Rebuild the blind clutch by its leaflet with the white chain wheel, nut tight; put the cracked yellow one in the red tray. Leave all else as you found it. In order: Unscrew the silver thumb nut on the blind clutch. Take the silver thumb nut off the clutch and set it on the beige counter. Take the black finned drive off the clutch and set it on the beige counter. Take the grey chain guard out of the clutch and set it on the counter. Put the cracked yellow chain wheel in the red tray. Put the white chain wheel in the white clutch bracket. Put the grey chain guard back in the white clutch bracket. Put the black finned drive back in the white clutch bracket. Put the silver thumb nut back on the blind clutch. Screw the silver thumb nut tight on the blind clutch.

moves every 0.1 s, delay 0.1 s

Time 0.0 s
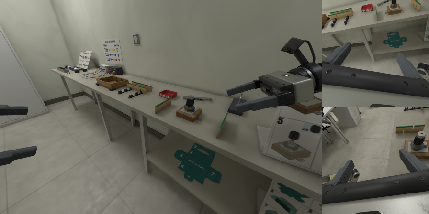C529 R550533326416547527532503595110e618562270 L427540301553542574564537433110e382576223 E488529

hold
R500498500 L500498500
R500493500e500493500 L500493500e500493500
R500486500e500486500 L500487500e501486499
R500480500e500481500 L500481500e500481500
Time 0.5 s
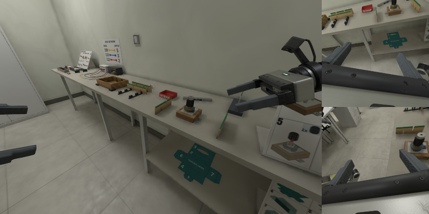C529 R550532326416547527532503595110e618562270 L427538301553542574564537433110e382575223 E488529

R500476500e501476501 L500476500e498476502
R500474500e502474501 L500474500e497474502
R500477500e501477500 L500477500e499477501
R500481500e500480500 L500480500e500480500
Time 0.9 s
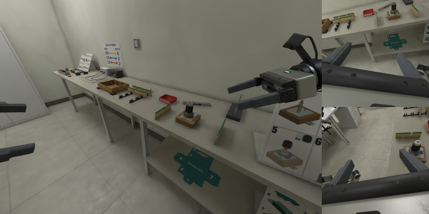C529 R550530324416547527532503595110e619561268 L426537299552542574564537433110e381574221 E488529

R500483500e499483500 L500482500e501482499
R500480500e500481500 L500480500e500480500
R500479500e500479500 L500479500e500480500
R500480500e500480500 L500480500e501481500
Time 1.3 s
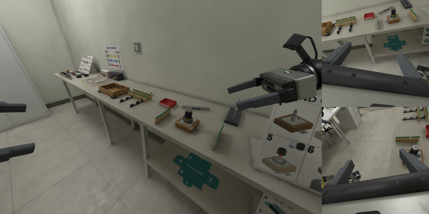C529 R551531325416547527532503595110e619561269 L427537300552542574564537433110e382575223 E488529

R500481500e500481500 L500481500e501481499
R500481500e500480500 L500480500e500480500
R500480500e500480500 L500480500e500480500
R500482500e499482500 L500482500e501482499
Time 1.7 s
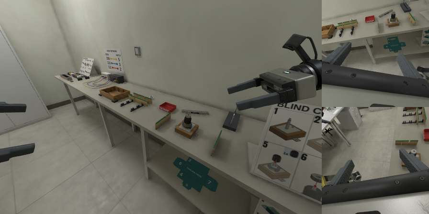C529 R552531323416547528533503594110e620561266 L428537299553542573564537432110e382575222 E488529

R500487500e498487499 L500487500e504487497
R500493500 L500493500e503493498
R500498500
hold
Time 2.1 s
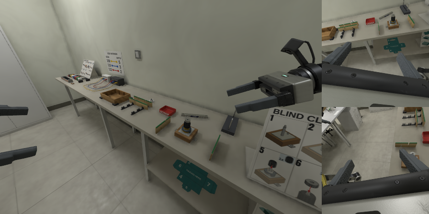C530 R551537324416547527532503595110e619566267 L428543298552542574564537433110e384579220 E488529

hold
hold
L500500500
B500500504
B500500514
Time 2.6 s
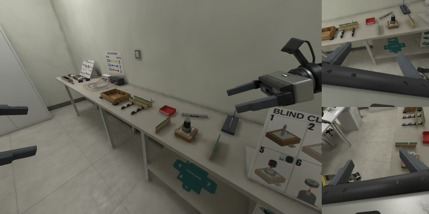C530 R551537324416547527531503595110e620566267 L428543298552542574564537433110e384579220 E488529

B500500528
R499500500 B500500541
L499500499 B500500551
R499500500 B500500560
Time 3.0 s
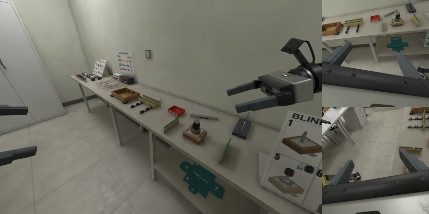C529 R547537325416547526531503595110e617566267 L424543298551542575565537434110e381580222 E488529

R499499500 B500500567
B500500572
B500500575
R500500500 B500500575
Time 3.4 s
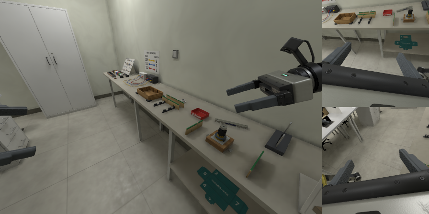C528 R547533324415547525530503595110e618561266 L424539296551542575566537434110e382575221 E488529

B500500572
B500500567
B500500561
B500500552
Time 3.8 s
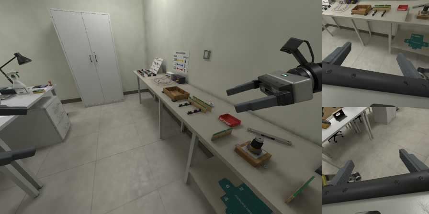C529 R549531323416547525530503595110e619560265 L426537295551542575565537434110e383574219 E488529

B500500541
R501500500 B500500529
B500500516
R502500500 L501500501 B503500505
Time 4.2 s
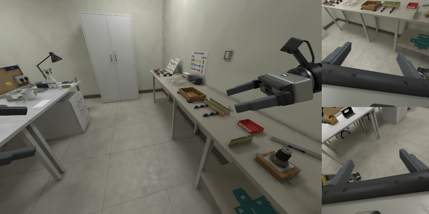C528 R551534323416547527532503595110e620563266 L428541298553542574564537433110e384577221 E488529

B512500498
B526500495
R499501502 B541500494
B551500493
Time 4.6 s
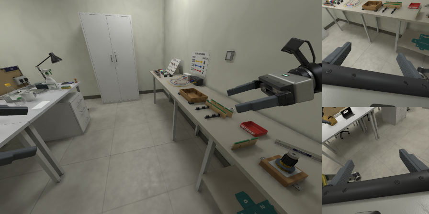C529 R553531323416547528533502594110e620560264 L429537299553542573563538432110e384574220 E488529

B557499492
B559499491
B557500492
B551500493
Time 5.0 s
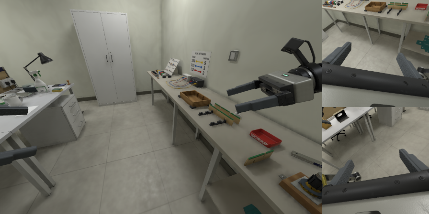C529 R549536328416547528533503594110e617565269 L425542304553542573564537432110e381578223 E488529

B541500494
B528500496
B513500498
B502500497
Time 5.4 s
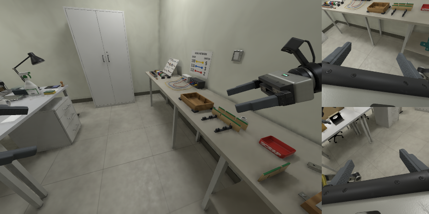C529 R552535326416547527532503595110e620564268 L428541300552543574564537433110e384577221 E488529

B500500493
B502500486
B505500478
B506500471
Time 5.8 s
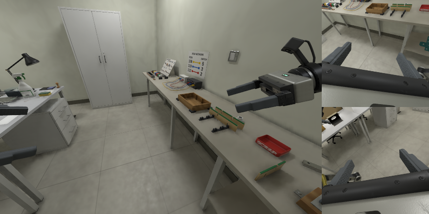C529 R553535325416547527532503595110e620564269 L429541301553542573564537433110e384577222 E488529

B507499465
R501500500 L501500501 B509499459
B510500453
B511500448
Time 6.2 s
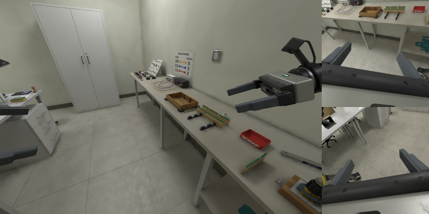C528 R553532327417547529534503594110e619561271 L429538305554542573563537432110e382574225 E488529

B512499442
B513499437
B513499433
R500500499 B514499429
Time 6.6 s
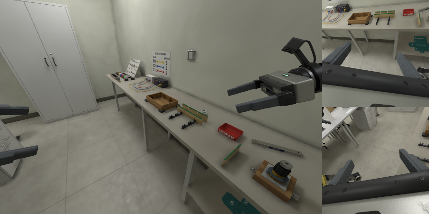C529 R552535325417547530536503593110e616564268 L428541305556542572561537430110e380577225 E488529

B515499426
B515499423
B516499420
B516499418
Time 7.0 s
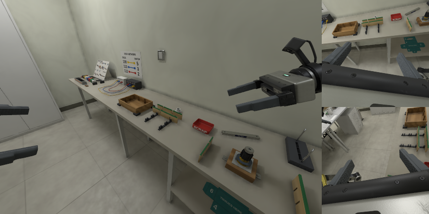C529 R555533321417547530535503594110e620562266 L431539300555542572562537431110e383576219 E488529

B517499417
B517499417
B517499416
B516498417
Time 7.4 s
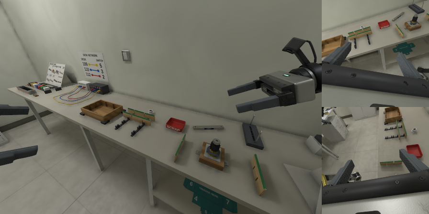C529 R556534322417547530535503593110e620563266 L432540302555542572562537431110e384576221 E488529

B516498418
B516499420
R500500500 B516499422
L500500500 B515499424
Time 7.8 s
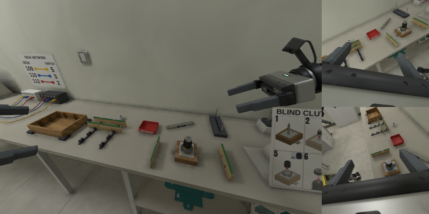C529 R553533325417547530536503593110e617562268 L428539305555543572561537430110e380575224 E488529

B514499428
B514499432
B513499436
B512500440
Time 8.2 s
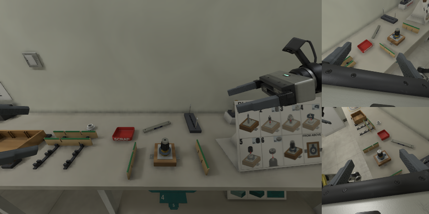C529 R554534324417547530535503594110e619563268 L430540303555542572562537431110e383576223 E488529

B511500446
R499500500 L499500499 B510500452
B508499457
B507499463
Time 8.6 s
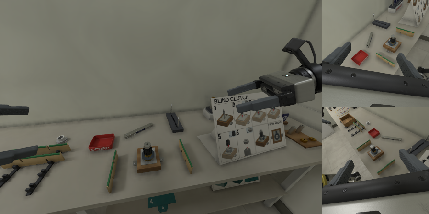C529 R553534322417547529534503594110e618563265 L429540300554542573563537431110e382576220 E488529

B506500470
B505500477
B503500483
R499500500 L500499499 B502500490
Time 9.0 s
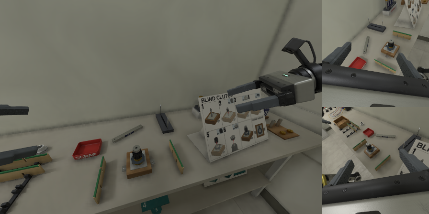C529 R552535322416547528533503594110e619565265 L429542299553542573563537432110e383578220 E488529

hold
hold
hold
L500500500
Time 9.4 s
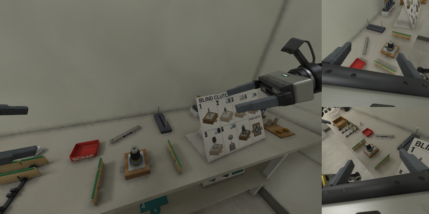C528 R555535328416547527532503595110e623563271 L431541302552542574564537433110e387577224 E488529

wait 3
E512506
E538519
E568534
E588544
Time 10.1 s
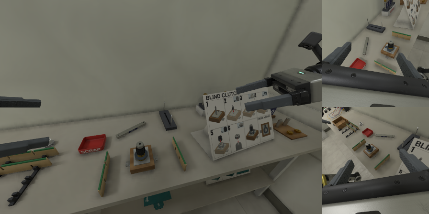C530 R556535320418547532537503593110e621564260 L432541302557542571560537429110e382577226 E493531

E587544
E565533
hold
hold
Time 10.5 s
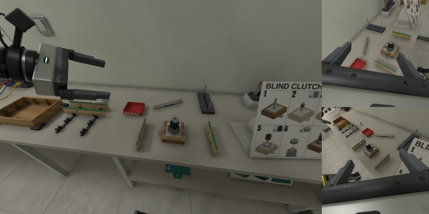C540 R584531296434547558567503574110e624560217 L461537322578542547532537413110e389573268 E512541

hold
hold
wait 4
L501501501
L504502502499502500500
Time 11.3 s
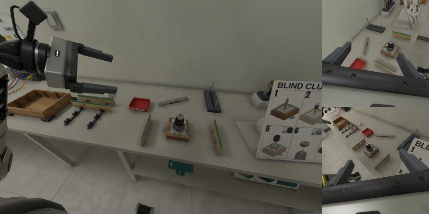C542 R589529294437547562571503570110e624558213 L467535327580542543527537411110e392571277 E514542

L507503503498503499500e506502507
L509504504497504499500e510504511
L512505505496505499500e511504513
L516506505496506499500e512502514
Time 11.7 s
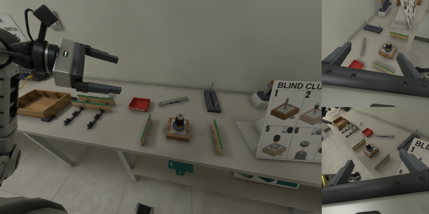C542 R589529294437547562571503570110e624558213 L471536328582543537523534409110e394572280 E514542

L519507505495507500500e514502517
L523508505495509501500e517501519
L527509504495510501500e519500521
L531509502495511502500e521498523
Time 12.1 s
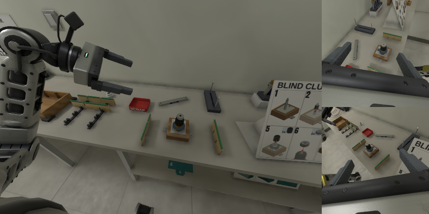C542 R589529294437547562571503570110e624558213 L480540331586546523512527404110e401573287 E514542

L534510500495513504500
L537511498496514506500
L539513496497514508500
L540514494498514509500e526485525
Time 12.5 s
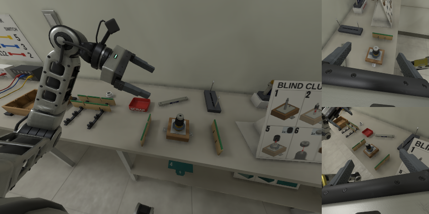C542 R589529294437547562571503570110e624558213 L495545330585553502490520403110e411571298 E514542

L539515492499514511500e525480525
L536516491500513513500e526479524
L533517490502513515500e527478522
L530518491503513516500e527474520
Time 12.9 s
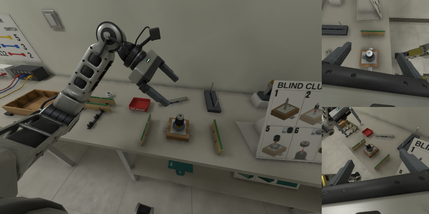C542 R589529294437547562571503570110e624558213 L512552327572568485467515407110e423563309 E514542

L526519492504511517500e526471518
L520520494505509518500e525471515
L514519497506508518500e523472512
L509518501507507518500e522470510
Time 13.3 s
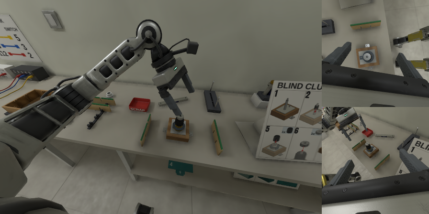C542 R589529294437547562571503570110e624558213 L523560324548585480449509415110e435551317 E514542

L506517504508506518500e521469508
L502514506508505517500e518473505
L499511508508503515500e516476503
L497509510508502514500e515475502
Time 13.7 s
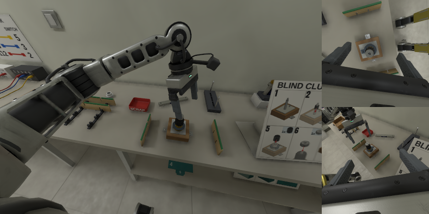C542 R589529294437547562571503570110e624558213 L524567326523597487440503420110e444539321 E514542

L495507511507501513500e512480501
L495504510506500510500e511483500
L495503509505500508500e506485499
L496501507504500506500e504488499
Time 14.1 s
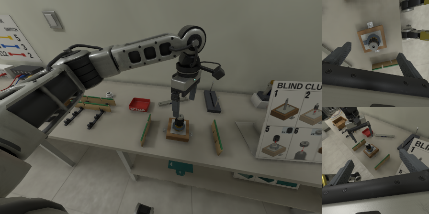C542 R589529294437547562571503570110e624558213 L522570330505600497439500421110e449530321 E514542

L498500505503500504500
L499499502
hold
hold
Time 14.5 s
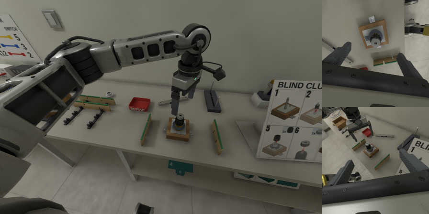C542 R589528294437547562571503570110e625557213 L522569332500600500438500421110e451526321 E514542

L500505500500500500460
L499512500500500500460
L499520500500500500460
L499525500500500500472
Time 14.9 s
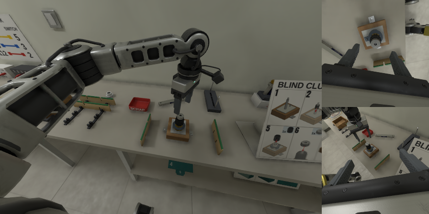C542 R589528294437547562571503570110e625557213 L521573332500600500438500421070e451527321 E514542

L499526500
L499523500
L499518500
L500513500
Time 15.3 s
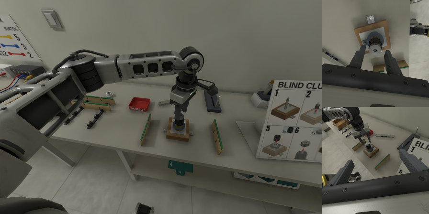C542 R589528294437547562571503570110e625557213 L521584332500600500438500421046e450532321 E514542

L500508500
L500504500
hold
hold
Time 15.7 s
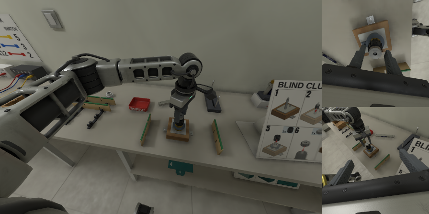C542 R589528294437547562571503570110e625557213 L521587332500600500438500421046e450534321 E514542

L500500500500500500474
hold
hold
L500500500
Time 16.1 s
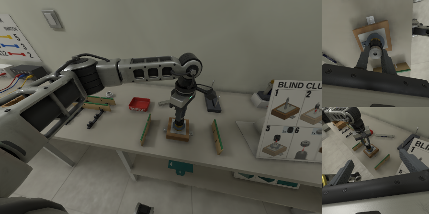C542 R589528294437547562571503570110e625557213 L521587332500600500438500421028e450534321 E514542

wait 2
L500500500500478500500
L500500500500455500500
L500500500500446500500
L500500500500446500490
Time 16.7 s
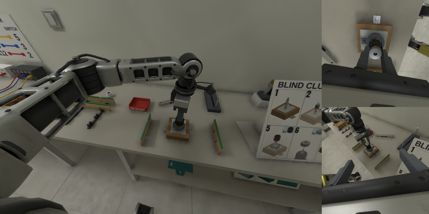C542 R589528294437547562571503570110e625557213 L521587332500600500476500403027e450535321 E514542

L500500500500445500500
L500500500500445500500
L500500500500446500500
L500500500500447500500
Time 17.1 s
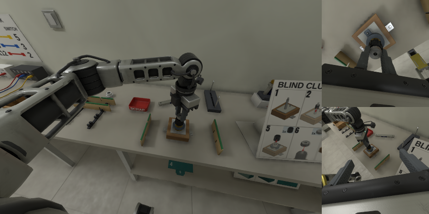C542 R589528294437547562571503570110e625557213 L521587332500600500555500416027e450535321 E514542

L500500500500446500500
L500500500500446500500
L500500500500446500500
L500500500500446500500
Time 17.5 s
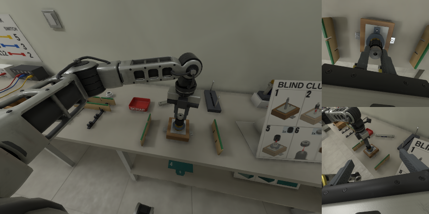C542 R589528294437547562571503570110e625557213 L521587332500600500598500482027e450536321 E514542

L500500500500446500500
L500500500500446500500
L500500500500446500500
L500500500500446500500
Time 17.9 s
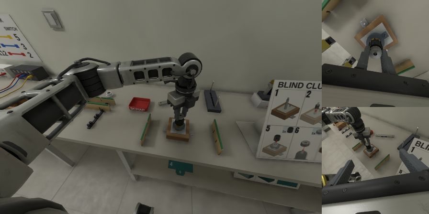C542 R589528294437547562571503570110e625557213 L521586332500600500580500559027e450537321 E514542

L500500500500447500500
L500500500500450500514
L500500500500468500509
hold
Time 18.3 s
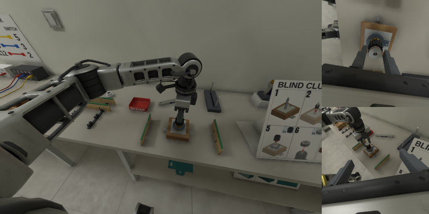C542 R589528294437547562571503570110e625557213 L521586332500600500519500598041e450538321 E514542

hold
hold
hold
L500500500500523500500
L500500500500546500500
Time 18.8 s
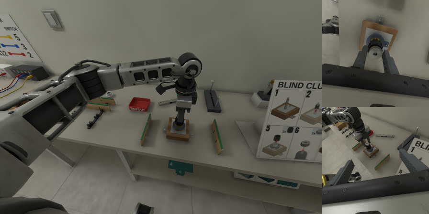C542 R589528294437547562571503570110e625557213 L521586332500600500519500598036e450538321 E514542

L500500500500554500500
L500500500500555500500
L500500500500555500500
L500500500500555500500
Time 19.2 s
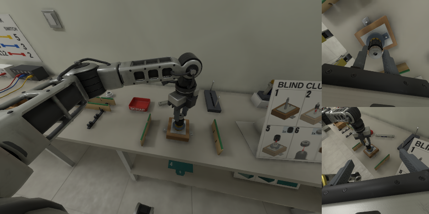C542 R589528294437547562571503570110e625557213 L521586332500600500584500554036e450537321 E514542

L500500500500555500500
L500500500500555500500
L500500500500555500500
L500500500500555500500
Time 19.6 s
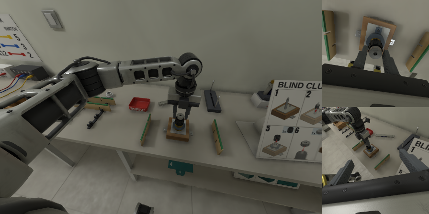C542 R589528294437547562571503570110e625557213 L521586332500600500597500474036e450536321 E514542

L500500500500555499500
L500500500500555499500
L500499500500555500500
L500499500500556500500
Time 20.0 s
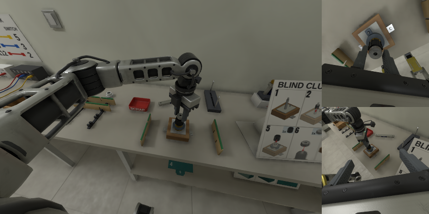C542 R589528294437547562571503570110e625557213 L521586332500600500546500411036e450536321 E514542

L500500500500555500500
L500501500500555500500
L500500500500555500500
L500500500500555500500
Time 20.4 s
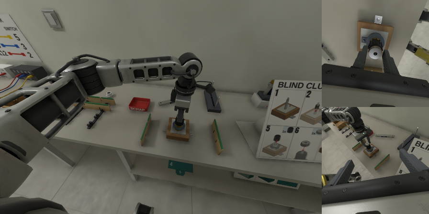C542 R589528294437547562571503570110e625557213 L521586332500600500465500406036e450535321 E514542

L500500500500555500500
L500500500500555500500
L500500500500555500500
L500500500500555500500
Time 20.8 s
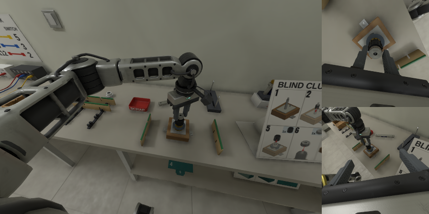C542 R589528294437547562571503570110e625557213 L521586332500600500407500463036e450534321 E514542

L500500500500555500500
L500500500500555500500
L500500500500555500500
L500500500500555500500
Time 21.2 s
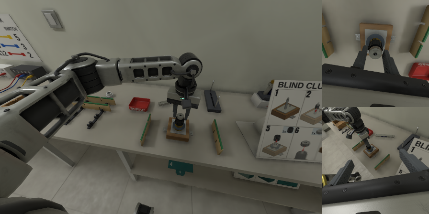C542 R589528294437547562571503570110e625557213 L521586332500600500410500544036e450534321 E514542

L500500500500555500500
L500500500500551500500
L500500500500532500500
L500500500500512500500
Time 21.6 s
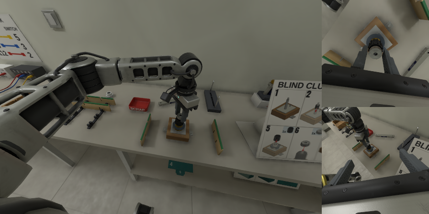C542 R589528294437547562571503570110e625557213 L521586332500600500465500594036e450534321 E514542

hold
L500500500500500500483
hold
hold
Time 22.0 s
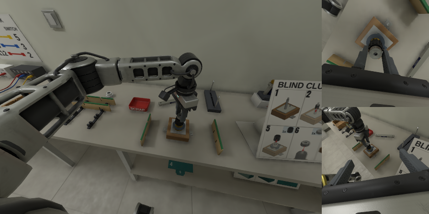C542 R589528294437547562571503570110e625557213 L521586332500600500470500595027e450534321 E514542

hold
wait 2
L500500500500477500500
L500500500500453500500
L500499500500445500500
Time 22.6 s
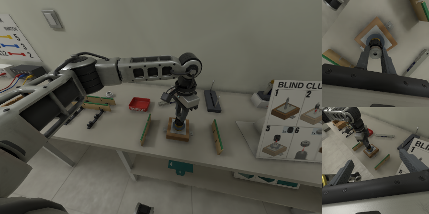C542 R589528294437547562571503570110e625557213 L521586332500600500448500585027e450534321 E514542

L500499500500445500500
L500499500500445500500
L500499500500445500500
L500499500500445500500
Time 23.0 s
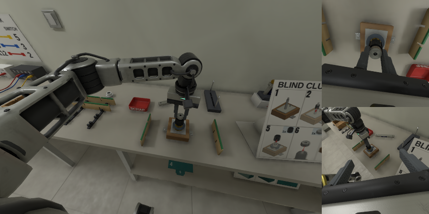C542 R589528294437547562571503570110e625557213 L521586332500600500402500519027e450534321 E514542

L500499500500445500500
L500499500500444500500
L500499500500444500500
L500499500500445500500
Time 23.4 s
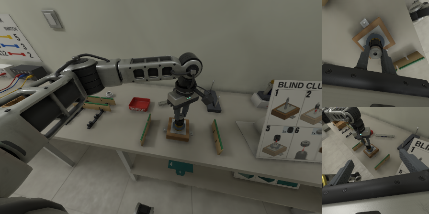C542 R589528294437547562571503570110e625557213 L521586332500600500420500440027e450535321 E514542

L500499500500445500500
L500499500500445500500
L500499500500445500500
L500499500500445500500
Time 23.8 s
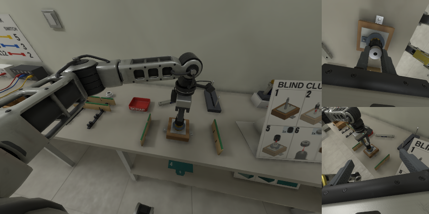C542 R589528294437547562571503570110e625557213 L521586332500600500490500401027e450535321 E514542

L500499500500445500500
L500499500500445500500
L500499500500444500500
L500499500500444500500
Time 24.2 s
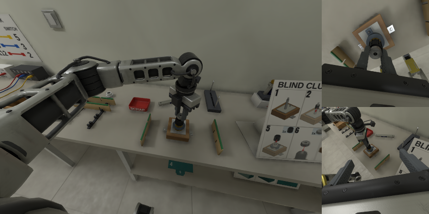C542 R589528294437547562571503570110e625557213 L521586332500600500567500426027e450536321 E514542

L500499500500445500500
L500499500500445500500
L500499500500445500500
L500499500500445500500
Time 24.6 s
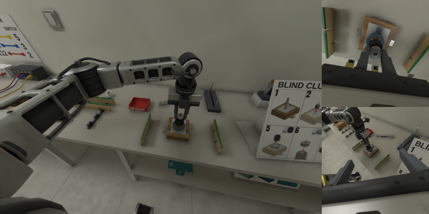C542 R589528294437547562571503570110e625557213 L521586332500600500600500500027e450537321 E514542

L500499500500445500500
L500499500500445500500e500498500
L500499500500445500500
L500499500500444500500
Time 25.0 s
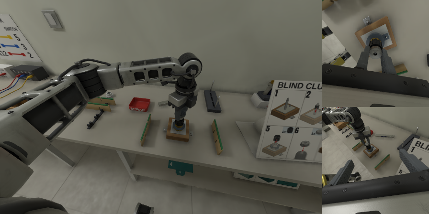C542 R589529294437547562571503570110e624558213 L521587332500600500568500573027e450538321 E514542

L500499500500448500514
L500499500500468500509
L500500500500489500500
hold
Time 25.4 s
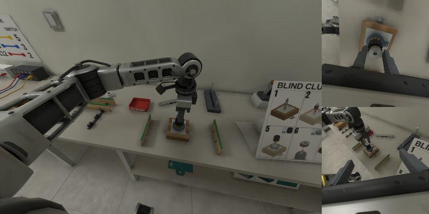C542 R589529294437547562571503570110e624558213 L521586332500600500514500599036e450539321 E514542

hold
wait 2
L500500500500523500500
L500500500500546500500
L500500500500554500500
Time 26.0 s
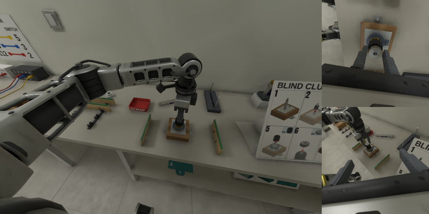C542 R589529294437547562571503570110e624558213 L521587332500600500537500593036e450538321 E514542

L500500500500555500500
L500500500500555500500
L500500500500555500500
L500500500500555500500
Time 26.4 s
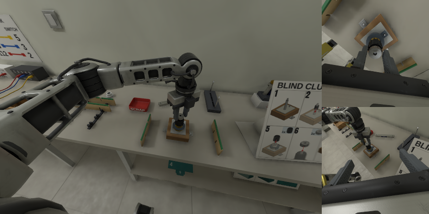C542 R589529294437547562571503570110e624558213 L521587332500600500593500536036e450537321 E514542

L500500500500555500500
L500500500500556500500
L500500500500556500500
L500500500500555499500
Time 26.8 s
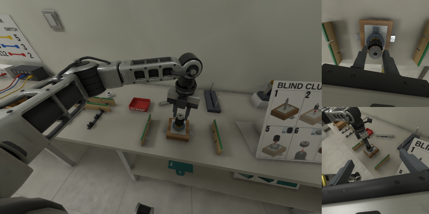C542 R589529294437547562571503570110e624558213 L521587332500600500589500454036e450536321 E514542

L500500500500555499500
L500500500500555500500
L500500500500555500500
L500500500500555500500
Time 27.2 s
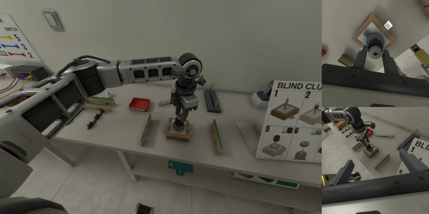C542 R589529294437547562571503570110e624558213 L521587332500600500526500404036e450536321 E514542

L500500500500555500500
L500500499500555500500
L500500500500555500500
L500500500500555500500
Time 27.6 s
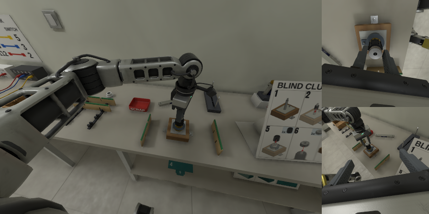C542 R589529294437547562571503570110e624558213 L521587332500600500446500416036e450535321 E514542

L500500500500555500500
L500500500500555500500
L500500500500555500500
L500500500500555500500
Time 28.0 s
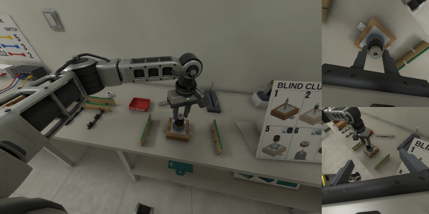C542 R589529294437547562571503570110e624558213 L521587332500600500402500483036e450534321 E514542

L500500500500555500500
L500500500500555500500
L500500500500555500500
L500500501500555500500
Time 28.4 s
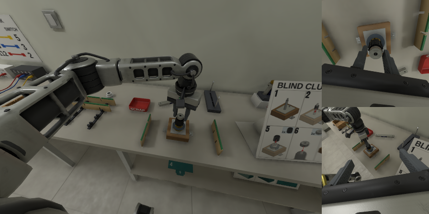C542 R589529294437547562571503570110e624558213 L521587332500600500421500561036e450534321 E514542

L500500501500551500500
L500499500500532500500
L500499500500512500500
L500500500
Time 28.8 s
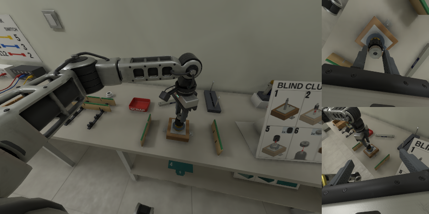C542 R589529294437547562571503570110e624558213 L521587332500600500469500595036e450534321 E514542

L500500500500500500483
hold
hold
hold
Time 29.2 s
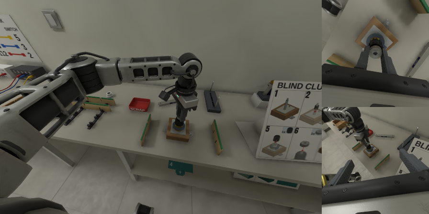C542 R589529294437547562571503570110e624558213 L521587332500600500470500595028e450534321 E514542

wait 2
L500500500500476500500
L500500500500453500500
L500500500500446500500
L500500500500445500500
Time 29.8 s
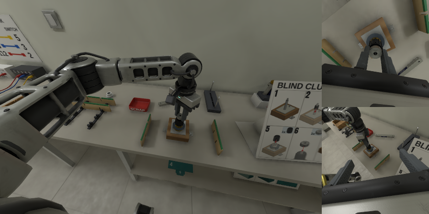C542 R589529294437547562571503570110e624558213 L521587332500600500431500573028e450534321 E514542

L500500500500445500500
L500500500500445500500
L500500499500445500500
L500500499500445500500
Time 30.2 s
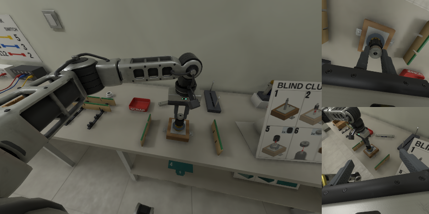C542 R589529294437547562571503570110e624558213 L521587332500600500400500498028e450534321 E514542

L500500499499445500500
L500500500499445500500
L500500500500445500500
L501500500500444500500
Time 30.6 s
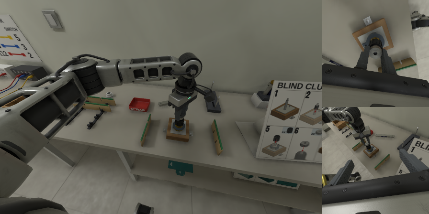C542 R589529294437547562571503570110e624558213 L521586332500600500434500425028e450535321 E514542

L501500500500444500500
L501500500500445500500
L501500500500445500500
L501500500500445500500
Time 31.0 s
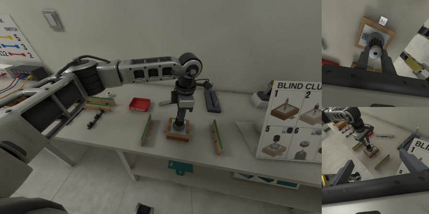C542 R589529294437547562571503570110e624558213 L521586332500600500511500401028e450536321 E514542

L501500500500445500500
L501500500500445500500
L501500500500445500500
L501500500500445500500
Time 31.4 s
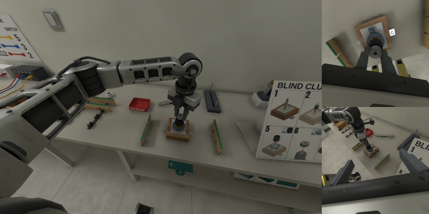C542 R589529294437547562571503570110e624558213 L521586332500600500581500441028e450536321 E514542

L500500500500445500500
L500500500500445500500
L500500500500444500500
L500500500500444500500
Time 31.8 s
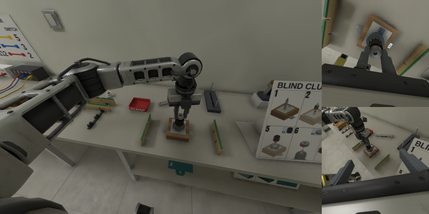C542 R589529294437547562571503570110e624558213 L521586332500600500598500520028e450537321 E514542

L500500500500445500500
L500500500500445500500
L500500500500445500500e499499500
L500500500500449500514
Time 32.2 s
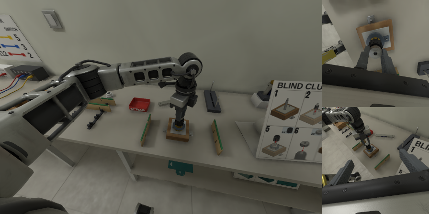C542 R589529294437547562571503570110e624558213 L521586332500600500551500586028e450538321 E514542

L500500500500468500508
L500500500500488500500
hold
hold
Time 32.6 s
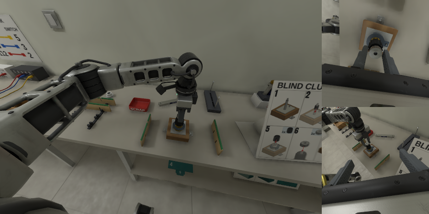C542 R589529294437547562571503570110e624558213 L521586332500600500514500599036e450538321 E514542

hold
L500500500500524500500
L500500500500547500500
L500500501500554500500
L500500500500555500500
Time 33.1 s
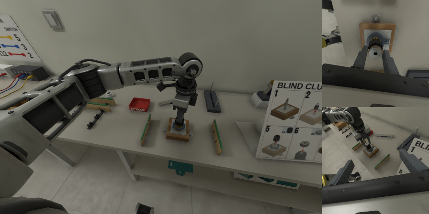C542 R589529294437547562571503570110e624558213 L521586332500600500547500588036e450538321 E514542

L500500500500555500500
L500500500500555500500
L500500500500555500500
L500500500500555500500
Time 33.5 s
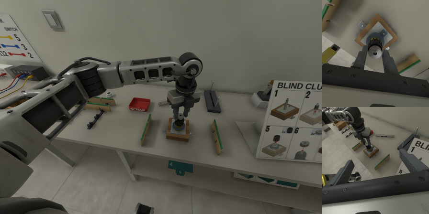C542 R589529294437547562571503570110e624558213 L521586332500600500597500526036e450537321 E514542

L500500500500556500500
L500500500500556500500
L500500500500555500500
L500500500500555499500
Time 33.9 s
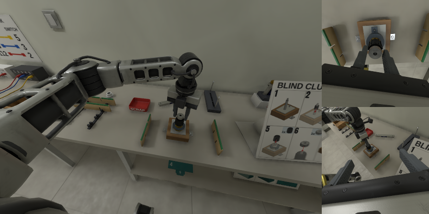C542 R589529294437547562571503570110e624558213 L521586332500600500584500445036e450536321 E514542

L500500500500555499500
L499500500500555500500
L500500500500555500500
L500500500500555500500
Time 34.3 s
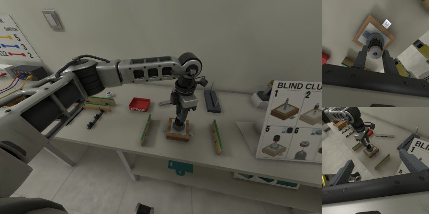C542 R589529294437547562571503570110e624558213 L521586332500600500516500401036e450535321 E514542

L500500500500555500500
L500500500500555500500
L500500500500555500500
L500500500500556500500
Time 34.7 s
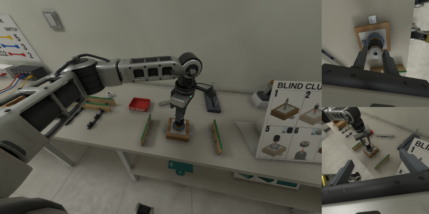C542 R589529294437547562571503570110e624558213 L521586332500600500438500422036e450535321 E514542

L500500500500556500500
L500500500500555500500
L500500500500555500500
L500500500500555500500
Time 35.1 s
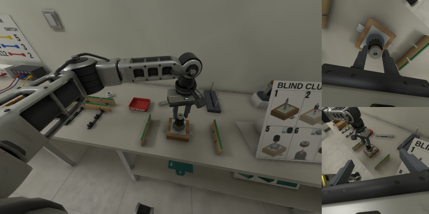C542 R589529294437547562571503570110e624558213 L521586332500600500400500494036e450534321 E514542

L500500500500555500500
L500500500500555500500
L500500500500555500500
L500500500500551500500
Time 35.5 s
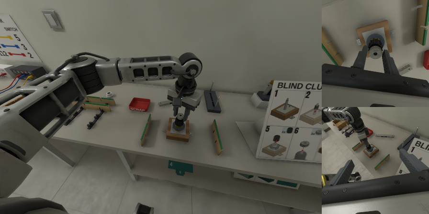C542 R589529294437547562571503570110e624558213 L521586332500600500428500570036e450534321 E514542

L500500500500532500500
L500500500500512500500
hold
L500499500500500500484
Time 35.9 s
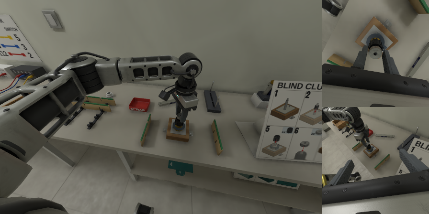C542 R589529294437547562571503570110e624558213 L521586332500600500470500596036e450534321 E514542

hold
hold
hold
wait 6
L500499500500476500500
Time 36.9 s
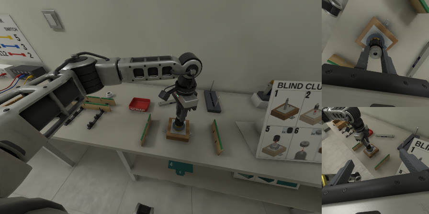C542 R589529294437547562571503570110e624558213 L521586332500600500471500596028e450534321 E514542

L500499500500453500500
L500499500500446500500
L500499500500445500500
L500499500500445500500
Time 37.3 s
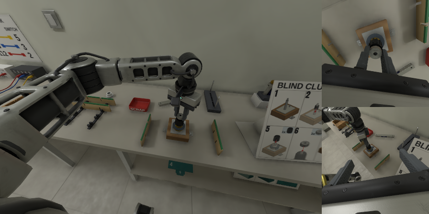C542 R589529294437547562571503570110e624558213 L521586332500600500419500558028e450534321 E514542

L500499500500445500500
L500499500500444500500
L500499500500444500500
L500498500500445500500
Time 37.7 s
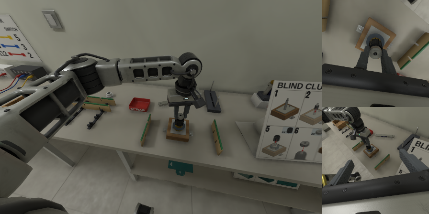C542 R589529294437547562571503570110e624558213 L521586332500600500402500478028e450534321 E514542

L500498500500445500500
L500498500500445500500
L500498500500445500500
L500498500500445500500
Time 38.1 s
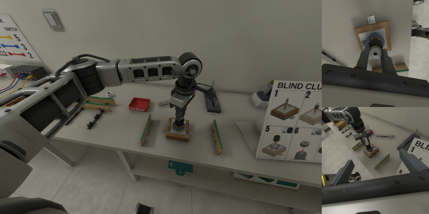C542 R589529294437547562571503570110e624558213 L521586332500600500450500413028e450535321 E514542

L500498500500444500500
L500498500500444500500
L500498500500445500500
L500498500500445500500
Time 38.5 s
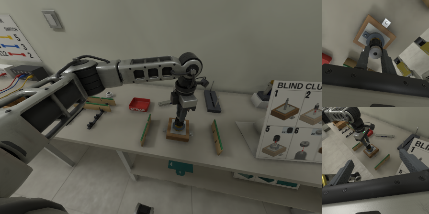C542 R589529294437547562571503570110e624558213 L521586332500600500531500405028e450535321 E514542

L500498500500445500500
L500498500500445500500
L500498500500444500500
L500498500500444500500
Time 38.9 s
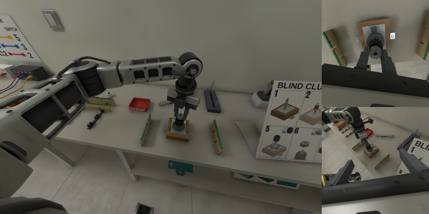C542 R589529294437547562571503570110e624558213 L521586332500600500591500459028e450536321 E514542

L500498500500445500500
L500498500500445500500e499499500
L500498500500445500500
L500498500500445500500
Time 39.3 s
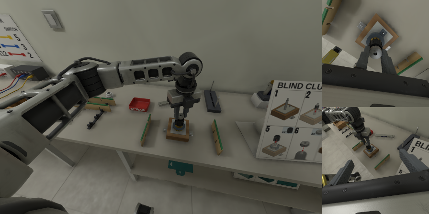C542 R589529294437547562571503570110e624558213 L521586332500600500592500540028e450537321 E514542

L500498500500445500500
L500498500500444500500
L500498500500448500515
L500498500500468500508
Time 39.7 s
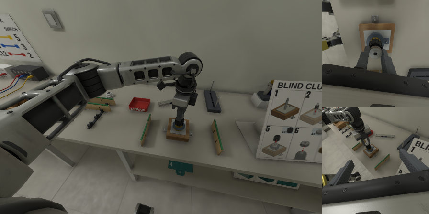C542 R589529294437547562571503570110e624558213 L521586332500600500532500595028e450538321 E514542

L500499499500489500500
hold
L500501500500500500500
hold
hold
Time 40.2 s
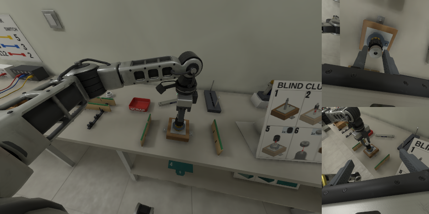C542 R589529294437547562571503570110e624558213 L521586332500600500514500599036e450538321 E514542

hold
hold
L500501500
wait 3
L500500500500523500500
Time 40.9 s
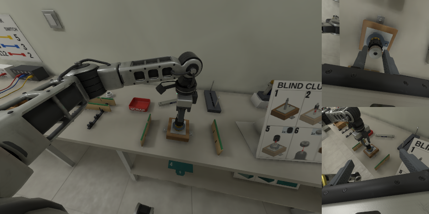C542 R589529294437547562571503570110e624558213 L521586332500600500514500599036e450538321 E514542

L500500500500545500500
L500500500500553500500
L500500500500554500500
L499500500500554500500
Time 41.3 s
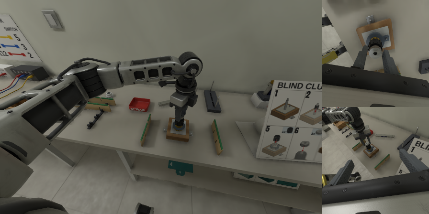C542 R589529294437547562571503570110e624558213 L521586332500600500570500571036e450537321 E514542

L499500500500553500500
L500500500500553500500
L501500500500554500500
L501500500500554500500
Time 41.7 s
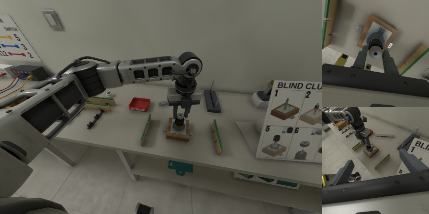C542 R589529294437547562571503570110e624558213 L521586332500600500600500499036e450536321 E514542

L500500500500554500500
L500500500500554499500
L500500500500554499500
L500500500500554500500
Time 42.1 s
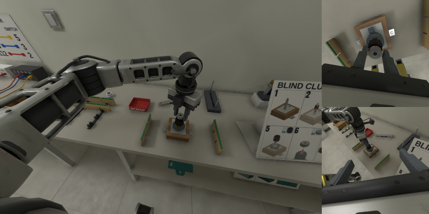C542 R589529294437547562571503570110e624558213 L521586332500600500567500426036e450536321 E514542

L500500500500553500500
L500500500500553500500
L499500500500554500500
L500499500500554500500
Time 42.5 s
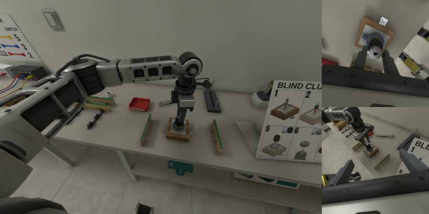C542 R589529294437547562571503570110e624558213 L521586332500600500493500400036e450535321 E514542

L500500500500554500500
L500500500500554500500
L500500500500554500500
L500500500500553500500
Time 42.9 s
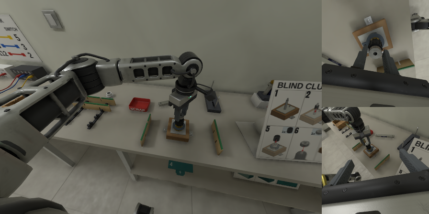C542 R589529294437547562571503570110e624558213 L521586332500600500423500437036e450534321 E514542

L500500500500553500500
L500500500500554500500
L500500500500554500500
L500500500500554500500
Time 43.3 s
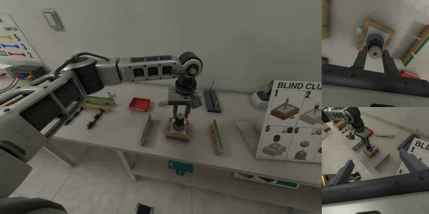C542 R589529294437547562571503570110e624558213 L521586332500600500401500512036e450534321 E514542

L500500500500554500500
L500500500500554500500
L500500500500550500500
L500500500500531500500
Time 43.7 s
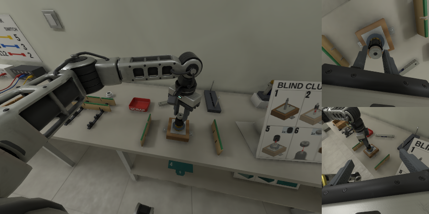C542 R589529294437547562571503570110e624558213 L521586332500600500440500580036e450534321 E514542

hold
hold
L500500500500500500484
hold
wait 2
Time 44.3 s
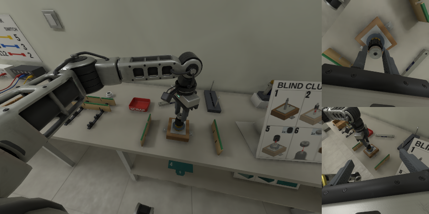C542 R589529294437547562571503570110e624558213 L521586332500600500456500590036e450533321 E514542

hold
hold
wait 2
L500500500500478500490
L500500500500457500500
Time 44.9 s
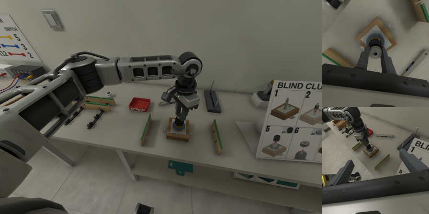C542 R589529294437547562571503570110e624558213 L521586332500600500456500590027e450533321 E514542

L500500500500450500500
L500500500500449500500
L500499500500449500500
L500499500500449500500
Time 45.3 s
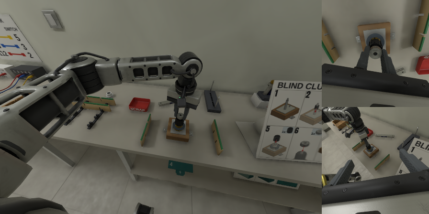C542 R589529294437547562571503570110e624558213 L521586332500600500408500540027e450534321 E514542

L500499500500448500500
L500499500500448500500
L500499500500449500500
L500499500500449500500
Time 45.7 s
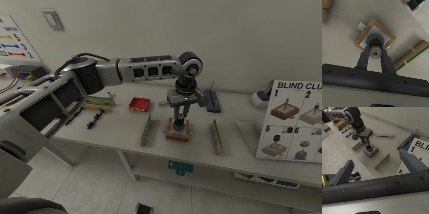C542 R589529294437547562571503570110e624558213 L521586332500600500407500464027e450534321 E514542

L500499500500449500500
L500499500500449500500
L500499500500449500500
L500499500500448500500
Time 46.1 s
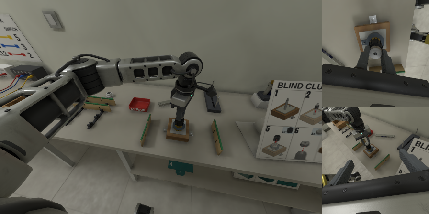C542 R589529294437547562571503570110e624558213 L521586332500600500457500409027e450535321 E514542

L500499500500448500500
L500499500500449500500
L500499500500449500500
L500499500500449500500
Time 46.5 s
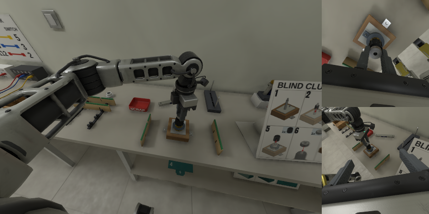C542 R589529294437547562571503570110e624558213 L521586332500600500524500403027e450535321 E514542

L500499500500449500500e498497500
L500499500500449500500
L500498500500449500500
L500498500500448500500
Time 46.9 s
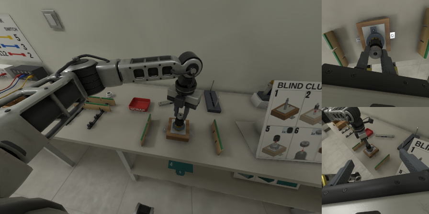C542 R589529294437547562571503570110e624558213 L521586332500600500589500455027e450535321 E514542

L500498500500448500500
L500497500500449500500
L500497500500449500500
L500497500500452500500
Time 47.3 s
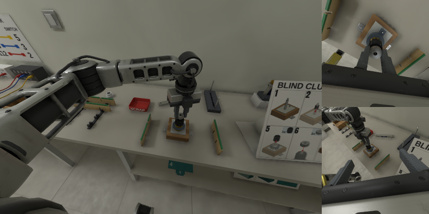C542 R589529294437547562571503570110e624558213 L521586332500600500595500531027e450536321 E514542

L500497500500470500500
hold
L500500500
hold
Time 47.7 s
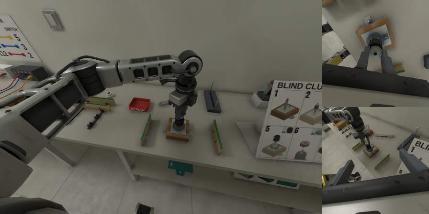C542 R589529294437547562571503570110e624558213 L521585332500600500572500570027e450536321 E514542

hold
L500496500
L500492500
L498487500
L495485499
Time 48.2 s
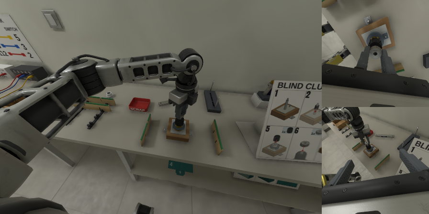C542 R589529294437547562571503570110e624558213 L521583332500600500572500570027e450535321 E514542

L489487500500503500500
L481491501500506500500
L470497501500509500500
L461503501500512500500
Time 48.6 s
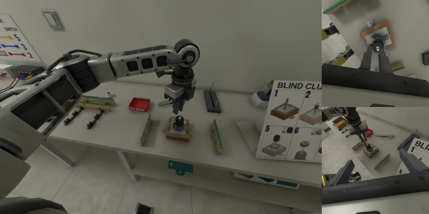C542 R589529294437547562571503570110e624558213 L516578332500600500575500566017e445533321 E514542

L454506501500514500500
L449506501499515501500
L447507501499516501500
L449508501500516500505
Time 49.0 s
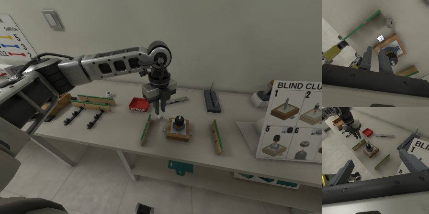C542 R589529294437547562571503571110e624558213 L497579333500600500587500550017e426534318 E514542

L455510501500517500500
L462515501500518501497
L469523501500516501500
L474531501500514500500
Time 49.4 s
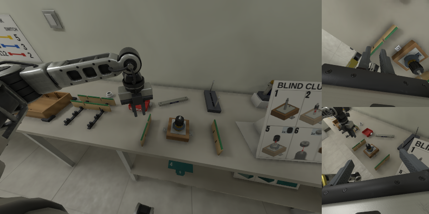C542 R589529294437547562571503571110e624558213 L477584333500600500597500526019e409536310 E514542

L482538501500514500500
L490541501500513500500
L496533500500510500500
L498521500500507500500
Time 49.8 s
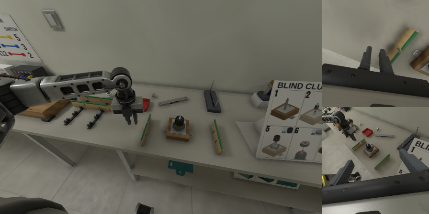C542 R589529294437547562571503570110e624558213 L469600333500600500600500505019e402542305 E514542

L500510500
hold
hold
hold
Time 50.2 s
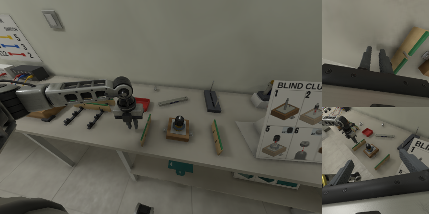C542 R589529294437547562571503570110e624558213 L468606333500600500600500499019e402544305 E514542

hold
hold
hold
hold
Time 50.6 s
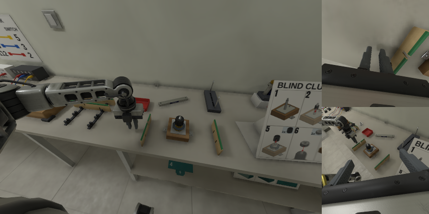C542 R589529294437547562571503570110e624558213 L468606333500600500600500499019e402544305 E514542

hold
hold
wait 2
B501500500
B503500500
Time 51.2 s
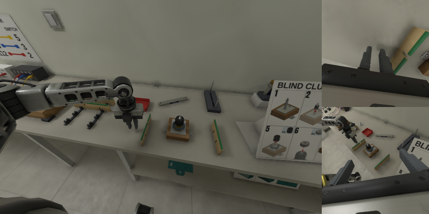C542 R589529294437547562571503570110e624558213 L468606333500600500600500499019e402544305 E514542

B504500500
B505500500
B507500500
B508500500
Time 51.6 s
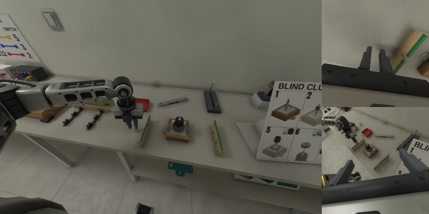C542 R588530292437547562571503571110e623559211 L467607330500600500600500499019e401546302 E514542

B508500500
B509500500
B510500500
B510500500
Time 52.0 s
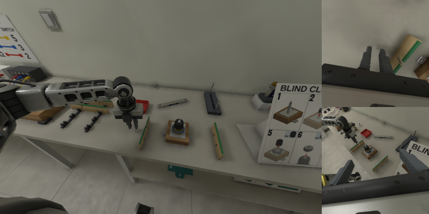C542 R588530294437547561570503571110e624559214 L467606332500600500600500499019e401545303 E514542

B510500500
B510500500
B510500500
B510500500
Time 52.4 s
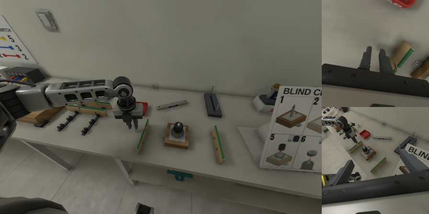C542 R586533294437547561570503571110e622562213 L465610332500600500600500499019e399549303 E514542

B510500500
B509500500
B508500500
B508500500
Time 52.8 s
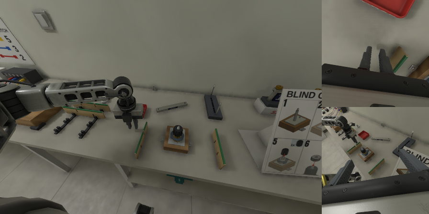C542 R588533295437547562571503570110e623562214 L467610334500600500600500498019e401549306 E514542

B507500500
B506500500
B504500500
B503500500
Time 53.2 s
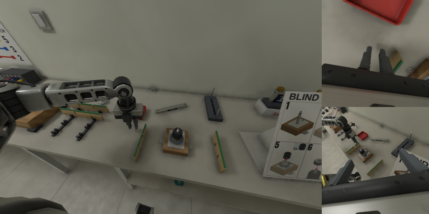C542 R588528293437547561570503571110e624557213 L468605332500600500600500500019e402543303 E514542

hold
hold
hold
hold
hold
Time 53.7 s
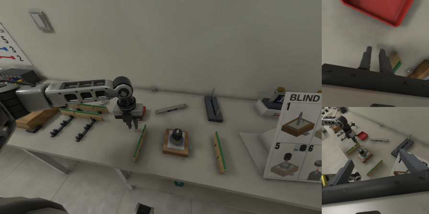C542 R588530292437547561571503571110e624559211 L467607331500600500600500499019e401545302 E514542

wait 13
L500493502502500500500
L501485505505501500500
L503478512507502499500
L505475519509502499500
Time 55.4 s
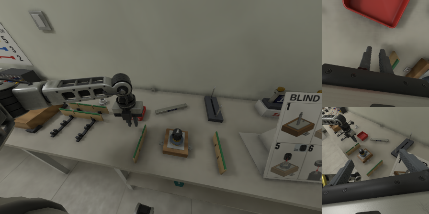C542 R588530292437547561571503571110e624559211 L467602332500600505600500498019e401544302 E514542

L506480524511502499500
L507489527513502499533
L509496535514502498500
L511500543515503498500
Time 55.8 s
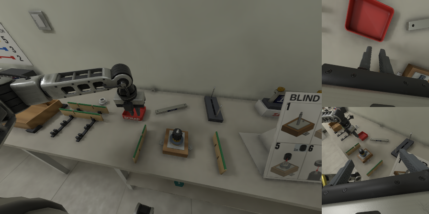C542 R588530292437547561571503571110e624559211 L470595343503597522600498495034e402541303 E514542

L512502549517503498500
L514502552518504498500
L514502553518504498500e516504509
L514502553518503498500e517504509
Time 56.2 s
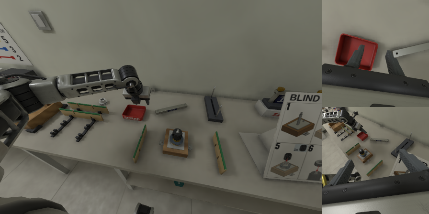C542 R588530292437547561571503571110e624559211 L476596365507589545599497489052e407544306 E514542

L513500550518503498500
L512501545517503499500
L510502537515503499500
L508503531513503498500
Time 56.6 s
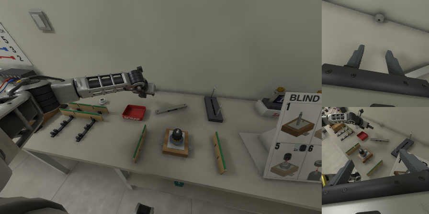C542 R588530292437547561571503571110e624559211 L481596386511575565599499484052e415546310 E514542

L507505533511502498500
L508508535510501499500
L507508529508501499500
L504507519506501499500
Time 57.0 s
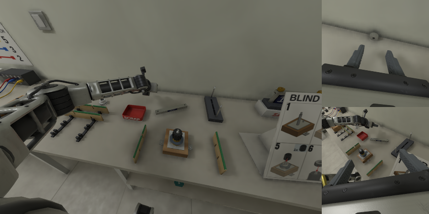C542 R588530292437547561571503571110e624559211 L485599400514564576598500482052e422551312 E514542

L501504509
hold
hold
hold
L499504506500499500500
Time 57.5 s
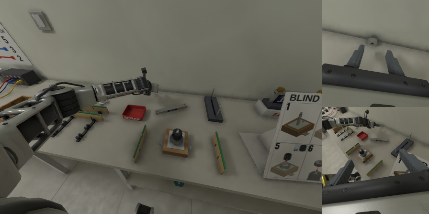C542 R588530292437547561571503571110e624559211 L485600404515560578598500481052e425553312 E514542

L499508511500498500500
L500512516500497500500
L500514518500496500500
L500514517
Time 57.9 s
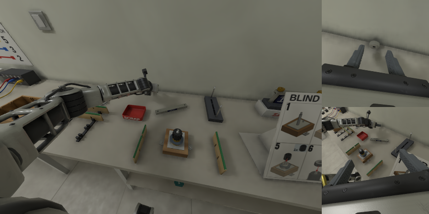C542 R588530292437547561571503571110e624559211 L485604409512561579599500484052e430554313 E514542

L501512515
L501510512
L502509510
L501506506
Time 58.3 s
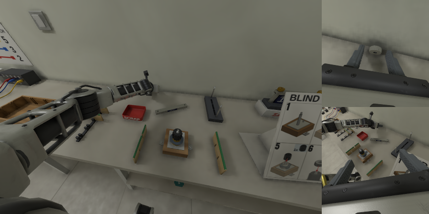C542 R588530292437547561571503571110e624559211 L485609415511561579599500486052e439556314 E514542

hold
L500501500
hold
L500500500
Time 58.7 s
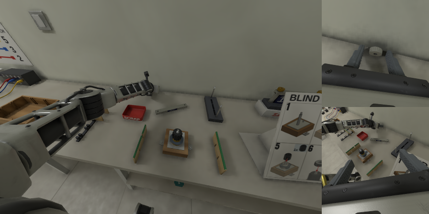C542 R588530292437547561571503571110e624559211 L485610416511561579599500486052e443557314 E514542

L500499500500500500467
hold
L500500500
hold
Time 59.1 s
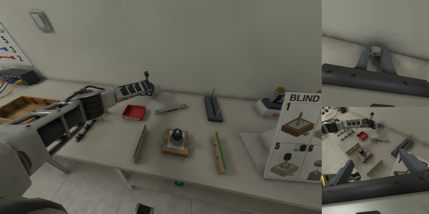C542 R588530292437547561571503571110e624559211 L485610416511561579599500486027e442557314 E514542

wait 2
L499495494499500500500
L497489488498500500500e480491503
L495482482496500500500
L494480476494500501500
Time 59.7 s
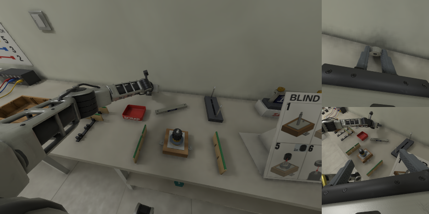C542 R588530292437547561571503571110e624559211 L485607413511562578599500486027e438555314 E514542

L494483474490500501500
L494489473486499502500
L493490468483499502500
L492490463482500502500
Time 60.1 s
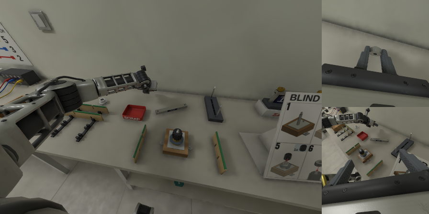C542 R588530292437547561571503571110e624559211 L482600401509574567599500487027e427549314 E514542

L492489461481500502500
L492490461480500503500
L491491460480500503500
L491491459481500502500
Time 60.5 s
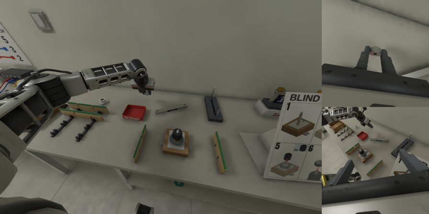C542 R588530292437547561571503571110e624559211 L478596384506590544599500487027e421544313 E514542

L491493458481500502500
L491495457480500503500
L491496455480500503500
L490497453480499502500
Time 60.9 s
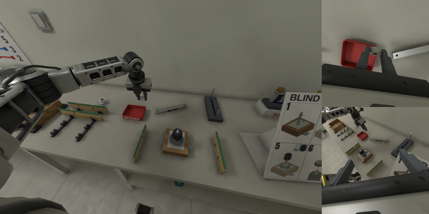C542 R588530292437547561571503571110e624559211 L474593366502598517599500487027e417541312 E514542

L489500451481499502500
L489502451481500502500e488500494
L489502451480500502500e490499495
L489502453481499503500
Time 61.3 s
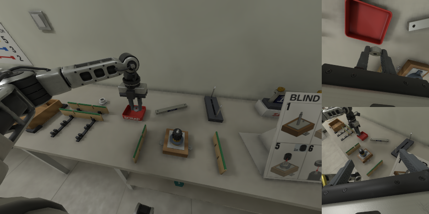C542 R588530292437547561571503571110e624559211 L469593345499599490599499488027e411541309 E514542

L491504460482499502500
L494507469484500502500
L495517477488500501500
L497526483492500501500
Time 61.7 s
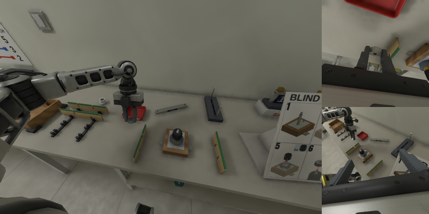C542 R588530292437547561571503571110e624559211 L466596329496594466599500489027e408542307 E514542

L498526489495500501500
L499519495497500500500
L500510499
L500503500
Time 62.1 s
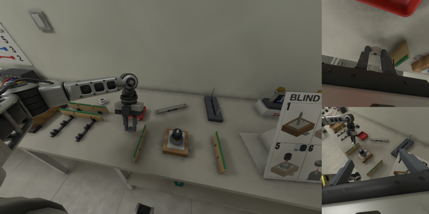C542 R588530292437547561571503571110e624559211 L465606325496591459599500489027e408547306 E514542

hold
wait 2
L500504500
L500509500
L500511500
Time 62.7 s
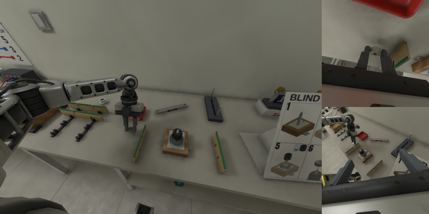C542 R588530292437547561571503571110e624559211 L465607325496591460599500489027e409547306 E514542

L500510500
L500507500
L500504500500500500515
L500501500500500500514
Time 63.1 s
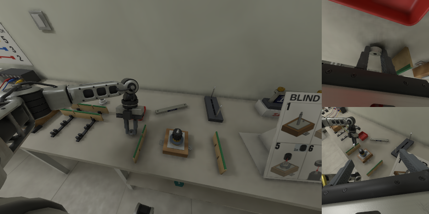C542 R588530292437547561571503571110e624559211 L465611325496591459599500489027e409549306 E514542

hold
hold
hold
hold
L500493500
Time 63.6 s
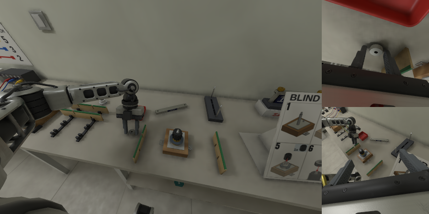C542 R588530292437547561571503571110e624559211 L465611325496591459599500489041e409549306 E514542

L500483500501501500500
L500471501504504498500
L501461502508507496500
L505456501511510495500
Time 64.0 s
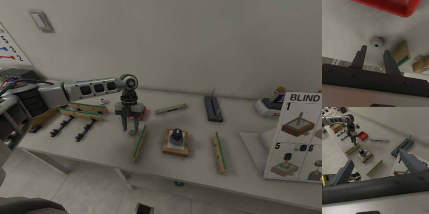C542 R588530292437547561571503571110e624559211 L465604325496592462599499487041e408546306 E514542

L509458499512511495500
L516465498511511494500
L521473496510511494513
L526482494511511495500
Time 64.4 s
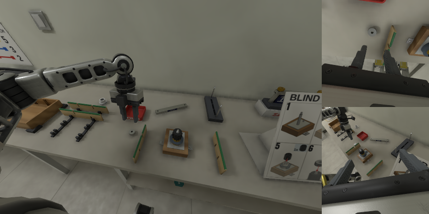C542 R588530292437547561571503571110e624559211 L469586325499598479595495471041e405539306 E514542

L529489493512511494500
L536494491512512494500
L543497489512512494500e523497513
L547499487513512494500
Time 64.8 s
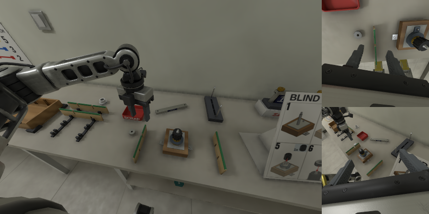C542 R588530292437547561571503571110e624559211 L482580322505600497588494453054e410538309 E514542

L548500486513512493500
L547500487512512493500
L545500488511511494500
L536503490510509495500
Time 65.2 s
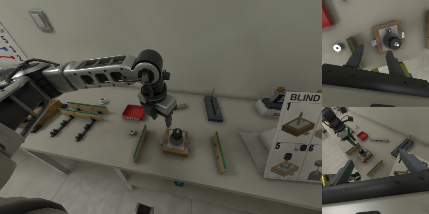C542 R588530292437547561571503571110e624558211 L503580317516598514578497437054e423537315 E514542

L526508492508507496500
L516520495504504497500
L509531498
L503529499
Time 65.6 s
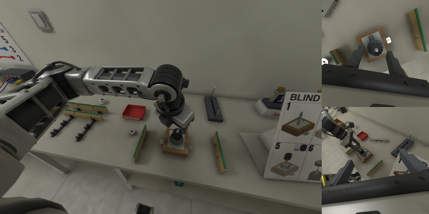C542 R588530292437547561571503571110e624558211 L515584313523595523570500429054e433540317 E514542

L500520499
L500511500
L499505501
L499502500
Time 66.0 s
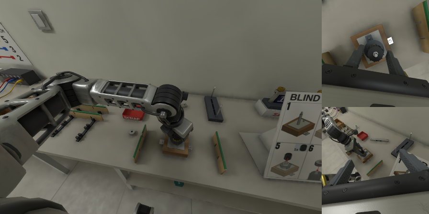C542 R588530292437547561571503571110e624558211 L516594313523595523570500429054e433545316 E514542

hold
L500500500
L500500500500500500475
hold
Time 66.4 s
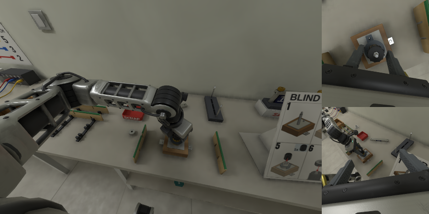C542 R588530292437547561571503571110e624558211 L516594313523595523570500429054e433546316 E514542

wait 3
L500500500500500500490
hold
hold
L500492500
L500484500
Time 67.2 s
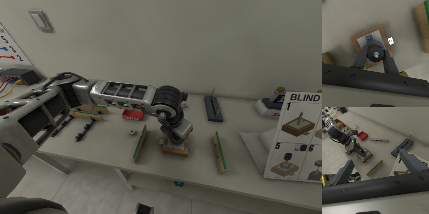C542 R588530292437547561571503571110e624558211 L516594313523595523570500429037e433546316 E514542

L500474500
L499468501e500478503
L494466503e497479501
L487470506e487484499
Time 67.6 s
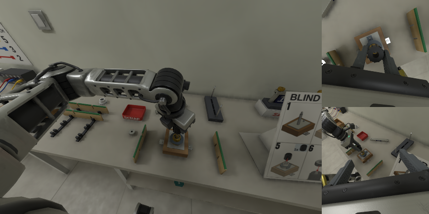C542 R588530292437547561571503571110e624558211 L515582313523594523570500429037e433540317 E514542

L476483510500496500500
L466495514500492500500
L458501518500491500500
L454505520500491501500
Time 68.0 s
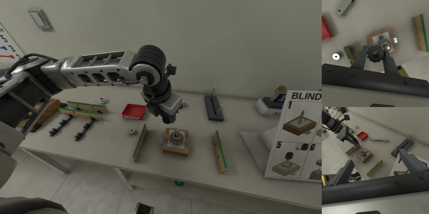C542 R587529289437547562571503570110e623558208 L503575316522594525575500434037e423535313 E514542

L452506521500491501500
L452506521500492500500
L452505521500491500500e458498471
L452506521500491500500
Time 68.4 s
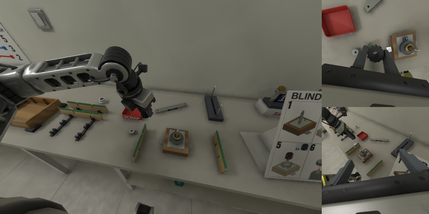C542 R587529289437547562571503570110e623558208 L482578325519595527583499444037e403536303 E514542

L452509521500490501500
L454514520500488501500
L460523518500488500500
L468534514500490500500
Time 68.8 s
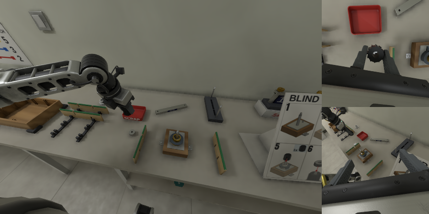C542 R588530292437547561571503571110e623559211 L462584336513595530591500459037e390537292 E514542

L480541508501491500500
L489541504501492500500
L496532501500494500500
L499520500500497500500
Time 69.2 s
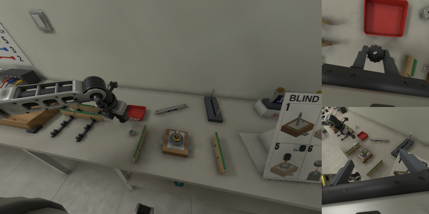C542 R588530292437547561571503571110e623559211 L454601339510595531596500471037e386541287 E514542

L500510500
L501503500500499500500
hold
L500499500
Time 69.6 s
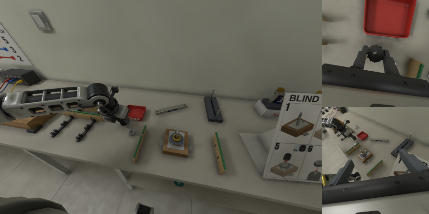C542 R588530292437547561571503571110e623559211 L454605339509595531596500474037e387543287 E514542

hold
hold
L500505500
L500510500
L500513500
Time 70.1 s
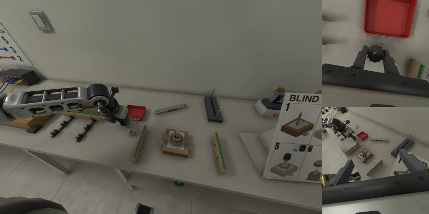C542 R588530292437547561571503571110e623559211 L454606339509595531596500474037e387543287 E514542

L500511500
L500507500
L500504500500500500515
L500502500500500500513
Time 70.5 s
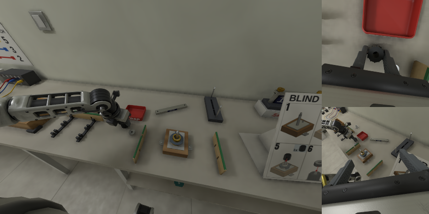C542 R588530292437547561571503571110e623559211 L454610339509595531596500474038e387545288 E514542

hold
hold
hold
hold
L500492500
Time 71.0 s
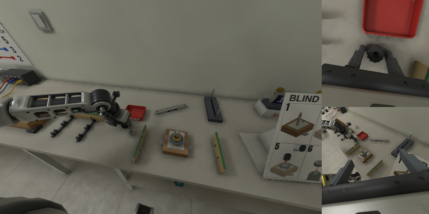C542 R588530292437547561571503571110e623559211 L454611339509595531596500474050e387545288 E514542

L500483500
L500470500500501500500
L501459499500502500500e498486500
L507453496e501485504
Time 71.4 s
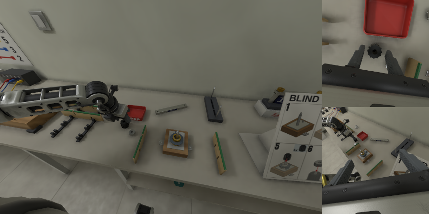C542 R588530292437547561571503571110e623559211 L454601339509594531596500473050e387543287 E514542

L515453493500502500500e507488510
L528462489500503500500e513492518
L539473484500503500523
L545485481500502500500
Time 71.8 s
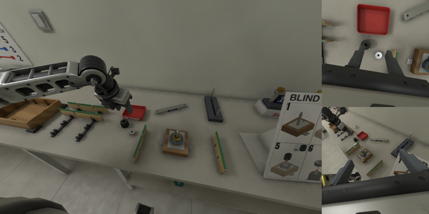C542 R588530292437547561571503571110e624559211 L463582335510594531595500469050e389537291 E514542

L548495479499502500500
L549500479499502500500
L549500479500502500500
L550500478500502500500e548500527
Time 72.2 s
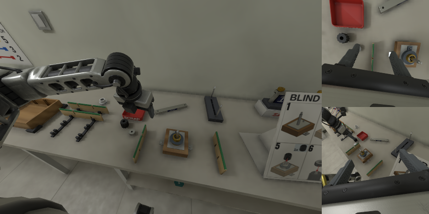C542 R588530292437547561571503571110e624559211 L484580326511595531594500466073e404538305 E514542

L550500478500502500500e551498524
L549500479500502500500
L547503480500502500500
L538516483500502500500
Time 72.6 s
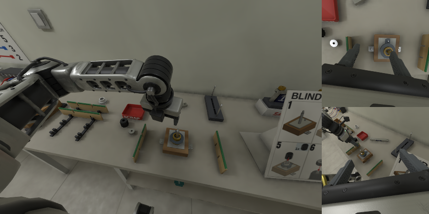C542 R587529289437547562571503570110e623558208 L505579314512595530593500463073e427537314 E514542

L527532488
L514541494500501499500
L504543498
L500534500
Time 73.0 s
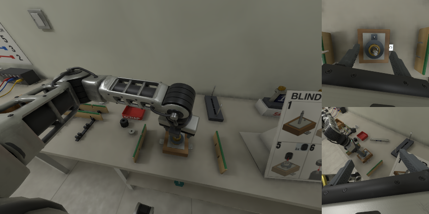C542 R587529289437547562571503570110e623558208 L515593310512595530592500462073e440543315 E514542

L500522500
L500512500
L499505500
hold
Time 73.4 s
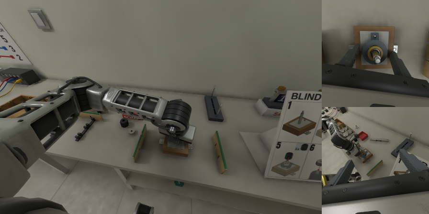C542 R588529292437547561571503571110e624558211 L516601313512594530592500462073e440549316 E514542

L500500500
L500500500500500500476
hold
hold
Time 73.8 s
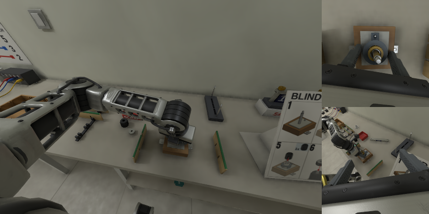C542 R587529289437547562571503570110e623558208 L515602310513594530592500461054e439550314 E514542

L500500500500500500491
L500500500500500500490
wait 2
L500493500
L500484500
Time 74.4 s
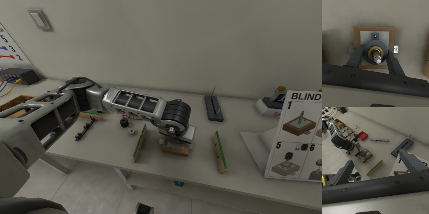C542 R587529289437547562571503570110e623558208 L515602310513594530592500461054e439550314 E514542

L500474500
L500468500
L499464500
L496464501
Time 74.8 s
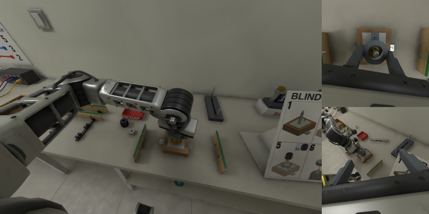C542 R588529292437547561571503571110e624558211 L516591313513594530592500462054e440544317 E514542

L485471503500498500500
L473481506500496500500
L461492509500494500500
L453500510500493500500
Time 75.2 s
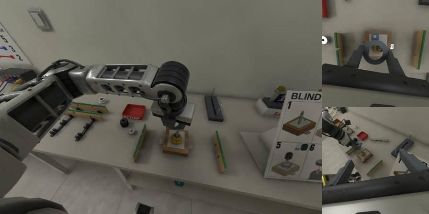C542 R587529289437547562571503570110e623558208 L509579311512594531593500464054e434538315 E514542

L450503510500493501500
L449502511500493501500
L449502511499492500500
L448503510499492500500e449495468
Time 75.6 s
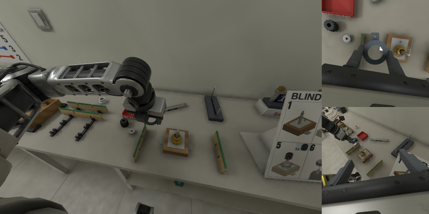C542 R587529289437547562571503570110e623558208 L488579316509594532597500474054e412539308 E514542

L448503510500493501500
L449502511500493501500
L449502511500492500500
L449503511500492500500
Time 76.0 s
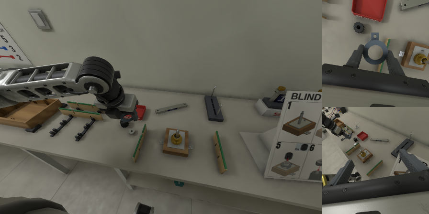C542 R588529292437547561571503571110e624558211 L465580323505595532599500486054e392537295 E514542

L449506511500491500500
L450511510500490500500
L456521509501490501500
L465532507501492501500
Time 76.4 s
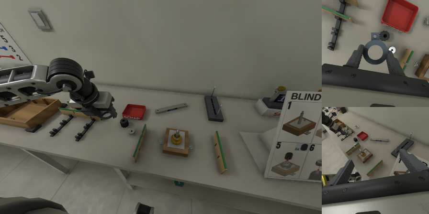C542 R588529292437547561571503571110e624558211 L443583327501595532600499499054e379534276 E514542

L478540505500493500500
L488540503500494500500
L496532501500495500500
L499521499500497500500
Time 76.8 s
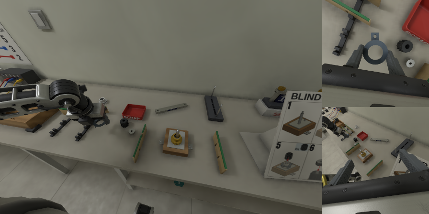C542 R588529292437547561571503571110e624558211 L432599330497595532599500510054e377535270 E514542

L500510499
hold
hold
L500505500
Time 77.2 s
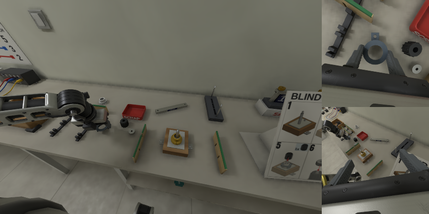C542 R588529292437547561571503571110e624558211 L432605330496595532599500513054e377536271 E514542

L500510500
L500512500
L500511500
L500508500
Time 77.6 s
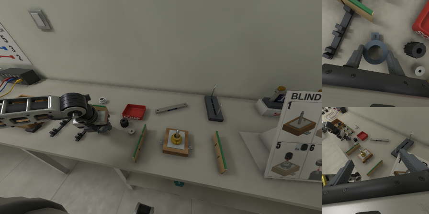C542 R588529292437547561571503571110e624558211 L432608330496595532599500513054e377537272 E514542

L500504500500500500515
hold
hold
hold
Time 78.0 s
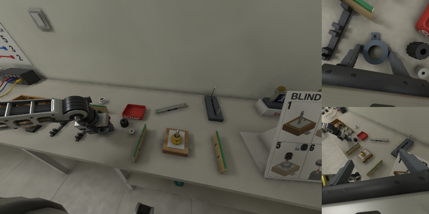C542 R588529292437547561571503571110e624558211 L432610330496595532599500513069e378537272 E514542

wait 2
L500492500
L500483500
L501470500500504500500
L502459500500508500500
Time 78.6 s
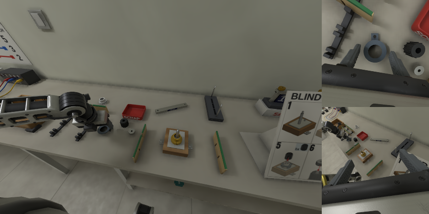C542 R588529292437547561571503571110e624558211 L432605330496595532599500512069e377537271 E514542

L507452499500511500500
L514452497500512500500
L522461496500513500500
L530473494500513500479
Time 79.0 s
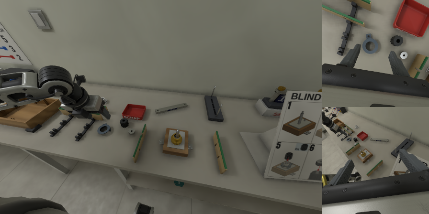C542 R588529292437547561571503571110e624558211 L436585329501594533600500496069e376533269 E514542

L538485493500514500500e511502528
L546492491500515500500e516501534
L551496490500515500500e524505540
L553499489499514500500e529507543
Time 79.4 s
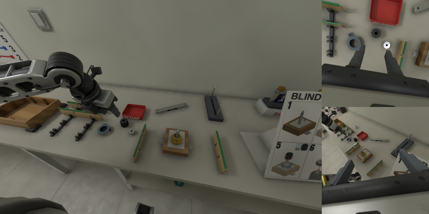C542 R588529292437547561571503571110e624558211 L454578325508594532596500474048e381534280 E514542

L553501489499513500500e535506543
L553500489500512500500e538505541
L553500489500513499500e543505537
L554500489500513499500e546504534
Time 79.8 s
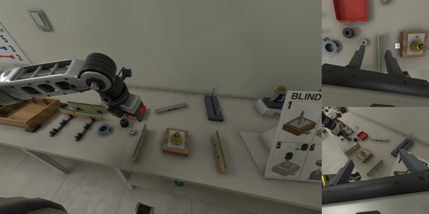C542 R587529289437547562571503570110e623558208 L477579318514595529589500455048e395537297 E514542

L554500489500513500500e549502531
L553500488500513500500
L551500489500513499500
L548502490500512499500
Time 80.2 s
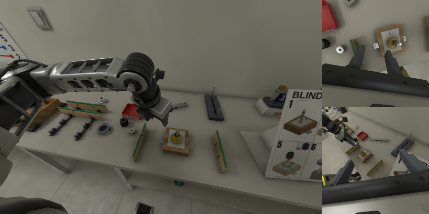C542 R587528289437547562571503570110e624557208 L500578313519595525578501438048e417537310 E514542

L538511491500510499500
L527522493500507499500
L514533497
L504540499
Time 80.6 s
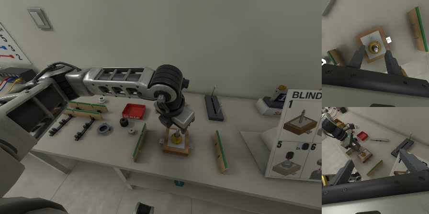C542 R587528289437547562571503570110e623557208 L515585310523595523570500428048e432540315 E514542

L500534500
L499522501
L499512500
L499505500
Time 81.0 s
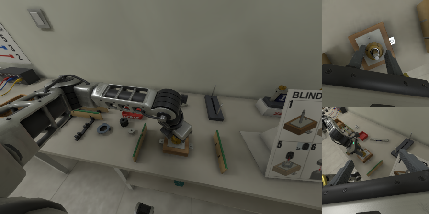C542 R587528289437547562571503570110e624557208 L516597310524595523570500428048e432548314 E514542

L500501500
hold
L500500500500500500476
hold
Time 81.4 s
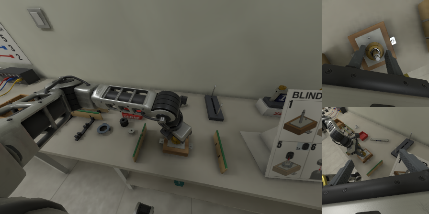C542 R587528289437547562571503570110e624557208 L516598310524594523570500428047e432549313 E514542

hold
hold
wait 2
L500493500500500500490e501492500
L500484500
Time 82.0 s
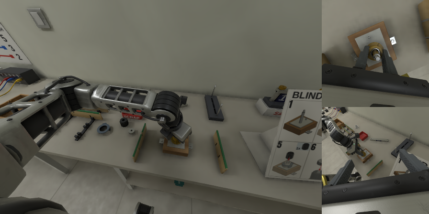C542 R587528289437547562571503570110e624557208 L515598310524595523570500428031e432549313 E514542

L500475500
L500469500
L500464500
L498464502
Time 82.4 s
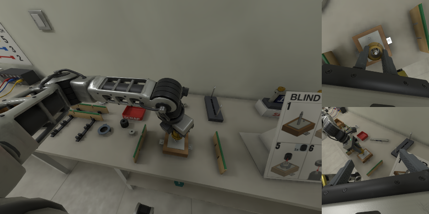C542 R588530292437547561571503571110e624558211 L516587312524594523570500429031e433544316 E514542

L492471507500498501500
L485481514500496500500
L478492521500494500500
L472499527500492500500
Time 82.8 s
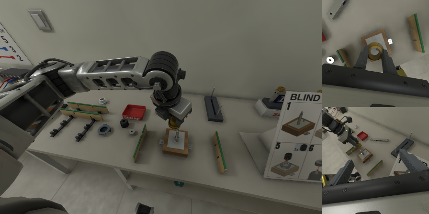C542 R588529292437547561571503571110e624558211 L511576317523594524573500432031e430538317 E514542

L467502532500490500500
L463503535500489500500
L462503536500489500500
L462503536500489500500
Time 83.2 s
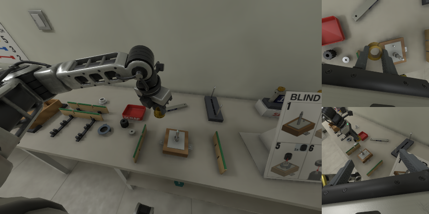C542 R588529292437547561571503571110e624558211 L496577331519595527582500443031e417538312 E514542

L462503535501489501500
L462503535501488501500
L463504535500487500500e482496489
L464507533500487500500
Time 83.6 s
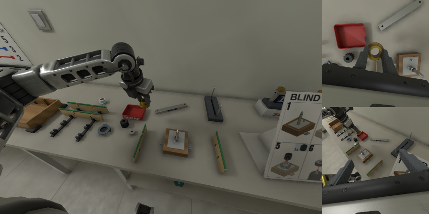C542 R588529292437547561571503571110e624558211 L480579346513595530591500459031e406538306 E514542

L469513529500488500500
L475521523500489500500
L481530517501490500500
L487535511501491500500
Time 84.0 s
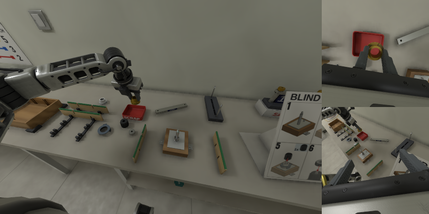C542 R588529292437547561571503571110e624558211 L467586358508595531597500475031e402539303 E514542

L493530506500493500500
L498520502500495500500
L500510500
hold
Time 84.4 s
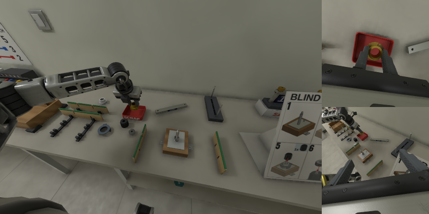C542 R588529292437547561571503571110e624558211 L464597360505595532599500485031e401544302 E514542

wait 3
L498503497
L496508495
L496514496
L498518499
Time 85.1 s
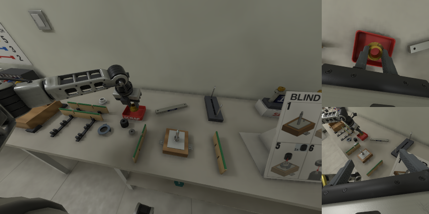C542 R588529292437547561571503571110e624558211 L463599359505594532599500485031e400544301 E514542

L500517500
L500514500
L500508500
L500504500500500500515
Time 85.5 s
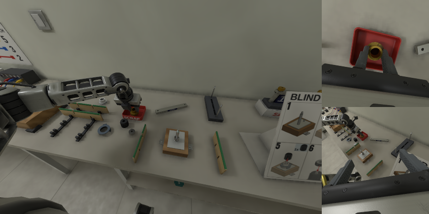C542 R588529292437547561571503571110e624558211 L463606359505595532599500485031e401547301 E514542

L500502500500500500513
hold
hold
hold
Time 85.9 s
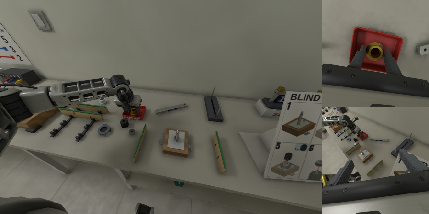C542 R588529292437547561571503571110e624558211 L463607359505595532599500485044e401547301 E514542

hold
L500491500
L500482500
L499469501500498500500
L497458502501496500500
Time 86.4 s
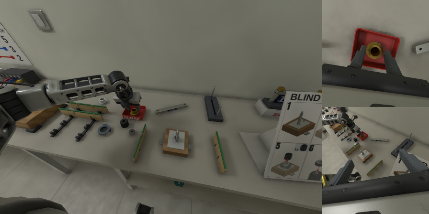C542 R588529292437547561571503571110e624558211 L463602359505595532599500485044e400546301 E514542

L488453506501494500500
L478456510501493501514e493481497
L466467517501492501500e491484494
L457480522501491500500e488491490
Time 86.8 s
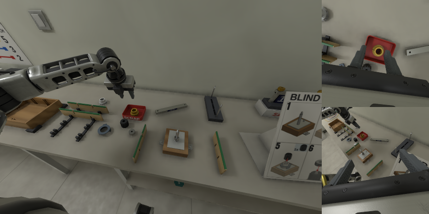C542 R588529292437547561571503571110e624558211 L456583362501594535600501494044e398539301 E514542

L451492524501491500500e487494489
L450498524502493500500e490498491
L450499524502494500500e491500491
L450501524502493500500
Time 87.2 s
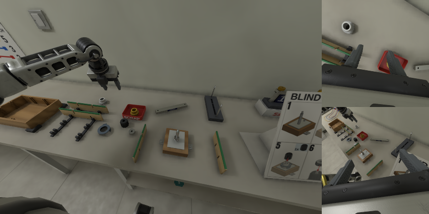C542 R588529292437547561571503571110e624558211 L435579373498593536600500506058e393536296 E514542

L452508524502492501500
L455517522502491501500
L466528516502492500500
L478536511501493500500
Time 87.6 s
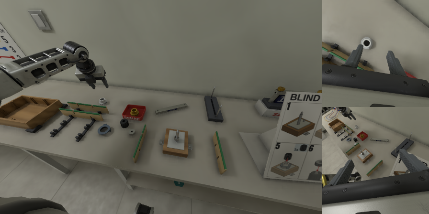C542 R588530292437547561571503571110e624559211 L414584382493592538598500519058e392537295 E514542

L489532506501495501500
L496523502501497501500
L500511500501499500500
hold
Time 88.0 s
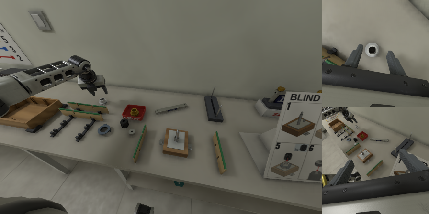C542 R588530292437547561571503571110e624559211 L410596384490592538597500525058e393541295 E514542

hold
L500500500
L500501500
L498505499
L496510498
L496517498
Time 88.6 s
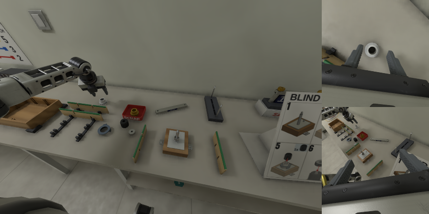C542 R588530292437547561571503571110e624558211 L410598384490592538597500525058e393542295 E514542

L498522499
L500520499
L500514500
L500508500
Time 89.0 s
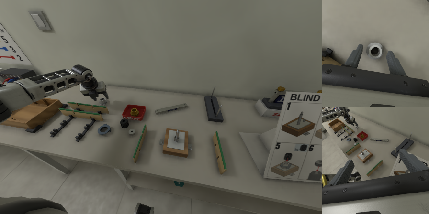C542 R588530292437547561571503571110e624558211 L409606384490592538597500525058e393544295 E514542

L500504500
hold
hold
L500500500500500500466
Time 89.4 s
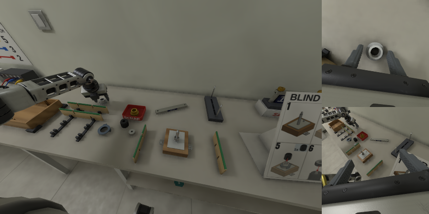C542 R588530292437547561571503571110e624558211 L409608384490592538597500525058e393545295 E514542

hold
hold
hold
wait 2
L500492500500500500490
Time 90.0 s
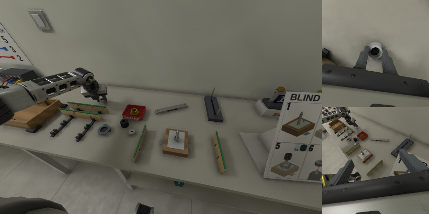C542 R588530292437547561571503571110e624558211 L409608384490592538597500525030e393545295 E514542

L500482500
L500469500500503500500
L502457499500507500500
L506451496500509500500
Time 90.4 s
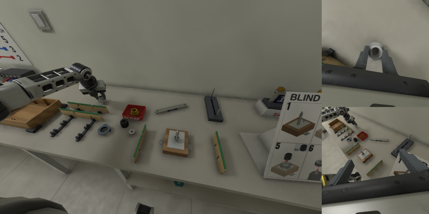C542 R588530292437547561571503571110e624559211 L409600384491592539597500523030e392543294 E514542

L512451493500510500500
L520461487499510500500
L527472482499511500500e494489494
L535484477500512500500
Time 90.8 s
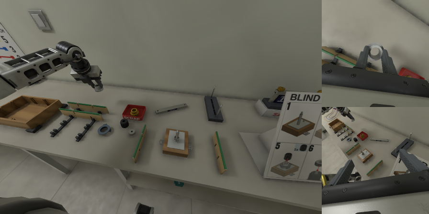C542 R588530292437547561571503571110e624558211 L414580381496592540600500509030e390537292 E514542

L541492473500513500500
L545498471499513500500
L546500470499511500500
L547501469500510499500
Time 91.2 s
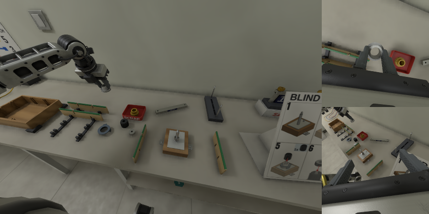C542 R588530292437547561571503571110e624558211 L431575369504592540599501489030e388535290 E514542

L547501469500511499500
L546500469499511500500
L546500469499511500500
L547500469500510499500e513499514
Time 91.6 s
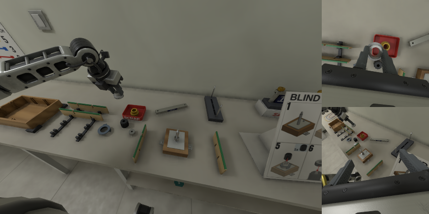C542 R588529292437547561571503571110e624558211 L452576356510592538597501474030e389536292 E514542

L546501469500510499500e516498516
L546500469500511500500
L546500469499511500500
L546500469499511500500
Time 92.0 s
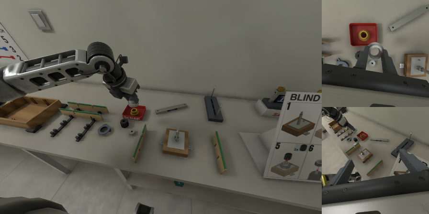C542 R588529292437547561571503571110e624558211 L472576342516592536591501459030e396536299 E514542

L546500469500511500500
L546500469500510500500
L546500469500510499500
L545500469500511499500e540500518
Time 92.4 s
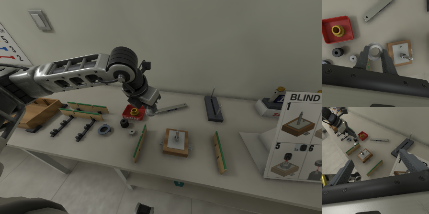C542 R588529292437547561571503571110e624558211 L492576328521592533583501445030e410538308 E514542

L543500470500510500500e541497517
L536500475500509500500
L527502481499508500500
L518505488499506499500
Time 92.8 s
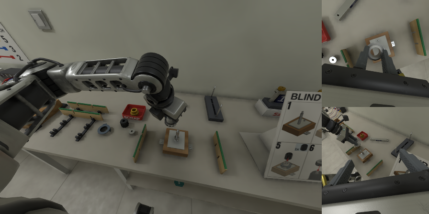C542 R588529292437547561571503571110e624558211 L511575316526592530574501433030e427537316 E514542

L510510493
L504507497500501500500
hold
L500500500
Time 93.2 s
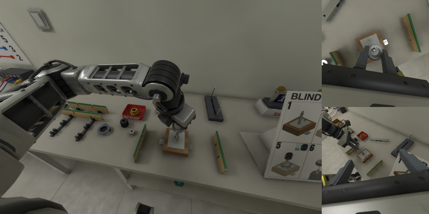C542 R588529292437547561571503571110e624558211 L516578312528592528570500429030e432538317 E514542

hold
L500501500
L500507500
L500514500
L500522500
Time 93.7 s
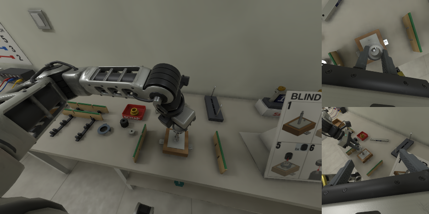C542 R588529292437547561571503571110e624558211 L516580312528592528570500429030e432539317 E514542

L500527500
L500524500
L500518500
L500512500
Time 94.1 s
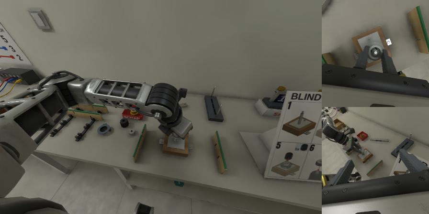C542 R588529292437547561571503571110e624558211 L516590312528592528570500429030e431545316 E514542

L500508500
L500505500
hold
hold
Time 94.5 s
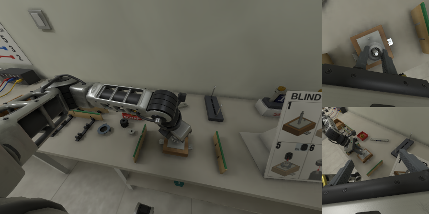C542 R588529292437547561571503571110e624558211 L516594312528592528570500429030e431547315 E514542

hold
L500504500
L500509500
L500512500
L500511500
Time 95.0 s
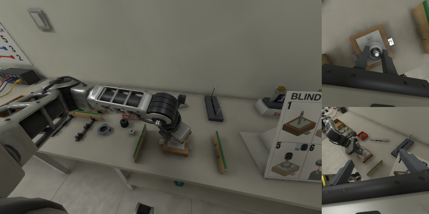C542 R588529292437547561571503571110e624558211 L516596312528592528570500429030e431548315 E514542

L499507500
L499503500500500500514
L500501500
hold
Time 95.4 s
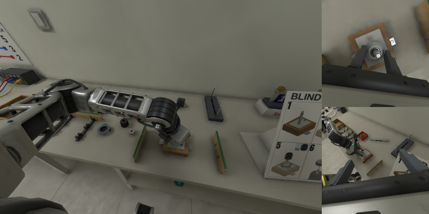C542 R588529292437547561571503571110e624558211 L516599312528592528570500429044e430550315 E514542

hold
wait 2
L500493500
L500484500
L500471500
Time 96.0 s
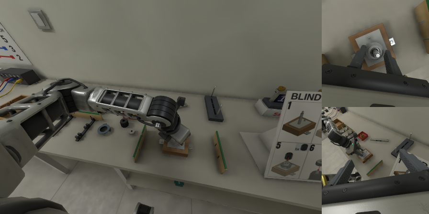C542 R588529292437547561571503571110e624558211 L516597312528592528570500429044e431549315 E514542

L499462500500500500533e501477504
L493463501
L486471504
L479484505500495500500
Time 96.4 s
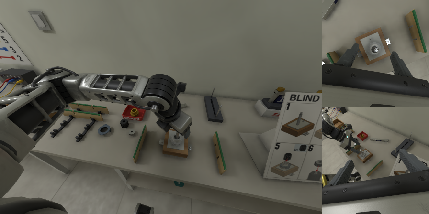C542 R588530292437547561571503571110e624559211 L514583313528592528570500429077e430542316 E514542

L474494506499490500500
L464500508499488501500
L455502510499487501500
L450503511499486500500
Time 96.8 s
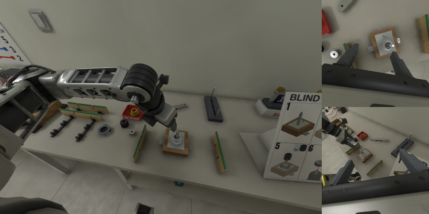C542 R588530292437547561571503571110e624559211 L500580316523592530580500440077e419540313 E514542

L448503511498486500500
L448503511498486501500
L448503511499486501500
L448503511499486501500
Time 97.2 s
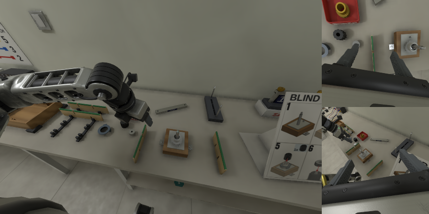C542 R588530292437547561571503571110e624559211 L477581321517593533591499458077e399540301 E514542

L448502511498486501500
L448502511498486501500
L448503511499486501500
L453504509499485501500
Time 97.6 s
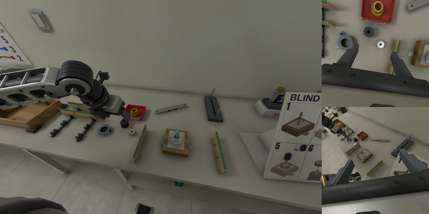C542 R588530292437547561571503571110e624559211 L454582325509594533598499478077e384537284 E514542

L460506508499484501500
L468511507499486501500
L473516506499489501500
L478526504499490501500
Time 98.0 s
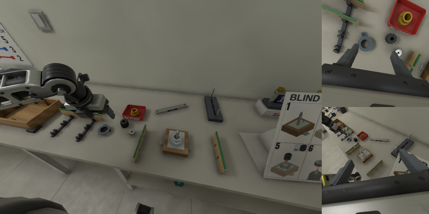C542 R588530292437547561571503571110e624559211 L438586329501595533600499500077e377534272 E514542

L483533503499490500500
L490529502499492500500
L496520501500494500500
L500510500
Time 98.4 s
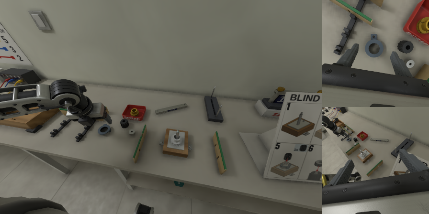C542 R588530292437547561571503571110e624559211 L432598330496595531599500513077e377535270 E514542

hold
hold
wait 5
L500504500
L500510500
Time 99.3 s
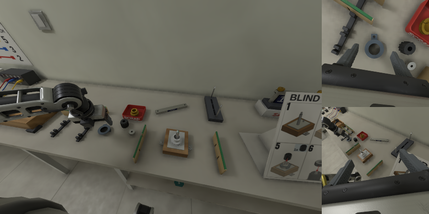C542 R588530292437547561571503571110e624559211 L432600330496595531599500514077e377535270 E514542

L500518500
L500522500
L500520500
L500514500
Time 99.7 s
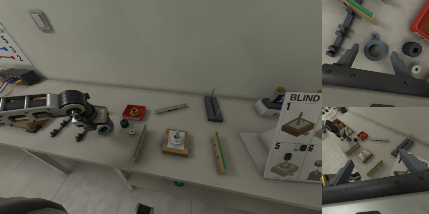C542 R588530292437547561571503571110e624559211 L432607330496595531599500514077e377537272 E514542

L500508500
hold
L500501500
L500500500500500500471
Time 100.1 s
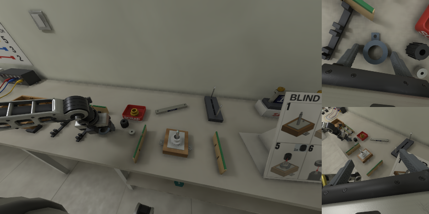C542 R588530292437547561571503571110e624559211 L432611330496595531599500514077e378538272 E514542

hold
hold
L500500500
hold
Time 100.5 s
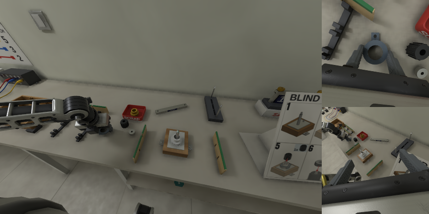C542 R588530292437547561571503571110e624559211 L432611330496595531599500514054e378538273 E514542

hold
L500492500500500500490
L500482500
L500469500500502500500
L502458500500504500500
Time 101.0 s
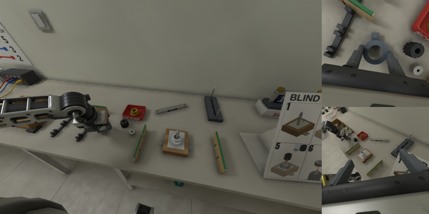C542 R588530292437547561571503571110e624559211 L432606330496595531599500514054e377537272 E514542

L507452498499506500500
L514452497499508500500
L527459495500509501500
L540470492500509500500e513501531
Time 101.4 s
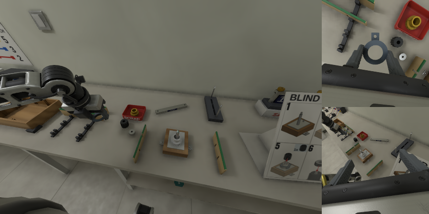C542 R588530292437547561571503571110e624559211 L436585329499595531600500504054e377534270 E514542

L548483491500509500500e520501539
L552493490500509500500
L554499489500508500500
L554500489500507500500
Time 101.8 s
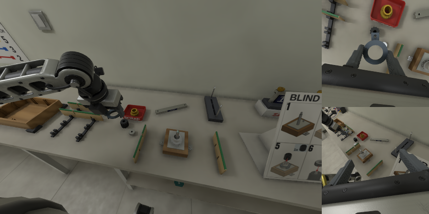C542 R588530292437547561571503571110e624559211 L457579325503595531600500490054e385535286 E514542

L554500489500507500500
L554501489500507499500e548502538
L554501488500507499500
L553500488500507500500
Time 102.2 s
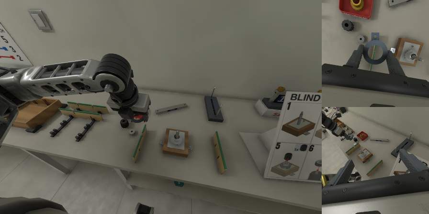C542 R588529292437547561571503571110e624558211 L481579320506595531598500480054e404537305 E514542

L553499489500507500500
L553500489500508499500
L551500490500508499500
L545501491500507499500
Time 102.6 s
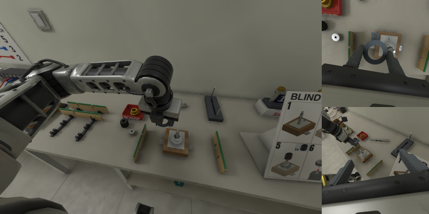C542 R588529292437547561571503571110e624558211 L504578315509595530595500469054e428538316 E514542

L530506493500505500500
L515510496500503500500
L505507499
L501503500
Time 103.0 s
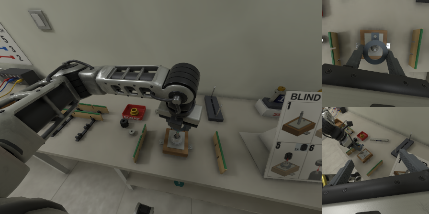C542 R588529292437547561571503571110e624558211 L516581312511595529593501463054e441539318 E514542

hold
hold
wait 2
L500506500
L500513499500501500500
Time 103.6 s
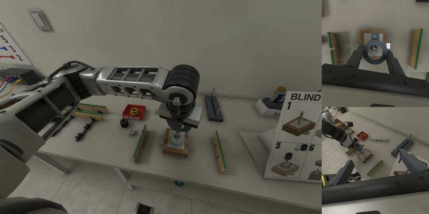C542 R588529292437547561571503571110e624558211 L516581312511595529593500463054e442539318 E514542

L500520499
L500525500
L500527500
L499525500
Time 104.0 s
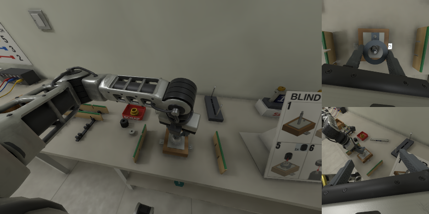C542 R588529292437547561571503571110e624558211 L516589312511595529593500462054e441544317 E514542

L500519500
L500512500
L500509500
L500508500
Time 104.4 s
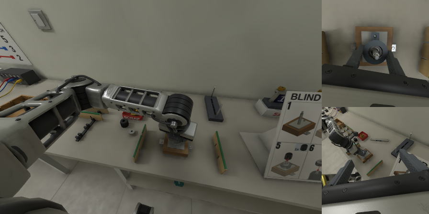C542 R588529292437547561571503571110e624558211 L516598312511595529593500462054e440548316 E514542

hold
hold
hold
L500503499
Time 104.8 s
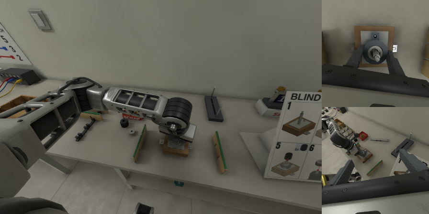C542 R588529292437547561571503571110e624558211 L516600312511595529593500462054e440549316 E514542

L500506499
L499506499
L499503499499500500515
hold
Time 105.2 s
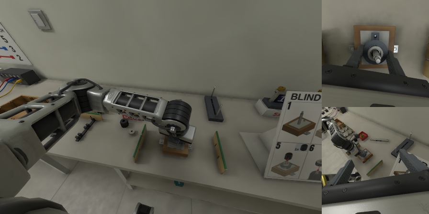C542 R588529292437547561571503571110e624558211 L516602312512595529593500462054e440550316 E514542

L500501500
hold
hold
hold
L500492500e501493501
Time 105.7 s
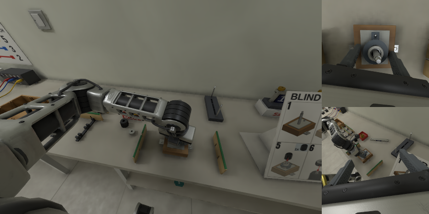C542 R588529292437547561571503571110e624558211 L516602312512595529593500462069e440551316 E514542

L500483500e500487503
L500470500
L499460501
L491457504
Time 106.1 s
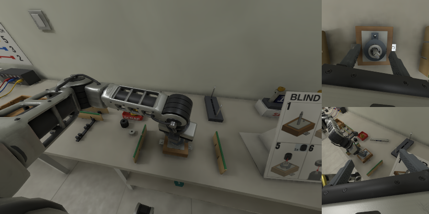C542 R588530292437547561571503571110e624559211 L516595312512595529593500462069e440546317 E514542

L481462508500499500489
L467478515
L457495519500498500500
L452503521500497500500
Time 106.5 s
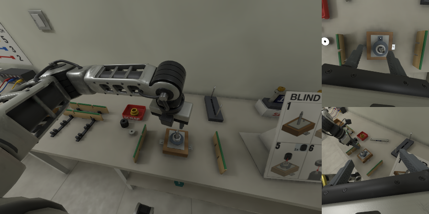C542 R588529292437547561571503571110e624558211 L507580316512595529593500463058e432538317 E514542

L452503522
L451503522501498500500
L451503521501498500500
L452503521500498500500
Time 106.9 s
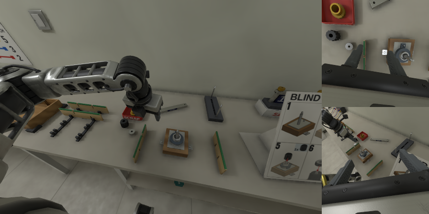C542 R588529292437547561571503571110e624558211 L486581325511595530594500466058e409539308 E514542

L453504521500497500500e464495470
L453508521500497501500e468496470
L456515520500497501500e473497472
L466526515501497500500
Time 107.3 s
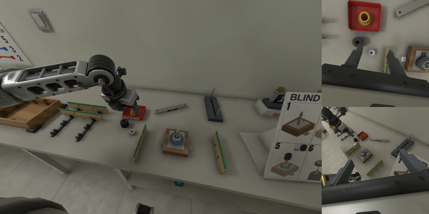C542 R588530292437547561571503571110e624559211 L465583334510595530595500470058e392538295 E514542

L477533510
L488530505500499500500
L496520502500499500500
L500510500
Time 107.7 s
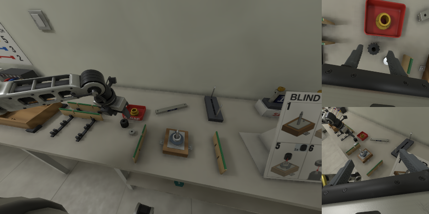C542 R588529292437547561571503571110e624558211 L454596339509595531596500472058e386539287 E514542

hold
hold
hold
L500505500
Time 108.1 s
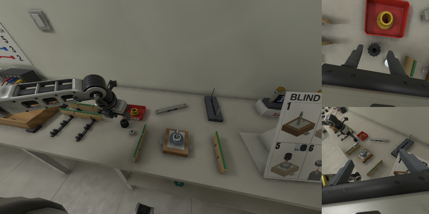C542 R588529292437547561571503571110e624558211 L454598339509595531596500473058e386540287 E514542

L500511500
L499518500
L500522500
L500520500
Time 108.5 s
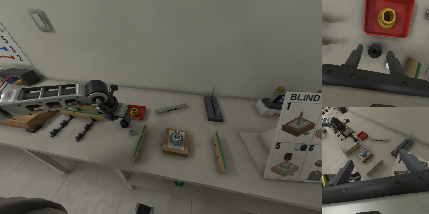C542 R588529292437547561571503571110e624558211 L454604339509595531596500473058e387542287 E514542

L500513500
L500507500
L500504500
hold
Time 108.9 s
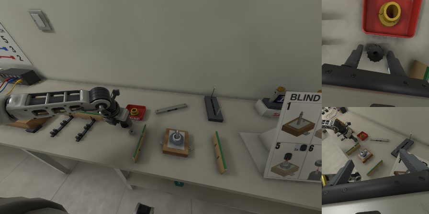C542 R588529292437547561571503571110e624558211 L454609339509595531596500473058e387544288 E514542

hold
L500500500500499500471
hold
L500500500500500500500
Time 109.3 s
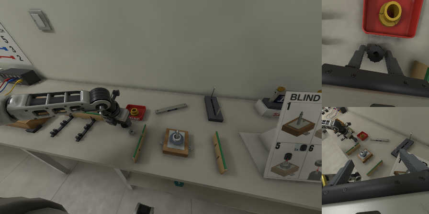C542 R588529292437547561571503571110e624558211 L454610339509595531596500474037e387544288 E514542

hold
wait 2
L500492500500500500490
L500484500
L500472500500502500500
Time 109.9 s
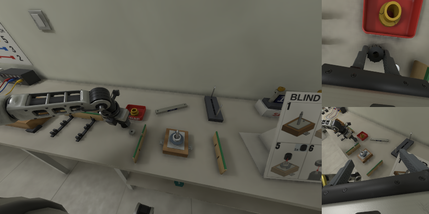C542 R588529292437547561571503571110e624558211 L454608339509595531596500473037e387543288 E514542

L501461500500505500500
L505454498500507500500
L510453496500508500500
L521458491500509500500
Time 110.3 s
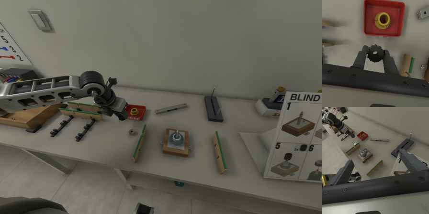C542 R588529292437547561571503571110e624558211 L455593339511594531595500467037e386539287 E514542

L532467486500510500500e516490520
L541480483499511501500
L545490481499510500500
L547497480500509500500
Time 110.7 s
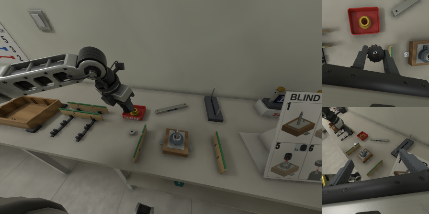C542 R588529292437547561571503571110e624558211 L468578333515595529589500454037e392536295 E514542

L547499479500509500500
L548500479500508499500
L548500480500508499500
L548500480500508500500
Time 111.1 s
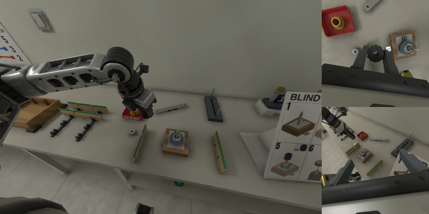C542 R588529292437547561571503571110e624558211 L488577324518595526582500442037e407537307 E514542

L547500480500508500500e547497519
L543501481500508499500
L538501483500508499500
L525506488500505500500
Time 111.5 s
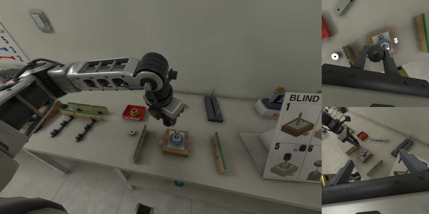C542 R588530292437547561571503571110e623559211 L509578316522595524574500433037e427537316 E514542

L513509494500503500500
L504507498
hold
hold
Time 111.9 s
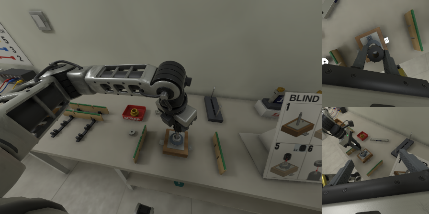C542 R588530292437547561571503571110e623559211 L516581313523595523570500429037e434539317 E514542

L500500500
L500501500
L500505500
L500510500
L500511500
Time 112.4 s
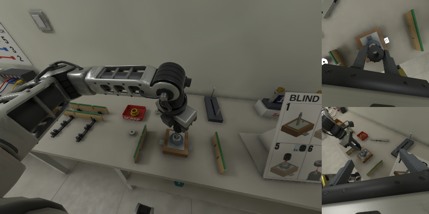C542 R588530292437547561571503571110e623559211 L516582312523595523570500429037e434539317 E514542

L500510500
L500508500
L500507500
L500504500
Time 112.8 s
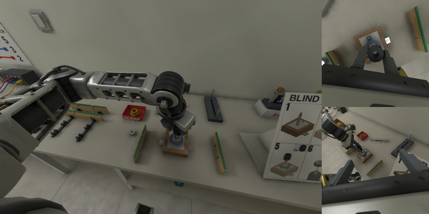C542 R588530292437547561571503571110e623559211 L516586312523595523570500429037e434542317 E514542

hold
hold
L500507500
L500514500
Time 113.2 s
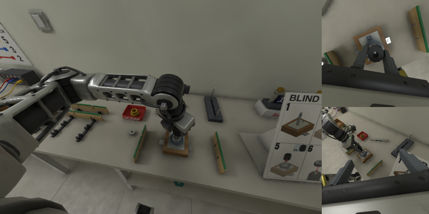C542 R588530292437547561571503571110e623559211 L516587312523595523570500429037e434543317 E514542

L500516500
L500515500
L500510500
L500505500500500500514
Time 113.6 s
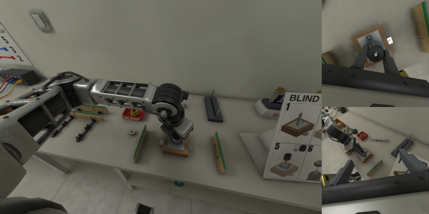C542 R588530292437547561571503571110e623559211 L516594312523595523570500429037e433546316 E514542

hold
hold
hold
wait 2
L500492500
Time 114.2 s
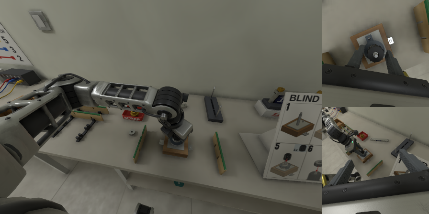C542 R588530292437547561571503571110e623559211 L516595313523595523570500429051e433547316 E514542

L500483500
L497472501
L493466502500500500503
L485475504498497501500
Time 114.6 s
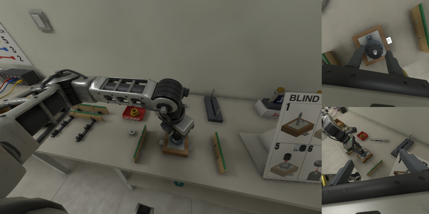C542 R588530292437547561571503571110e623559211 L516588313523595523570500429051e433543316 E514542

L476488507497493502495
L465497511495490503500
L456502513494489503500e461497488
L450505515494488503500e456497483
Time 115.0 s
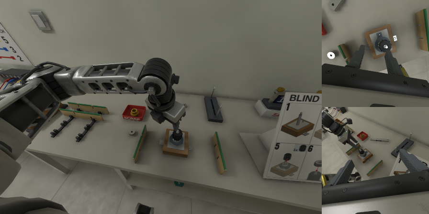C542 R588530292437547561571503571110e623559211 L505581316519596520576499435049e425539315 E514542

L448505515494487504500
L449506514493487505500
L452508514492486504500
L459512512493487504500
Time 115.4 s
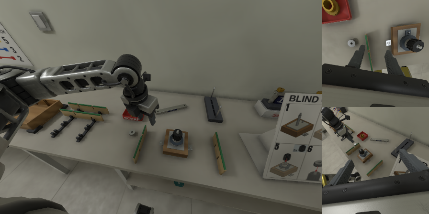C542 R588531292437547561571503571110e623560211 L483584322510599513587498451049e407539307 E514542

L467518509494488504500
L475528506494488504500
L482535504494489504500
L490530502496492503500
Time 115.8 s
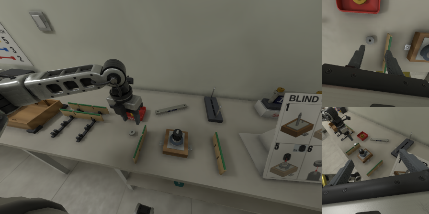C542 R588531292437547561571503571110e623560211 L468592326503600504595498469049e398541300 E514542

L496521501498495502500
L499511500
L500504500500499500500
hold
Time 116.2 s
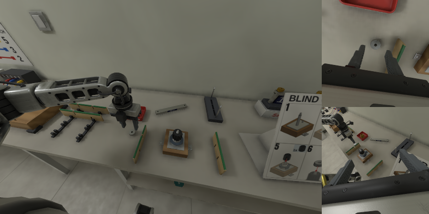C542 R588531292437547561571503571110e623560211 L465602327500600500597500477049e398544300 E514542

L500499500
L500500500
L500504500
L500511500
L500518500
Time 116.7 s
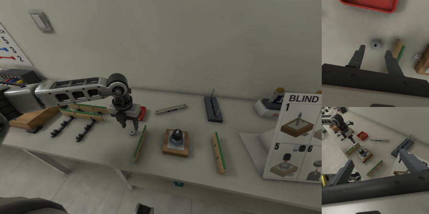C542 R588531292437547561571503571110e623560211 L465602327500600500598500478049e398545300 E514542

L500522500
L500519500
L500513500
L500508500
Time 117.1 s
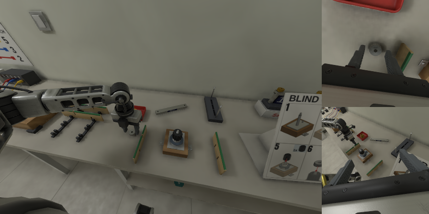C542 R588531292437547561571503571110e623560211 L465611326500600500598500478049e399548299 E514542

L500504500
hold
hold
L500500500500500500471
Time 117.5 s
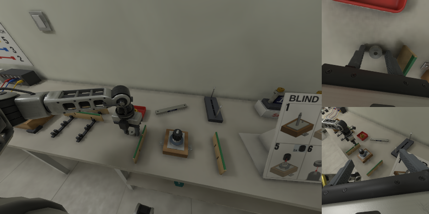C542 R588531292437547561571503571110e623560211 L465613327500600500598500478049e399549299 E514542

hold
hold
hold
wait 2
L500493500500500500490
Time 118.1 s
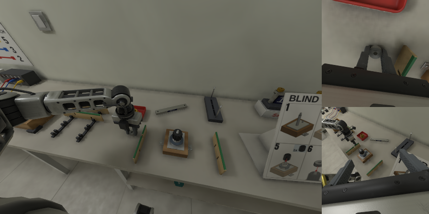C542 R588531292437547561571503571110e623560211 L465613327500600500598500478027e399549299 E514542

L500485500
L500473500
L500463500
L503456500
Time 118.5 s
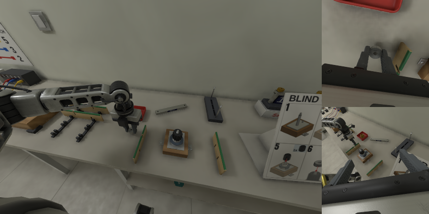C542 R588531292437547561571503571110e623560211 L465606326500600500597500478027e398546299 E514542

L508454498
L519458494
L530465491e523488519
L539477489e531491522
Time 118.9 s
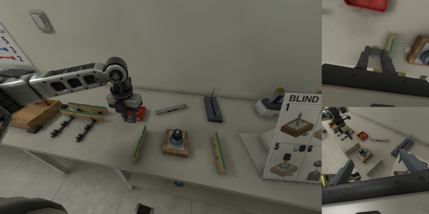C542 R588531292437547561571503571110e623560211 L469587325500600500598500478027e401541303 E514542

L544488487e539494523
L547496486
L548499486
L548500486
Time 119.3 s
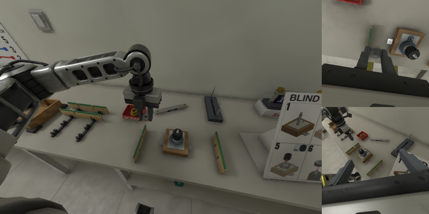C542 R588530292437547561571503571110e624559211 L488580320499600500598501478027e417537312 E514542

L547500486
L544500487
L538502489
L525506493
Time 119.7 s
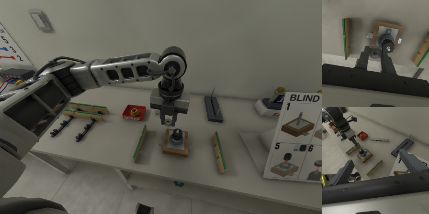C542 R588530292437547561571503571110e624559211 L508580314499600500598501478027e438537318 E514542

L513510496
hold
L501502500
hold
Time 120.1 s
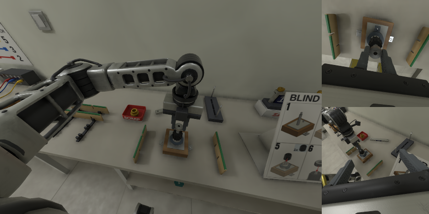C542 R588530292437547561571503571110e624559211 L516583312500600500598500478027e445539318 E514542

hold
L499504500
L499508500
L500510500
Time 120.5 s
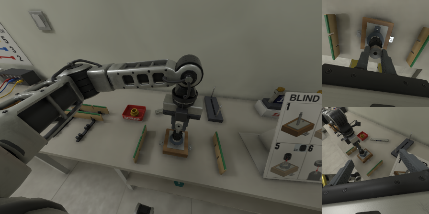C542 R588530292437547561571503571110e624559211 L515584312500600500598500478027e444539318 E514542

L500509500
L500506500
hold
hold
L500502500500522500500
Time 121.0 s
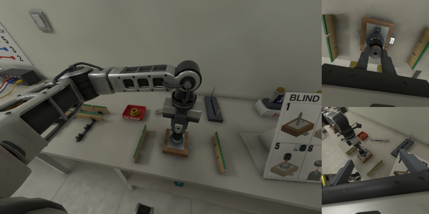C542 R588530292437547561571503571110e624559212 L516587312500600500598500478027e444541318 E514542

L500502500500545500500
L500502500500553500500
L500502500500554500500
L500502500500554500500
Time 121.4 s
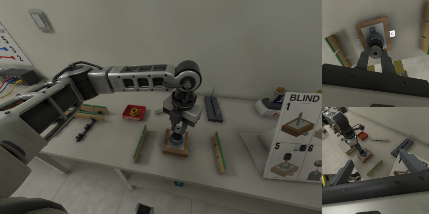C542 R588530292437547561571503571110e624559211 L516587312500600500574500432027e444540318 E514542

L500502499500554500500
L500502499500554500500
L500502499500554500500
L500502499500554500500
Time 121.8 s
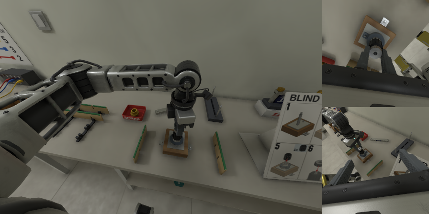C542 R588530292437547561571503571110e624559211 L515587312500600500502500400027e444539318 E514542

L500502499500554500500
L500502499500554500500
L500502499500554500500
L500502499500554500500
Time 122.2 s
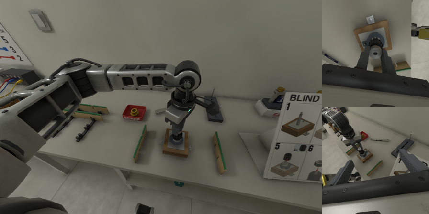C542 R588530292437547561571503571110e624559211 L515587312500600500430500429027e444538318 E514542

L500502499500554500500
L500502499500554500500
L500501499500554500500
L500501499500554500500
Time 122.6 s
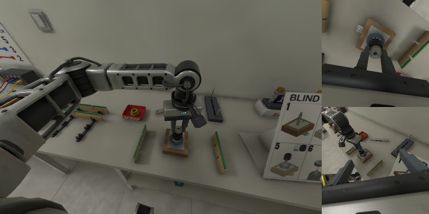C542 R588530292437547561571503571110e624559211 L516587312500600500400500501027e444537318 E514542

L500501499500554500500
L500501499500554500500
L499500499500554500500
L499500499500554500500
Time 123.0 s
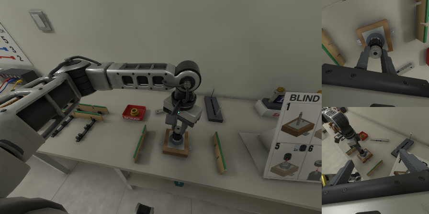C542 R588530292437547561571503571110e624559211 L516587312500600500431500573027e444536318 E514542

L499500499500550501514
L499500499500531501509
L499500499500511500500
L500500500500502500500
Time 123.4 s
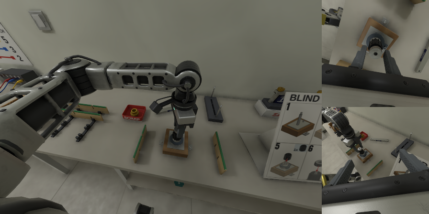C542 R588530292437547561571503571110e624559211 L515587312500600500491500600039e444536318 E514542

hold
hold
hold
L500500500500477500500
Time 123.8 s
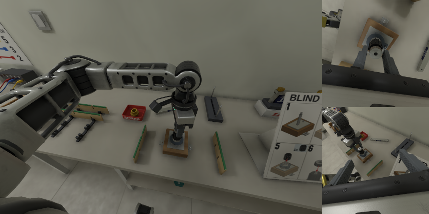C542 R588530292437547561571503571110e624559211 L515587312500600500493500600036e444536318 E514542

L500500500500454500500
L500500500500446500500
L500500500500445500500
L500500500500444500500
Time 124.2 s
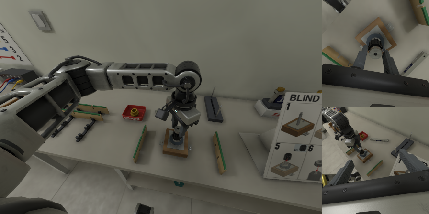C542 R588530292437547561571503571110e624559211 L515587312500600500442500582036e444537318 E514542

L500500500500445500500
L500500500500445500500
L500500500500445500500
L500500500500445500500
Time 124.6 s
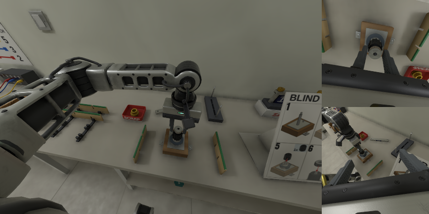C542 R588530292437547561571503571110e624559211 L515587312500600500401500512036e444537318 E514542

L500500500500445500500
L500500500500445500500
L500500500500445500500e500498500
L500500500500445500500
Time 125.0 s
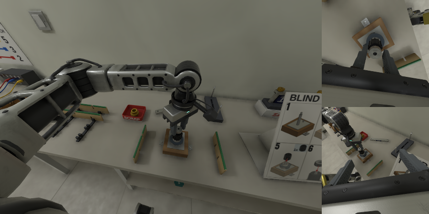C542 R588530292437547561571503571110e624559211 L515587312500600500424500435036e444538318 E514542

L500500500500445500500
L500500500500445500500
L500500500500445500500
L500500500500445500500
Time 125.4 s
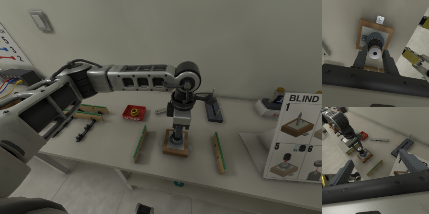C542 R588530292437547561571503571110e623559211 L515587312500600500497500400036e444539318 E514542

L500500500500445500500
L500500500500444500500
L500500500500444500500
L500500500500445500500
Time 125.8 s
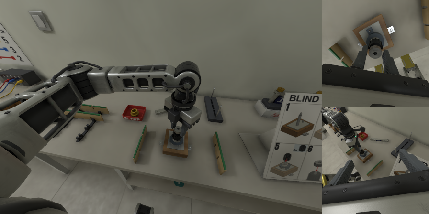C542 R588530292437547561571503571110e623559211 L515587312500600500572500431036e444540318 E514542

L500500500500445500500
L500500500500445500500
L500500500500445501500
L500500500500445501500
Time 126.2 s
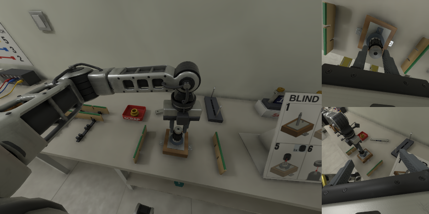C542 R588530292437547561571503571110e623559211 L515587312501600500600499507036e444541318 E514542

L500500500500445500500
L500500500500445500500
L500500500500449500500
L500500500500468500500
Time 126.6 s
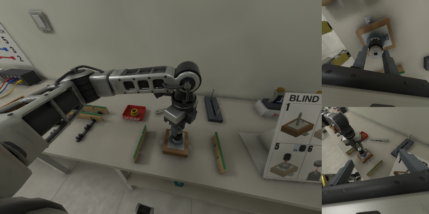C542 R588530292437547561571503571110e623559211 L515587312500600500562500578036e444543318 E514542

hold
L500500500500498500500
L500500500500500500483
hold
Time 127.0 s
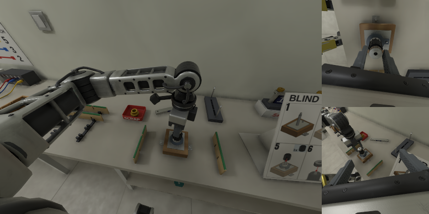C542 R588530292437547561571503571110e623559211 L515587312500600500537500593036e444544318 E514542

hold
hold
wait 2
L500500499500523500500
L500500499500546500500
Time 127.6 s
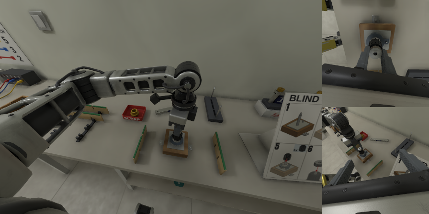C542 R588530292437547561571503571110e623559211 L515587312500600500541500591027e444543318 E514542

L500500499500555500500
L500500499500556500500
L500500499500556500500
L500500499500555500500
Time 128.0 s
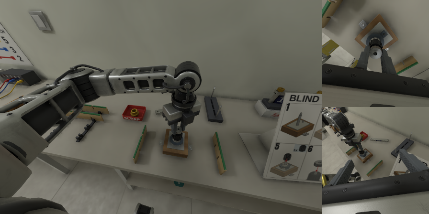C542 R588530292437547561571503571110e623559211 L516587312500600500595500533027e444542318 E514542

L500500499500555500500
L500500499500556500500
L500500499500556500500
L500500499500556500500
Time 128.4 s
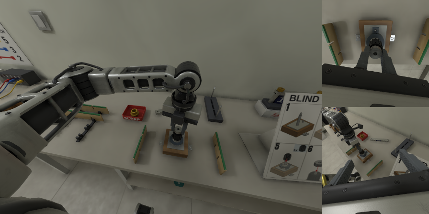C542 R588530292437547561571503571110e623559211 L516587312500600500588500452027e444541318 E514542

L500500499500556500500
L500500499500555500500
L500500499500555500500
L500500499500556500500
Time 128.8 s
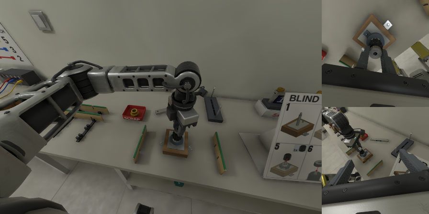C542 R588530292437547561571503571110e623559211 L516587312500600500524500403027e444539318 E514542

L500500499500556500500
L500501499500556500500
L500501499500556500500
L500501499500555500500
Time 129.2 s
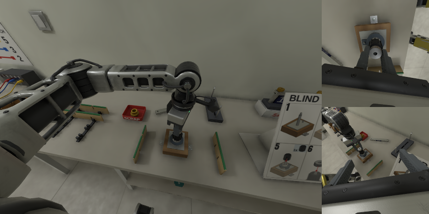C542 R588530292437547561571503571110e623559211 L516588312500600500444500417027e444538318 E514542

L500501499500555500500
L500501499500556500500
L500501499500556500500
L500501499500555500500
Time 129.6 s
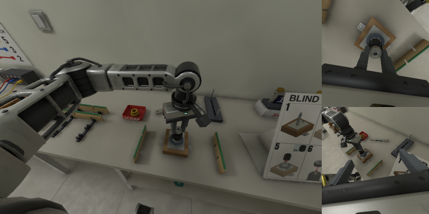C542 R588530292437547561571503571110e623559211 L516588312500600500401500485027e444538318 E514542

L500501499500555500500
L500501499500555500500
L500501499500556500500
L500501499500556500500
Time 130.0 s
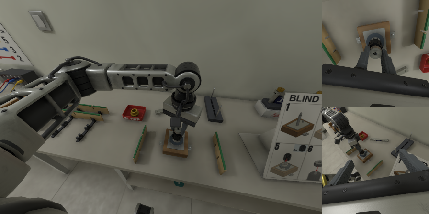C542 R588530292437547561571503571110e623559211 L516588312500600500422500563027e444537318 E514542

L500501499500555500500
L500501499500551500515
L500501499500532500509
L500500499500512500500
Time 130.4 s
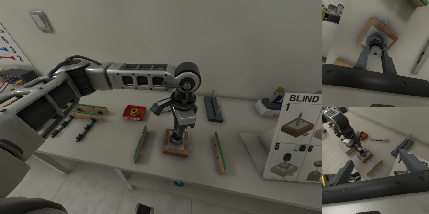C542 R588530292437547561571503571110e623559211 L515588312500600500488500599042e444536318 E514542

hold
hold
hold
L500500501500477500500
L500500501500454500500
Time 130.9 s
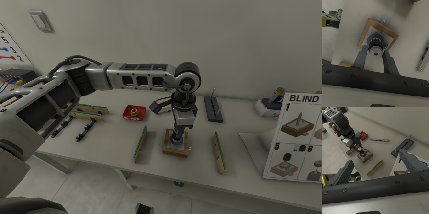C542 R588530292437547561571503571110e623559211 L515588312500600500492500600036e444536318 E514542

L500501500500445500500
L500500500500445500500
L500500500500445500500
L500500500500445500500
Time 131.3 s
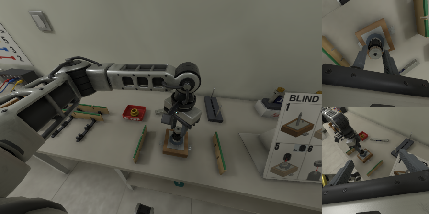C542 R588530292437547561571503571110e623559211 L515588312500600500426500568036e444537318 E514542

L500500500500445500500
L500500500500445500500
L500500500500445500500
L500500500500445500500
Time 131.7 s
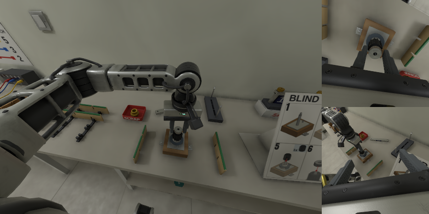C542 R588530292437547561571503571110e623559211 L515588312500600500400500491036e444538318 E514542

L500500500500445500500
L500500500500445500500e499500500
L500500500500445500500
L500500500500444500500
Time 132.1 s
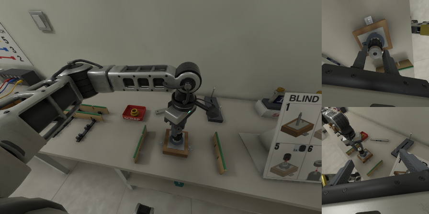C542 R588530292437547561571503571110e623559211 L516588312500600500439500420036e444539318 E514542

L500500500500444500500
L500500500500445500500
L500500500500445500500
L500500500500445500500
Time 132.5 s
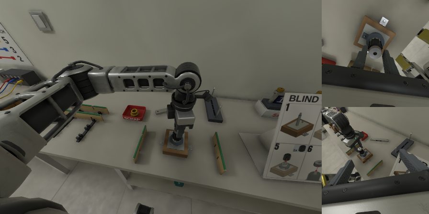C542 R588531292437547561571503571110e623560211 L516588312500600500519500402036e444540318 E514542

L500500500500445500500
L500500500500445500500
L500500500500445500500
L500500500500445500500
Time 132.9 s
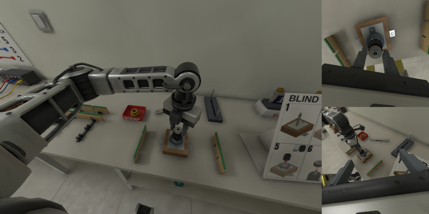C542 R588531292437547561571503571110e623560211 L516588312500600500585500448036e444541318 E514542

L500500500500445501500
L500500500500445501500
L500501500500445500500
L500500500500445500500
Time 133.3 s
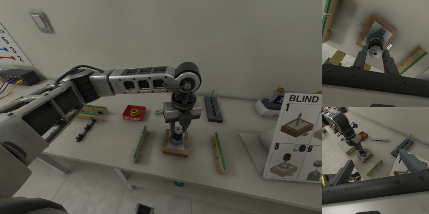C542 R588531292437547561571503571110e623560211 L516588312500600500596500528036e444543318 E514542

L500500500500445500500
L500500499500449500500
L500500499500468500500
L500500500
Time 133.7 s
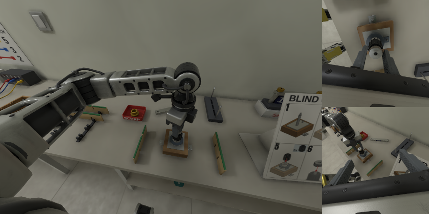C542 R588531292437547561571503571110e623560211 L515588312500600500546500589036e444545317 E514542

hold
L500500500500500500483
hold
hold
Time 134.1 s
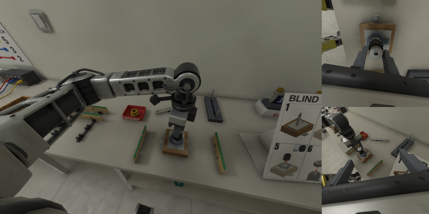C542 R588531292437547561571503571110e623560211 L515588312500600500537500593031e444545317 E514542

hold
hold
hold
L499500499500523501500
L499500499500547501500
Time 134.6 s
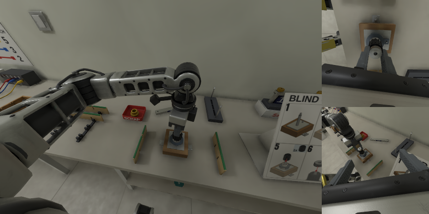C542 R588531292437547561571503571110e623560211 L516588312500600500541499591027e444545317 E514542

L499500499500555500500
L500500499500556500500
L500500499500556501500
L500500499500556500500
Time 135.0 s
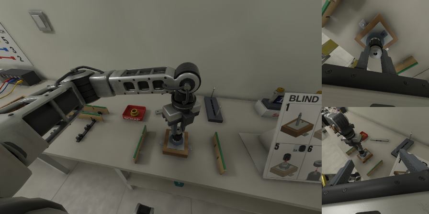C542 R588531292437547561571503571110e623560211 L516588312500600500594500533027e444543318 E514542

L500500499500555500500
L500500499500555500500
L500500499500556500500
L500500499500556500500
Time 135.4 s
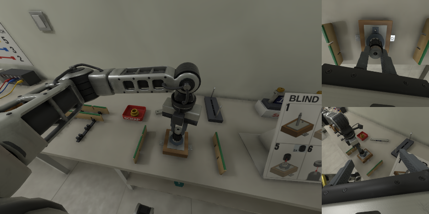C542 R588531292437547561571503571110e623560211 L516588312500600500588500452027e444541318 E514542

L500500499500555500500
L500500499500555500500
L500500499500555500500
L500500499500555500500
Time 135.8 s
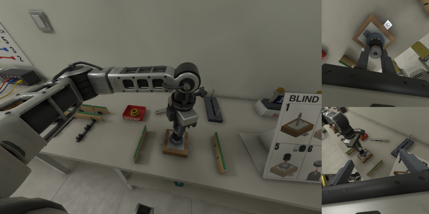C542 R588531292437547561571503571110e623560211 L515588312500600500524500403027e444540318 E514542

L500500499500555500500
L500500499500556500500
L500500499500556500500
L500500499500555500500
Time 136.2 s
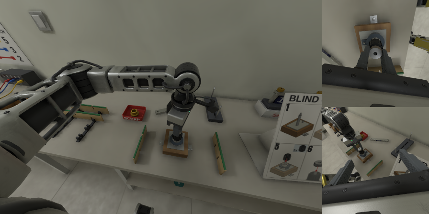C542 R588531292437547561571503571110e623560211 L515588312500600500444500417027e444539318 E514542

L500500499500555500500
L500500499500555500500
L500500499500555500500
L500500499500555500500
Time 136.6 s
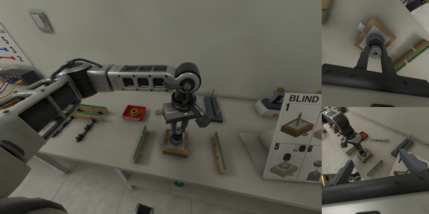C542 R588531292437547561571503571110e623560211 L515588312500600500401500485027e444538318 E514542

L500500499500556500500
L500500499500556500500
L500500499500555500500
L500500499500555500500
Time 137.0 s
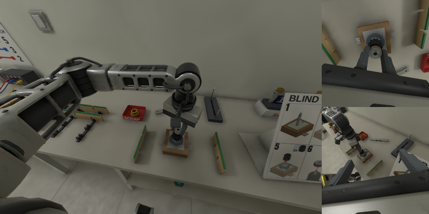C542 R588531292437547561571503571110e623560211 L516588312500600500423500563027e444537318 E514542

L500500499500555500500
L499500499500552500514
L499500499499532500508
L500500500500511500500
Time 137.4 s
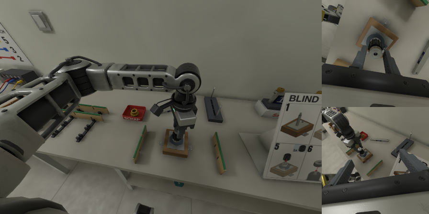C542 R588531292437547561571503571110e623560211 L515588312500600500489500599037e444537318 E514542

hold
L500500500500500500500
L500500500
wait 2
L500500500500477500500
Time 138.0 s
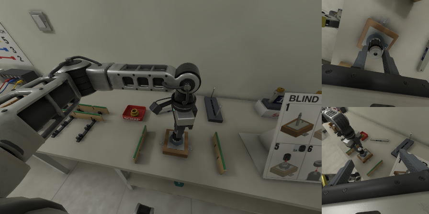C542 R588531292437547561571503571110e623560211 L515588312500600500492500600035e444536318 E514542

L500500500500454500500
L500500500500446500500
L500500500500445500500
L500500500500445500500
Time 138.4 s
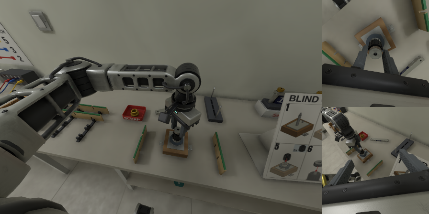C542 R588531292437547561571503571110e623560211 L515588312500600500434500575035e444537318 E514542

L500500500500445500500
L500500500500445500500
L500500500500445500500
L500500500500445500500e500499500
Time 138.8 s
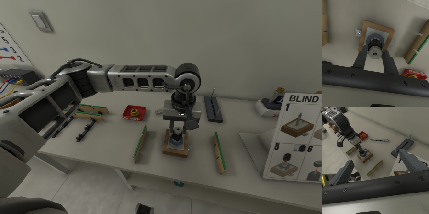C542 R588531292437547561571503571110e623560211 L515588312500600500400500502035e444538318 E514542

L500500500500445500500
L500500500500445500500
L500500500500445500500
L500500500500445500500
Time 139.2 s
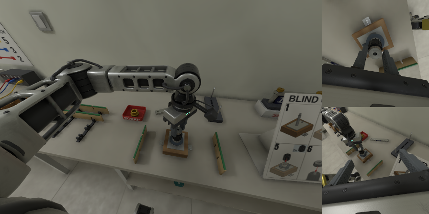C542 R588531292437547561571503571110e623560211 L515589312500600500431500427035e444538318 E514542

L500500500500445500500
L500500500500445500500
L500500500500445500500
L500500500500445500500
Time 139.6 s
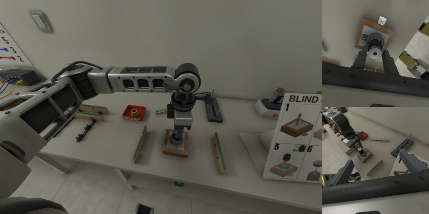C542 R588531292437547561571503571110e623560211 L516589312500600500508500400035e444540318 E514542

L500500500500444500500
L500500500500444500500
L500500500500445501500
L500500500500445501500
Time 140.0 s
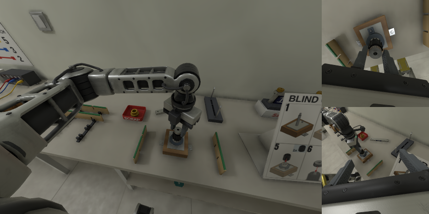C542 R588531292437547561571503571110e623560211 L515589312500600500579500439035e444541318 E514542

L500500500500445500500
L500500500500445500500
L500500500500445500500
L500500500500445500500
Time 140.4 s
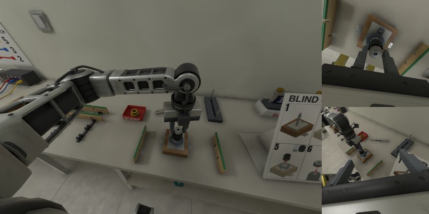C542 R588531292437547561571503571110e623560211 L516588312500600500598500517035e444543318 E514542

L500500499500445500500
L500500500500445500500
L500500500500449500500
L500501500500468501500
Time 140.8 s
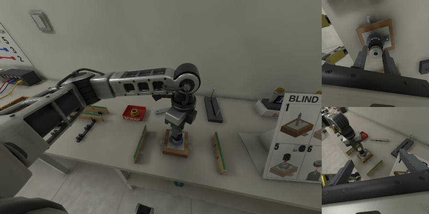C542 R588531292437547561571503571110e623560211 L516588312500600500554500584035e444545317 E514542

hold
L500500500500498500500
L500499500500500500484
hold
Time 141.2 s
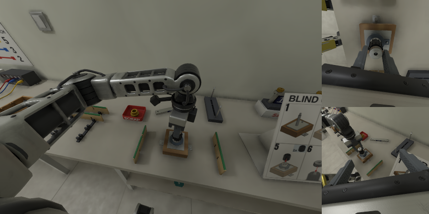C542 R588531292437547561571503571110e623560211 L515589312500600500537500593035e445545317 E514542

L500500499
hold
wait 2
L500500499500523500500
L500500499500547500500
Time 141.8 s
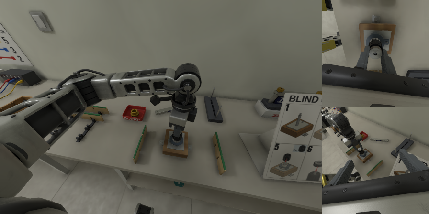C542 R588531292437547561571503571110e623560211 L516589312500600500541500591028e445545317 E514542

L500500499499555500500
L500500499499555500500
L500500499500556500500
L500500499500556500500
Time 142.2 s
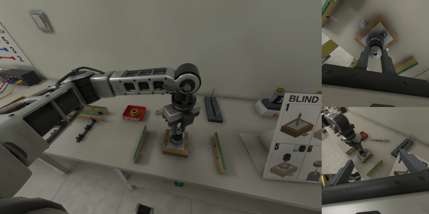C542 R588531292437547561571503571110e623560211 L516589312500600500594500533028e444543318 E514542

L500500499500556500500
L500500499500556500500
L500500499500556500500
L500500499500555500500
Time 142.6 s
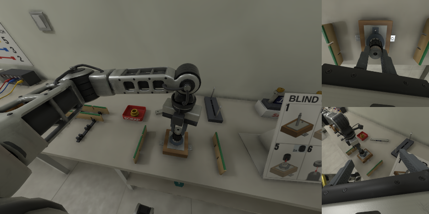C542 R588531292437547561571503571110e623560211 L516589312500600500588500452028e444542318 E514542

L500500499500555500500
L500500499500556500500
L500500499500556500500
L500500499500556500500
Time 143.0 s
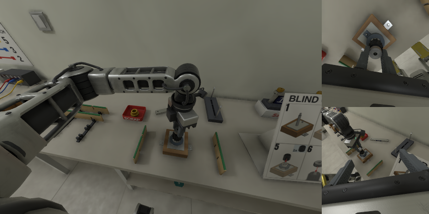C542 R588531292437547561571503571110e623560211 L516589312500600500524500403028e444540318 E514542

L500500499500556500500
L500500499500555500500
L500500499500555500500
L500500499500556500500
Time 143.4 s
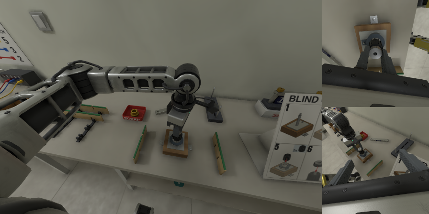C542 R588531292437547561571503571110e623560211 L516589312500600500445500417028e444539318 E514542

L500500499500556500500
L500500499500556500500
L500500499500556500500
L500500499500555500500
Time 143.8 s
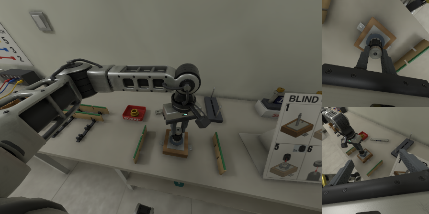C542 R588531292437547561571503571110e623560211 L516589312500600500401500485028e444538318 E514542

L500500499500555500500
L500500499500556500500
L500500499500556500500
L500500499500556500500
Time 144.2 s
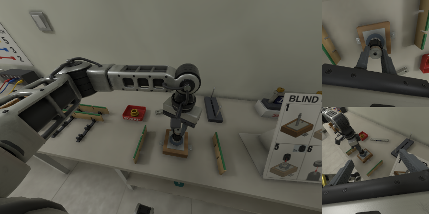C542 R588531292437547561571503571110e623560211 L516589312500600500422500563028e444537318 E514542

L500500499500556500500
L500500499500552500514
L500500499500533500508
hold
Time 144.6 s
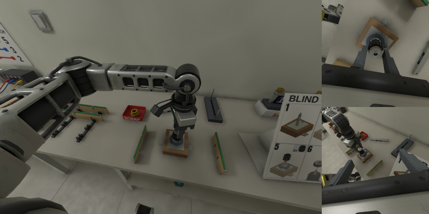C542 R588531292437547561571503571110e623560211 L515589312500600500488500599042e444537318 E514542

hold
hold
hold
L500500500500477500500
L500500500500454500500
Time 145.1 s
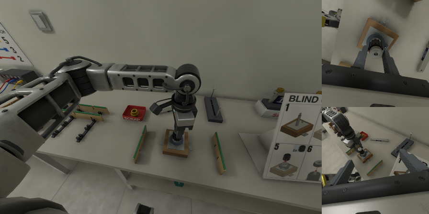C542 R588531292437547561571503571110e623560211 L516589312500600500488500599036e444537318 E514542

L500500500500446500500
L500500500500446500500
L500500500500445500500
L500500500500445500500
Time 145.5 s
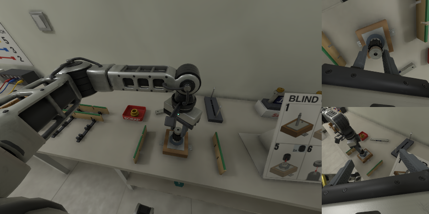C542 R588531292437547561571503571110e623560211 L516589312500600500420500560036e444537318 E514542

L500500500500445500500
L500501500500445500500
L500501500500445500500
L500500500500446500500e500500500
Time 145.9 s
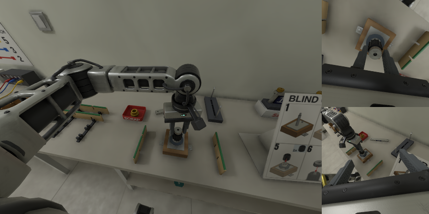C542 R588531292437547561571503571110e623560211 L516589312500600500402500481036e444538318 E514542

L500499500500446500500
L500500500500445500500
L500500500500445500500
L500500501500445500500
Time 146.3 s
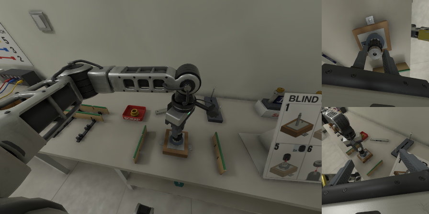C542 R588531292437547561571503571110e623560211 L516589312500600500447499415036e444539318 E514542

L500500500501445500500
L499500500501445500500
L500500500500446500500
L500500500500446500500
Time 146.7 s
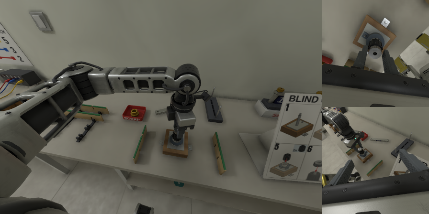C542 R588531292437547561571503571110e623560211 L515589312500600500527500404036e444540318 E514542

L500500500500445500500
L500500500500445500500
L500500500500445500500
L500500500500445500500
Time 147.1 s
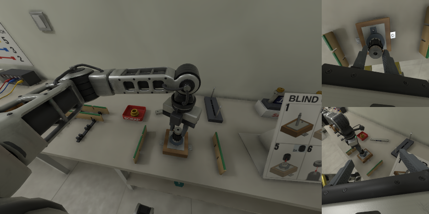C542 R588531292437547561571503571110e623560211 L515589312500600500589500454036e444542318 E514542

L500500500500446500500
L500500500500446500500
L500500500500445500500e500501500
L500500500500445500500
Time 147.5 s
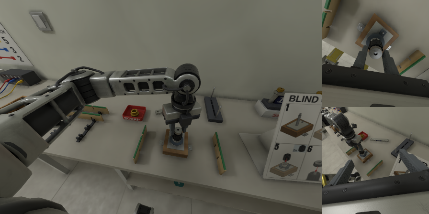C542 R588531292437547561571503571110e623560211 L515589312500600500594500534036e444543318 E514542

L500500500500445500500
L500500499500449500500
L500500500500468500500
hold
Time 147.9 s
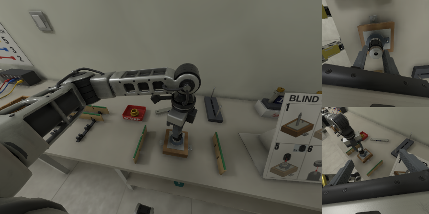C542 R588531292437547561571503571110e623560211 L515589312500600500544500590036e444544317 E514542

hold
L500500500500500500484
hold
hold
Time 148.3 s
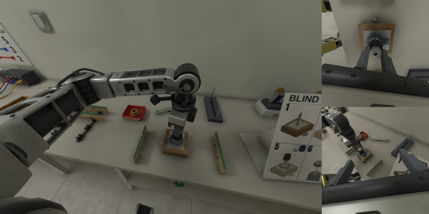C542 R588531292437547561571503571110e623559211 L516589312500600500540500592028e444544317 E514542

hold
hold
L500500499500500500490
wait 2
L500500499500523500500
L500500499500545500500
L500500499500553500500
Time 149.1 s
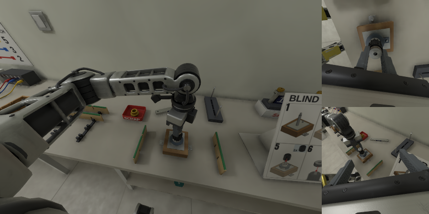C542 R588531292437547561571503571110e623560211 L516589312500600500560500580027e444544317 E514542

L500500499500554500500
L500500499500554500500
L500500499500554500500
L500500499500554500500
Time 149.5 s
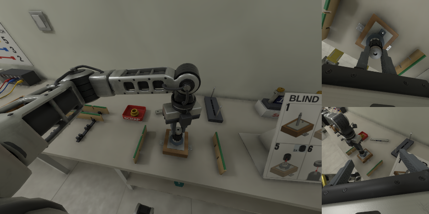C542 R588531292437547561571503571110e623560211 L516589312500600500599500513027e444543318 E514542

L500501499500554500500
L500501499500554500500
L500501499500554500500
L500501499500554500500
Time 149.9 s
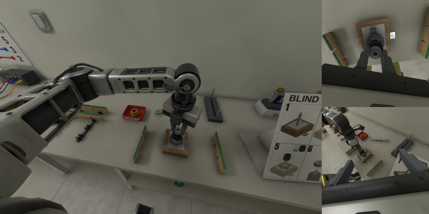C542 R588531292437547561571503571110e623560211 L516589312500600500578500438027e444541318 E514542

L500501499500554500500
L500501499500554500500
L500501499500554500500
L500501499500554500500
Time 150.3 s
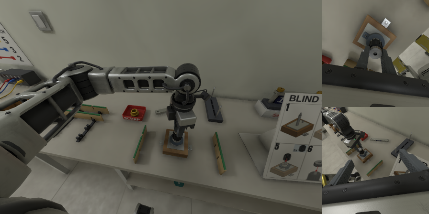C542 R588531292437547561571503571110e623560211 L516589312500600500509500400027e444540318 E514542

L500501499500554500500
L500501499500554500500
L500501499500554500500
L500501499500554500500
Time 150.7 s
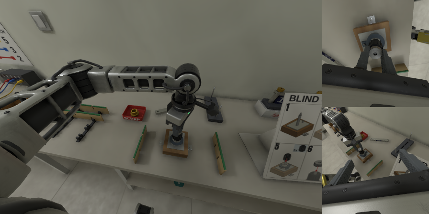C542 R588531292437547561571503571110e623560211 L516589312500600500435500424027e444539318 E514542

L500501499500554500500
L499500500500554500500
L499500500500554500500
L500500500500555500490
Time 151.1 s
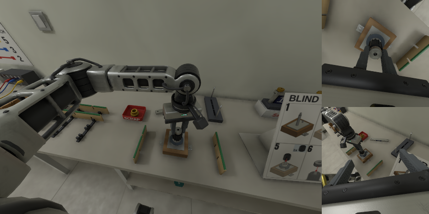C542 R588531292437547561571503571110e623560211 L516589312500600500400500493029e444538318 E514542

L500500500500551500500
L500500500500532500500
L500500500500513500500
L500500500500503500500
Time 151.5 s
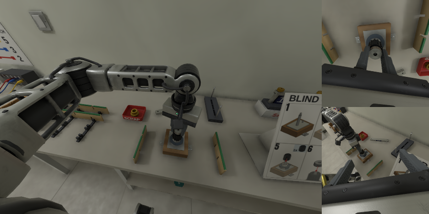C542 R588531292437547561571503571110e623560211 L515589312500600500413500549028e444537318 E514542

hold
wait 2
L500500500500511500500
L500500500500520500500
L500500500500515500500
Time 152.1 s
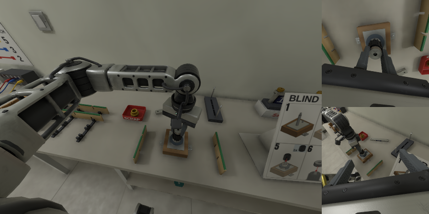C542 R588531292437547561571503571110e623559211 L515589312500600500417500555028e444537318 E514542

hold
hold
L500500500500501500517
hold
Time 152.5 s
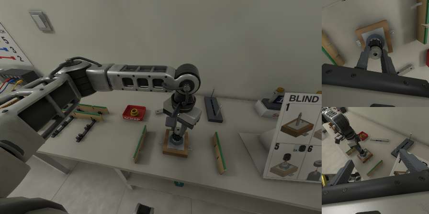C542 R588531292437547561571503571110e623559211 L515589312500600500424500565027e444537318 E514542

hold
hold
L500499500
L500494500
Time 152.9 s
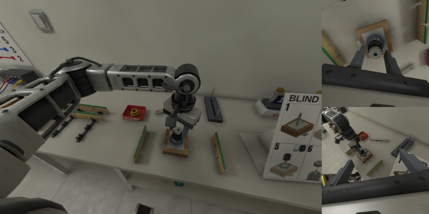C542 R588531292437547561571503571110e623560211 L515589312500600500425500566044e444537318 E514542

L500486500
L499475500502500498500
L495466500505500495526
L483465498508500492500
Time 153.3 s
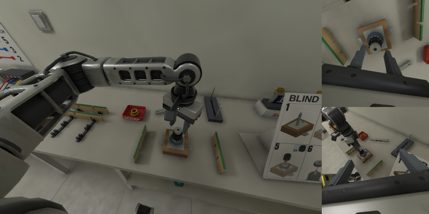C542 R588531292437547561571503571110e623560211 L515581312502600502425500566047e443534318 E514542

L472470496509500491500
L466477495508500492500
L466484495506500494500
L474490496504500496500
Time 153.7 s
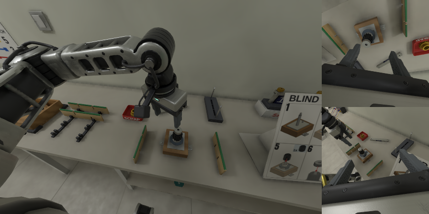C542 R588531292437547561571503571110e623560211 L503569310515598515425501566070e428528316 E514542

L483494497502500497500
L492497499
L497500500500500500500
hold
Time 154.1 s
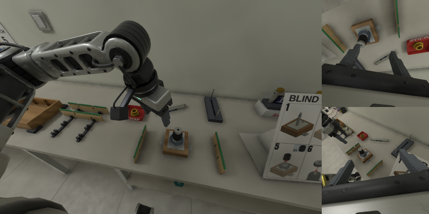C542 R588531292437547561571503571110e623560211 L497566309519597518425502566070e417528312 E514542

hold
hold
hold
hold
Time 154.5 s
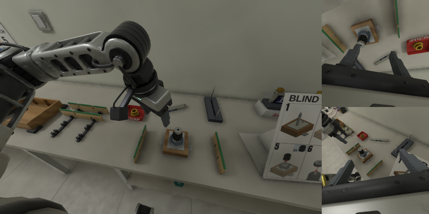C542 R588531292437547561571503571110e623560211 L496566309518597518425502566070e417528312 E514542

hold
hold
hold
hold
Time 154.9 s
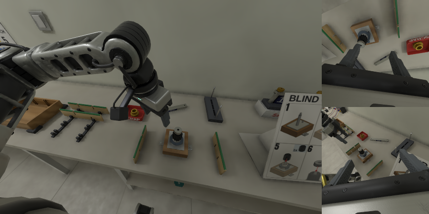C542 R588531292437547561571503571110e623560211 L496566309518597518425502566070e417528312 E514542

done
